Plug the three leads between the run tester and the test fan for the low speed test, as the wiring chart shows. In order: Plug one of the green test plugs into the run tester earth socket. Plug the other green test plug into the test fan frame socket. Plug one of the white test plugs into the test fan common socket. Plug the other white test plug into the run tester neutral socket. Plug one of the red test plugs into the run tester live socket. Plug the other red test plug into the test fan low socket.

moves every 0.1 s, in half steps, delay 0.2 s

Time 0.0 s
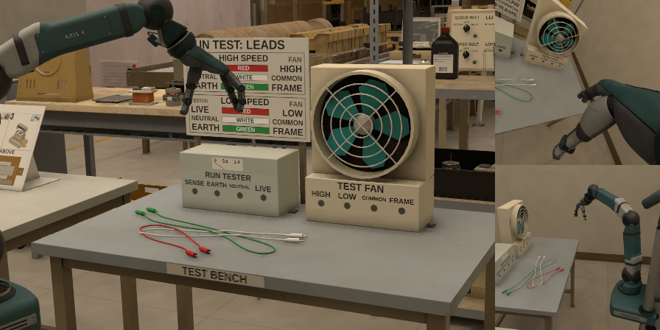C512 R480560688500600501596500527096t515488623i521606624m504606625e373537653

hold
Rm500498500
Ri498500500m500481499
Ri496500500m500456485
Ri495500500m501445462
Rm502459456
Ri498500500m502482469
Rm501496487
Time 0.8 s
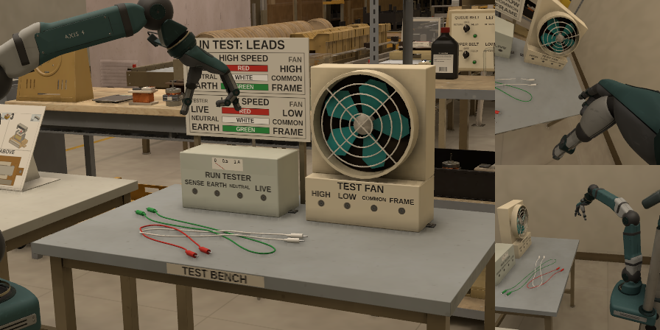C512 R480560688500600501596500527072t515488623i516604624m505545585e373537653

Rm500499494
Rm500500495
B500500498
B500500492
B500500484
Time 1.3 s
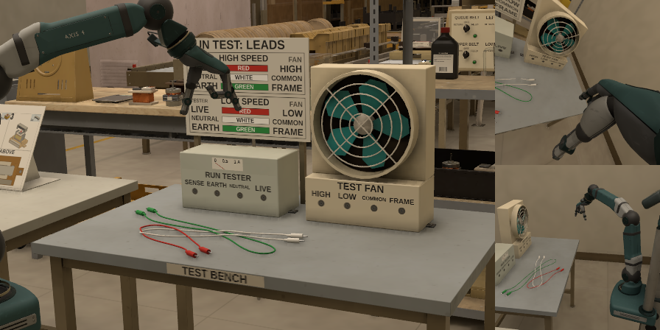C512 R480560688500600501596500527072t515488623i516605624m506544574e373537653

B500500475
R500500498 B500500467
B500500459
B500500452
B500500445
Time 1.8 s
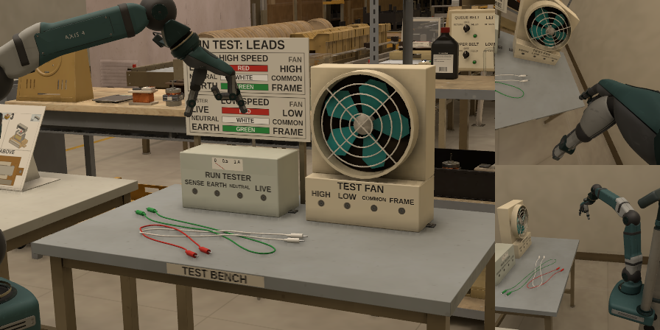C512 R485560673500600501599500516072t515488623i516605624m506544574e374537651

B500500439
R500500498 B500500432
B500500427
B500500423
B500500420
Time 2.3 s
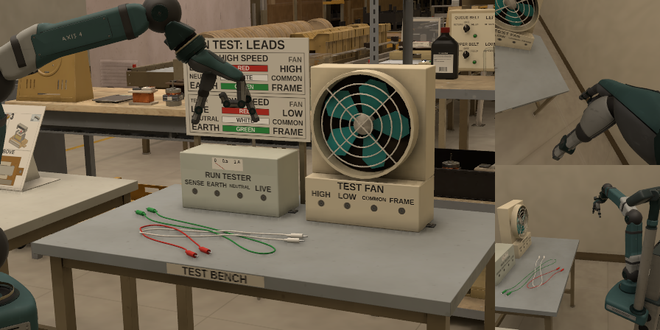C512 R489560644500600501600500495072t515488623i516605624m506544574e376537645

B500500417
R500500498 B500500414
B500500413
B500500412
B500500412
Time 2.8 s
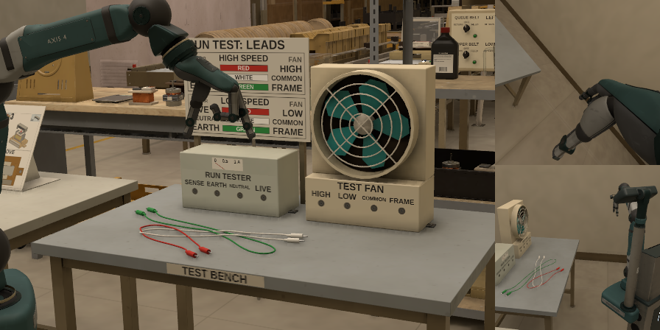C512 R485560603500600500594500466072t515488623i516605624m506544574e377537637

B500500413
B500500415
B500500418
B500500422
B500500426
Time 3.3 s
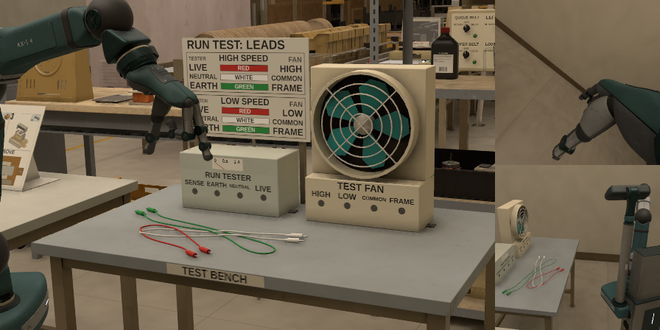C512 R468560563500600500579500439072t515488623i516605624m506544574e376537629

B500500430
B500500436
R500500500 B500500443
B500500450
B500500456
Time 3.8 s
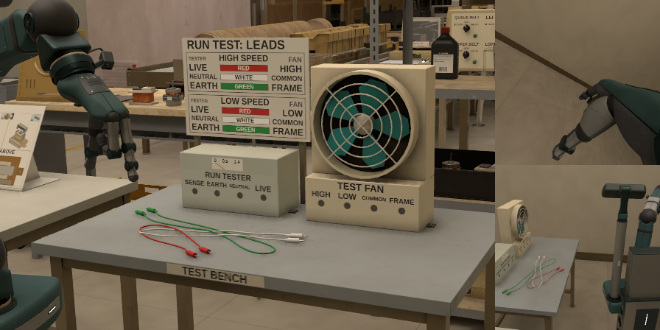C512 R447560537500600500562500421072t515488623i516605624m506544574e373537623

R500500500 B500500464
B500500472
B500500480
R500500500 B500500488
R502500502 B501500497
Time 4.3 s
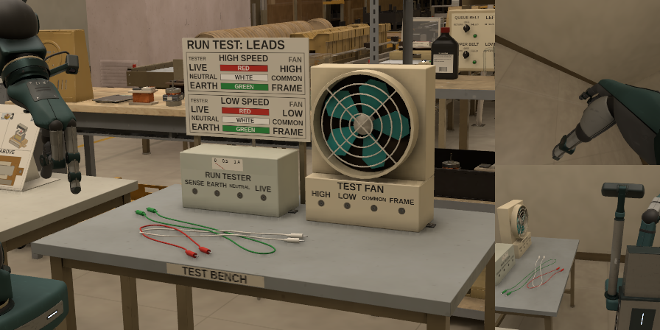C512 R433560526501600500552500414072t515488623i516605624m506544574e371537620

B503500506
B508500516
R500500498 B513500526
R502500498 B518501536
R502500500 B523501544
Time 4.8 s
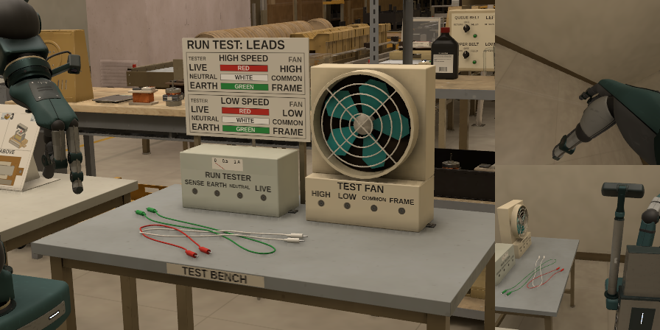C512 R440560528501600500555500416072t515488623i516605624m506544574e374537620

B527501551
B531502558
R502500500 B535502566
B538502571
B540503575
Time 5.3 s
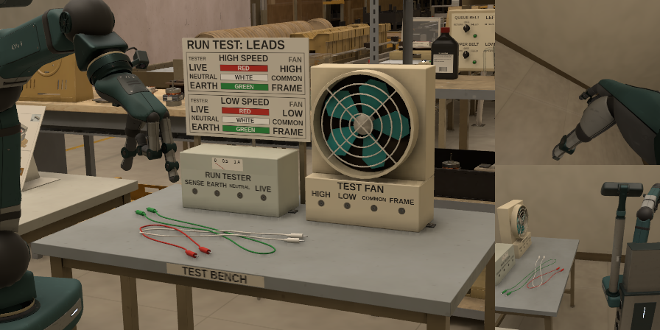C512 R473560543501600501570500428072t515488623i516605624m506544574e391537620

B542503581
B544503583
R502500502 B545504585
B545504587
B545504585
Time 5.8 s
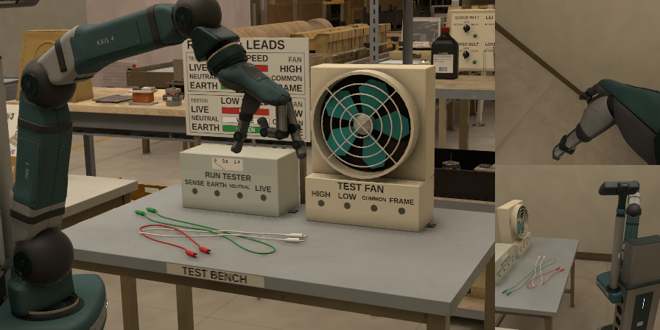C512 R517560575500600501587500451072t515488623i516605624m506544574e415537626

B545504582
B544504581
B542503578
B539503573
B536503568
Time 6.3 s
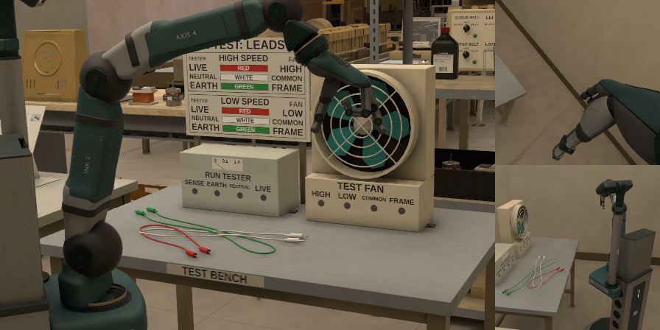C512 R549560621500600501598500480072t515488623i516605624m506544574e438537639

B533502563
R500500500 B530502554
B525502547
B521501539
R498498498 B516501530
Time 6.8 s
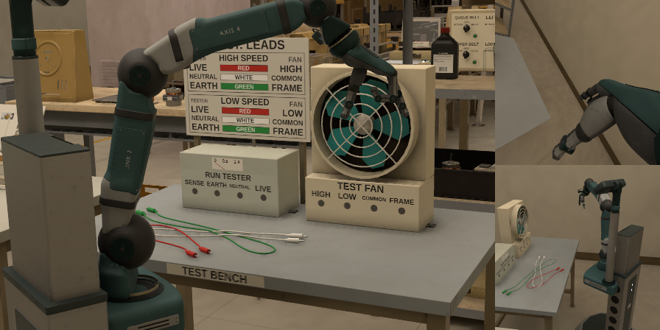C512 R564560660500600501600500501072t515488623i516605624m506544574e451537653

B511501522
B506501513
R498500498
hold
hold
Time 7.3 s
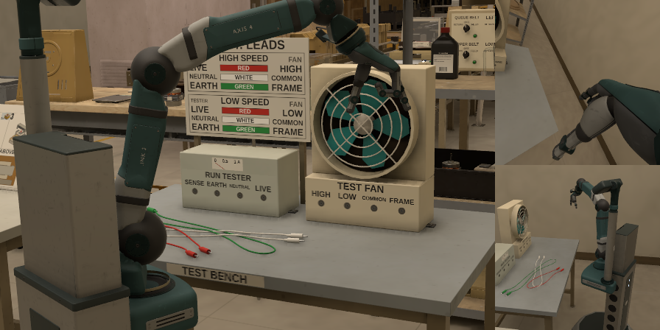C512 R567560671500600501600500508072t515488623i516605624m506544574e455537658

hold
hold
hold
R484504518500496500500t500504501i500496501 B500500500
R467508538502494500500t500512501i500489501
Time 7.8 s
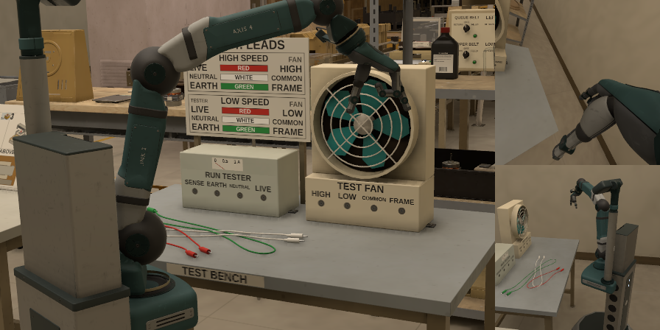C512 R567560671500600501600500508072t515488623i516605624m506544574e455537658

R450510562504490499500t500512501i500488501
R442514579504486499500t500512499i499487495
R438518589504482500500t500510494i500487488
R438520593506482501500t500512486i501487483
R442522594506482501500t500511484i501490487
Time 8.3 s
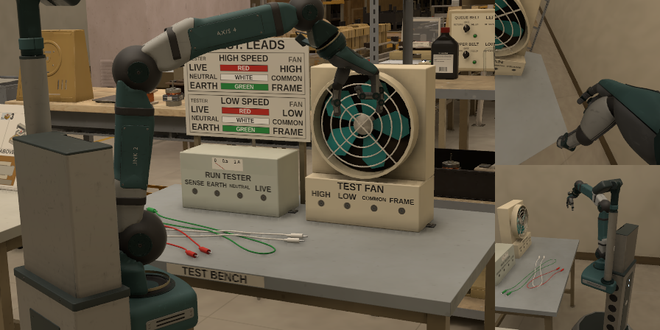C512 R555563687500600503598499518045t515505623i515585620m506544574e443536657

R442524595508482501500t501510488i501490494
R442526595508482501500t501512494i501490499
R439528597508482503500t501510498i500495500
R438526595508482503500t500504499i500495500
R438528595508482503500i500497500
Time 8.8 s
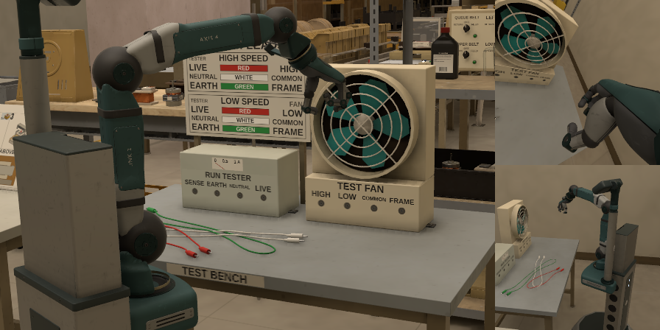C512 R538570711499600509594498535018t517524607i517569608m506544574e436536654

R436530593508482503500t500499500
R434532593508482503500t501502500
R430532590508482503500t501504500
R429532586508482503500t500501499i500497499
R427534584507482505500t500505498i501494497m500500498
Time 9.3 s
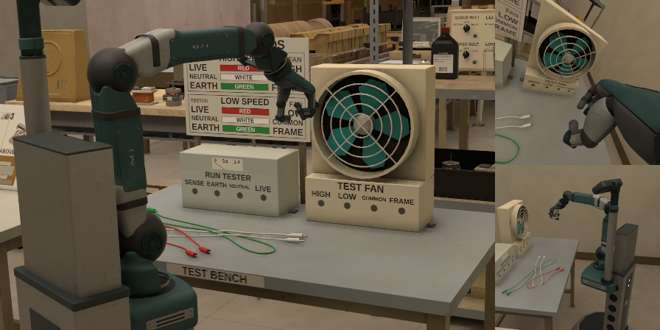C512 R522578733495599514587497549014t517526606i517567608m506544574e435536651

R425536583507484505500t500501499i500498499m500499500
R423536583509484505500t500505499i500497499m500500498
R423536581509484505500t500499502i499504502m500500501
R424538579507484507500t500499501
R424540579507484507500m500500502
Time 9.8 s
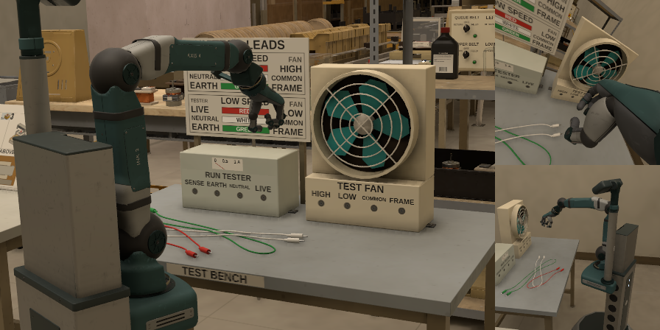C512 R506586751489598519580497560009t517529605i518563607m506543573e437536650

R422538579507486507500i500501500
R422540577507486507500
R422542575507486507500
R422542575507488507500
R422542575507488509500
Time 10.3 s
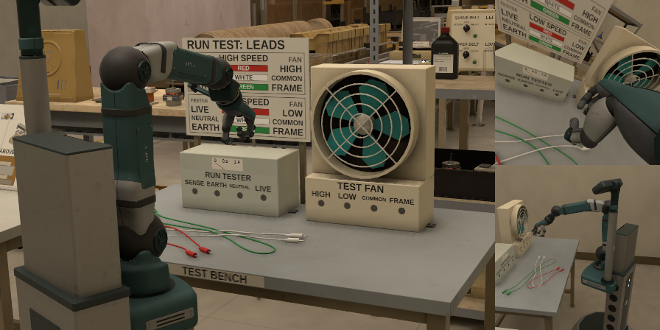C512 R487597769481596522571498570012t517528606i517566608m506543574e441536656

R422542573507490509500
R422544573507490509500
R421544571505490509500
R421548571505490509500
R423550569505492509500
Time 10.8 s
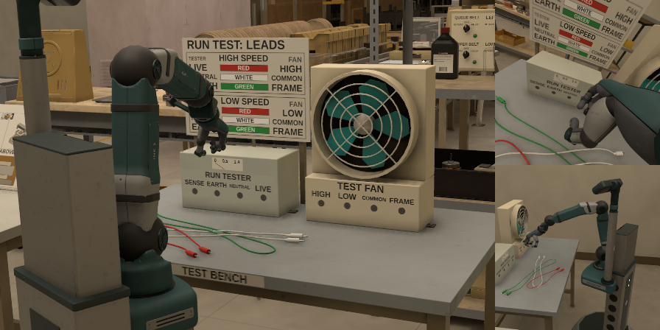C512 R466609789472593523564500577012t517528606i517566608m506543574e445537668

R423548567507494509500
R423550567505494511500
R423552565505494511500
R423554565505494511500
R426556563505496511500
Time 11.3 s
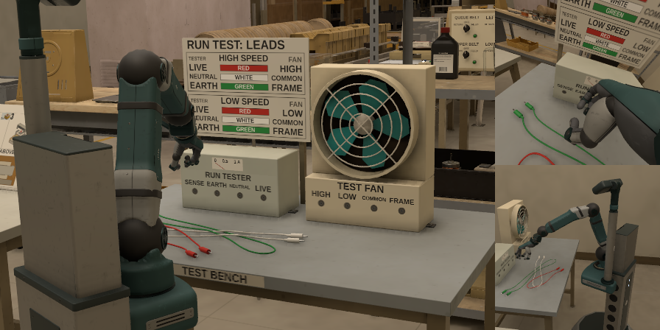C512 R446622806463590525559502581012t517528606i517566608m506543574e444541684

R426560561505496511500
R428564560505498511500
R433564554503498510500
R444560543503498506500
R458552533503496504500
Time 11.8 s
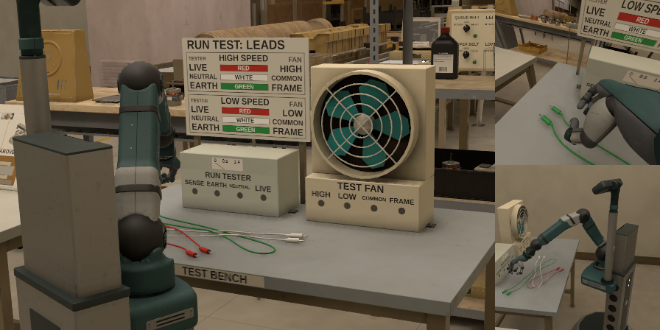C512 R428637820455586525557505582012t517528606i517566608m506543574e441549702

R471542521
R482532512
R493518505
R498508502500500500500
hold
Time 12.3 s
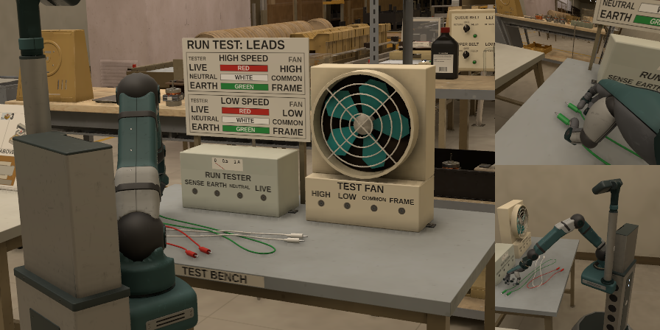C512 R423645824453585526555505583012t517528606i517566608m506543574e438555710

hold
R492512503500498500500
R481524504500496500500t500504499i500496499m500500499
R477530505500496500500t500501500i500499500m500501500
R481528504t501506498i501494498m500500498
R486526502500498500500t500499500i500500501m500500501
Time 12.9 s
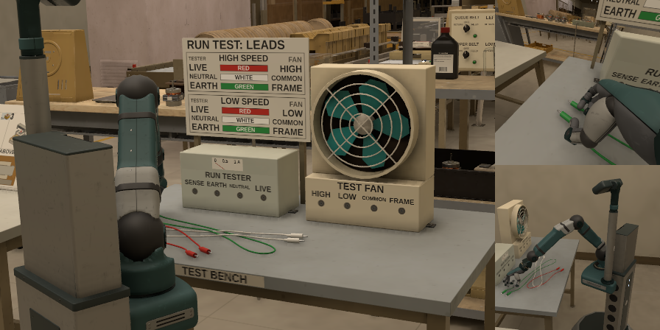C512 R420649824453585525554505584010t517529606i518565607m506543574e437557712

R492524501t501503499i501495498m500500499
R496518501t500498502i500502501m500500501
R500514502t500499501
R503510506
R505510509i499503502
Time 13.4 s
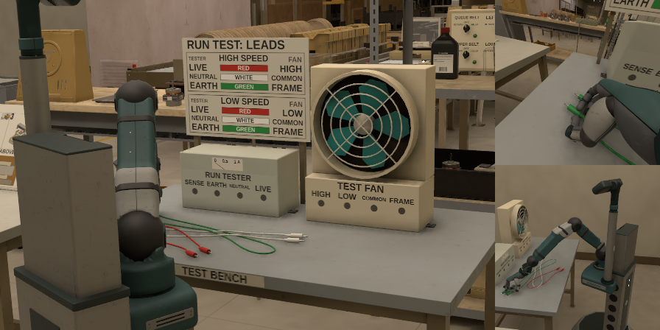C512 R417654825453585524552505585006t518531606i518561606m506543574e436559715

R502512502i499504503
R497512496i498504503
R495512493i499503503
Ri499502504
Ri499502504
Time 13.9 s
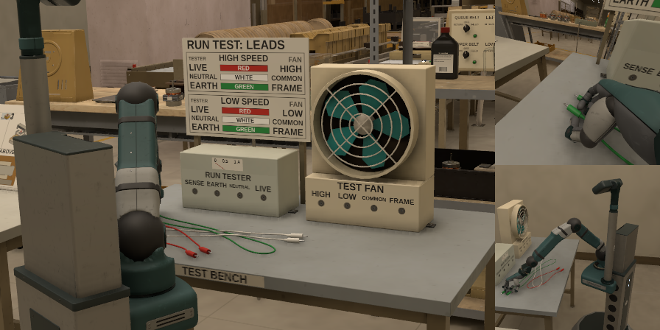C512 R418655826453585525553504585009t518530606i518564606m506543574e437560715

hold
R495512495
R493504491i498502504
R491498489
R493504493
R498514502i499500502
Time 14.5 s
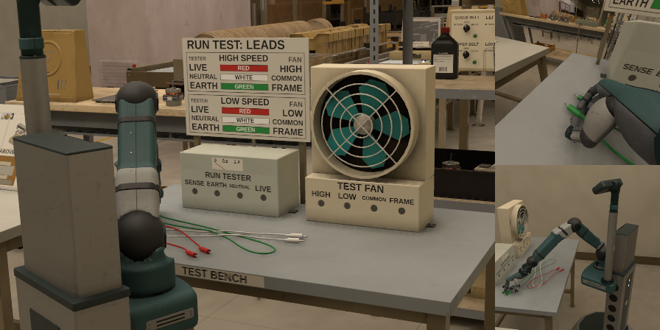C512 R418654825453585525552505585010t518530606i517566608m506543574e436559714

R503516508
R505516509i499500502
R500516502
R496506498i500499498
R497502494
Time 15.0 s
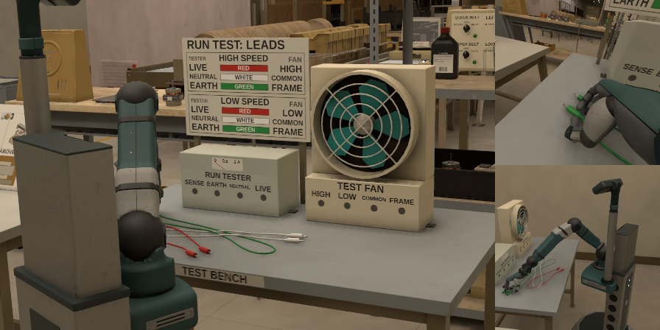C512 R418656826453585524553505585009t518530606i517565611m506543574e436560716

hold
Ri500500499
hold
hold
hold
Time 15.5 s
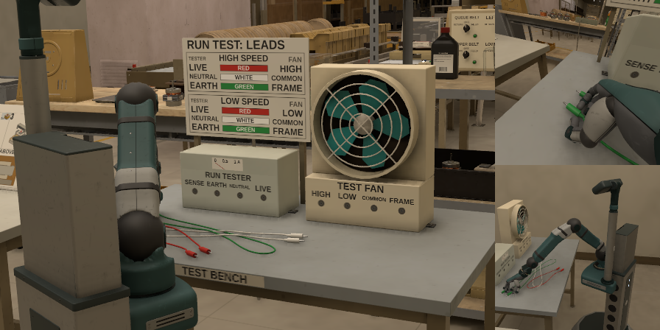C512 R418657826453585524553505585009t518530606i518564608m506543574e436560716

Rt500505500i501495500
hold
Ri501495500
Ri500495500
Rt500498500i500498499
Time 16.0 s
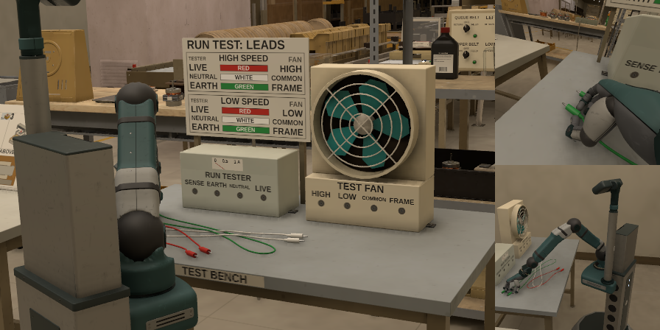C512 R418656826453585524553505585003t518534606i518560608m506543574e436560716

Rt501501498i501496497m500500498
Rt501506496i502493495m500500497
Rt501508496i501493496m500500497
R500498500i501492497m500500497
R500492500t500505498i500495498m500500497
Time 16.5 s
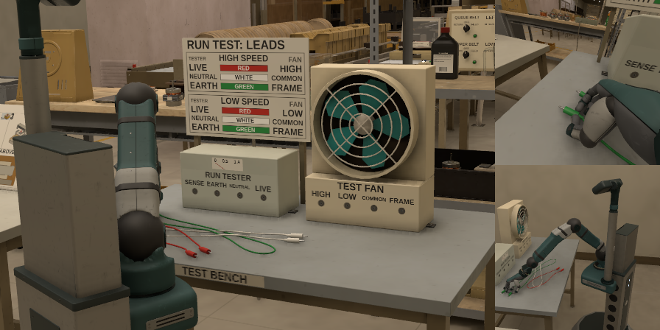C512 R418656826453585524553505585002t518534605i519558607m506543572e436560716

R500484500t500504499i501496499m500500497
R500478498m500500497
R500476498m500500497
R500472500m500500497
R500468500
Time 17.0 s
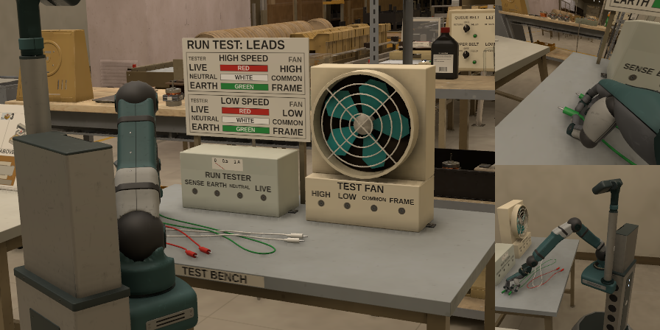C512 R418653825453585524553505585001t518534606i519557608m506544567e436559714

R500468500t500505498i500495498m500501497
R500474500
R500486500
hold
hold
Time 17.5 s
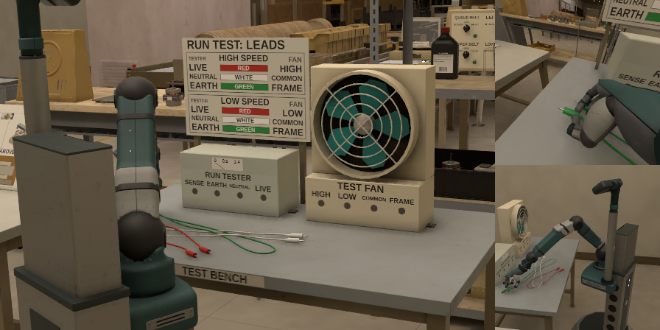C512 R418646826453585524553505585002t517534606i518557608m506545563e437556711

hold
R513480496497512510500
R525460491492524519500
R542452483488538529500t501506497
R551458478486546534500t501505498
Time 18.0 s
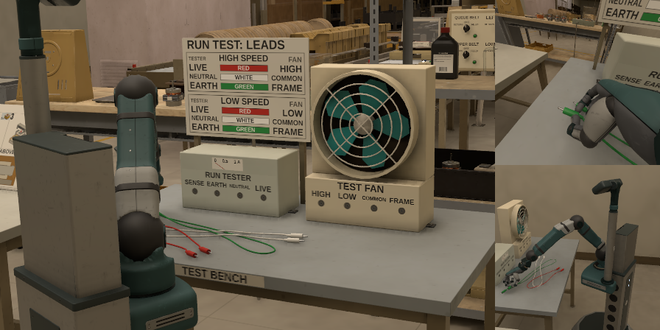C512 R420642825449582526559511580002t517534606i518557609m506545563e438554709

R558470475485552536500
R558480475485552536500t501506497i501494496
R560488475486554534500t501507497i501493496
R560494475486554534500t501508496i502492495
R561500477486556532500t501509495i502491495
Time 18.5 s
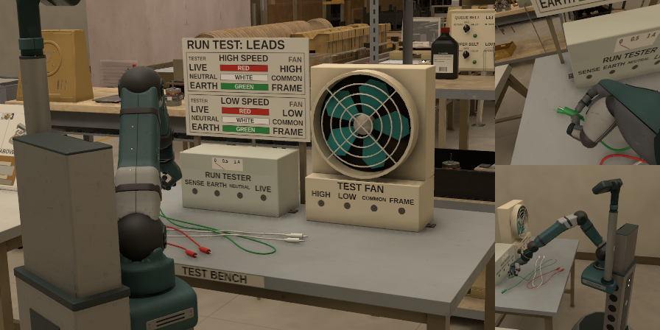C512 R435634819441567544580544540002t518534606i518557608m506545563e442550702

R561504479486556532500t501510495
R563510484488556531500i501490494
R564514486488558529500t501511495
R569522493488558529500i502490494
R568528501491556525500
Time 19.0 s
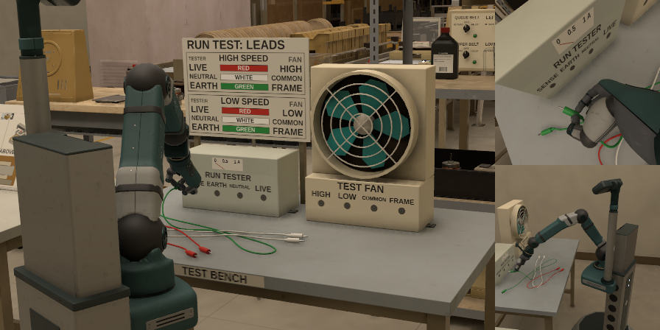C512 R451636815451558565572569493001t518535606i518557608m506545563e446549701

R563532510494544519500
R552534519495530511500
R537528523497516506500
R524522521
R513510512t501509495i502491495
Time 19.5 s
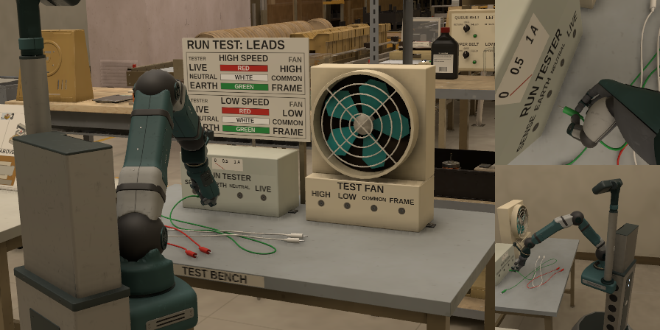C512 R463643819465556575558576470001t518535607i518557608m506545563e450554708

Rt501506497i501494497
Rt501505497i501495497
hold
hold
R502500502496494498500
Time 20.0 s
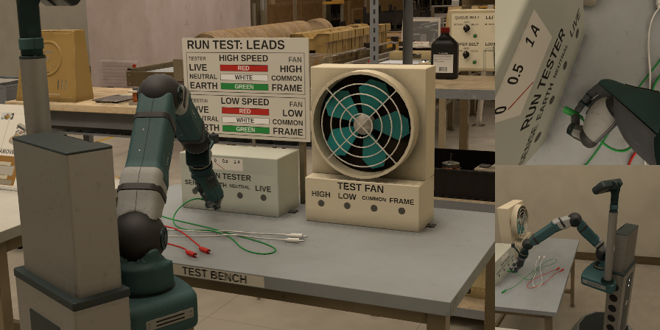C512 R465644821465556575558576470002t518534606i518557608m506545563e451555710

R503500504493488495500
R505500507495488495500
R505500509
R505498509
R505500509
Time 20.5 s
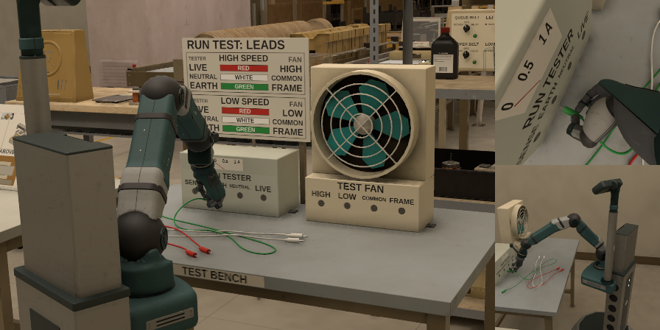C512 R466645822462560571562573472002t518534606i518557608m506545563e451557711

R505500509
R505500509
R505498509500500500500
R505498509
R503498506500500500500
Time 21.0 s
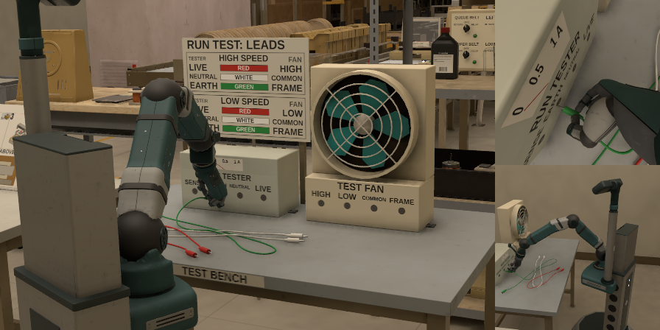C512 R467645824462560570562573471002t518534606i518557608m506545563e452558713

Rt501506497i501494496
R501500504t501507497i501493496
Rt501508496i501492495
R500500502t502510496i502490495
R497500496t502510495
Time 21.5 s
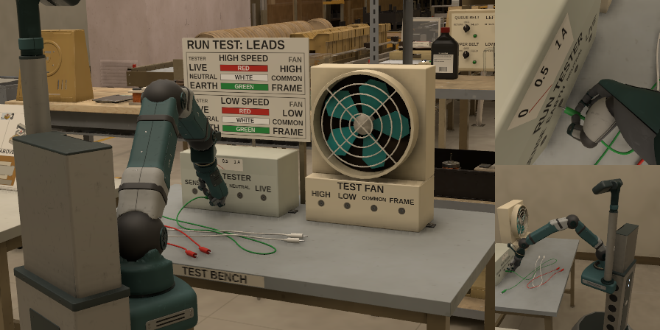C512 R467645825462560570562573471001t517535606i518557608m506545563e452559714

R493500489
R490500483t502509496i502491495
R490498481500498500500t501505498i501494497
R494500485t501504498i501495497
R497500494
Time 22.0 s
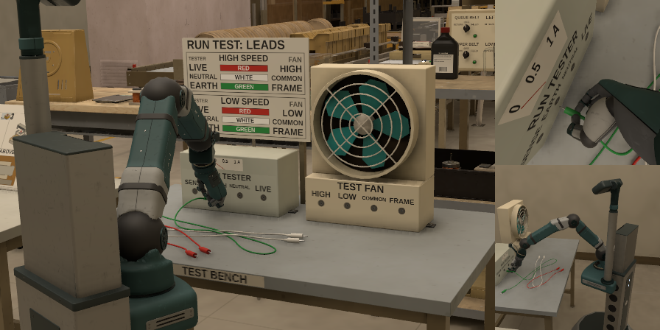C512 R466644822462560570562573472001t518535606i519557609m506545563e451557711

hold
hold
R503500506498500500500
R504502513496500500500
R506504515
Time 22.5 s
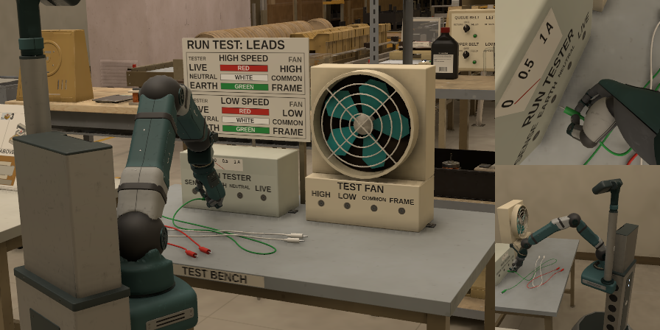C512 R466645822461561570562573471001t518534606i519557608m506545563e451557711

R505502511498500500500
R505498509
R505498509
R505500509
R505500509
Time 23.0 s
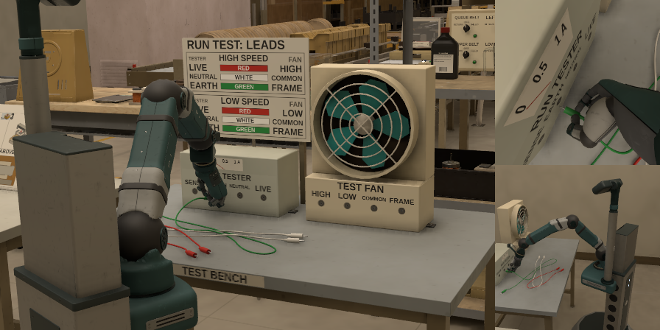C512 R467645825461562569562572470001t518534606i519557608m506545563e452559714

Rt501505498
Rt501506497i501494496
Rt502507497i501493496
Rt502508496i501492495
Rt502510496i502491495
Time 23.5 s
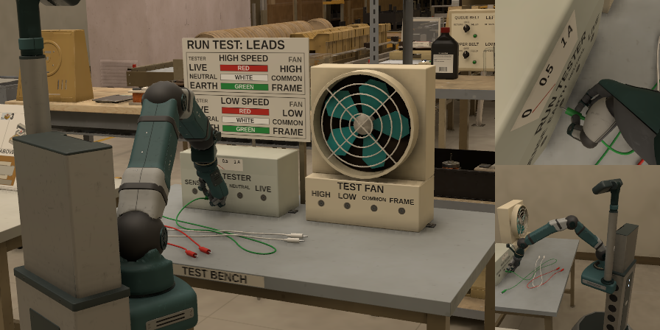C512 R467645825461562569562572470001t517534606i519557608m506545563e452560715

Rt502511495i502490495
R499500496
R493500489t502510495
R490500483500498500500t502508496i502491495
R488498480t501505497i501494496
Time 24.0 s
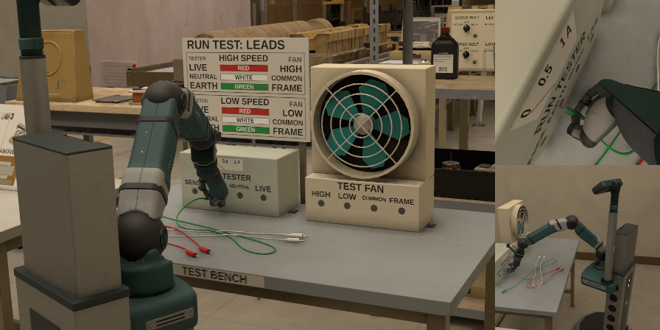C512 R467645824461561569562572470001t518535606i519557609m506545563e452559714

R494500487t501504498i500495497
Ri500495497
R500500498
hold
hold
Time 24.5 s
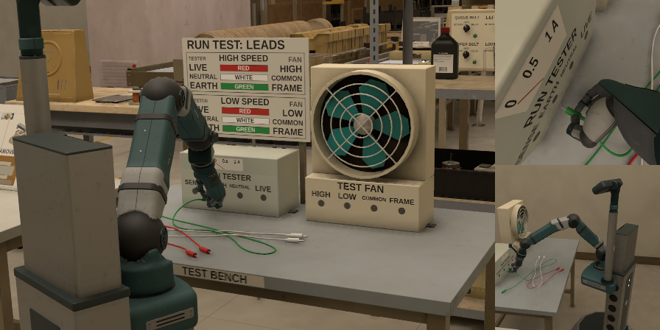C512 R465645822461561569563572471001t518534606i518557608m506545563e451557712

R503498504494496499500
R507494509490492499500
R508494513
R507496511
R505500509
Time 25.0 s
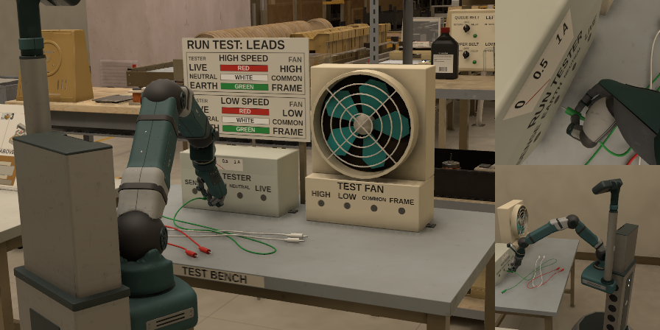C512 R466644823459565564564570470001t518534606i518557608m506545563e452559714

R505500509
R505500509
R505500509500500500500
R503500506
Rt501506498i501494497
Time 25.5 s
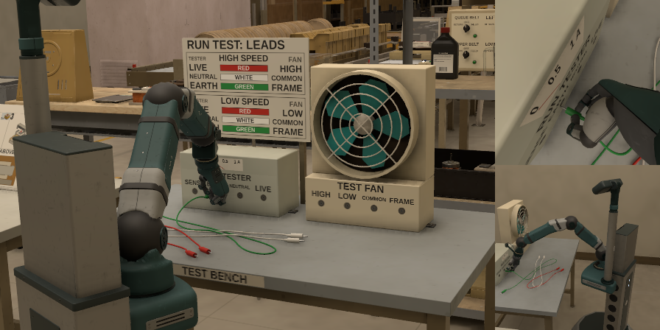C512 R468644825459565564564570470002t518534606i518557608m506545563e453561716

Rt501507497i501494496
Rt502508496i502493495
Rt502511495i502490494
R503498506t502517491i503485490m500500501
R505498511t503520489i504482488
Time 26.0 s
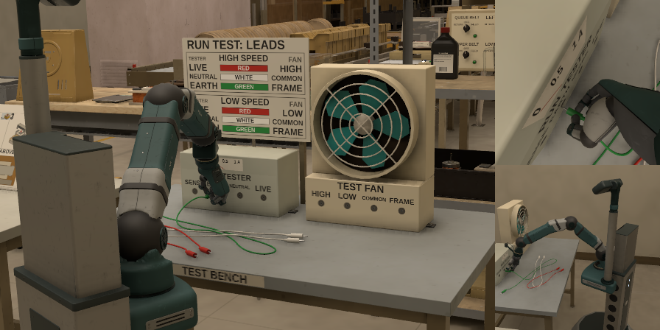C512 R468644826459565564564570470001t518535606i519557608m506545563e453561716

R506498515t503520488i504481487
R508498517m500500499
R508498517
R510498519t506519489
R510498519
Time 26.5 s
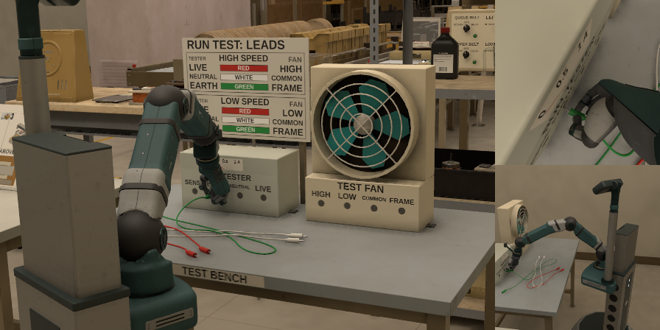C512 R468644827459565564564570469000t514536606i518557609m506545563e453563717

R510496519
R508496517
hold
hold
hold
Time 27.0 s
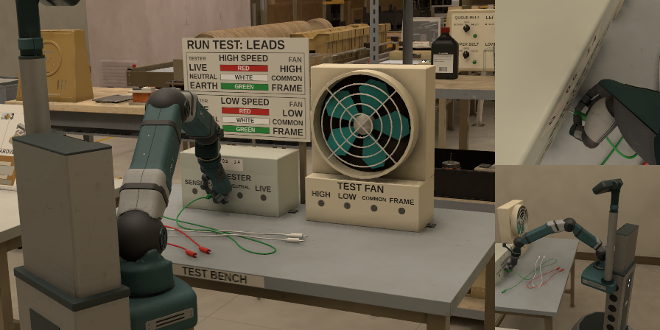C512 R469644829459565564564570469000t514536606i519557609m506545563e454564719

hold
hold
hold
hold
hold
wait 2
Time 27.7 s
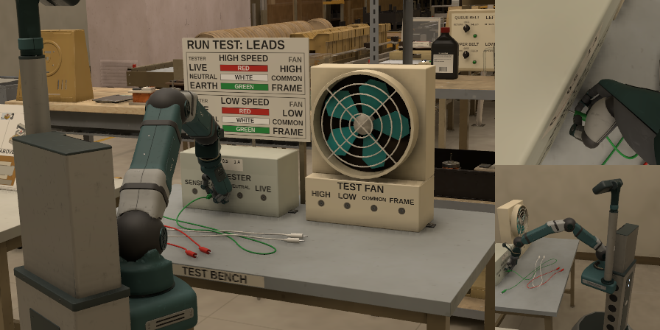C512 R469644829459565564564570469000t514536606i519557608m506545563e454564719

hold
R505498511
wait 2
R503498506
R500500500
R498500498
R497498496500498500500
R499498496
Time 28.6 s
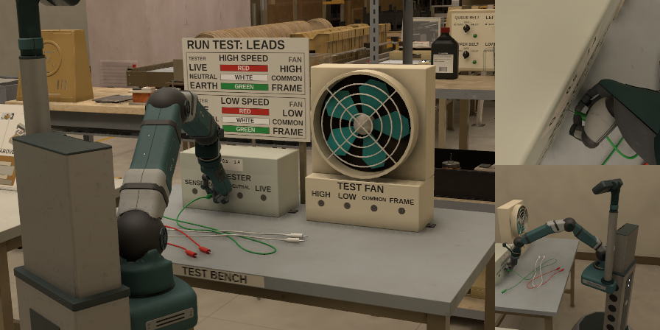C512 R469644829459565564564570470000t515536606i519557608m506545563e454564718

Rt503517489i503483488m500501500
Rt503513492i503486491m500501499
R500500500t502509495i502490494
Rt502508496
R501498504
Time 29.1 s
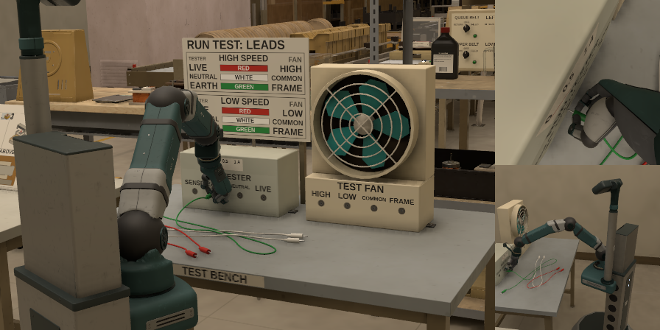C512 R469644828459565564565570470001t516535606i519557608m506545562e453563718

R503496508m500500501
R505496511500502500500
R504496513t503511494i500489493
Rt504513493i500487492
Rt504515492i498487492
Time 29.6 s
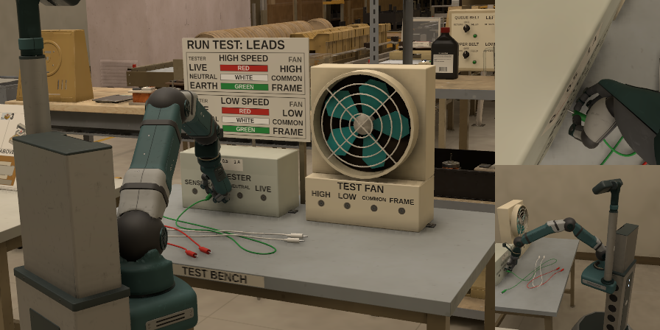C512 R469644829459565564564570470000t515535606i523556608m506546563e454565719

Rt505517490i498486491
Rt506518489i502483488
R502500502t507519488i503482487
R503500504t507519489
hold
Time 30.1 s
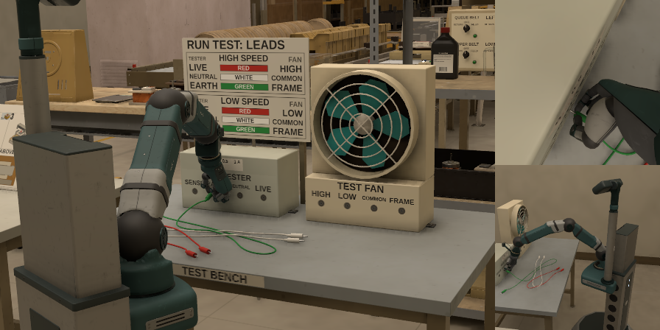C512 R469644830459565564565570470000t513536606i519556608m506546563e454565719

hold
hold
hold
hold
hold
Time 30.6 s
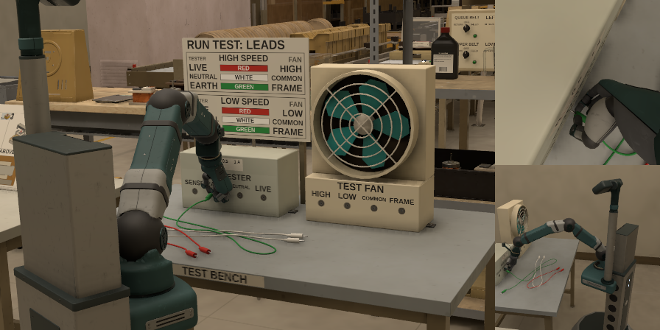C512 R470644830459565564565570470000t513536605i518556608m506546563e454565719

hold
R503500506
hold
hold
hold
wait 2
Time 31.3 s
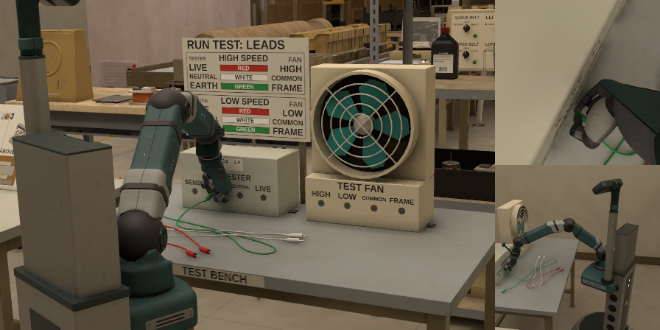C512 R470644830459565564565570470000t513536605i518556609m506546563e454565719

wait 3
R497500496t507516491i504484489
R490500483500498500500t506514492i503485490
R482500467t505513493i503487491
R478498463500498500500t503509496i502490494
R485498474t502507497i501492495m500500499
Rt502505497i501494496
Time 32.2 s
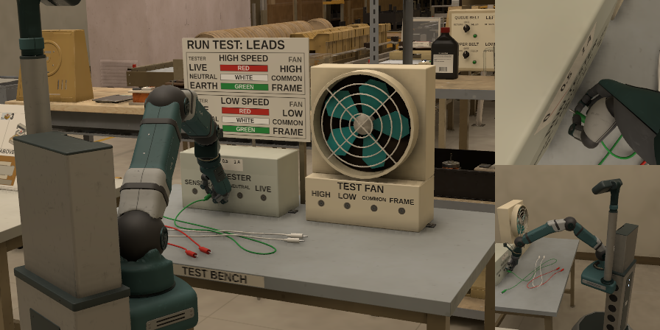C512 R467644824459565564565570471001t516535606i518556609m506546563e452560715

Rt502505498i501495497
hold
R500500498t501505498m500500501
hold
hold
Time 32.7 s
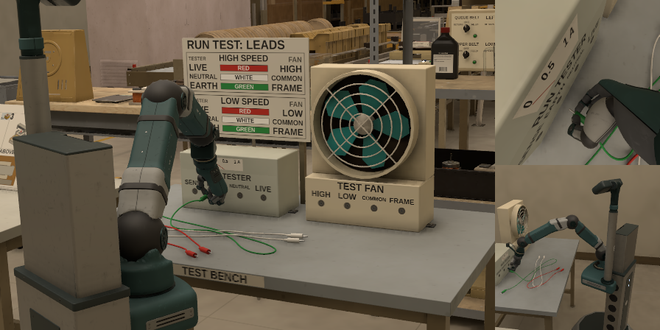C512 R466644823459565564565570471002t516535606i518557608m506546562e452559714

R493496489501482494500
R489494478504466486500
R487494474506452481500
R491496477507446477500t500506497i501494496
R492498483507442473500t501507497i502493496
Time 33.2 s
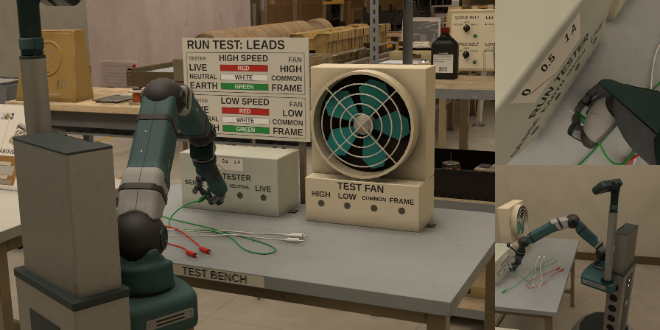C512 R465643820453567558573566483002t516535606i518557608m506546563e451556711

R492500485505444472500t501508496i502492495
R493500489506444470500t501509496i502491495
R495504491506444470500t501510495i501490494
R497506494506444468500
R497506494506446468500
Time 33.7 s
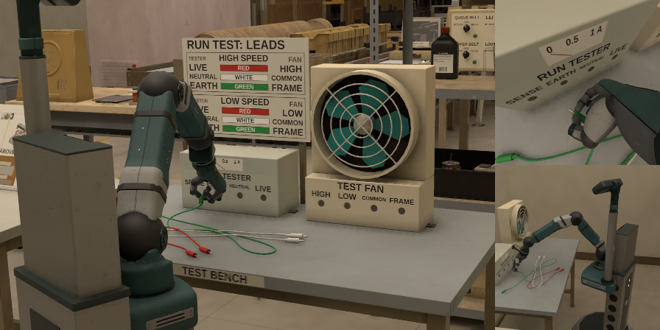C512 R462644815447577536585546527001t516535606i520556608m506546563e451553707

R497508496506446467500
R496510498506446467500
R496516498504448464500t502509496
R496520500504450466500t502510495
R496530500503460472500
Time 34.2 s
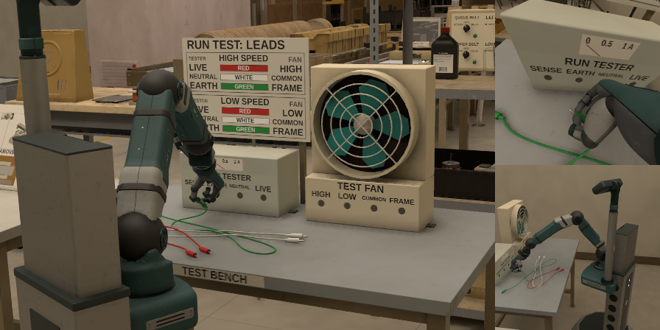C512 R462647813462591516568517571001t515535606i518556608m506546563e451553706

R498538500503470478500t501509496i502491495
R498540500501484488500t501505498i502494497
R500536500t501504498i501495497
R500522500
hold
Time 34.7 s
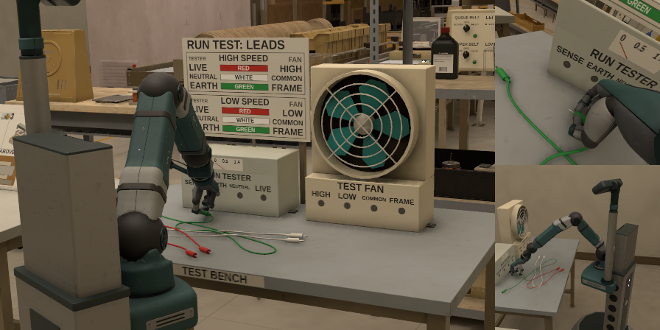C512 R462656813474596510552505585001t515535606i519557609m506546563e451555710

hold
hold
Rt501503499i501496498
Rt500501499i500499499
Rt500499500i500501500
Rt500496500i500503500
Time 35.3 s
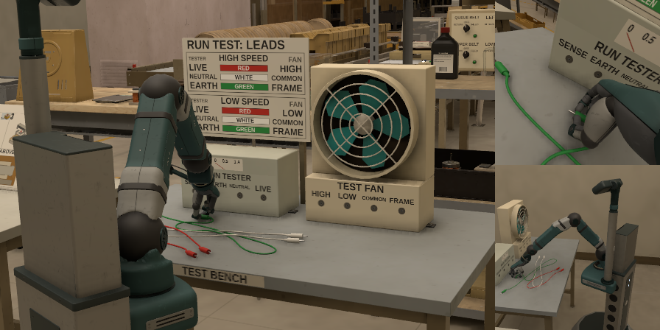C512 R462657813474596510552505585002t516535606i519557608m506546563e451556710

Rt500494501i500505500
Rt501491500i499510499m500499505
Rt501496500i499507499m500498507
Rt501499500m500498507
R500498500t501501500m500500506
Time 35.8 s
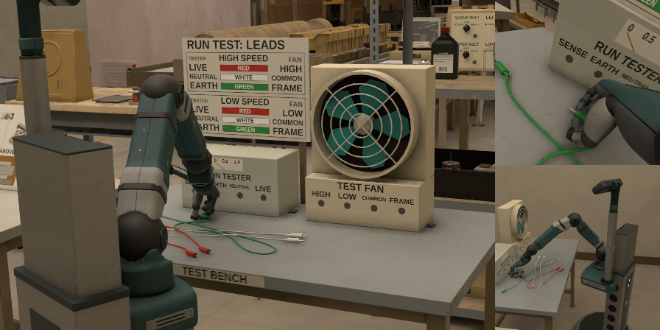C512 R462657813474596510553505585013t516527606i518565608m506545565e451556710

R500490500i500499500m500500505
R502482498
R509478489506508503500
R519476480511516507500
R525474477513520510500
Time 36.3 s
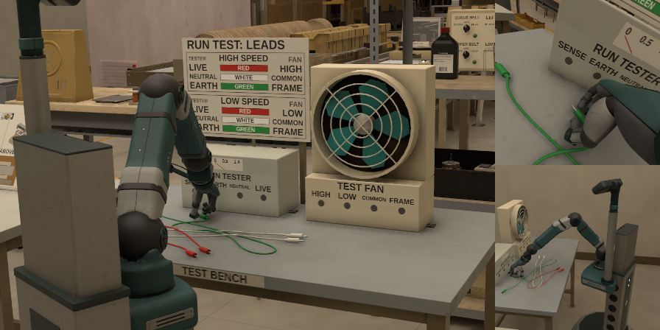C512 R463654812473596512554505584013t517527606i518566608m506543574e451554708

R527474477513520510500
R527476477515520510500
R523476477515520510500
R516484484
R507494493502504502500
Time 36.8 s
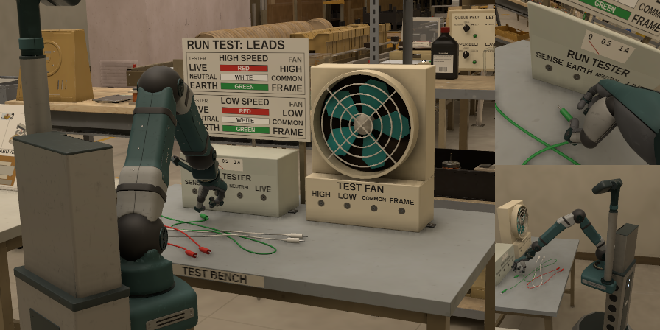C512 R469648808469591527567500574013t517527606i518566608m506543574e452549700

hold
hold
R495512507501504506500t501501500
R488524515505510511500t500503499i500497499
R484532518506512515500t500502500i500498500
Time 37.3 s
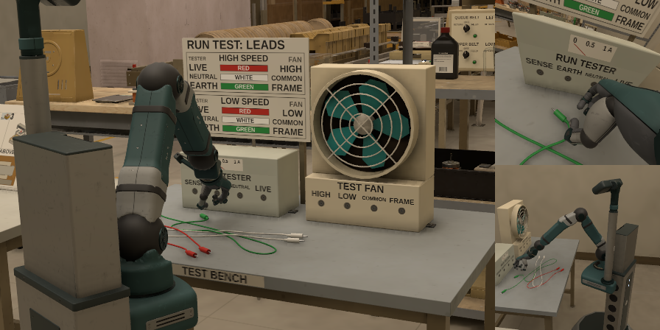C512 R470647807468590531570500572013t517527606i518566608m506543574e452548700

R484534516506512515500t500503499i500497499m500500499
R488534513505508511500t500500501i500500501m499500500
R491532509t501503499i501497499m500500499
R495524505t500500501i500500501m500500501
R498516504
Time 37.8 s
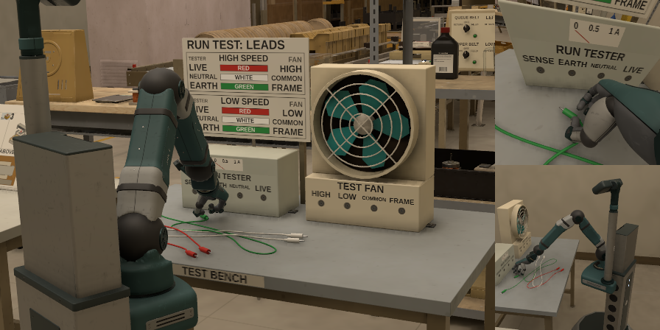C512 R466655811462585537576505565009t517530606i518564607m506543574e452553706

R498508502
Ri499502501
R498506500t500499500
Ri499503501
Rt500505500i500497502
Rt500505500i500497501
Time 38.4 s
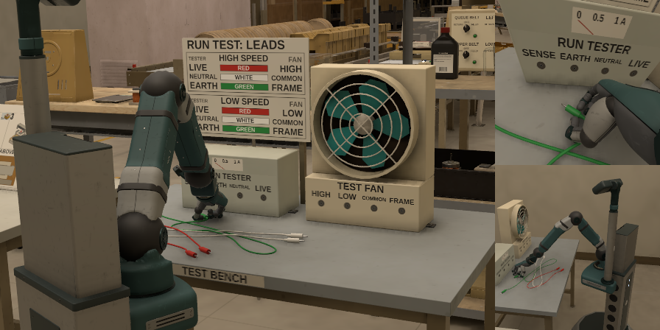C512 R466657811462584538575505566008t517530606i518562607m506543574e452554707

Ri500496501
Rt500503500i500496501
Rt500499499i500499500
Rt501503497i501496498m500500497
Rt501507495i501493496
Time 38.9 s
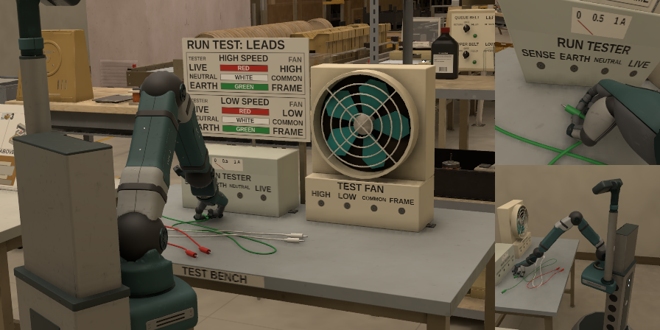C512 R466657812462584538575505566002t517534607i518559608m506543574e452554707

Rt501508496m500500497
Rt501508497i501492497m500500497
R498498500m500500497
R498492500m500500497
R498484500t501508497i501491496m500500497
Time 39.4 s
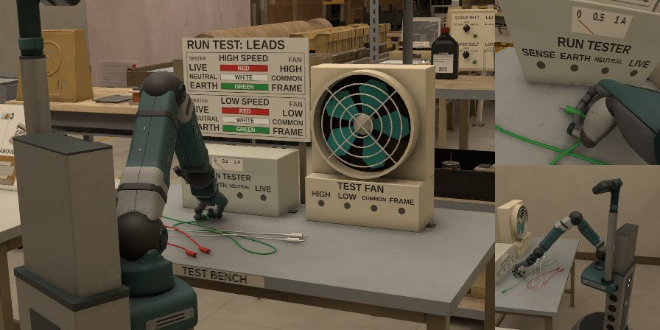C512 R465657812462584537575505566000t517535605i518558607m506543569e452554707

R500476498t501506498i501494497m500500497
R500470500t501503499i501496498m500500497
R500468500m500500497
R500468500
R500470500m500501498
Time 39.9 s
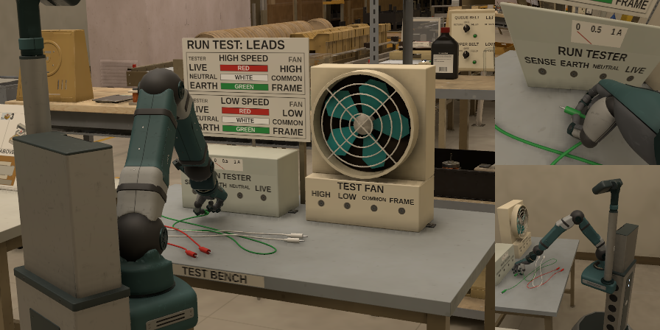C512 R465650811462584537575505566001t518535606i519558607m506544564e452551704

R500482500
hold
hold
hold
R498478500499510510500
R498458500497520522500
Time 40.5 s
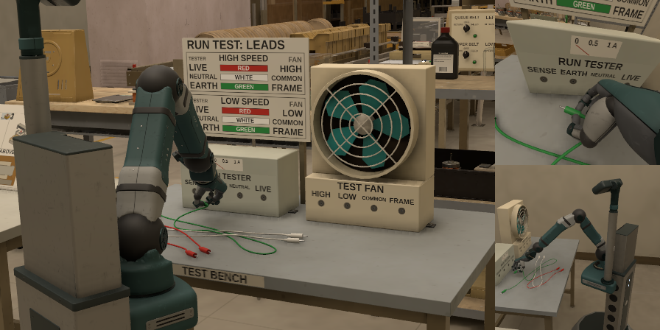C512 R465647811462585537575505566002t518535606i519558607m506544563e451550702

R498448498496534534500m500501500
R497456496495542540500
R495468495495546544500
R493478495495548544500t501505498i501495497
R494488497493550541500t501504499i501496498
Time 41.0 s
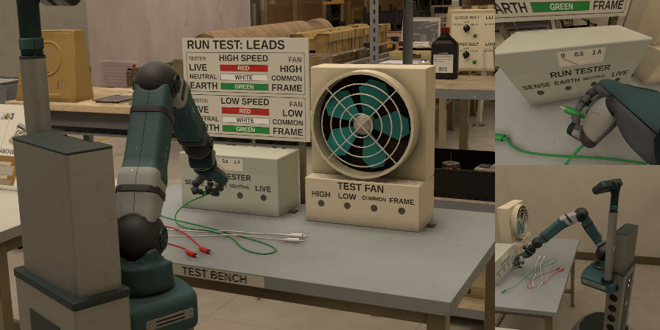C512 R464637811452575546585528544002t518535606i519558607m506545563e450547697

R496496498493550541500t501505498i501495497
R498504500493552539500t501506498i501494497
R500510504491552537500t501507497i501493496
R500518512492552535500t501508497i501492496
R504526519492552533500t501509496i501491495
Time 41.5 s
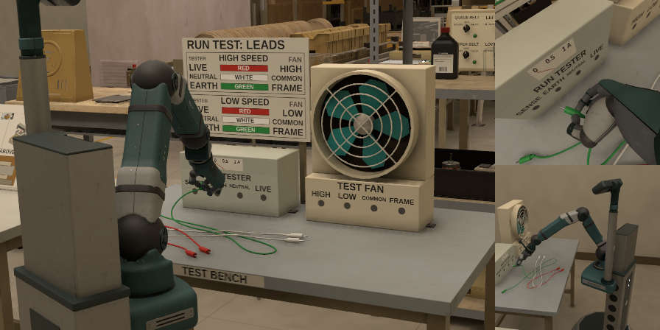C512 R463635811452560564580560503002t518535606i519558607m506545563e449547698

R511532528493542525500
R516534532496528516500t502509496i502490495
R516530530499514506500
R513522524
R508510513t501506498i501493496
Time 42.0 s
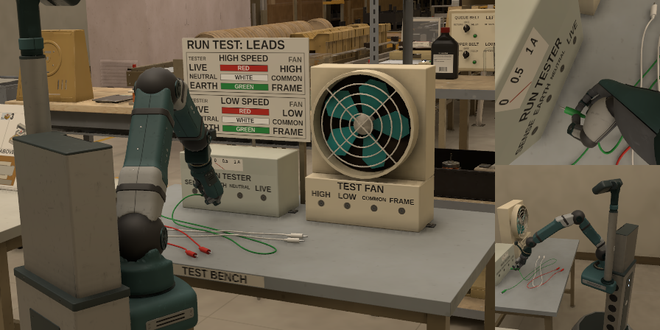C512 R466642818465555576560576473001t517535606i518557608m506545563e451553707

R503504504500500500500t501504499i501496497
hold
hold
R505498507500504502500
R508496513500506504500
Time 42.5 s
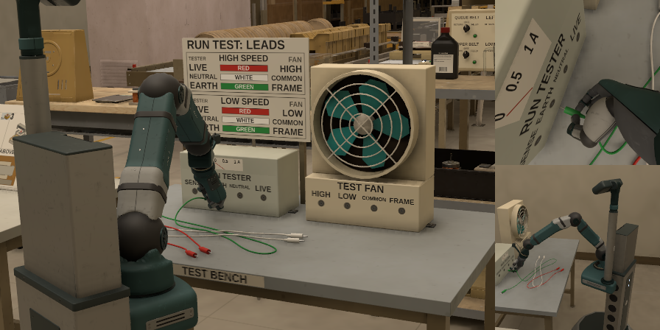C512 R467644821465555576559576473002t518535606i519558608m506545563e451555709

R508498513498504502500
R505500511
R505500509
R505500509
R505500509
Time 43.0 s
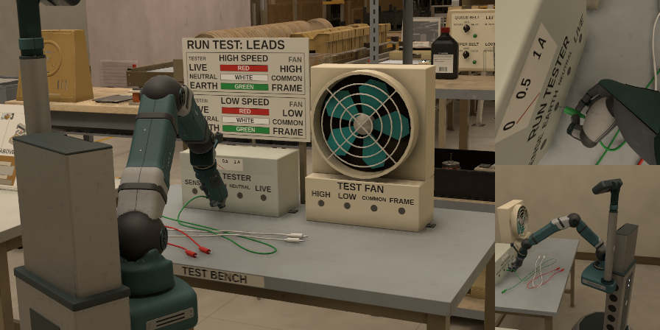C512 R468644824467555577558576470002t518535606i519558607m506545563e452557711

R505500509
hold
Ri501495497
Rt502505498i501494497
Rt502506497i501493496
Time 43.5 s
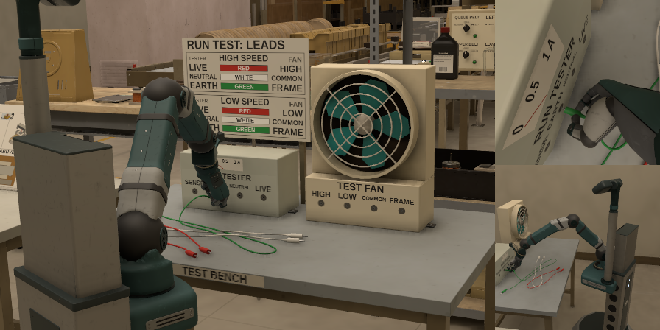C512 R469644825467555576558576470002t517535606i519558607m506545563e452558712

R501500504t502509496i502490495
R503500506t503515492i503486491m500499501
R505498511t503518490i504482488
R504498515t503518490
R504498515m500500499
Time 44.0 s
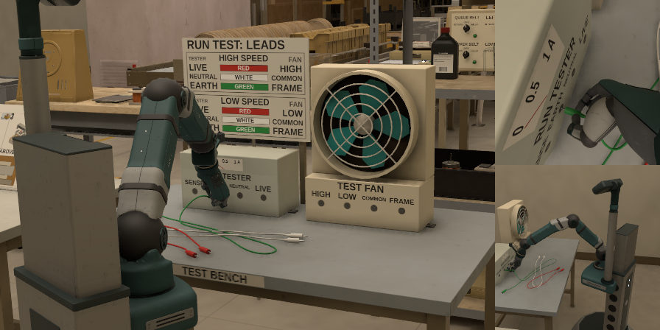C512 R470644826467555577558576470001t517536606i519558607m506545563e452558713

R506498515
R508498517
R508498519
R506498517
hold
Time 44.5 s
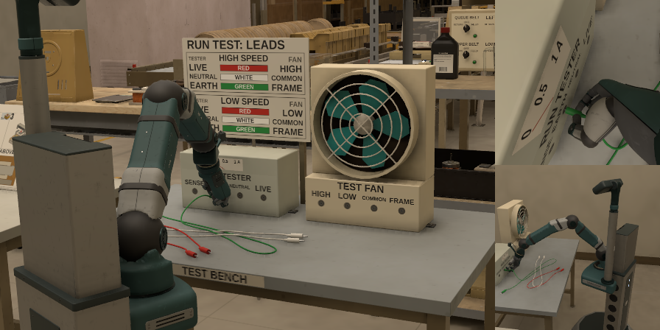C512 R471644828467555576558576470000t516536605i518558607m507545563e453560715

Rt504518489i504482488
R504498513
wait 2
R501498506
R500500502
R496500498
R497500496
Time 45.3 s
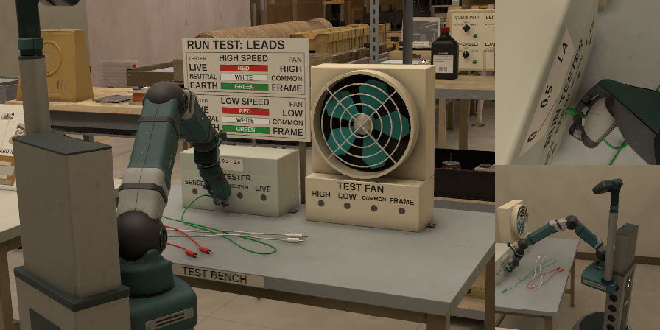C512 R471644828467555577558576470000t515536605i518558608m507545563e453560715

R497500496t505517490i504483489m500501500
Rt504513493i503487492m500501499
Rt503512494i503488493
Rt502514492i503486491
Rt501511494i501488493
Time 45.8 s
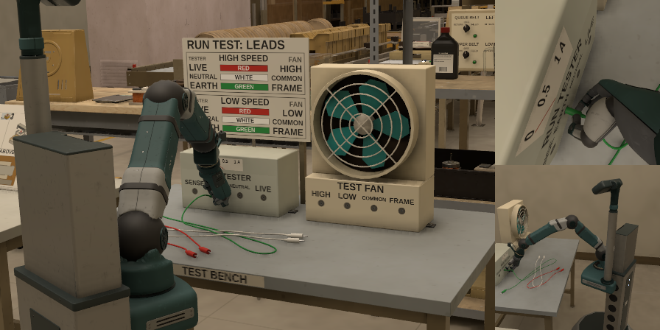C512 R470644828467555577558576470001t517536606i520558608m506546562e453559714

Rt499504498i496494496
Rt500498500i499500499
Rt501496502i500503500
Rt500495502i499505500
Rt500492501i498509499m500499505
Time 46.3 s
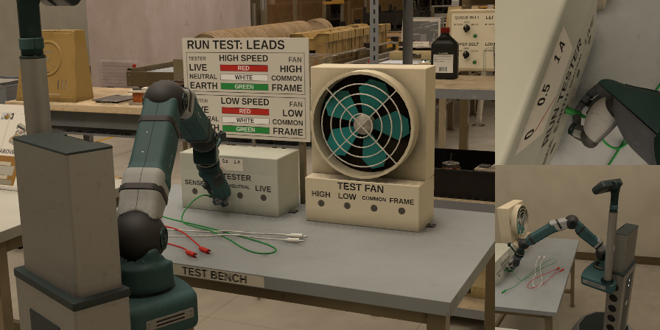C512 R470644828467555577558576470003t516534606i519559608m506546562e453559714

Rt500495499i499506499m500498507
Rm500499506
R500498496t501500499m500500506
R498492486m500500506
R491484473500498500500
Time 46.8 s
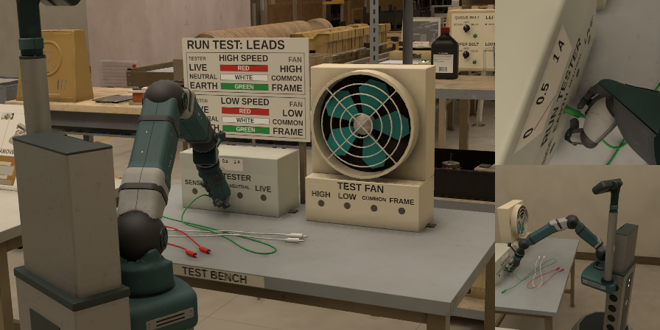C512 R470644827467555577558576470013t517527606i517567607m506544568e453559714

R481472461500494498500
R469466456501486494500
R458466467504470486500
R448472479507454477500
R448482496508444471500
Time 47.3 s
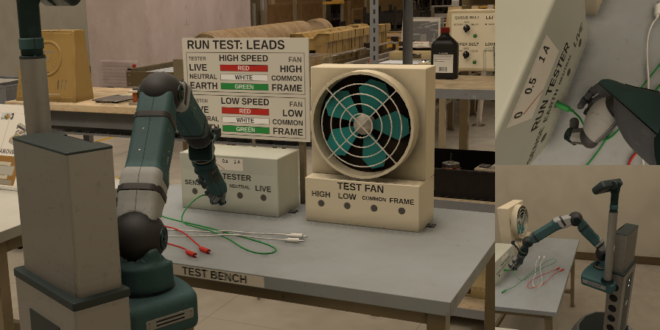C512 R464637818461556574564573478013t517528606i517567607m506544574e450551705

R449488506508442469500
R452494514508444469500
R453498518510446467500
R453500522510446467500
R453504524510446465500
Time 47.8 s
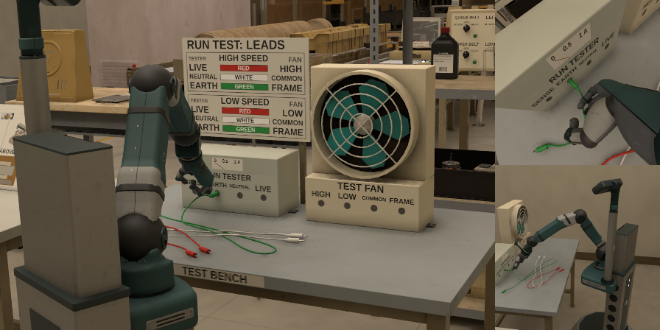C512 R452635818446563556582555516013t517528606i517567607m506544574e447550702

R454508527510448465500
R454512529511448463500
R454518532513448463500
R456524533513450463500
R460528529510458467500
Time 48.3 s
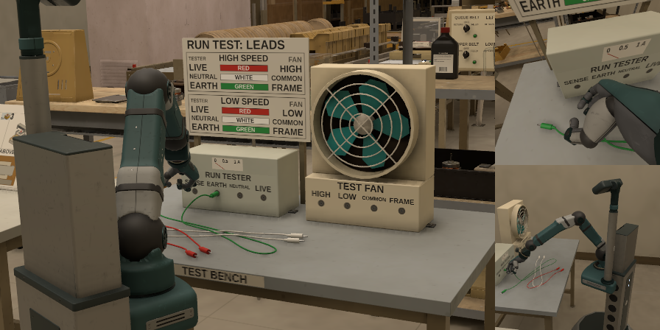C512 R440638825447578535574522563013t517528606i517567607m506544574e444553708

R467532522507468475500
R476530515506482487500
R485528510
R491518505
hold
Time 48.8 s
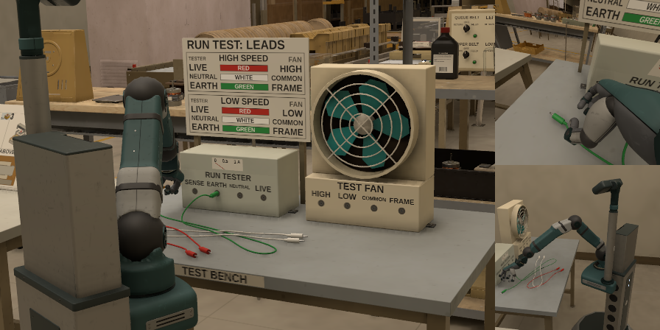C512 R433645830455585528560505580013t517528606i517567607m506544574e441558714

R500500498500500500500
hold
R500500500t500501500
R491508507t500504499i500496499m500500499
R484520512500498500500t500502500i500497500m500500501
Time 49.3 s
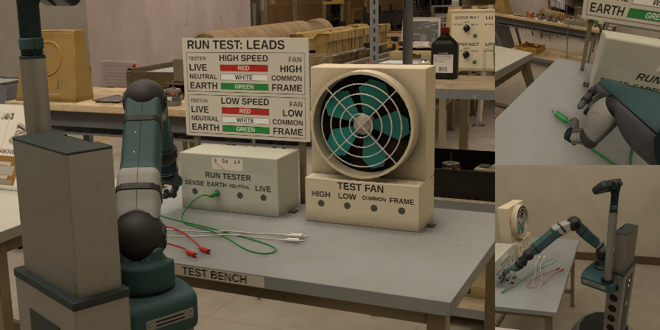C512 R432647831455585528559505580013t517528606i517567607m506544574e441559714

R480530516500496500500t501506498i501494498m500500499
R482534514t500499501i500500501m500500501
R485532510500498500500t501504499i501495499m500500499
R489528509t500498501i500502501m500500501
R493524505
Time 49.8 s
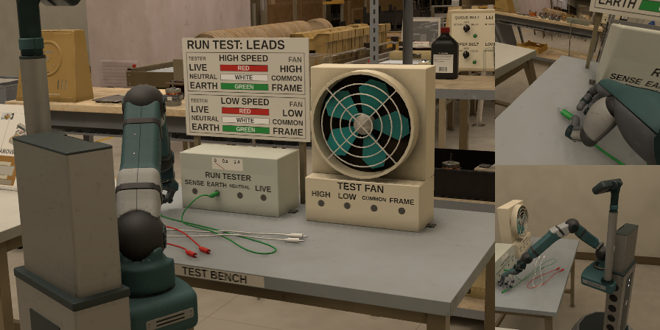C512 R428654834454585527558506582007t518531606i518562607m507544574e440563719

R498518502i499503501
hold
R498504498500500500500
hold
hold
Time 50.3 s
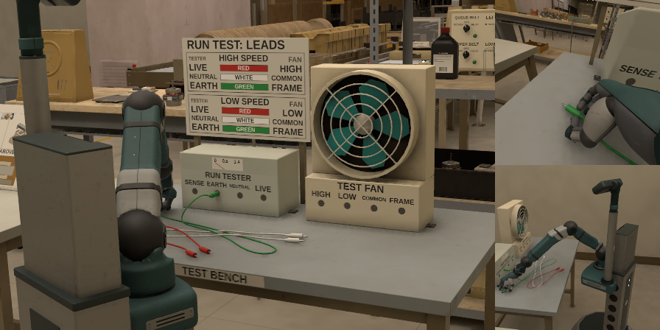C512 R427657834454585527557505582008t518530606i518564607m507544574e439565721

Rt500505500i500496501
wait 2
Ri501496500
Rt500499499i500498499
Rt500503498i501495498m500500497
Rt501507496i501493496
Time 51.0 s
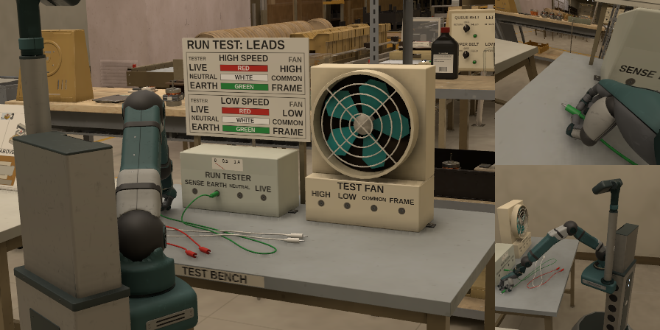C512 R427657834454585527557505582003t518534606i519559607m507544574e439565721

Rt501508496m500500497
R500500500t501509496i501492497m500500497
R500494500t501508497m500500497
R500486500m500500497
R500478500t501507497m500500497
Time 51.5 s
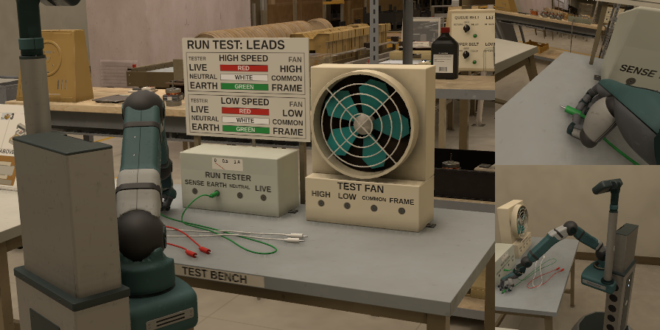C512 R427657834454585527557505582000t518536605i518558607m507544569e439565721

R500474498t501504499i501495498m500500497
R500470500t501503499i501496498m500500497
R500466500m500500497
R500468500
R500476500m500501498
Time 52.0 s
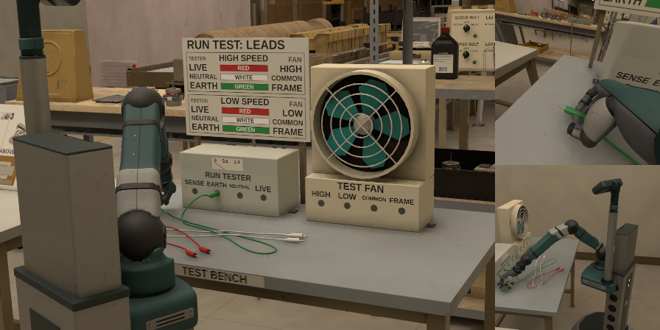C512 R427651834454585527557505582001t518535606i519558608m507544565e439563718

hold
hold
hold
R514486482500504500500
R535472464498508502500
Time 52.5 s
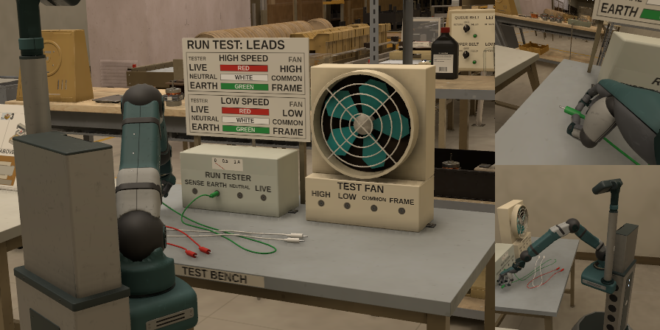C512 R427647834454585527557505582001t518535606i519558608m507545563e440561717

R557464447498514504500
R572466440495518505500
R583470436493520505500
R589474437493520505500t501505498i501495497
R590480439495522505500t501506497i501494496
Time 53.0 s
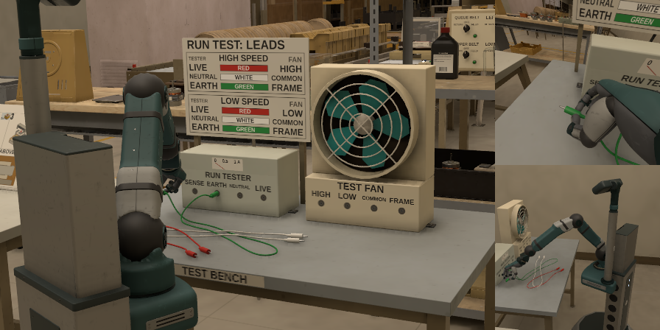C512 R441639822454584530567510574001t518535606i519558608m507545563e444552706

R592484439495524505500t501507497i501493496
R596486439495524505500t501508497i501492496
R598488442495524505500t502509496i502491495
R598492444495526505500
R598492444495526505500i502490495
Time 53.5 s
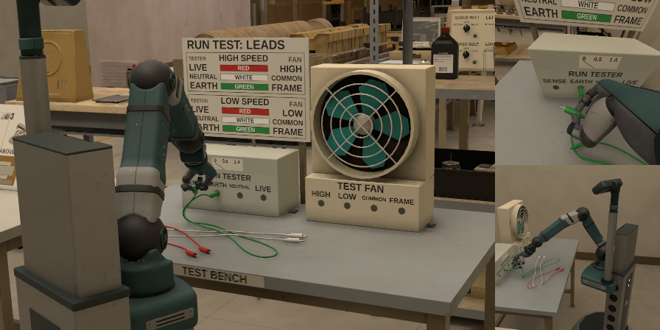C512 R462635808457583536579515560001t518535606i518558608m507545563e450545694

R600494442495526505500t501509496
R600496442495528505500
R602496444497528506500
R601498446497528506500
R601498446497528506500
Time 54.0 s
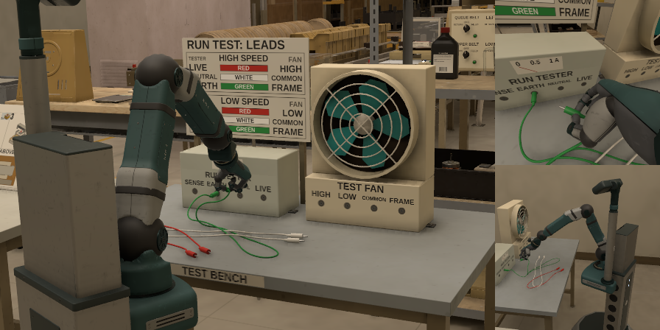C512 R487634795461582543590522539001t518535606i519557608m507545563e454542686

R601500446497528506500
R603500446497528506500
R603504446497528506500
R603504448497528506500
R603504448499528506500
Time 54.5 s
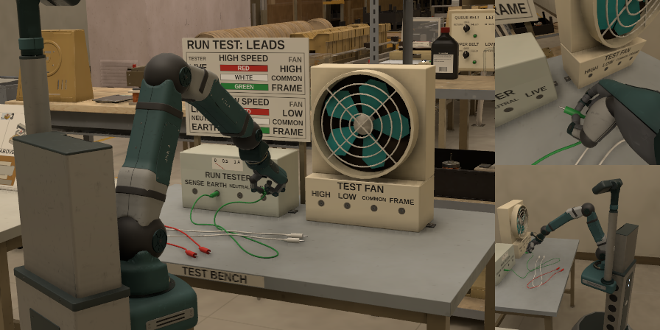C512 R512633782469581550595528515001t518535606i519557608m507545563e460542683

R603504448499526506500
R605506451500526504500
R605508451500526504500
R603510452499526506500
R603510452499524506500
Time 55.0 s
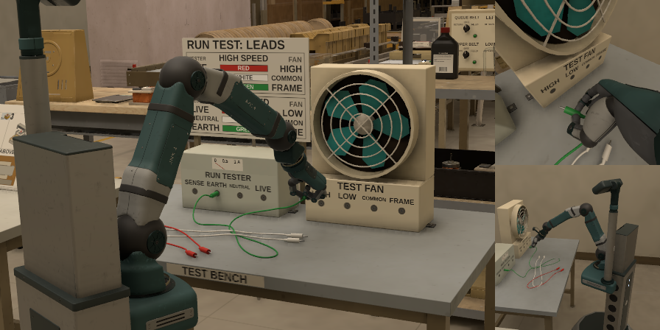C512 R538635771477580556594533492001t518535606i519557608m507545563e469545684

R604510455500524504500t502508497i501492495
R604512457501524504500t502509496i501491494
R604514461501524506500
R605518467501522506500i502490494
R604520471500518504500
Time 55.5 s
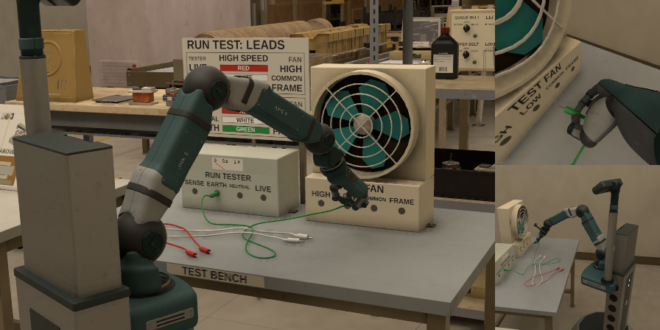C512 R567638760486578560587538470001t518535606i518557608m507545563e482552686

R589522481500514502500
R570522491
R548520502500504498500
R531518508
R513510508t502508497i502492495
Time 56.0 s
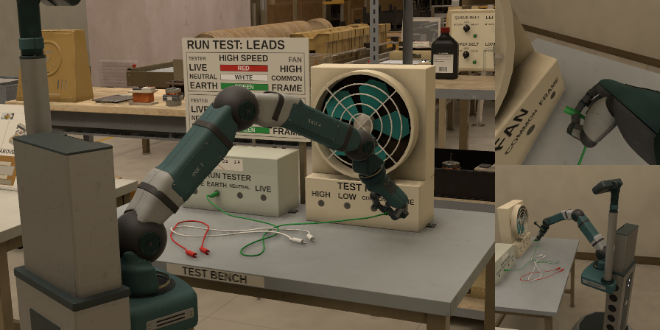C512 R588643757490578561583541461001t518535606i518557608m507545563e496564689

R504504502t502505499i501495497
Rt502504499
hold
Rt501504498
Ri501496497
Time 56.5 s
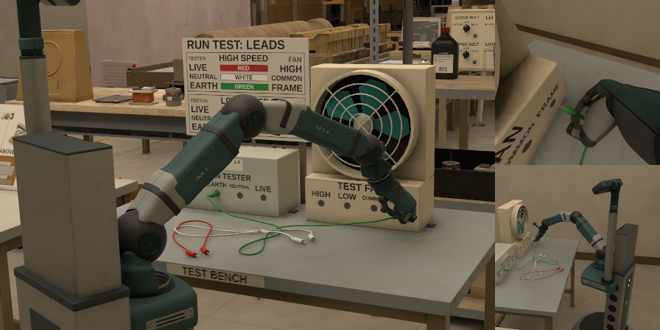C512 R590645757491578562583540461001t519535607i518557608m507545563e497566690

hold
R502498502496492500500
R505498505492486497500
R505498507494488497500
R505500507
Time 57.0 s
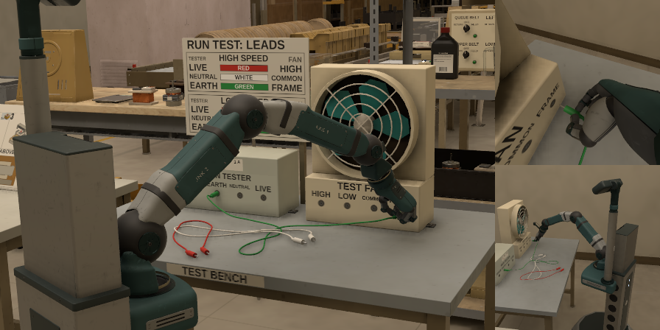C512 R590644758489579560584539463002t519535607i519557607m507545563e498567691

R503500508
R505500511500500502500
R505500511
R505500509
R505500509
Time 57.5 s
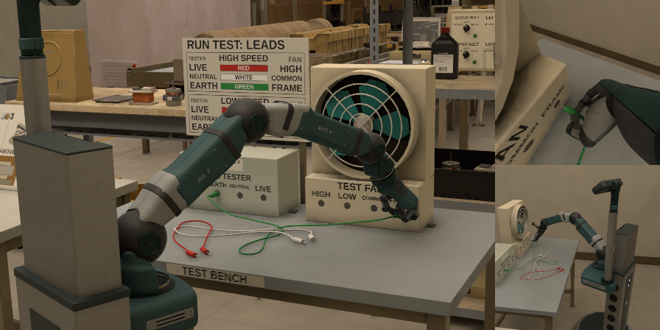C512 R591644760487581558586538466002t519535607i519557607m507545563e499569692

R505500509
R503500506
Rt500505498i501494497
Rt500506498
Rt501507497i502493496
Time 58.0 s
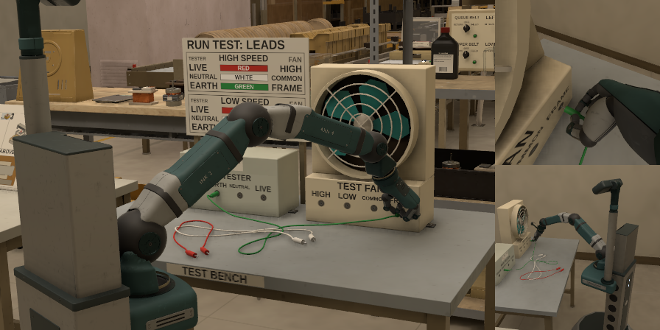C512 R592645761487580558586539466002t519535606i518557607m507545563e500571693

Rt501510495i502490494
R501498506500500500500t502516491i503485490m500500501
R503498510t502519489i503482488
R504498513i504482488m499500500
R506500515m500500499
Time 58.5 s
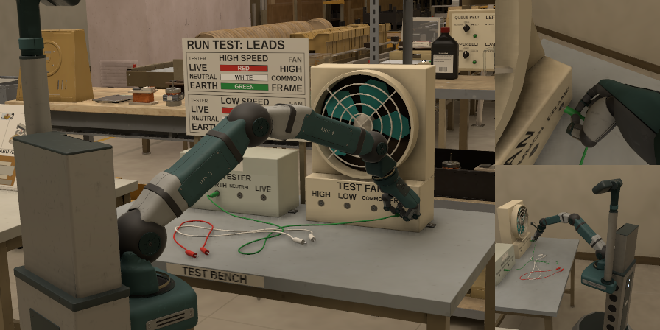C512 R592644762487580558586539466001t518535606i518558607m507545563e500571693

R506498517t503519488
R506500517500500500500
R506500517
R506500517
R504500513
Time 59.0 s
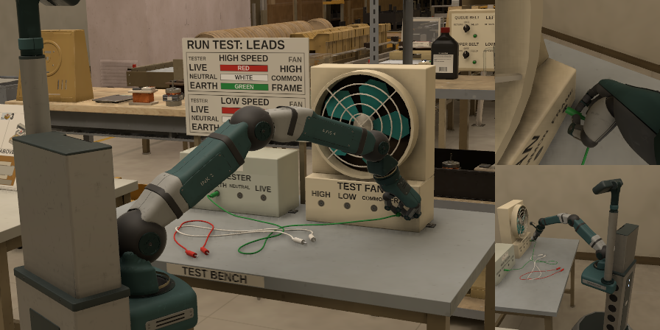C512 R593644764487580558585539466001t517536606i518558608m507545563e501574694

hold
hold
hold
R501500506
R500500502
R498500498500500500500
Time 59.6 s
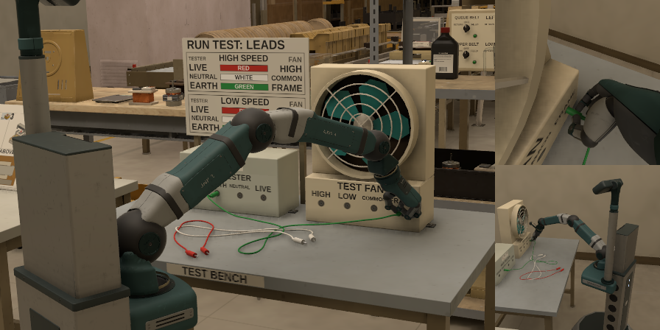C512 R594644764487580559585539466001t516536606i518558608m507545563e501574695

R497500496
hold
R496500498500500500500t502517489i503483489
R498498498t502519488i504482488
hold
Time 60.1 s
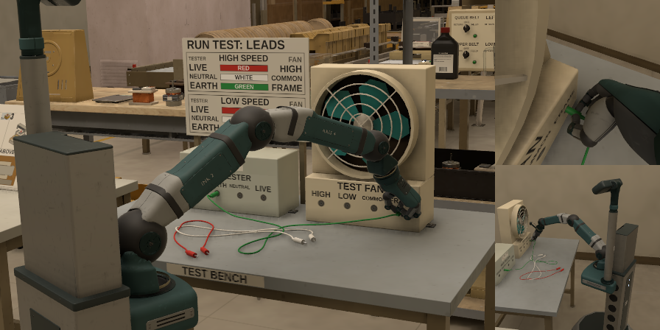C512 R593645764487580558585539465001t518536606i518558608m507545563e501573694

R498498498
Ri504481487
R496500498t502513492i503486491
Rt500504498i501496498
Rt500499500i500501500
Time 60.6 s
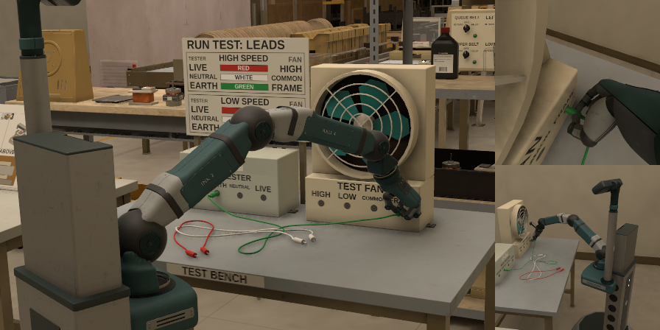C512 R593645764487580558585539465000t517536606i518558608m507545563e501573694

Rt500496501i500504500
Rt499494501i499507499m500500501
R500500500t499491501i499509499m500499505
Rt500494500i499505499m500498507
Rt500498499m500498507
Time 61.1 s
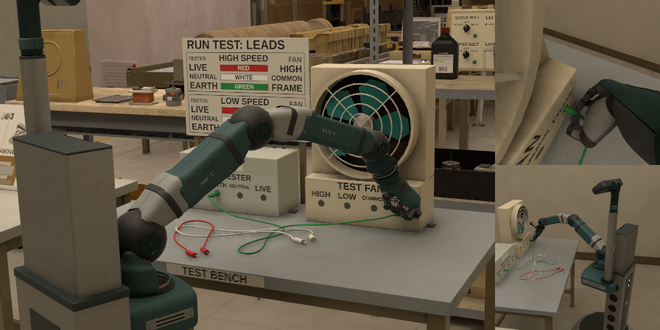C512 R593645764487580559585539465010t517530607i518565608m507544564e501573694

R498498498m500500506
R496490487500502500500m500501504
R487480476m500501503
R474470465500502500500
R461464459498498498500
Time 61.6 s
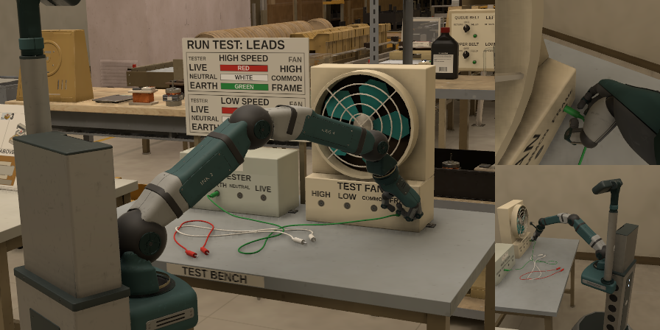C512 R592643762487580559585539465013t517528606i517567607m507543573e499570692

R443458459491480491500
R430458465484462484500
R427466475478450481500
R430474483476446479500
R435480492477444477500
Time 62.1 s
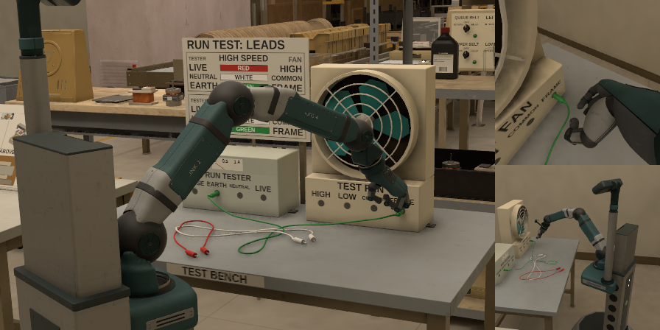C512 R579634752485585551593530478013t517528606i517567607m507544574e486554684

R438484496477446477500
R439488500477446477500
R441492503477446477500
R441494503477446477500
R443496505477448477500
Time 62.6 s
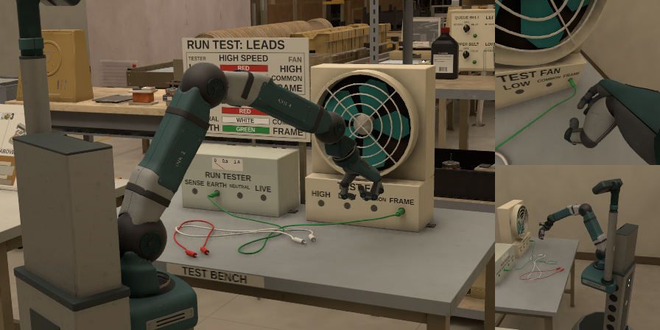C512 R563630749486596524597509522013t517528606i517567607m507544574e474546679

R447498507479448475500
R447500507479448473500
R449504508477448473500
R449508508477448473500
R450512510477448473500
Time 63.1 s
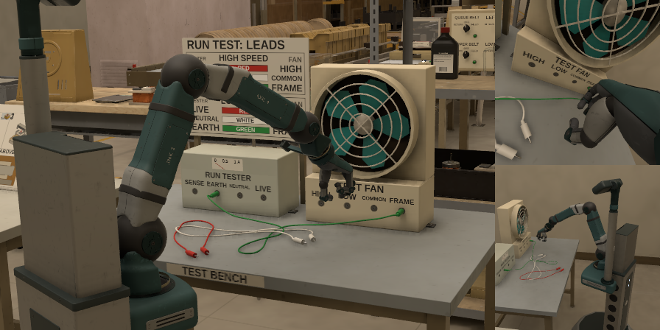C512 R550630748504600502577496563013t517528606i517567607m507544574e465541675

R450516510477448473500
R455522508477450471500
R459532509479452471500
R469538508483462478500
R479540505488474484500
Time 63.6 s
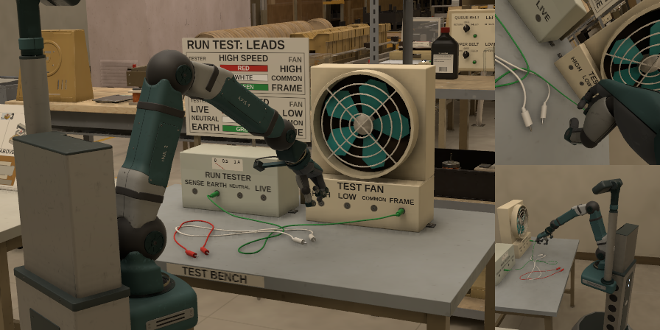C512 R539634750532594490539497592013t517528606i517567607m507544574e459540674

R490538503495488491500
R496532500
R500518500
hold
hold
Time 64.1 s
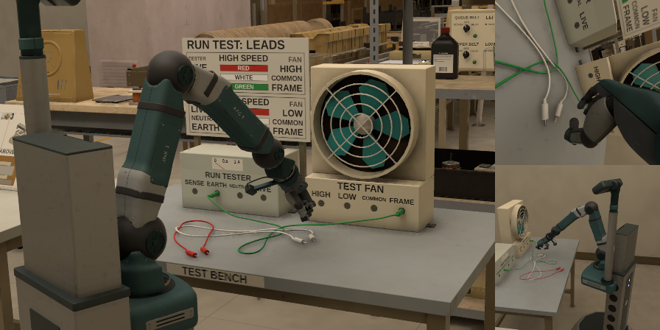C512 R536643750543590490524500597013t517528606i517567607m507544574e461541676

R500500500
Rt499492501i499507500
R498502498498500500500t498486506i498518509
R495502495498498502500t497481513i498516512
R491504491496498501500
R490504487496498501500t498492506i500505504
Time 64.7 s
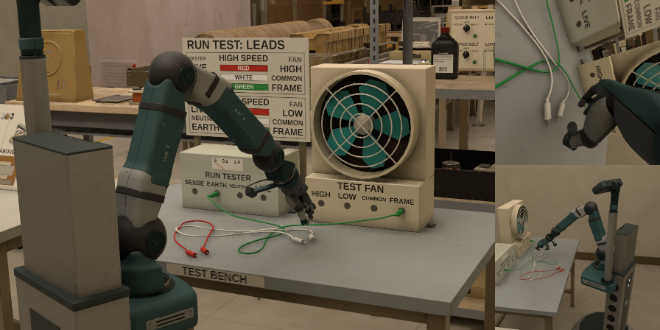C512 R535643750542590489523501597037t515512616i515584618m507544574e461541676

R490506487496498501500t500498501
R490506487t501499500
R490506487496498500500
R490506487496498501500
R489508489496498501500
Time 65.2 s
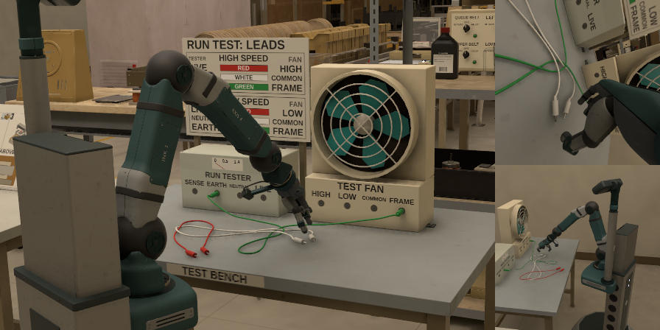C512 R532645746542590487522504598044t515507619i515587620m507544574e459540675

R491508489
R491506489498498500500
R493506491
R497506496
R498508498
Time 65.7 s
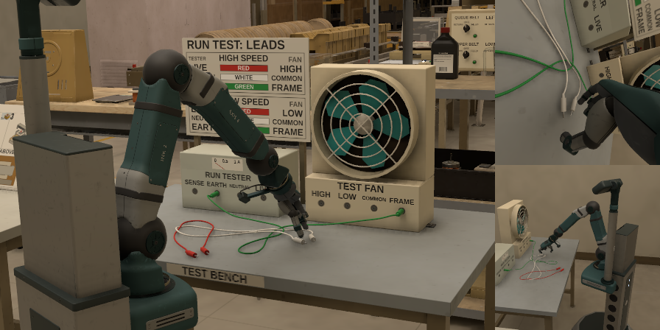C512 R530646744542590485520506598044t515507619i515587620m507544574e458540674

R498514498
R498520498
R500522500
R500518500
R498512500
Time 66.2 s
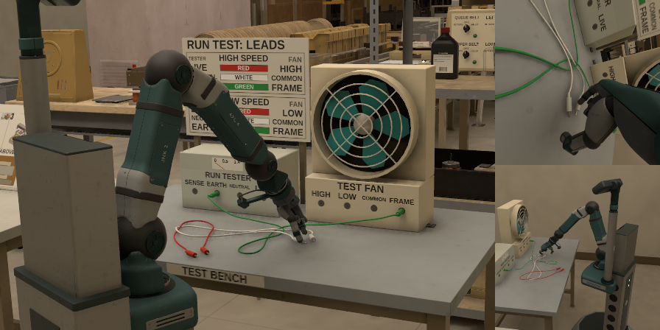C512 R530651743542590485520507598044t515507619i515587620m507544574e460540675

R492508497
R485504494500498500500
R481500490
R481498488
R485500490
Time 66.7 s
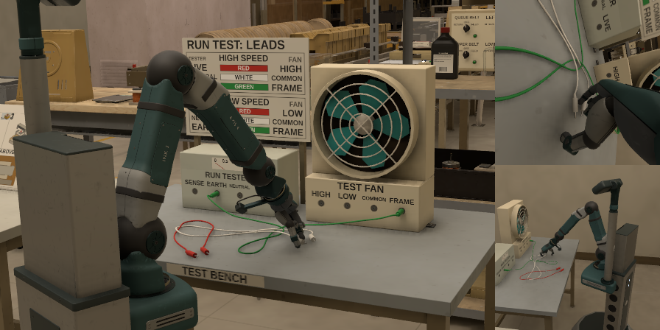C512 R527652742542590486519506598044t515507619i515587620m507544574e459540675

R497500496
R510500501
R526500503498504502500
R534500504500506502500
R538500503500506500500
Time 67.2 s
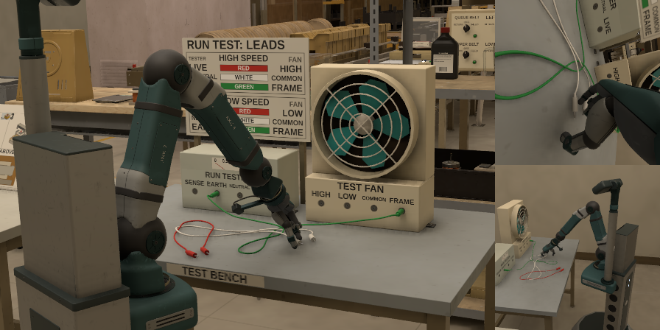C512 R528652741542590485520507598044t515507619i515587620m507544574e460540675

R538500501500506500500
R536500502
R533500506500504498500
R529500510
R525496511
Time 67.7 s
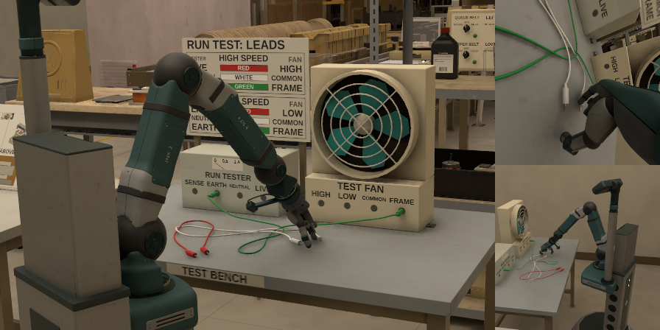C512 R538652743541590483525507597044t515507619i515587620m507544574e464542678

R514486504
R504480499
R500484496
hold
hold
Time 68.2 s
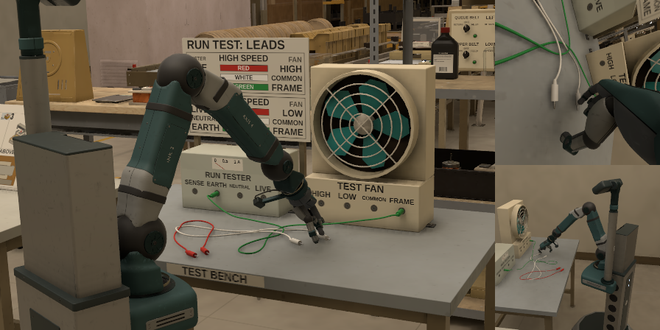C512 R540649743541589483525507596044t515507619i515587620m507544574e465542678

hold
R501494504502502500500t500503496i500494492
R505490511504502500500t501512487i501488488
R510490519506504501500t501512488i501489489
R513494526508504501500t501510492i501491495
R514498530508504499500t501507497i501494499
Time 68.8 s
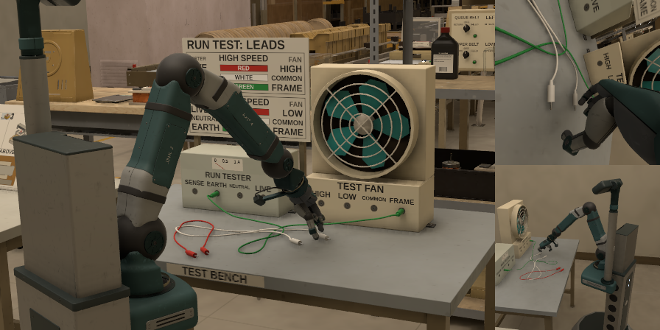C512 R541648745541590484527505596028t516517609i516576609m507544574e465542678

R516502532510504499500t501503499i501495500
R516506532510506499500
R514508530510506499500t500501500
R509516523508504499500
R506520517t500499500i500499500
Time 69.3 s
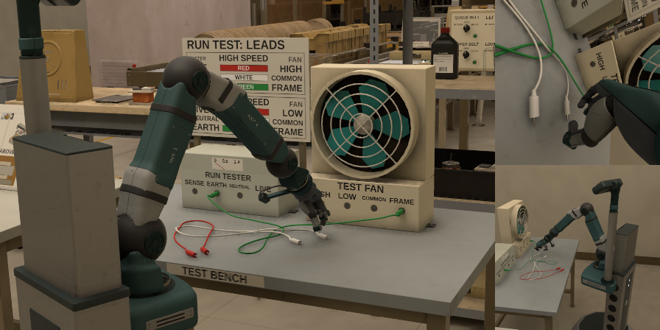C512 R545649753540591490532497595019t517523606i517569608m507544574e469545683

R503522508t500502499i500496499m500500499
R500520502t500502500i499500500m499500500
R498520500t500503499i500498499
R500518500t500501500i499502500m500500501
R500516500i500501500
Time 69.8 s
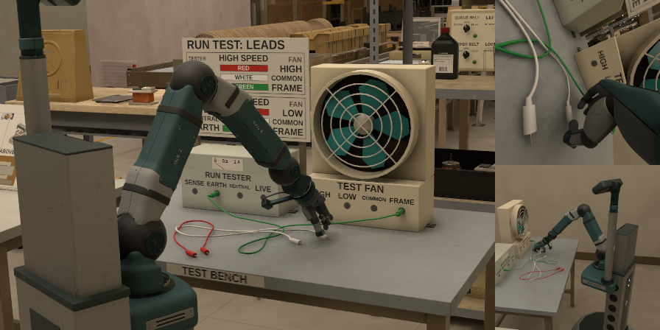C512 R546653755540591491532495595016t517525606i517567607m506544574e472547686

R500514500
hold
hold
hold
R500502500t501504500i501495500
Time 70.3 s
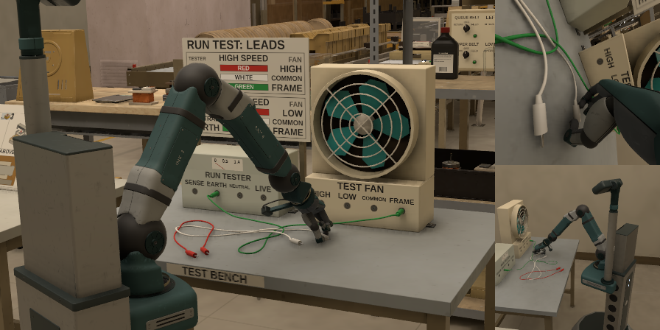C512 R546657756540591491532495595015t517526606i517568607m506544574e473548687

hold
R500504500t501504500
Ri500495500
R500504500t501502501
Rt501502501i500495501
Rt501503500i501495500
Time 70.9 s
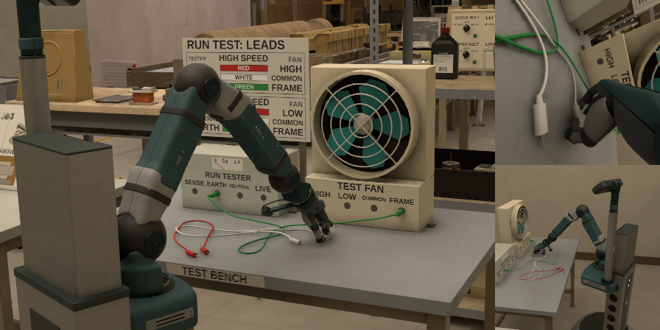C512 R546657756540591491532495595008t517530606i518561608m506544574e473548687

Rt501503500i500501500
Rt501502499i501498498m500500499
Rt501505498i501495497m500500497
Rt501508496i501491495
R500498500t501507497i501492497m500500497
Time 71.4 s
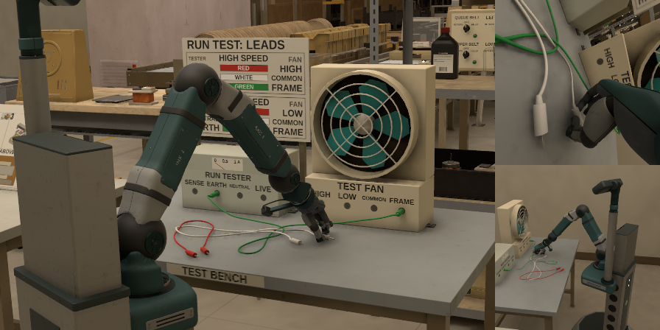C512 R546657756540591491532495595003t517533605i519558607m506544573e473548687

R500490500t501508497i501492497m500500497
R500482500t501507497i501493498m500500497
R500476500t501504498i501496499m500500497
R500472500t501503498i501497499m500500497
R500468500m500500497
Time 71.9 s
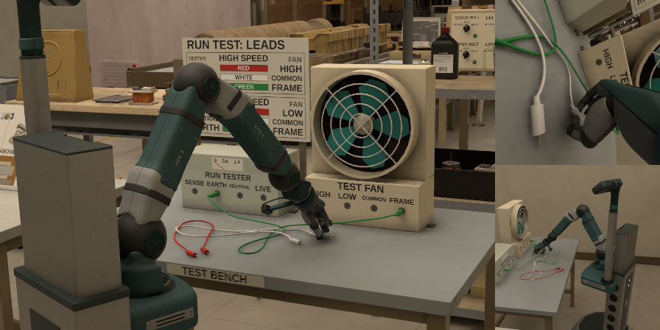C512 R546655756540591491532495595002t517534606i519557607m507544569e472547686

R500468500m500500497
R500472500m500500497
R500482500
hold
Rm500501499
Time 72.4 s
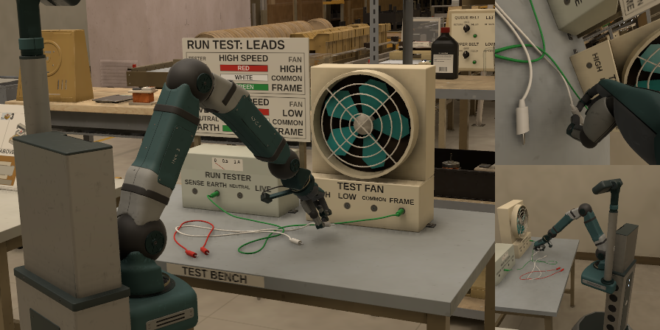C512 R546647756540591491532495595002t518534606i519557608m507544564e469545683

hold
R502496500
R508480501490492497500
R514464502479480493500
R520458502469468492500
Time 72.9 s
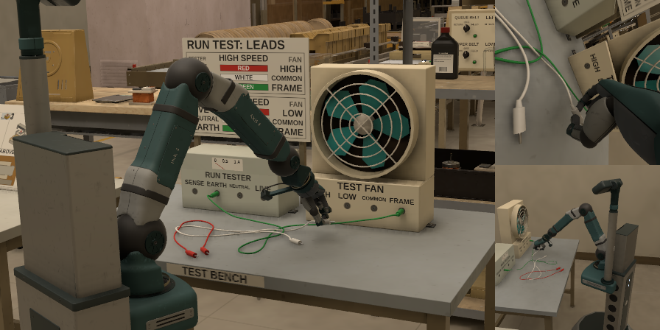C512 R547644756542590489528499596002t518534606i519557608m507545563e469545683

R524460503463462491500
R526468501459458491500i500496498
R526476499461454491500t500504498i500495498
R528484500461454491500t501505497i501494497
R530488502463454493500t500506496i501493496
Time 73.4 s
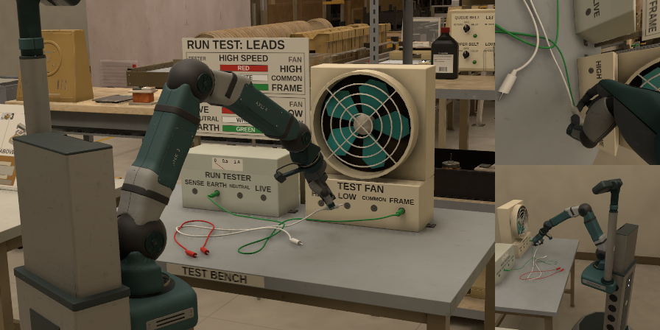C512 R553636756554581478498527596002t518534606i518557607m507545563e471546684

R530494502464452496500t501507496i502492496
R530498502464450496500t501508495
R530502502466450498500
R532506502468450500500t501510495i501490495
R533510506470448500500
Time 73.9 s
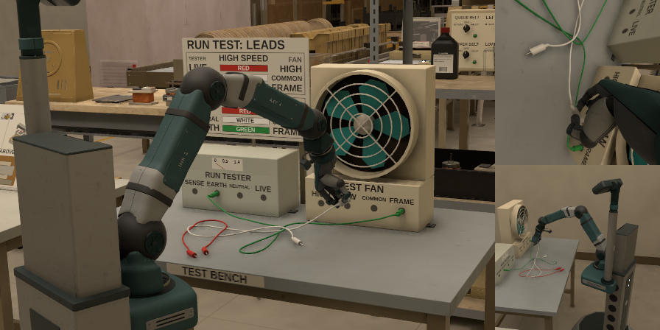C512 R562634757568571482458558570002t518534606i520557607m507545563e478552690

R535514508471448502500
R539520513473446503500
R542528519475448505500
R539532527483460504500
R534532531490476503500
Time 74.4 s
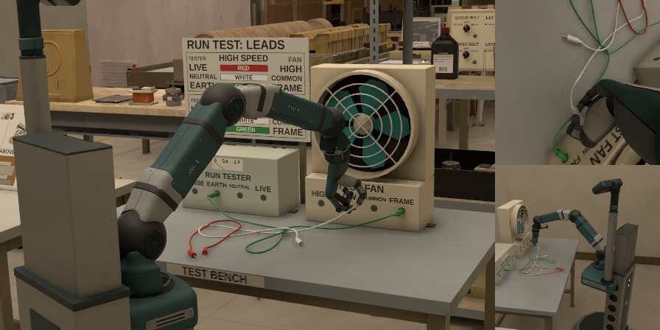C512 R570638761572570496435569532002t518534606i519557607m507545563e488563698

R525526527
R517520522500496500500t501508495i502492496
R508510513t500505497i501495498
Rt500504498
hold
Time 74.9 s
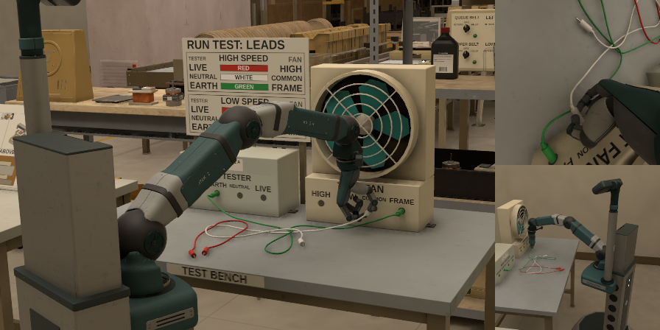C512 R576645767571571501431569521002t518534606i519557608m507545563e494575705

Ri500495498
hold
R503498506502504500500
R507498511502508500500
R508500513
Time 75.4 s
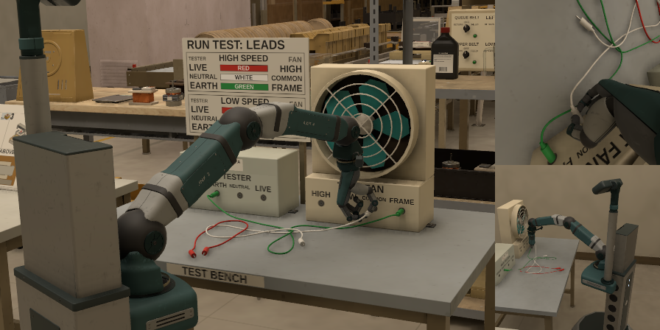C512 R576644768571571500431569523002t517534606i518557608m507545563e494575705

R507500511
R505498509
R505500509
R505500509
R505500509
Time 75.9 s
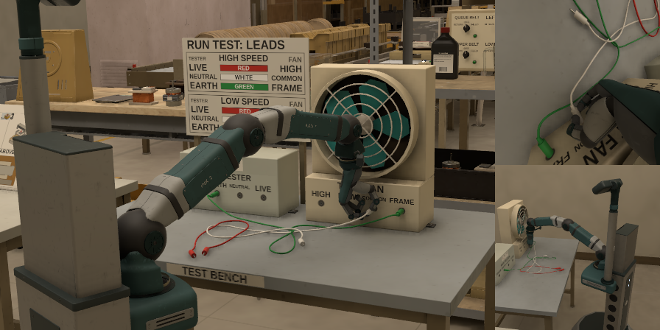C512 R578644771571571499431569524002t517534606i518557608m507545563e496580707

R503498506
hold
Rt500505497i501494497
Rt500506497i501493497
Rt501509495i502491495
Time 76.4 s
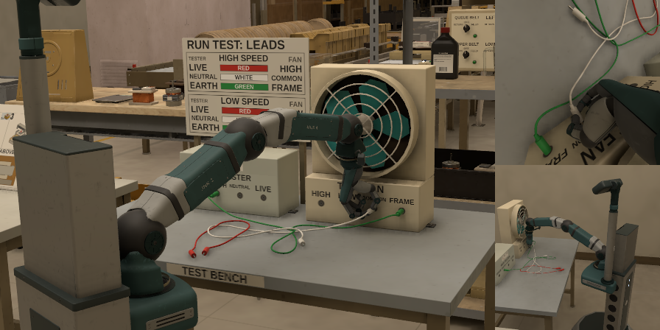C512 R578644771571571499431569524002t518534606i518557608m507545563e497581708

R503500504502498498500t501514492i503486492m500500501
R505502509502498496500t502519488i504482488
R507500511502496496500t501517490i503483490m500501500
R506500513502496496500t502519489i504482488m500500499
R506498513502496496500
R506498515
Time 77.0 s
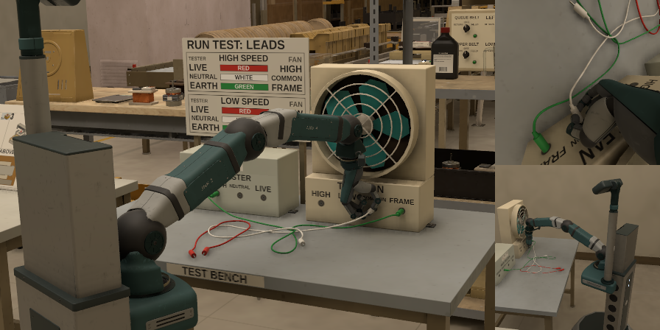C512 R579644773572569502432570524001t519534606i519556608m507545563e497582708

R508498515502498498500t500518489
R508498515
hold
hold
R501498504
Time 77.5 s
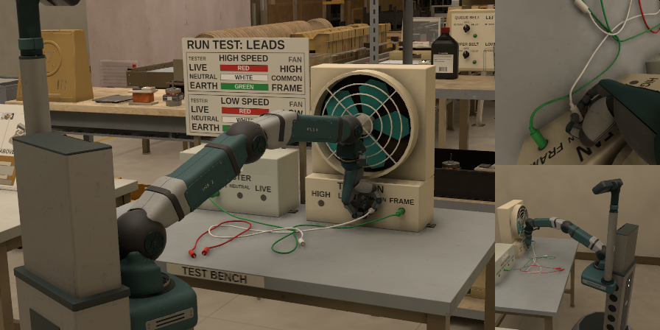C512 R580644774573568503433570524000t520535606i519557608m507545563e497583709

R500498500
R498498498
R497498496
hold
R496498498500500500500
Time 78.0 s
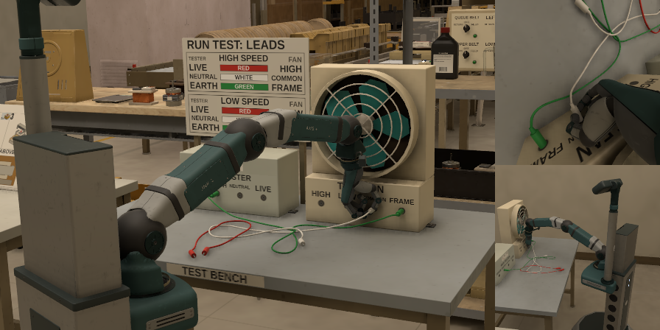C512 R580644774573568504433571524000t519535606i518557608m507545563e496581708

hold
hold
Rt500514492i503485491
Rt500505497i501494497
Rt500499500i500501500
Rt500497501i499503500
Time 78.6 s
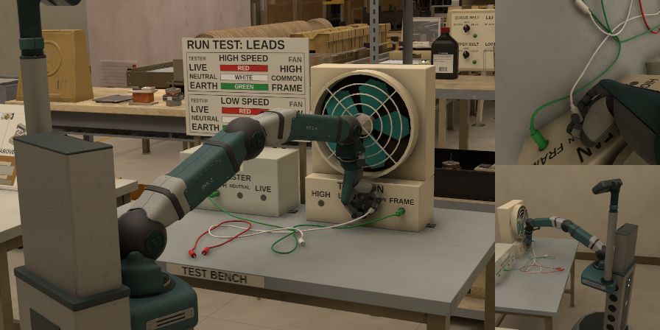C512 R579644774573568504433571524001t519534606i518557609m507545563e496581708

Rt500495501i499505500
Rt499492501i499510499m500499505
Ri499508499m500499506
Rt499498499i499504499m500500506
R498500498m500500506
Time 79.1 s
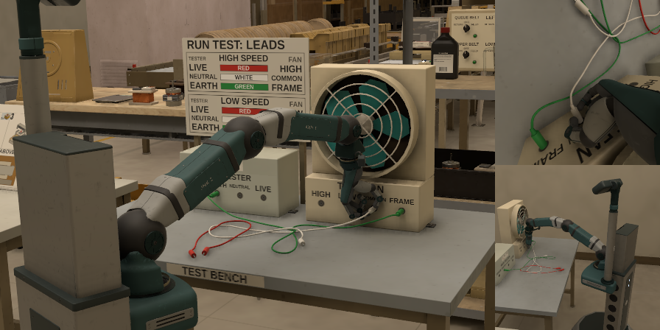C512 R579644774573568504433571524014t518527608i517566608m507544567e496581708

R491492491i500499500m500500506
R480484481
R464474469
R449470457498500502500
R434470449491496509500
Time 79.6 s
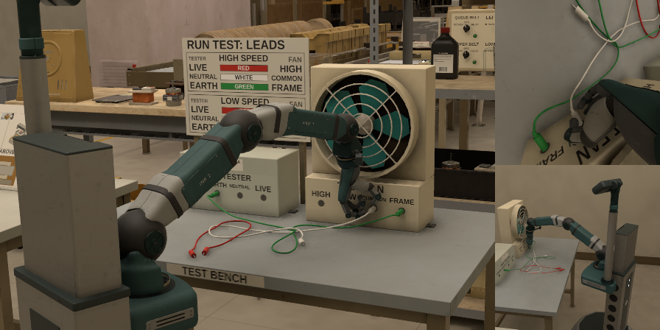C512 R575642770573568504433571524013t517527606i517567608m507544574e493573704

R424472446482490518500
R424480448477486523500
R429486455475486525500
R435492460474486527500
R440496466474486529500
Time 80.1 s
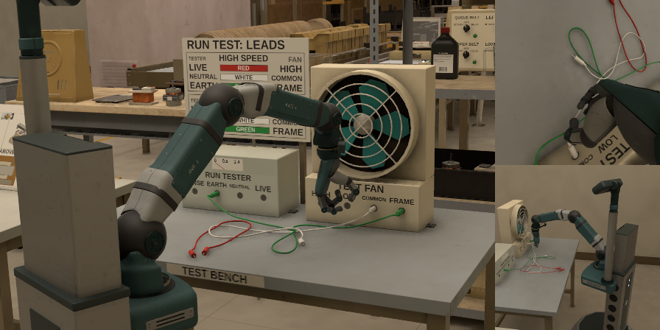C512 R557636757563577499423563508013t517527606i517566608m507544574e484560698

R445500469474486529500
R449504471474486529500
R453506476474486529500
R454508478476484529500
R458512483476484529500
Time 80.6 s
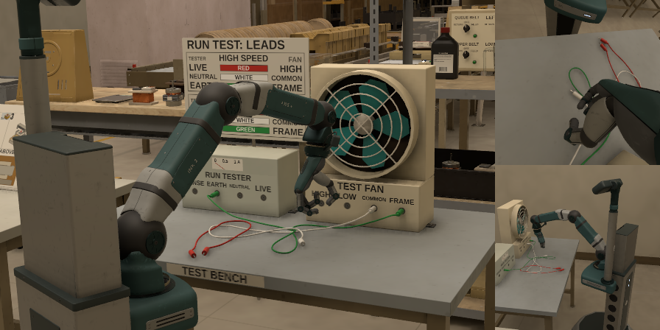C512 R541636748543590487410540483013t517527606i517566608m507544574e483561700

R460514485476486529500
R463518489476486529500
R468522494478486528500
R476524499481488524500
R485524504486492518500
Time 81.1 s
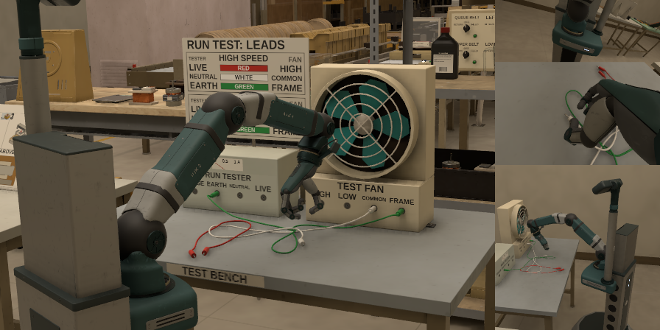C512 R531640744524594474407515466013t517527606i517566608m507544574e486568706

R495526509491494511500
R500526514
R503516510500498502500
hold
R500500500
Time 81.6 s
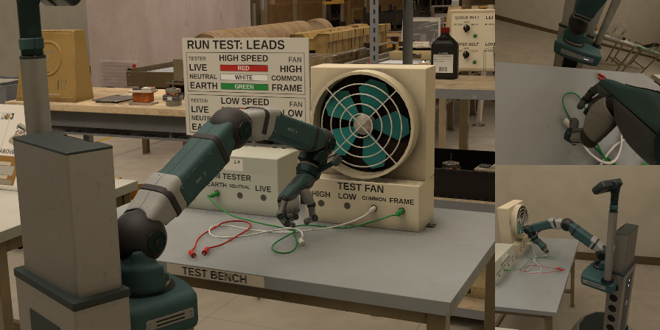C512 R529646746517593468408503461013t517527606i517566608m507544574e489576711

hold
R500502500t500501500
R502514502t500504498i501496498m500500499
R503528504t500502500i500498500m499500500
R503536506t500505498i501494498m500500499
R501536504500500500500t500499501i500500501m500500501
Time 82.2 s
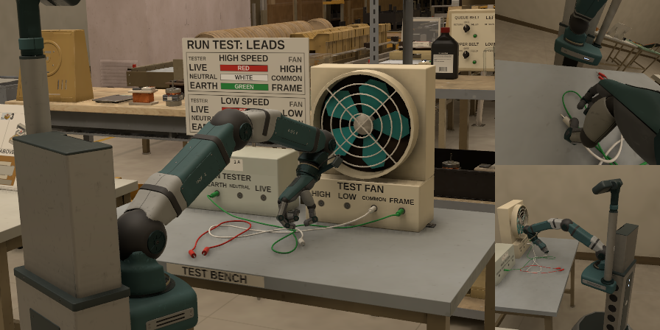C512 R530649747517593468408503461009t517530605i518564607m506544574e489578712

R501530504t501504499i501495498m500500499
R502524502t500499501i499502501m500500501
R508516501t500499501
R514508502500502500500
R518504502
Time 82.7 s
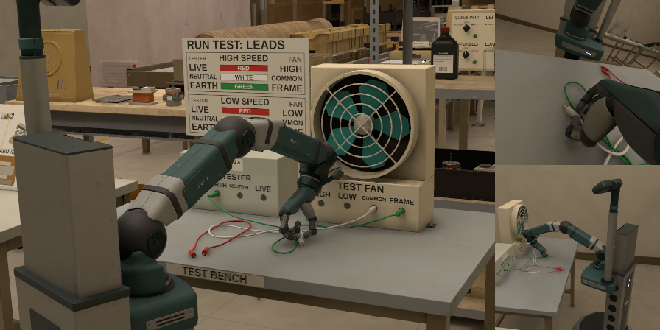C512 R530656748517593468408503461007t518531606i518563607m506544574e491582714

R516504502500502500500
R512506501
R508510501
R504510500
Ri500499501
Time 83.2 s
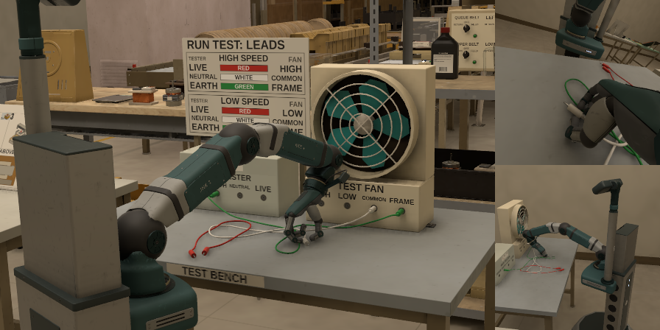C512 R534657748516593468407503462009t518530606i518565607m506544574e493586714

hold
hold
R500508502t500505500i500501501
hold
hold
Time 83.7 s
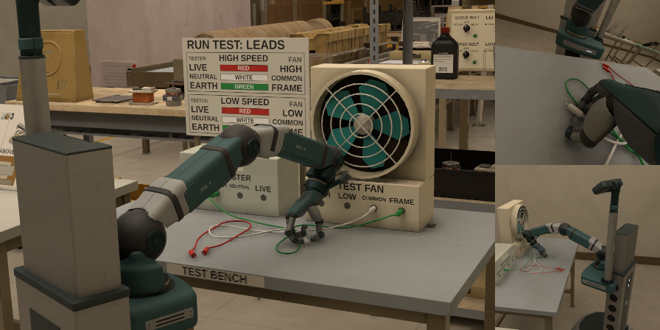C512 R534657748516593468407503462009t518530607i518564607m506544574e493586714

hold
Ri499502502
Rt500497500
Rt500499499i500499501m500500499
Rt500502500i500497502m499500500
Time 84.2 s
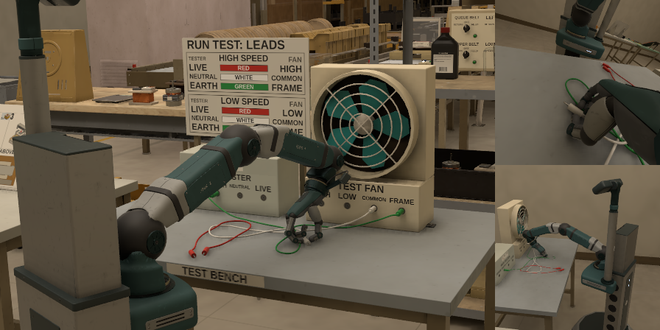C512 R534657748516593468407503462005t518534607i518565606m506544574e493586714

hold
R500506502500502498500t500503500i499502501
hold
Rm501500500
hold
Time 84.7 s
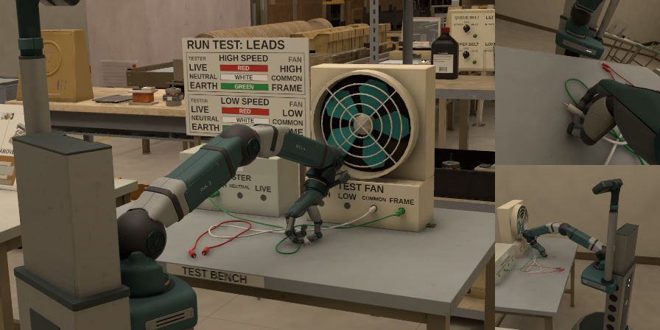C512 R534657748516593468407503463002t518537606i518564606m506544574e493586714

R500506502t500497499i500500501
Rt500501498i500497500m500500498
Rt500501500i500497502m499500500
Rt500502501i500500502m500500501
Ri499503502
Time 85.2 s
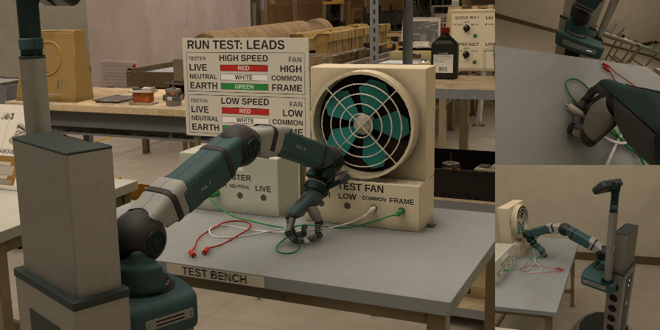C512 R534657748516593468407503463001t518537605i518563606m506543573e493586714

Rt500498500i500500501
Rt500502497i500496499m500500497
Rt501506496i501492498
Rt501507496i501492498m500500497
R500502500m500500497
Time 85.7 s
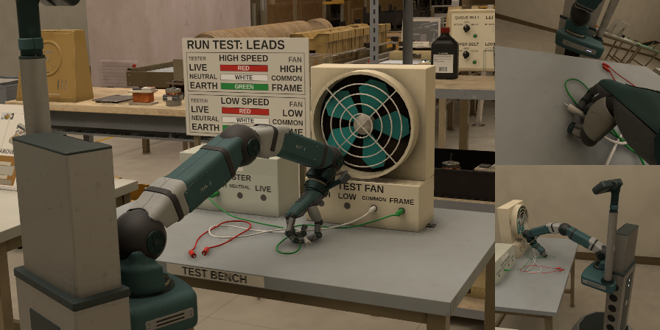C512 R534657748516593468407503463000t518538604i518561605m506543572e493586714

R500498500m500500497
R498490498t501507497i501493498m500500497
R497482496m500500497
R497474494t501504498i501495498m500500497
R497470494t500502499i500498499m500500497
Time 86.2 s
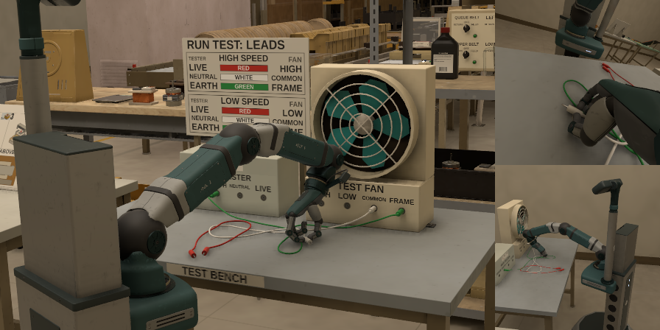C512 R533655747516593468407504463000t518538605i518561607m507544567e493584714

R497468494m500500497
R495468493
R497476494i501497499m500501498
Rt501503499
Rm500501499
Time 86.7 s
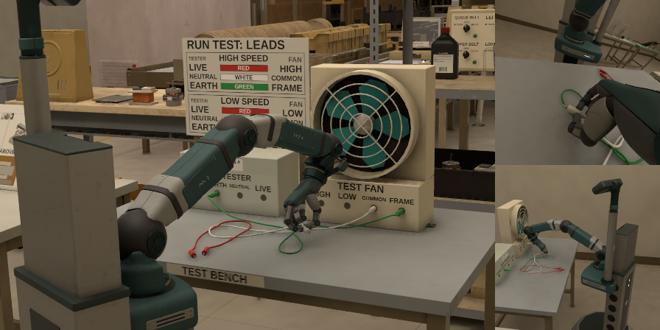C512 R533647746516593468407504463000t517538605i518561607m507544563e491579712

hold
Rt500504498i500496498
R496492501497506494500
R488482502494516485500
R479472505489528474500t501504498
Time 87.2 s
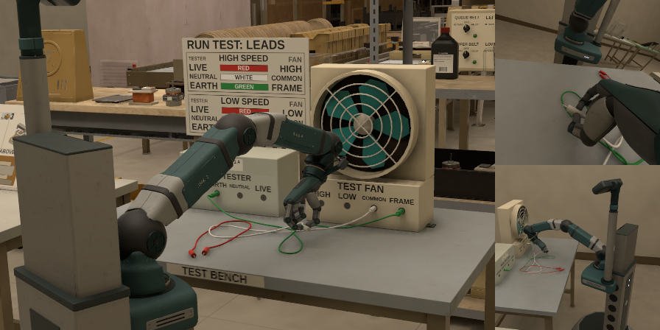C512 R532647746517593467407505465000t517538605i518561607m507545563e491579711

R473470509486540464500
R470470514485548460500t501505498i501495498
R470474516487550460500t501506497i501494497
R473480519489552460500t501507496i501493497
R475484519491554463500t501508496
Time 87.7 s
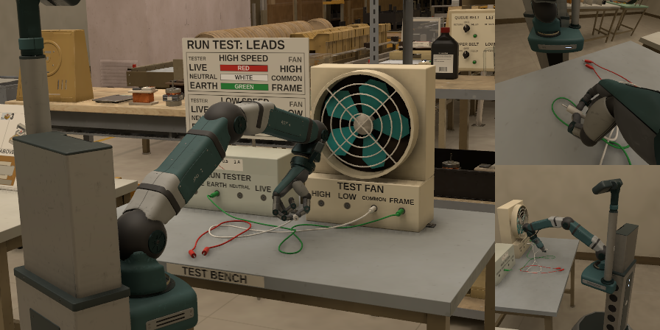C512 R526640748529581449405532496000t518538605i518561607m507545563e484571711

R475486521492554465500i501492496
R475486521492556465500t501509496
R477488521494558467500
R477490523496558467500
R477492525498558469500
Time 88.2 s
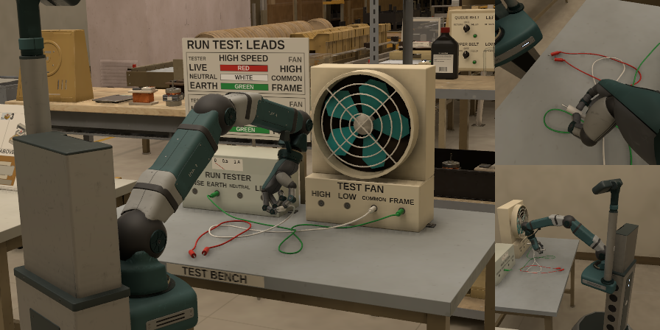C512 R518635754521566428433563538000t518538606i518561607m507545563e479567710

R477492525500558470500
R477494525501560472500
R477496525501560474500
R479496526503562476500
R479496526503562476500
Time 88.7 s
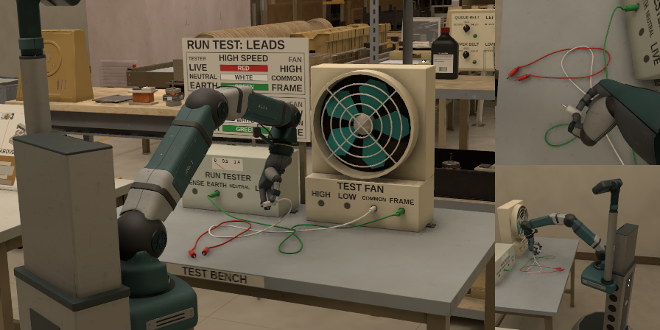C512 R510633761498564423478575563000t518538606i518561607m507545563e475563709

R476496527505562478500
R476496529507562479500
R476498527508564481500
R478500528508564483500
R476502529510564485500
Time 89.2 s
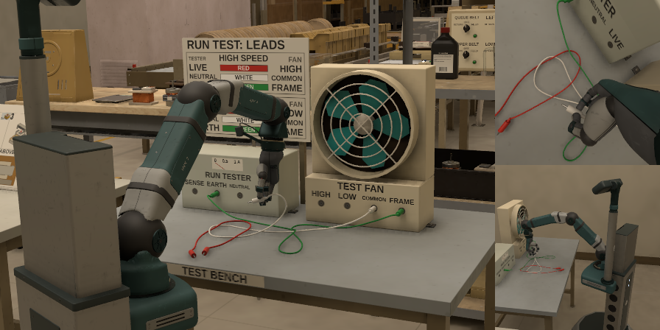C512 R503633768469570436529571564000t518538606i518561607m507545563e471559707

R476502531510564487500
R476500531512564487500
R476502533513564490500
R474504533515564492500
R475504535515564494500
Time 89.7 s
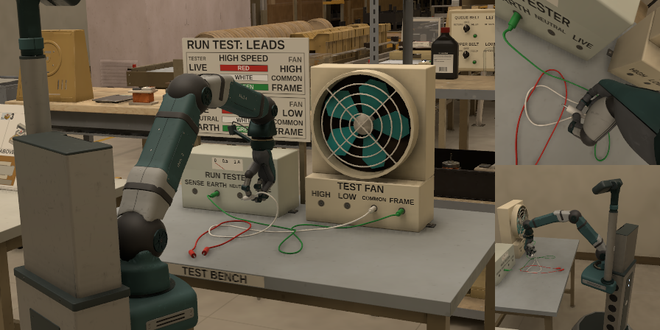C512 R495634778449579468568561542000t518538606i518561607m507545563e466554703

R475506535517564496500
R475508537516564498500
R475508537518564500500
R477508539520564502500
R477512541520564504500
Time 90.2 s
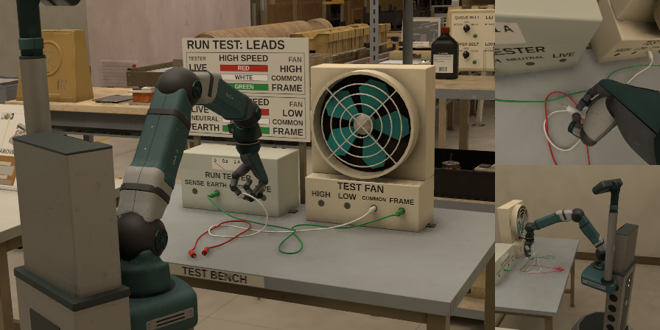C512 R489636789444582511583555506000t518538606i518561607m507545563e461551700

R476514543521564507500
R478516548521562509500
R480516550523562511500
R486522551519552510500
R490524551513532508500
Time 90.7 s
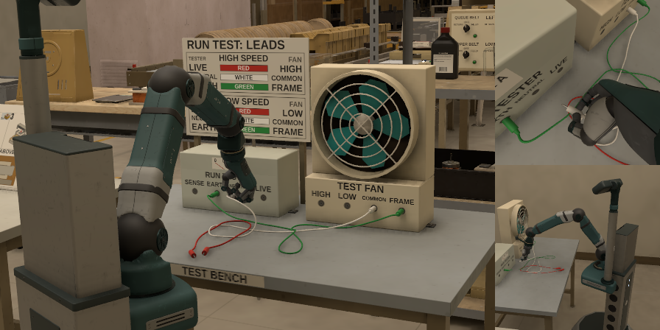C512 R484640803457572554572564472000t518538606i518561607m507545563e457551701

R498524546505514505500
R503520537
R505514523502502500500
R503506510t501507496i501493497
Rt501504498i501496498
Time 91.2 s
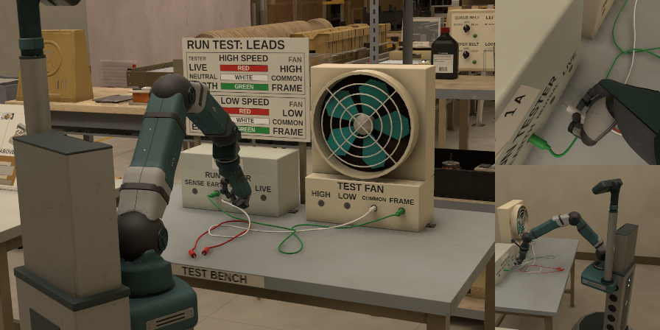C512 R484645813461569561567567468000t518538606i518561607m507545563e458556709

Rt501503498i501497498
hold
R502498502
R505494507498500500500
R509494511
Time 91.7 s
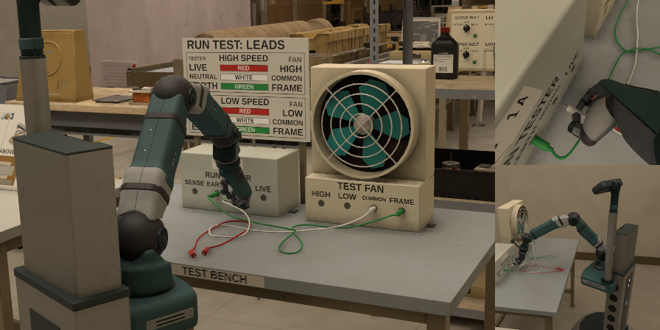C512 R484644813461568562567567468000t518538606i518561607m507545563e458556709

R507496511
R505500509i500496498
R505500509
R505500509t500504498
R505500511
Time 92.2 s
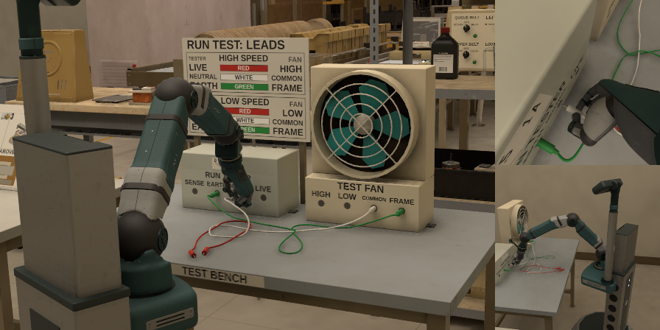C512 R485644816461569561567567467000t518538606i518561607m507545563e459558711

R505500509i501495498
R503500504
Rt502505497i501494498
Rt502506497i501493497
Rt502507496
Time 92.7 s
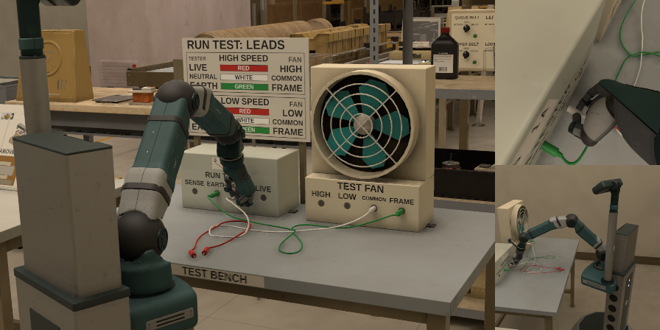C512 R486644817461569561567567467000t517538605i518561607m507545563e459559712

R501500504t502513492i502488493m500500501
R503500508t503517489i503484490
R504500513
R504498515i504483490
R504496515m500500499
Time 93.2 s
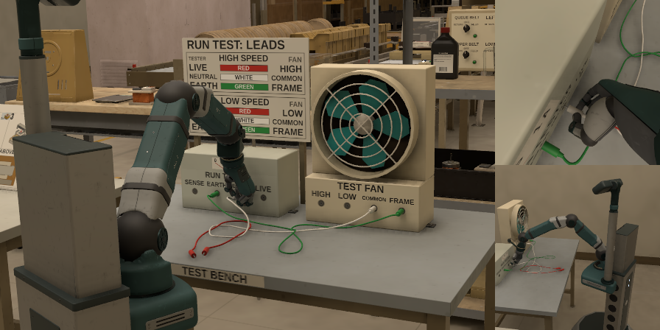C512 R486644818461569561567567467000t517539605i520561607m507545563e460560713

R506496515
R508498517
R508498517
R506498515
hold
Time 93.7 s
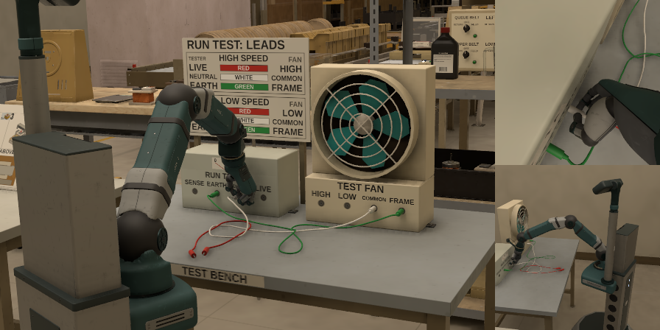C512 R487644820461569561567567467000t515539605i518561607m507545563e460562715

R505498511
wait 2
R503498506
R500498500
R498498498
R497498496500498500500
R499498496
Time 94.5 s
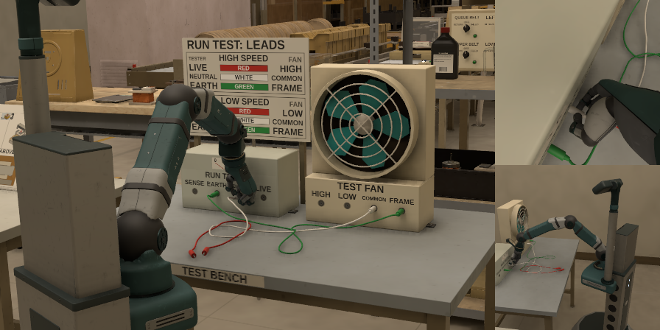C512 R487644820461569561567567467000t516539605i518561608m507545563e460561714

hold
hold
Rt502509495i502491495
Rt499500500i500499500
Rt500498500i500502500
Rt500496500i500504500
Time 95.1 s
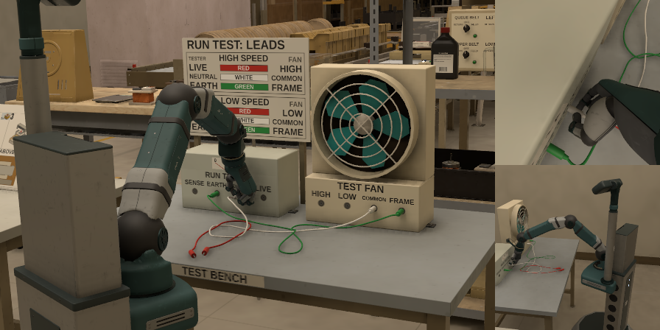C512 R487644819461569561567567467000t517538606i518561608m507545563e460561714

Rt500491501i499507500m500499503
Rt500490502i499506500m500499507
Rt500493502i499502500m500499508
Rt500497500i500499500m500500506
R499496492m500500505
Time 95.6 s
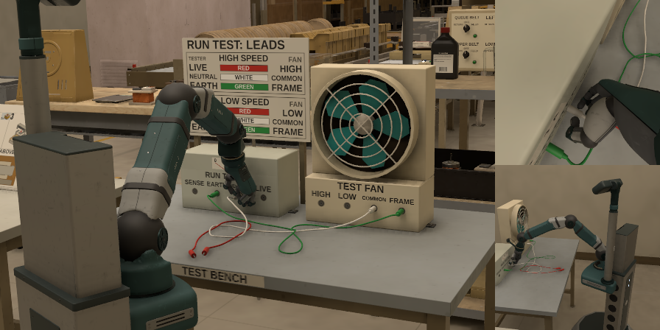C512 R487644819461569561567567467013t517528607i517568608m507543570e460561714

R497488479
R491478463
R485472446t501500500
R480470435496490498500m500500501
R478470431489470495500
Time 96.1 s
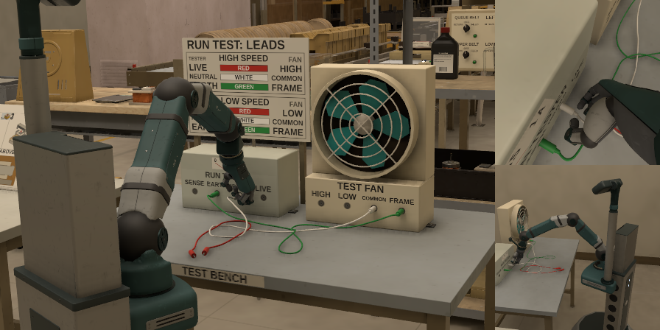C512 R484639810461569561567566468013t517527606i517566608m507543574e458555708

R478476433481452492500
R479480439477442491500
R480484447477436493500
R482488453478436495500
R483488458480436496500
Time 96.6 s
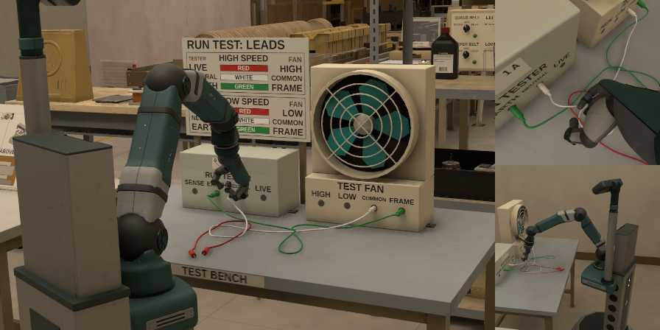C512 R479634793446580527581558493013t518528606i517566608m507543574e456548698

R483490458480436498500
R485492460480434500500
R484494464482434502500
R484494464483436504500
R484494464483436506500
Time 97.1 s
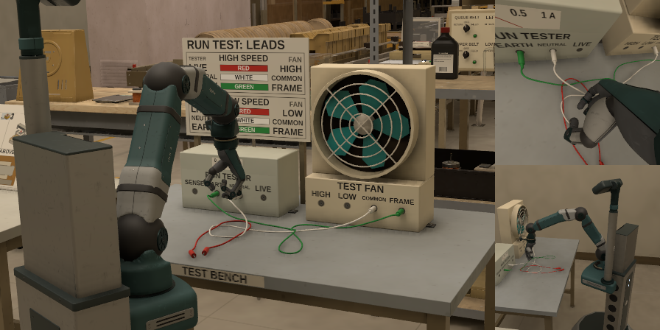C512 R475632782444581485577558526012t518528606i517566608m507543574e456548698

R484494466483436508500
R484496468485434508500
R486498468487436510500
R486498468486436512500
R486500470486436514500
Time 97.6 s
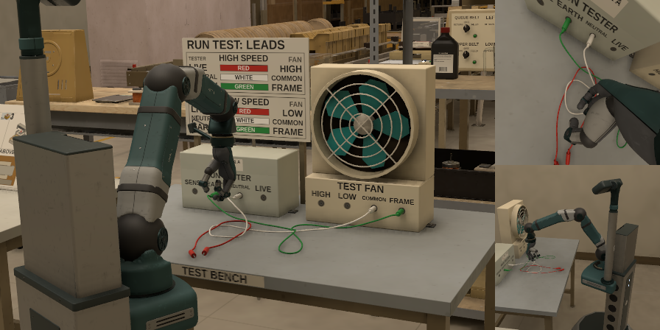C512 R471631771462572443545569557012t518528606i517566608m507543574e455549700

R486500470488436515500
R486500470488436517500
R486500468488436519500
R486500470488438519500
R486500470489438521500
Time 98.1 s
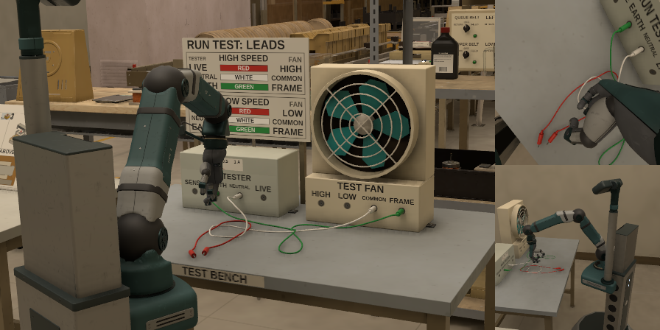C512 R468630762493562422498579562012t518528606i517566608m507543574e454550702

R488502470489438523500
R487504472489438523500
R485504472489440525500
R486502470489440525500
R488504470491440527500
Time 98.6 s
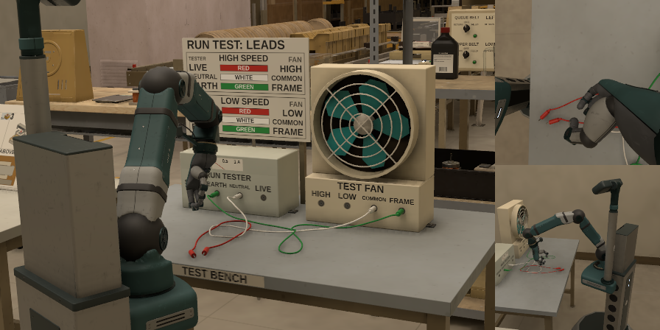C512 R466631755522556420457579543012t518528606i517566608m507543574e452551703

R488504470490442529500
R488506470490442531500
R487506472490442531500
R487506472490444533500
R488506470488444535500
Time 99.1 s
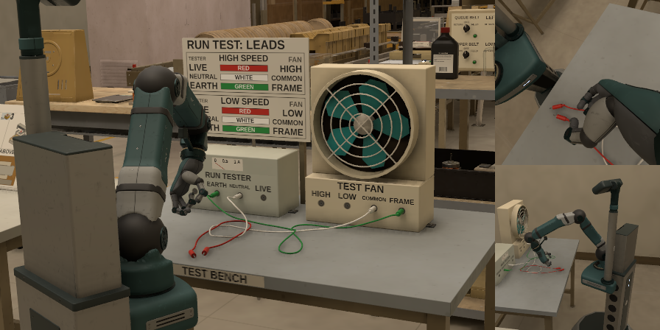C512 R463632747548560436422563500012t518528606i517566608m507543574e449550703

R490508470488446535500
R490510470489448537500
R490512470489448539500
R490512468489448541500
R492516469489450543500
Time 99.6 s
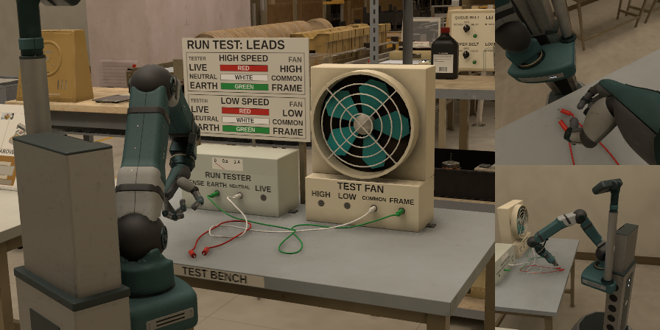C512 R461635741554570453416537459012t518528606i517566608m507543574e447549702

R494520469488452545500
R493524473489460541500
R495526475492470531500
R499530478496482520500
R504530484
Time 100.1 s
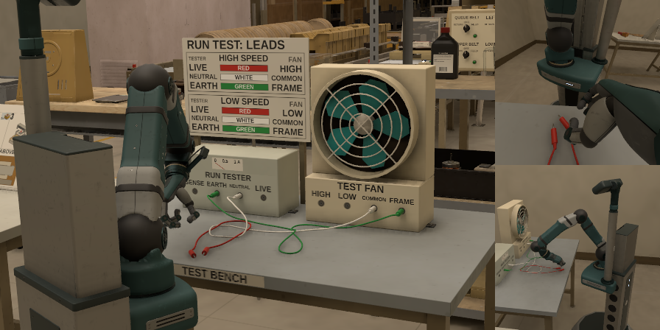C512 R458642734541584465433502426012t518528606i517566608m507543574e446549701

R503524490500500502500
R502512496
R500504498500500500500
hold
hold
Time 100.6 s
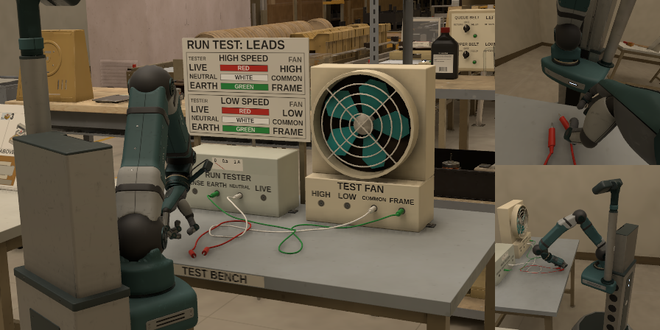C512 R459646732540585465434500425012t518528606i517566608m507543574e447550703

R500498498498500502500t499490501i499512500
R503500494t497484509i498518511
R501500492496498503500t496481513
R501500490496498503500
R501502488496498503500t500494504i500504503
R501502488496498503500t499499501
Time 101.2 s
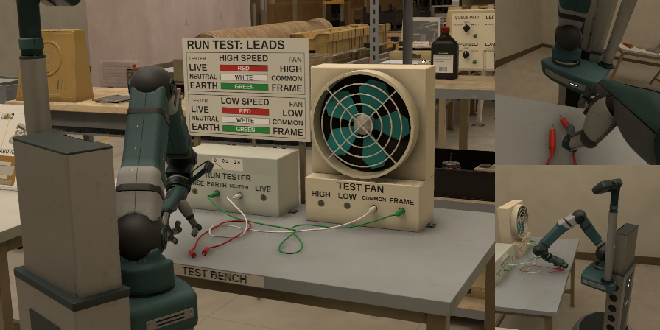C512 R459646730538585463435497424041t514508619i515584619m507543574e447550703

R501502488496498503500t501500500
R501502488496498503500
R501502488
R501504488498500504500
R501504490498500504500
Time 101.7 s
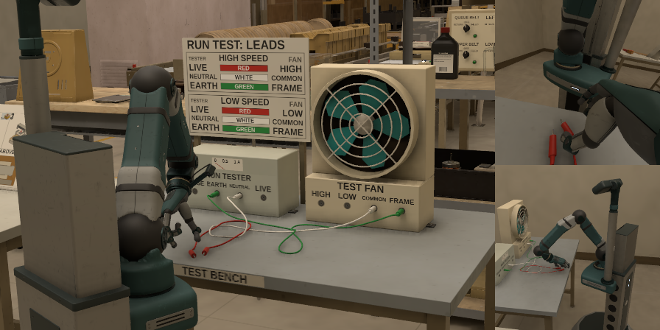C512 R459646727536585461436492424043t515507619i515587620m507543574e447550703

R501504492498500502500
R500504496
R500506498
R500512498
R500520498
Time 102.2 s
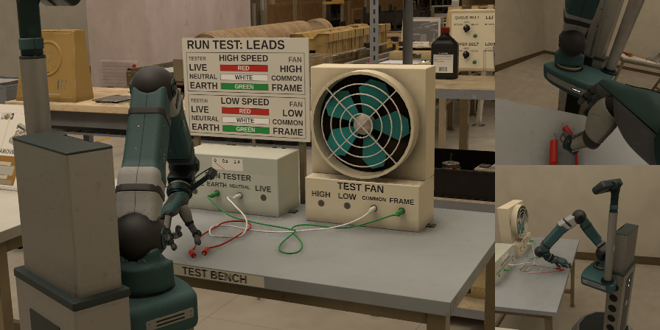C512 R459648725535584460436490424043t515507619i515587620m507543574e448550703

R500522500
R502520500
R504514500500502500500
R510508499500504500500
R522504499500508500500
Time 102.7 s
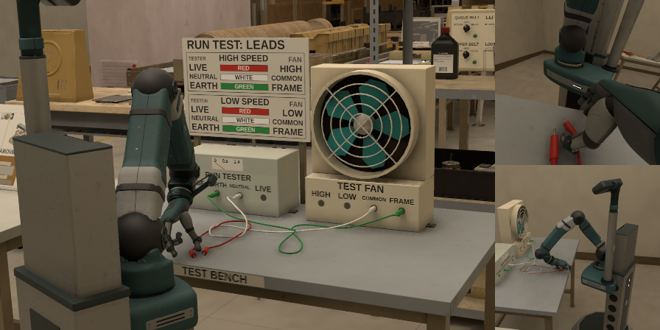C512 R459652725535584459436490424043t515507619i515587620m507543574e448552706

R530500500500512502500
R536500502500512500500
R533500506500512500500t500499500
R529500508500510500500
R525498509500508500500
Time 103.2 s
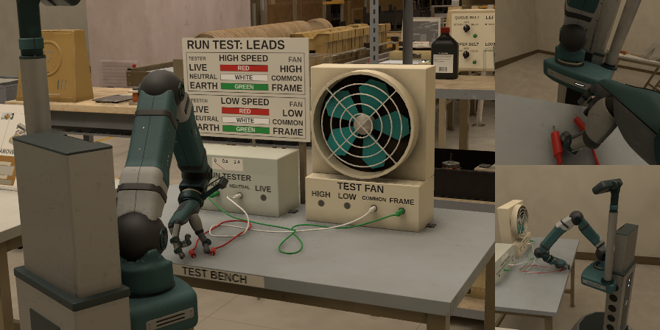C512 R467653726531585456429490431043t515507619i515587620m507543574e454553707

R511490507
R498480502
R492482499500498500500
hold
hold
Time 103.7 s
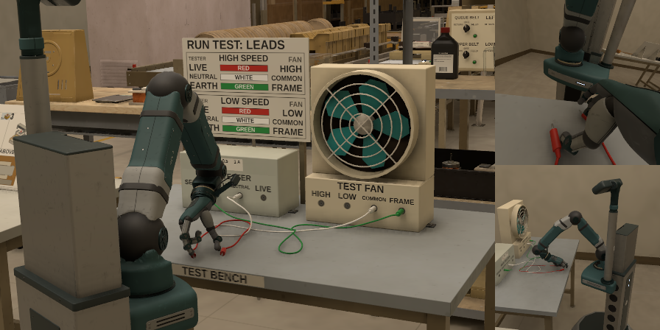C512 R469650727529584455427490433044t515507619i515587620m507543574e455553706

hold
R496496501500500498500t500503497i500495493
R494492503502500496500t501512488i501488487
R489492505505498495500t501512488i501489489
R485494504507498493500t501509491i501490494
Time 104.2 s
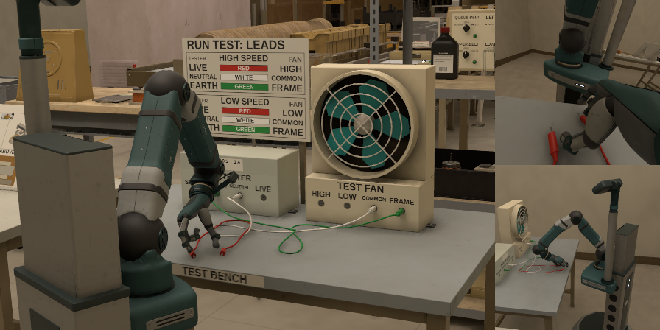C512 R469649727530584455427490432039t515509618i515583616m507543574e454553705

R483500506507498491500t501507497i501494499
R481504506509498491500t501504499i501495500
R483506506509498491500i500495500
R485508506507500493500i500496500
R489512505505500495500t500502500
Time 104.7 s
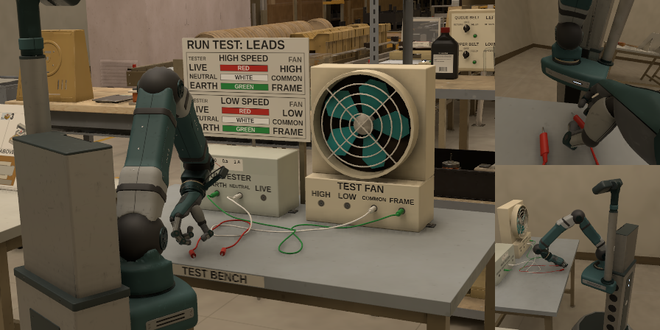C512 R465649729537585462428500431019t517523607i517570608m507543574e450550703

R494516503504500497500t500503500i500499500
R498518502t500502500
R500520500t500503499i501496499m500500499
R500520500t500502500i500499500m499500500
R500518500t500503499i500497499m500500499
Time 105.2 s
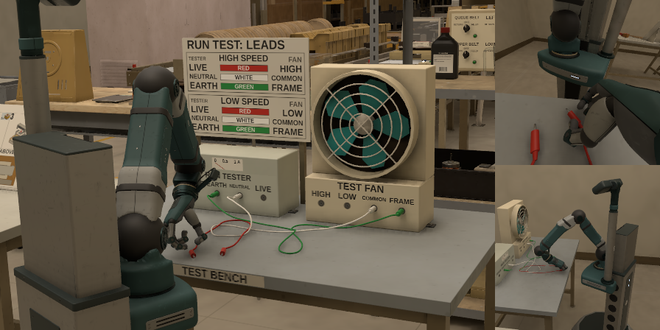C512 R463653730540585465428505431014t517526607i517566608m507543574e449551704

R500516500t500501500i499502500m500500501
R502514500i500502500
R500510498
R500506500
hold
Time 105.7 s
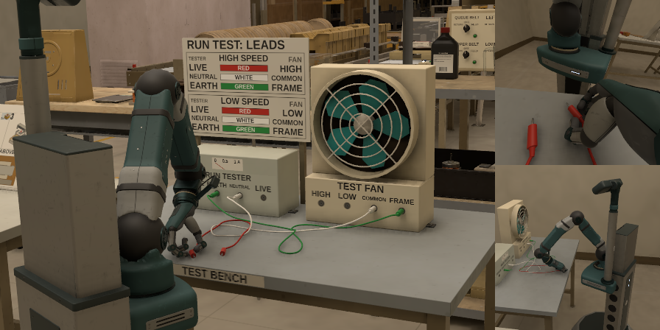C512 R463657730540585465428505431011t517528606i518566607m506543575e450553706

R500504500
Ri499501502
hold
Rt501505500i500497502
R500504498i500496501
Rt500504500
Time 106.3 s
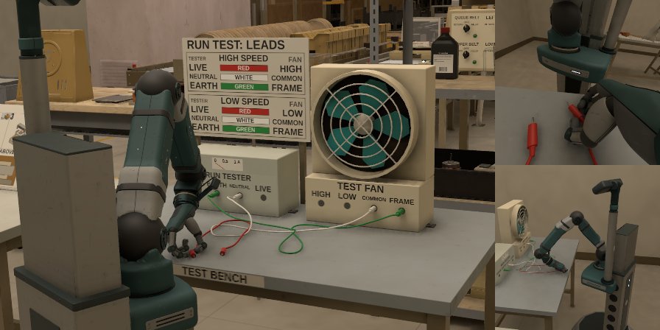C512 R463657730540585465428505431011t517529606i518565607m506543575e450553706

R500504498t500502500i500496501
hold
Rt500497500i500501501
Rt500501498i500499499m500500498
R498504500t501505497i501495497m500500497
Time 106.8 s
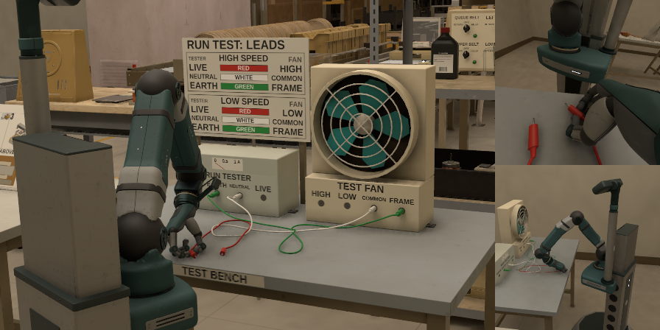C512 R463657729539585465428505431004t518533606i518560607m506543575e450552706

Rt501510496i501491497m500500497
R498496500m500500497
R500490500t501506498i501494498m500500497
R500482500t501505499i501495498m500500497
R500476500t500501500i500498499m500500497
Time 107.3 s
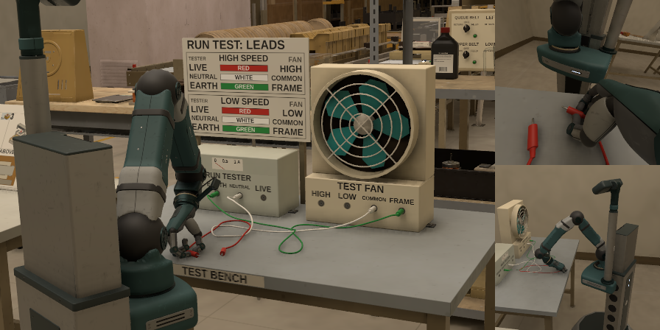C512 R463657729540585465428505431000t518535605i518558607m506543570e450552706

R500472500m500500497
R500470500m500500497
R500468500t501504499i501496499m500500497
R500470500m500500497
R500482500m500501498
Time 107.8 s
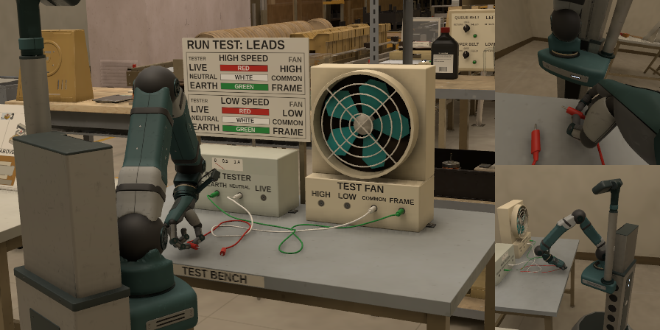C512 R463650729540585465428505431002t518534606i518558607m507543566e449549702

Ri500495498
Rm500501499
Rt500504498
R500498500500502498500
R503490506501512488500
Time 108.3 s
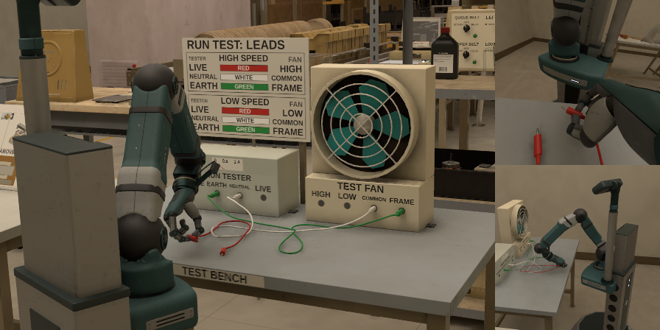C512 R463647729540585465428505431001t518535606i518558608m507545563e449549701

R508482513505522478500
R513478522508534469500
R515476526509544463500
R517478528509550461500
R517480528509552461500
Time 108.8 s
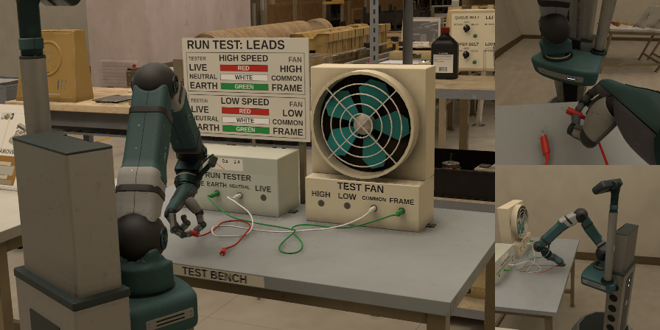C512 R465643733547579460418521446001t517535606i518558608m507545563e450548699

R517484528511552463500
R517486528510552465500
R517488528510554467500
R519490529510556467500
R519490529510556469500
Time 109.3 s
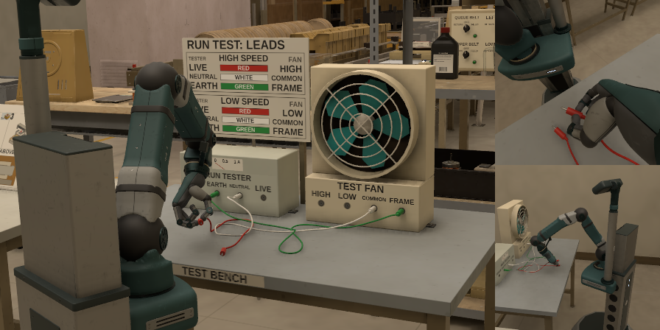C512 R469638739549566443416553489001t517535606i518558608m507545563e452548699

R517490526510556471500
R517492528509556473500
R517494526509558473500
R517494526509558475500
R517494526511560475500t501504499i501495497
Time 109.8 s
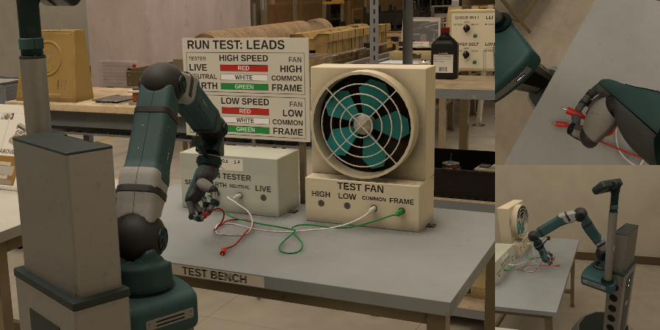C512 R473636746532561427439572533001t517535606i518558608m507545563e454548699

R519494529511560477500
R519494527511560479500
R517496526510560481500
R517496526512560481500
R517498526512562483500t501506498i501494496
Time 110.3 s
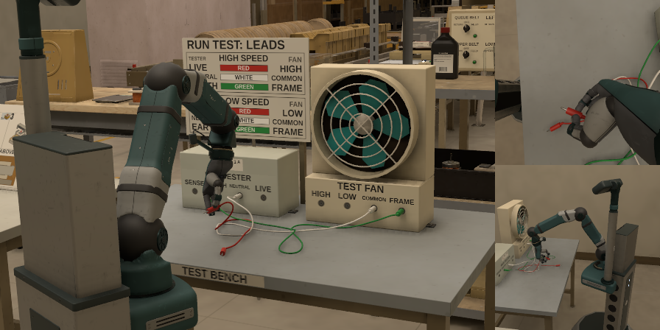C512 R477634753504564423481576562001t517535606i518557608m507545563e456548697

R519498527512562483500t501507497i501493495
R517498528514562486500i502492495
R517498528514562488500t502508497i502491495
R517498526516562488500t502509496i502490494
R519500527515562490500
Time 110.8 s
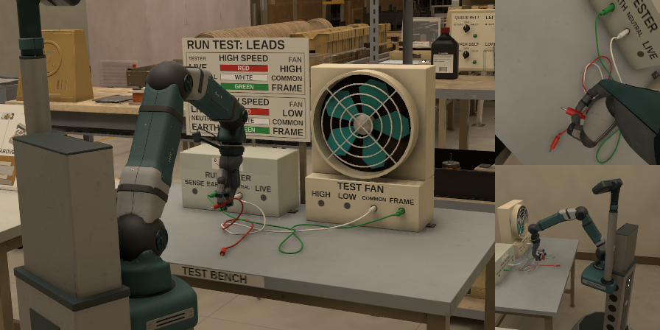C512 R481634762471574439533567566001t517535606i519557607m507545563e458547695

R517502526515562492500
R517502528517562494500
R518502531519562494500
R518502531519562496500
R518504531518562498500
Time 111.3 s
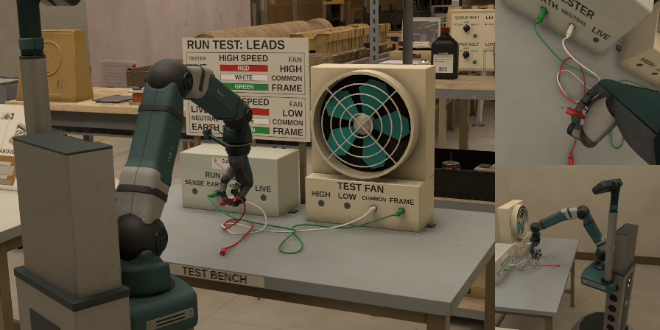C512 R484635770451583474570555545001t518535606i518557607m507545563e457545692

R518506531520560500500
R518506531522560501500
R518506533524560503500
R520506535524562505500
R522510535525560507500
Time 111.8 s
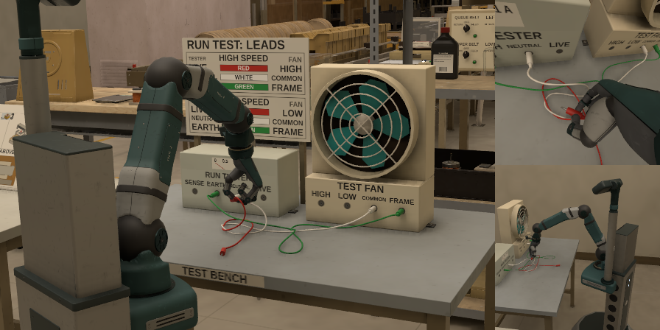C512 R488636779447584513585551515001t518535606i518557607m507545563e457545690

R523512539525560509500
R523512539527558511500
R523516543527558513500
R525518545527554513500
R528520548521538511500t501510495i502491495
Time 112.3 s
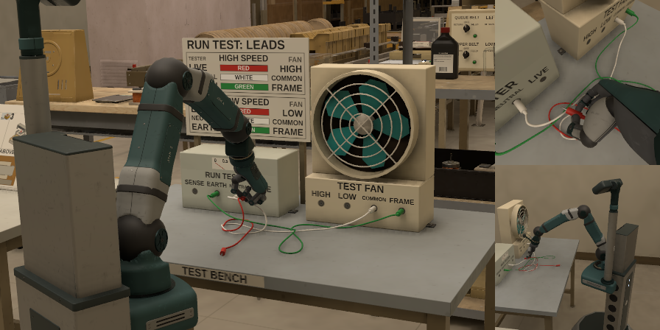C512 R494638791460572556579558482001t518535606i518557607m507545563e458546693

R527522544511522505500
R524522537
R517518526
R510510513t501509496i501492496
Rt501505498i501495498
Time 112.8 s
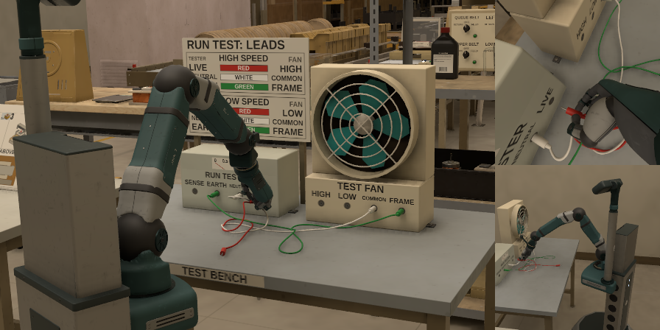C512 R500644804471562572569566471001t517535606i519557608m507545563e462551701

Rt501504498i500496498
hold
R500500500
R500500502496502503500
R502498502491504507500
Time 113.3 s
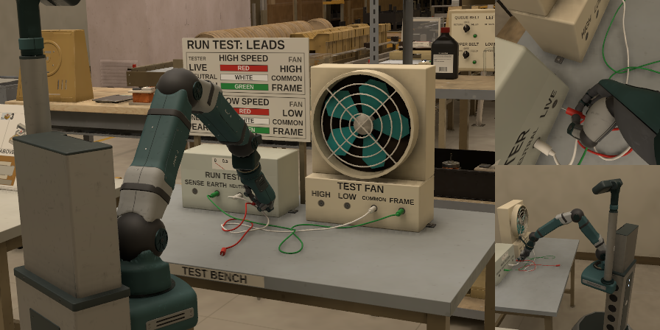C512 R501644804471562573569566471001t518535606i518558608m507545563e462552702

R501498504487506508500
R501498504487504508500
R503498506
R505500507
R505500509
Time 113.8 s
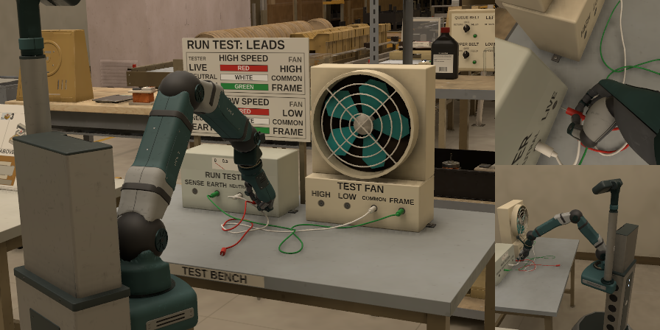C512 R501644805469567568565567463001t518535606i518558608m507545563e463554705

R505500509
R505500509
R505500509
R505500509
R505500509
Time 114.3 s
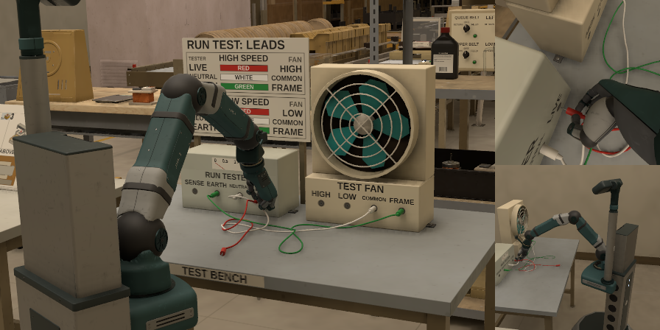C512 R503644807469567568565567463001t518535606i518558608m507545563e464556706

hold
Rt501505498i501495497
Rt501506498i501494497
Rt501507497i501493496
R501500504t502510495i502491495
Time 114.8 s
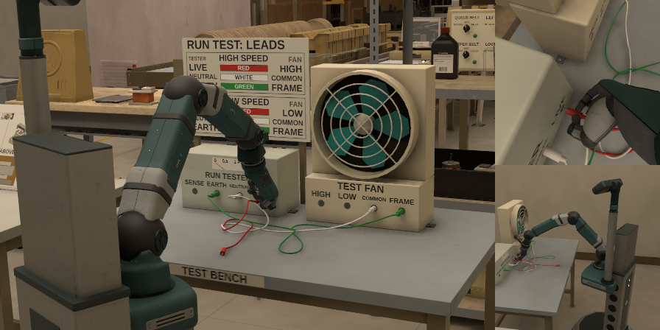C512 R503644808469567568565567463001t517535606i518557608m507545563e464557707

R501500506t502516491i503486491m500500501
R503500510t503519489i504482488
R504498513t503519489
R506498515m500500499
R506498515
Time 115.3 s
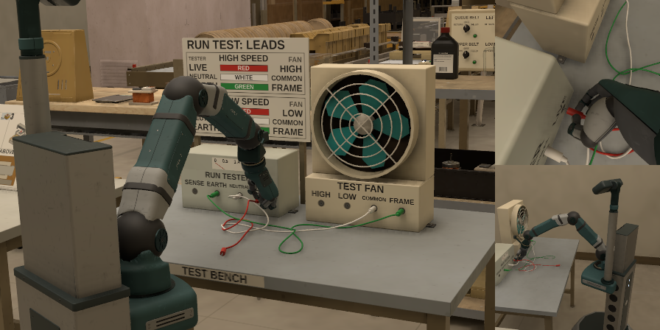C512 R504644810469567568565567463000t517536606i518558608m507545564e465557708

R508500515
R508500517
R508498517
R506500513
hold
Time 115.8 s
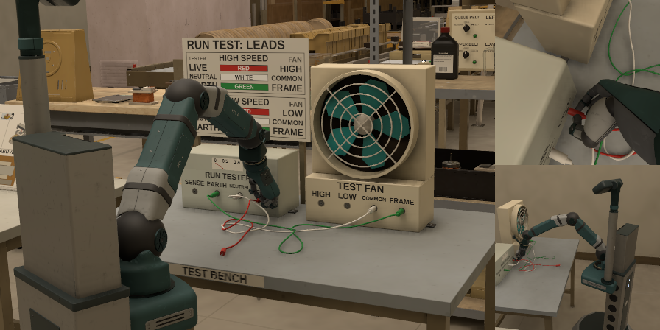C512 R504644811469567567564567463000t515536605i518558608m507545563e465559709

R505500511
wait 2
R501500506500500500500
R500500502
R498500498
R497500496
hold
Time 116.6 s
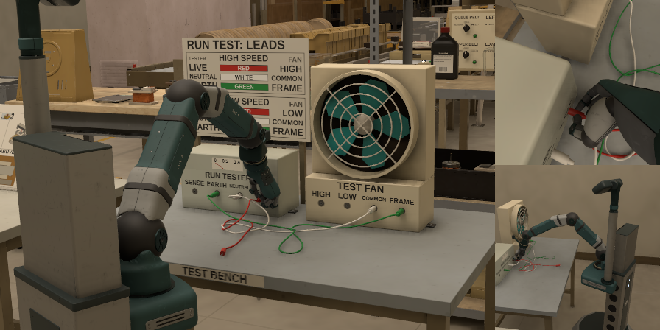C512 R504644811469567568564567463000t515536606i518558608m507545563e465559709

R499500496t504515491i503485490
hold
Rt503517490i503483489
Rt502514492i502486491
Rt500505498i500495498
Rt500499500i500501500
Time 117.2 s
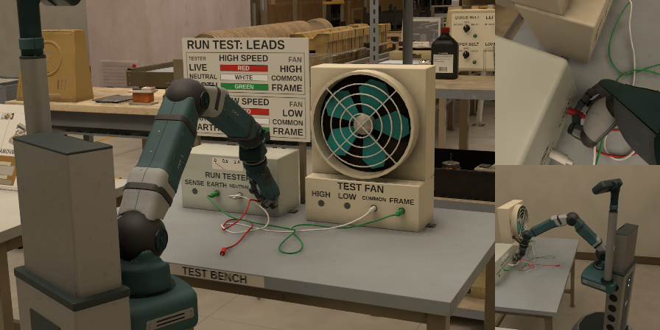C512 R504644811469567567564567463000t517536606i520558609m507545563e465558709

Rt500497500i499503500
Rt500495500i500505499
Rt500492500i499509499m500499505
Ri499507499m500498507
Rt501497501i499503500m500499509
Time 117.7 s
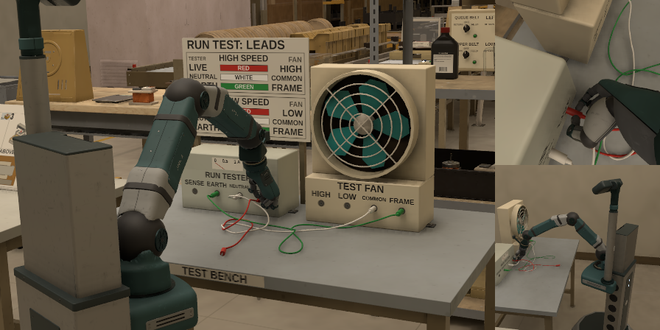C512 R504644811469567567564567463010t517529606i518565608m507544565e465558709

R500498498m500500506
R498492488m500501504
R494484471500502500500
R486474452m500500502
R479468439498498500500
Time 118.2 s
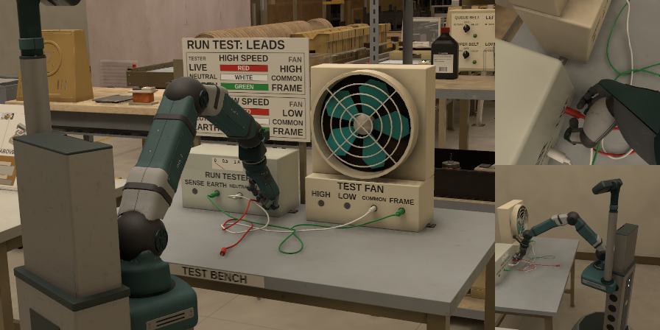C512 R503642807470567568564567462013t518528607i518566608m507544573e464556706

R476470435491478495500
R478474437481458492500
R481480445475444491500
R482484451475438493500
R481486457474436495500
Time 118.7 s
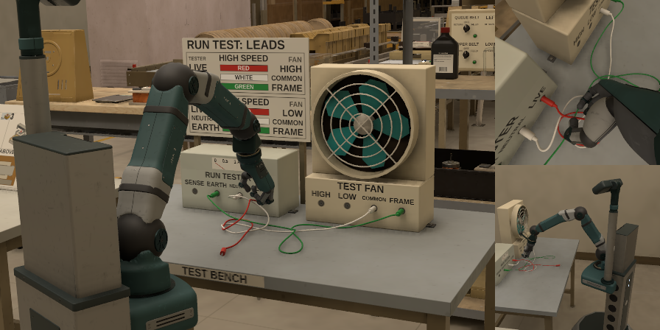C512 R497636790456576548577559476012t518528607i518566608m507543574e460548695

R483488462476436497500
R484490466478434497500
R484492466480434500500
R484494468480434501500
R484494470481434504500
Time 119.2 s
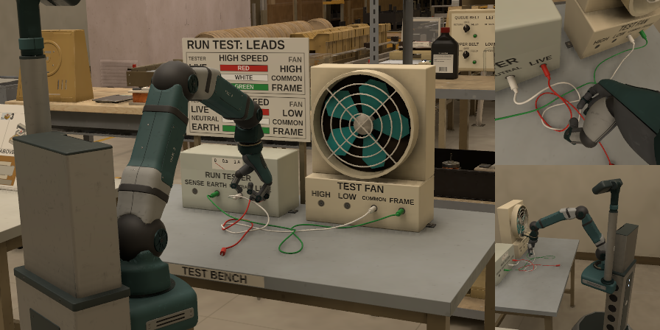C512 R493634780444583507583555509012t518528607i518566608m507543574e461547694

R485496472483434506500
R485496472483434508500
R485496472485434508500
R485496474487436510500
R485498474486436512500
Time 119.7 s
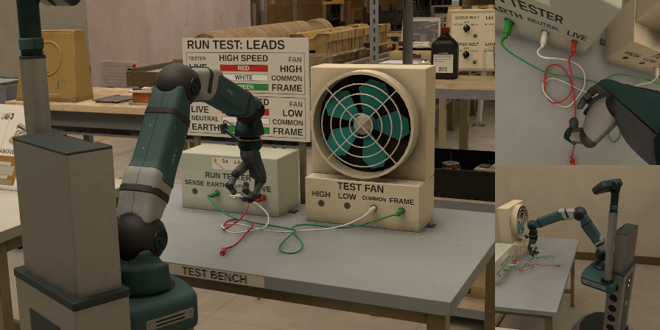C512 R489632770450578462564563545012t518528607i518566608m507543574e462549697

R487500474486434514500
R487500474488434515500
R487500474490436517500
R487502476490436519500
R487502476489436521500
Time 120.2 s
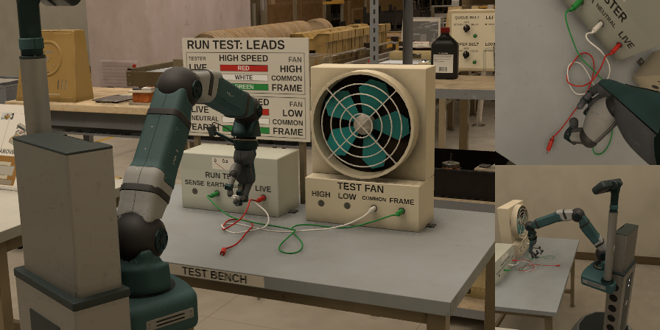C512 R487631762473567431523574563012t518528607i518566608m507543574e462551701

R487502476491436521500
R487502476491436523500
R487504476491438525500
R487504476493438525500
R487504476495438528500
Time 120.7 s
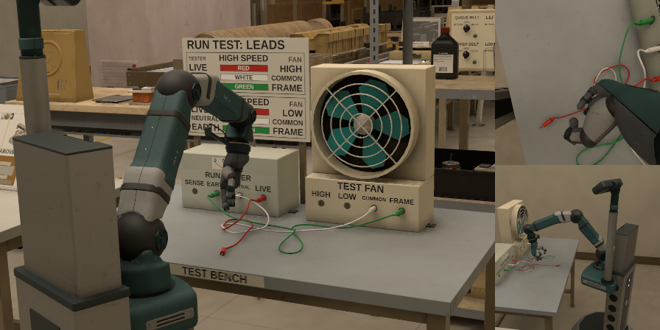C512 R484632756505559419472578555012t518528607i518566608m507543574e461553704

R487504476494440530500
R487506476492440529500
R487506476494442532500
R487506474494442533500
R489508474494442535500
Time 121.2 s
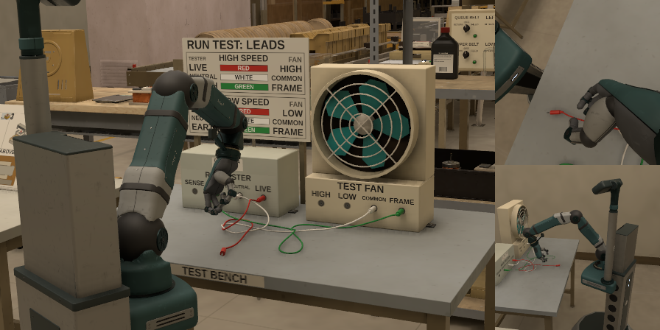C512 R482633750533560427430568524012t518528607i518566608m507543574e459553705

R489510474495444538500
R489512476495444538500
R489512474495446540500
R489514474495448542500
R491518473497448544500
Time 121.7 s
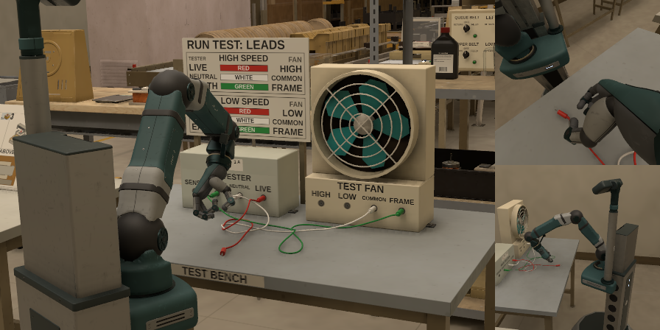C512 R479636744544570444411540480012t518528607i518566608m507543574e457553705

R491522475497452544500
R495526477497462538500
R497530477499474528500
R500532482500488514500
R502530486
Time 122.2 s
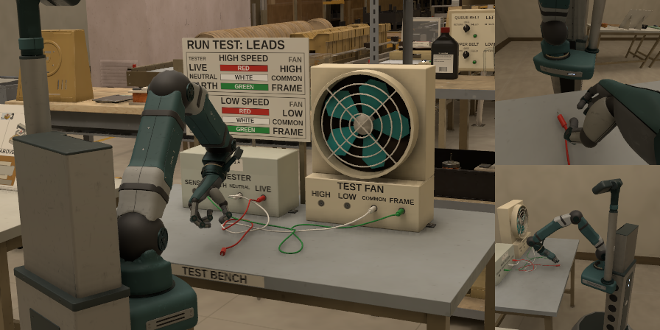C512 R477643738536583458416509446012t518528607i518566608m507543574e457553706

R503518494
hold
R500500500500500500500
hold
R502502498t499498500i499502500
R507510491500504500500
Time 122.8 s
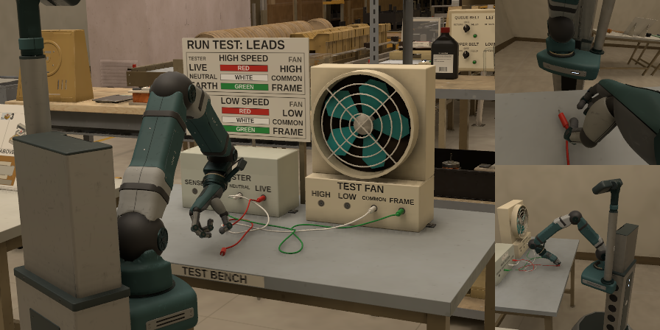C512 R477647737535584458417507445012t518528607i518566608m507543574e458554706

R514520484500506500500
R516528482500508500500
R514532482500506500500
R512532485500506500500
R509528489500504500500
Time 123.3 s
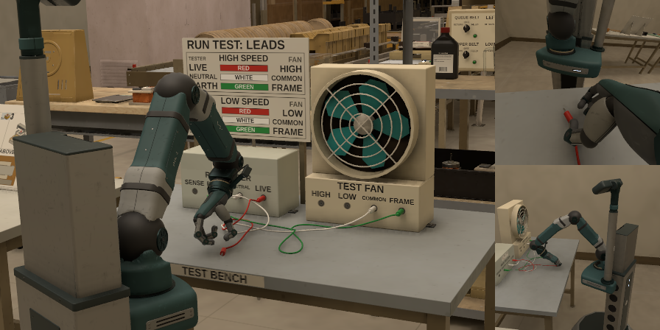C512 R480652733533584456414507449015t517526607i517568608m507543574e461555707

R505522493
R502516496
hold
hold
R500506500
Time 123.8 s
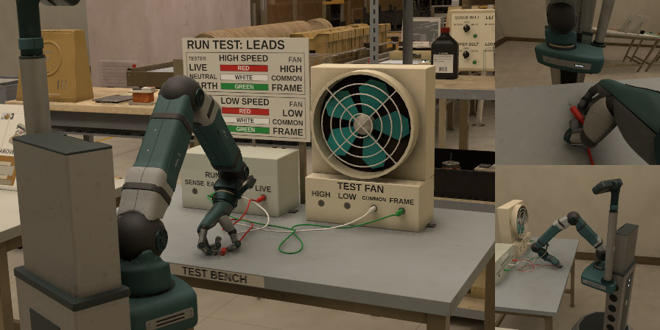C512 R482657731532584456413506450015t517526607i517568607m507543574e463557708

hold
Rt500505499i500496501
R498506502500500498500
R500506504
Rt501502500i500497501
Ri500497501
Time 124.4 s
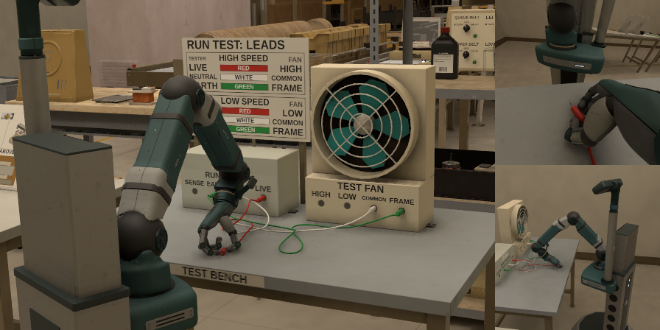C512 R482657731532584455413506450009t517530606i518565606m507543574e463557708

Rt500502500
R498504502t500503500i500497502
Rt500503500i500497502
Ri500497501
R500500502t500500499i500499500m500500499
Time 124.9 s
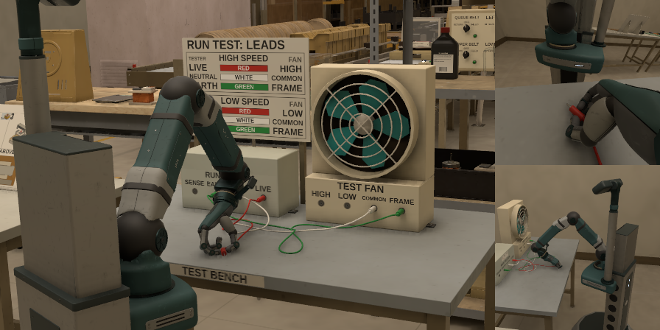C512 R482657731532584456413507450004t518533607i518560607m507543574e463557708

R500492502t501504497i501497498m500500497
R500484502t501508495i501494496
R500476500t501505498i501496498m500500497
R500472500t500502500i500497500m500500497
R500468500m500500497
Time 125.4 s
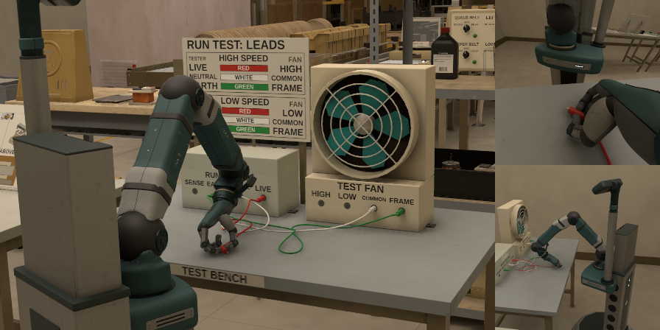C512 R482654732532584456413507451001t518536604i519559606m507543571e462556707

R500468500t500502500m500500497
R500472500t500503499i501496498m500500497
R500484500
Rt501504499m500500497
hold
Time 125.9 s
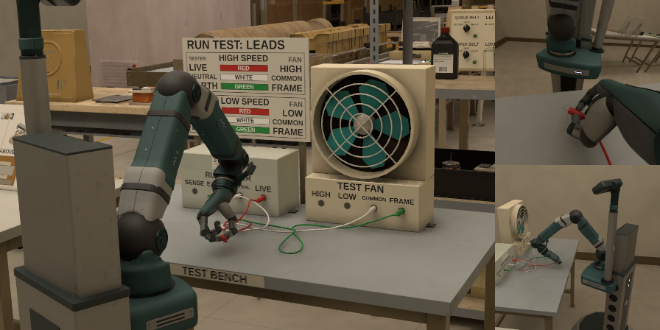C512 R482648732532584456413507451001t518535606i518558607m507543567e461553704

hold
R508490503499512490500m500501498
R517478508501526478500
R529472514502540466500
R534474516501548462500
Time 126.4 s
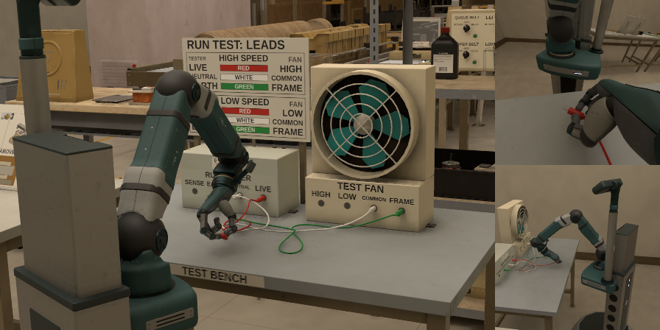C512 R483646732534582454411511455001t518535606i519558607m507544564e461552703

R536478517501552460500
R536480517501554460500
R536482517503556462500
R536486517502556464500
R536488515502556466500
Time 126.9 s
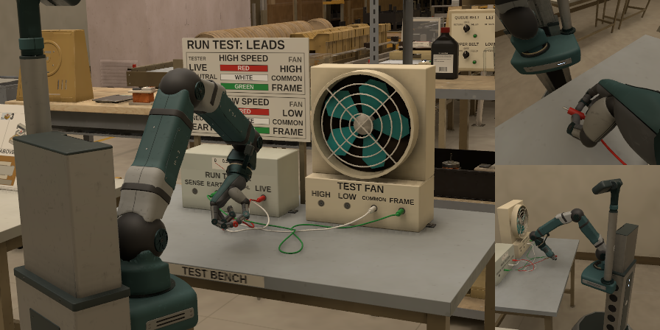C512 R493639736535570437411546501001t518535606i519558607m507544563e464552700

R536488517502558466500
R536490515502560468500
R536492515502560470500
R536492515504560470500
R536494517503560472500
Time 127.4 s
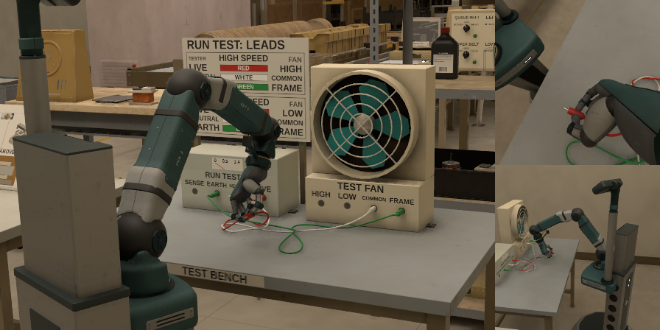C512 R502636739517563424440568543001t518535606i519558607m507544563e469552699

R536494515505562472500
R536496515505562474500
R536494515505562476500i501495497
R536496515507562479500t500505499i501494497
R538498515507562479500t500503499m500501499
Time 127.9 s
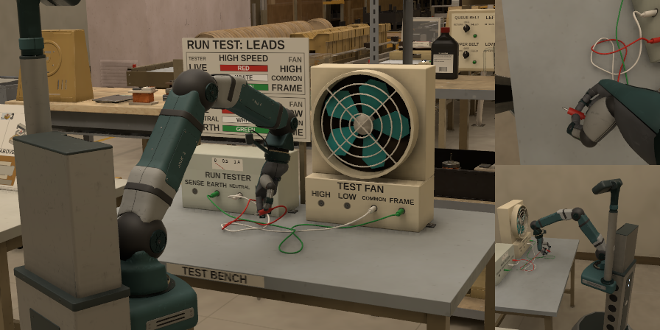C512 R510634744489565425489574566001t518535606i519558607m507544563e472552696

R538496515509564479500i501495497
R538498515508564481500t501505498i501494496
R536498515510564481500t501504499i501495497
R536500515512564483500t501505498i501494496
R536500515512564483500t501506498i501493496
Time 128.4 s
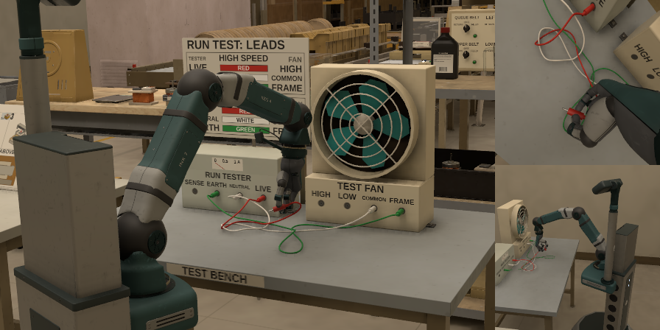C512 R519634748464573441535569564002t518535606i519558607m507545562e474552693

R538502515514564486500t501507497
R540502517516564488500t501508497i501492495
R540504517516564488500t501509496i502491494
R540504517517564490500
R540504517519564490500i502490494
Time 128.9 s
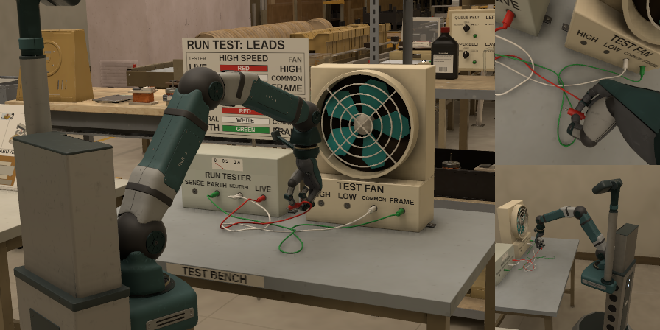C512 R528635753450583476574556538001t518535606i518558607m507545562e475550690

R540504519521564491500
R542508519523562493500
R542510521525562495500
R543512524527562495500
R545512526529562498500
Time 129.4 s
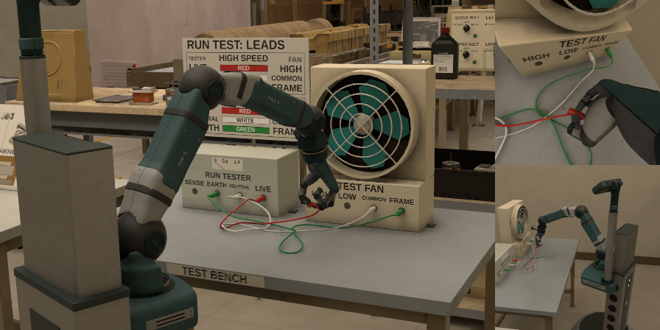C512 R540637761456586525589546496001t518536606i518558607m507545562e476550688

R547514528531560498500
R548520532530556500500
R546524534522540501500
R542524535514524500500
R532522530
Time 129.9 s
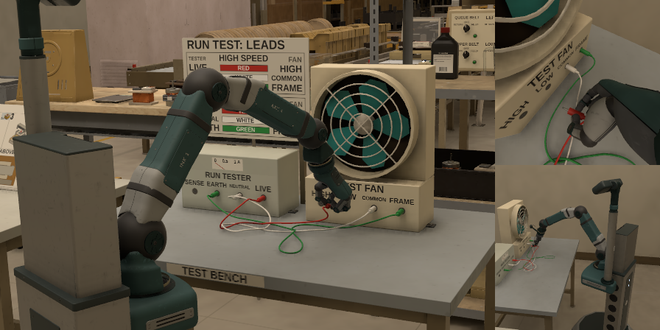C512 R552641771478576561579550466001t518536606i518558607m507545562e479553691

R521518523502502500500
R512510514t502507497i502492495
Rt501504499i501494496
Rt501503499i501495497
hold
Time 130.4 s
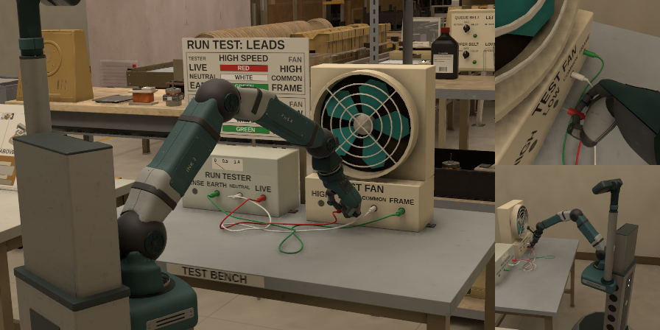C512 R557645777480575564578552464001t518535606i519558607m507545562e483558695

hold
R503500504
R507498509500502502500
R507500511
R507500511
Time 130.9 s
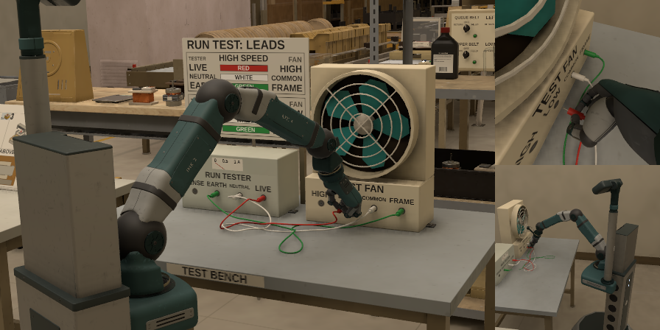C512 R558645777480575564578552464002t518535607i518558607m507545562e484559696

R505500509
R505500509
R505500509
R505500509
R503500506
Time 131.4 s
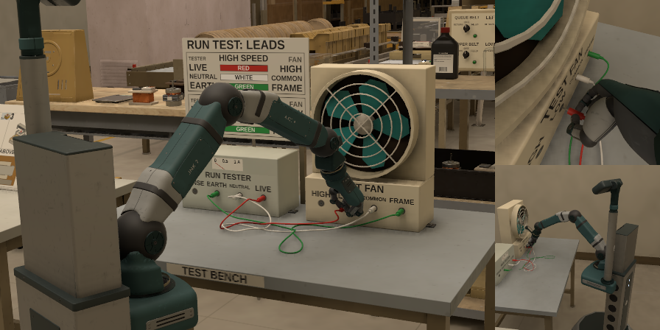C512 R559644780480574564577552463002t518535607i518558607m507545562e485561698

hold
Rt501505498i501494496
Rt501506498i501493496
Rt501509496i502491494m500500501
R501500506t502515493i503486491m500499501
R503498510502502500500t503519490i504483488
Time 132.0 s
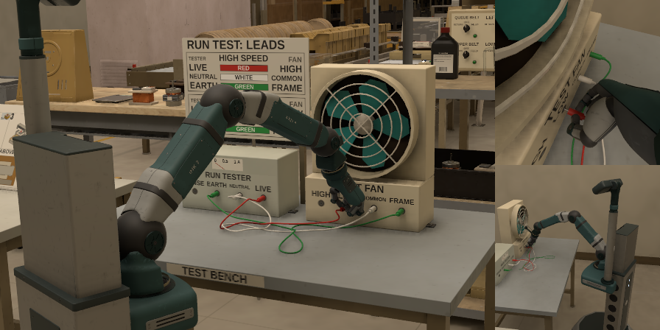C512 R559645780480574564577552463002t518535606i518558607m507545563e485561698

R504498515
R506500515i504482487
R508498515
R508498517502500498500
R508500517
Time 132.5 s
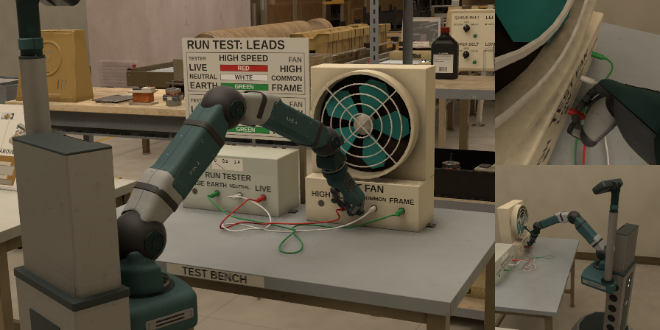C512 R560644782480574565576553463000t517536606i518558607m507545563e486562699

R508500515
hold
Rt504519488i504483489m500501499
hold
hold
R503500506
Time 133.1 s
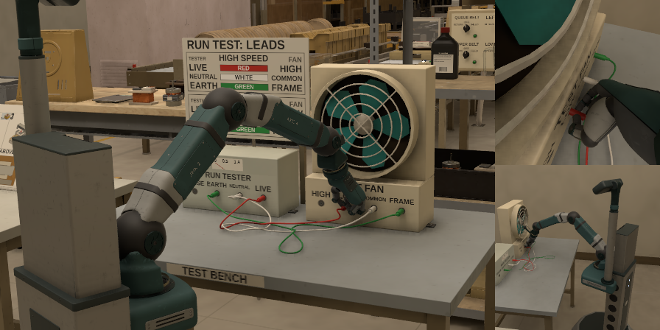C512 R561644783481573565576553463001t515536606i518558608m507546562e486563700

R500500500500500500500
R498500498
R497500494
Rt504515491i503485490
R497500496t503511494i503489493
Rt503513493i503487492
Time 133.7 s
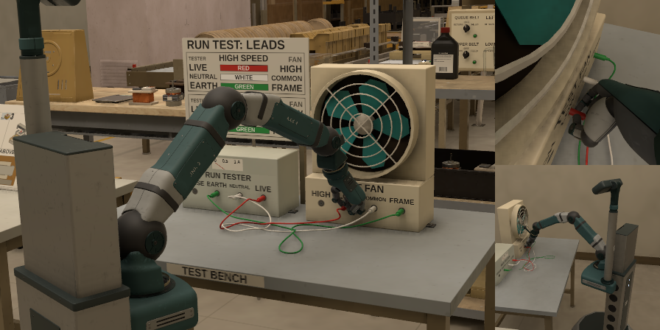C512 R561644783481573565576553463000t516537606i518558608m507546562e486562699

Rt502515491i502485490
Rt502512493i501487492
Rt501504498i502495498
R498498500t500499500i502501500
Rt500497500i502504500
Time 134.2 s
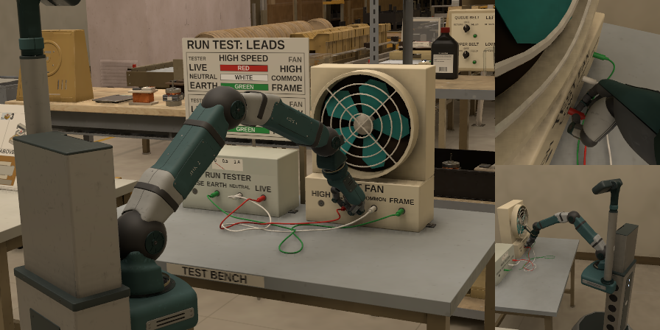C512 R560644783481573565576553463001t518536606i518558608m507546562e486562699

Rt500494500i501506500
Rt500492500i500508500m500499505
Rt500494502i498505500m500499506
Rt500497500m500500506
Ri498500499m500500506
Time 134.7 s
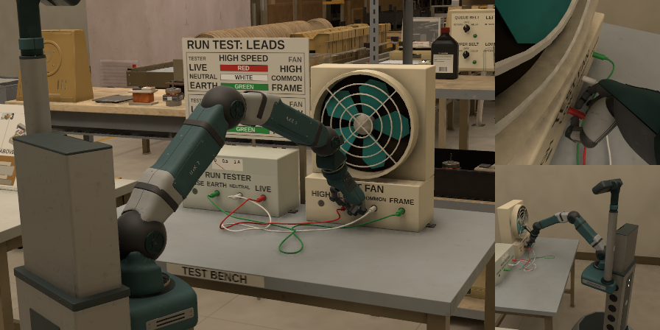C512 R560644783481573565576553463012t518529607i520567608m507544566e486562699

Rm500499505
R498496498m500499504
R495490489
R491482477500502500500
R487470462m500500501
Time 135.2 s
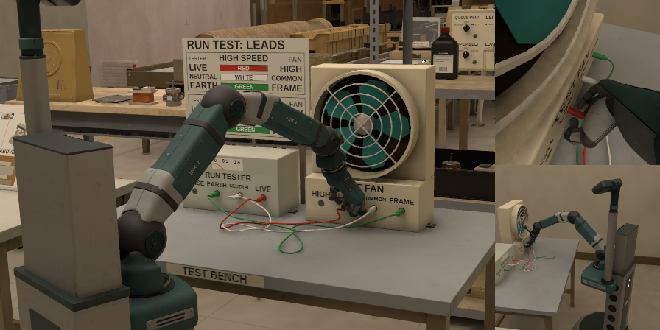C512 R559643781481573565576553463012t518528606i518567608m507544573e485561698

R484456452500502498500
R477440443500498496500
R473428438499492492500
R469420440498486488500
R467418441498482484500
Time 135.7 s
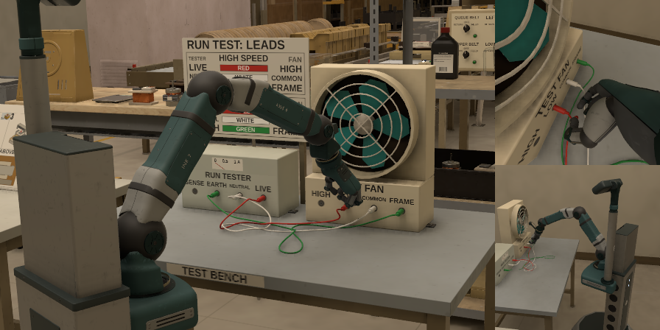C512 R554629768483574565580549464012t518528606i518567607m507544574e476550688

R465418443496480481500
R465422445496478481500
R468436454496480483500
R471452460496486485500
R478470467497490492500
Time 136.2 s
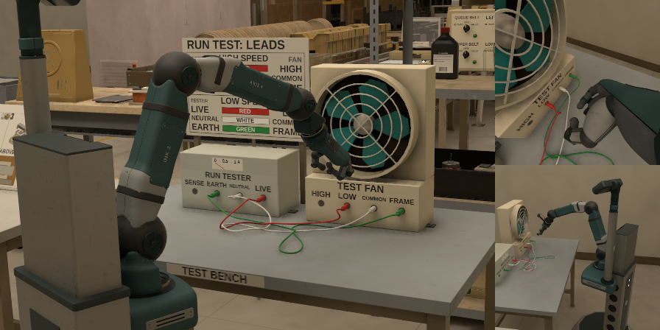C512 R546611755485578561591536477012t518528606i518567607m507544574e461540672

R485482474497494494500
R494492485
hold
hold
hold
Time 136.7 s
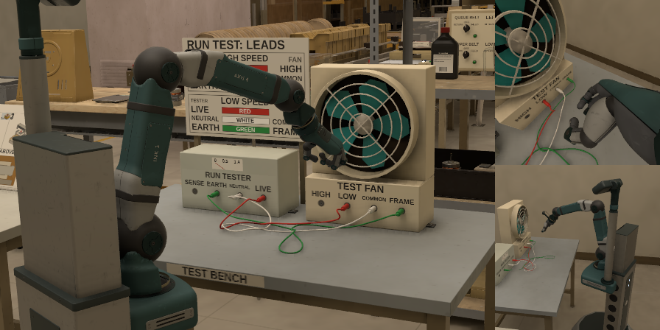C512 R543607749486579559593530481012t518528606i518567607m507544574e455538667

hold
hold
hold
hold
hold
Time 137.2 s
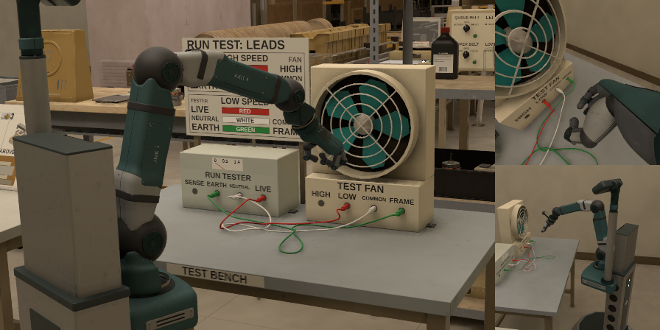C512 R543607749486579559593531481012t518528606i518567607m507544574e455538667

hold
hold
hold
hold
hold
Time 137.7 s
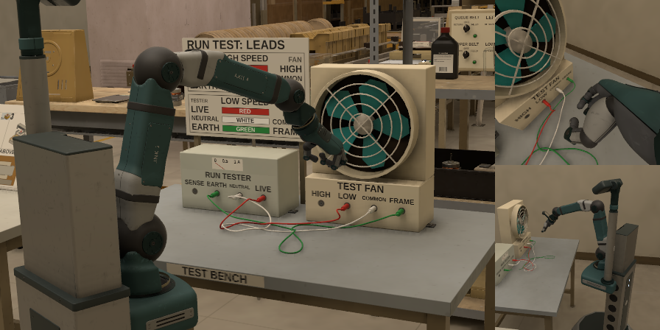C512 R543607749486579559593531481012t518528606i518567607m507544574e455538667

done
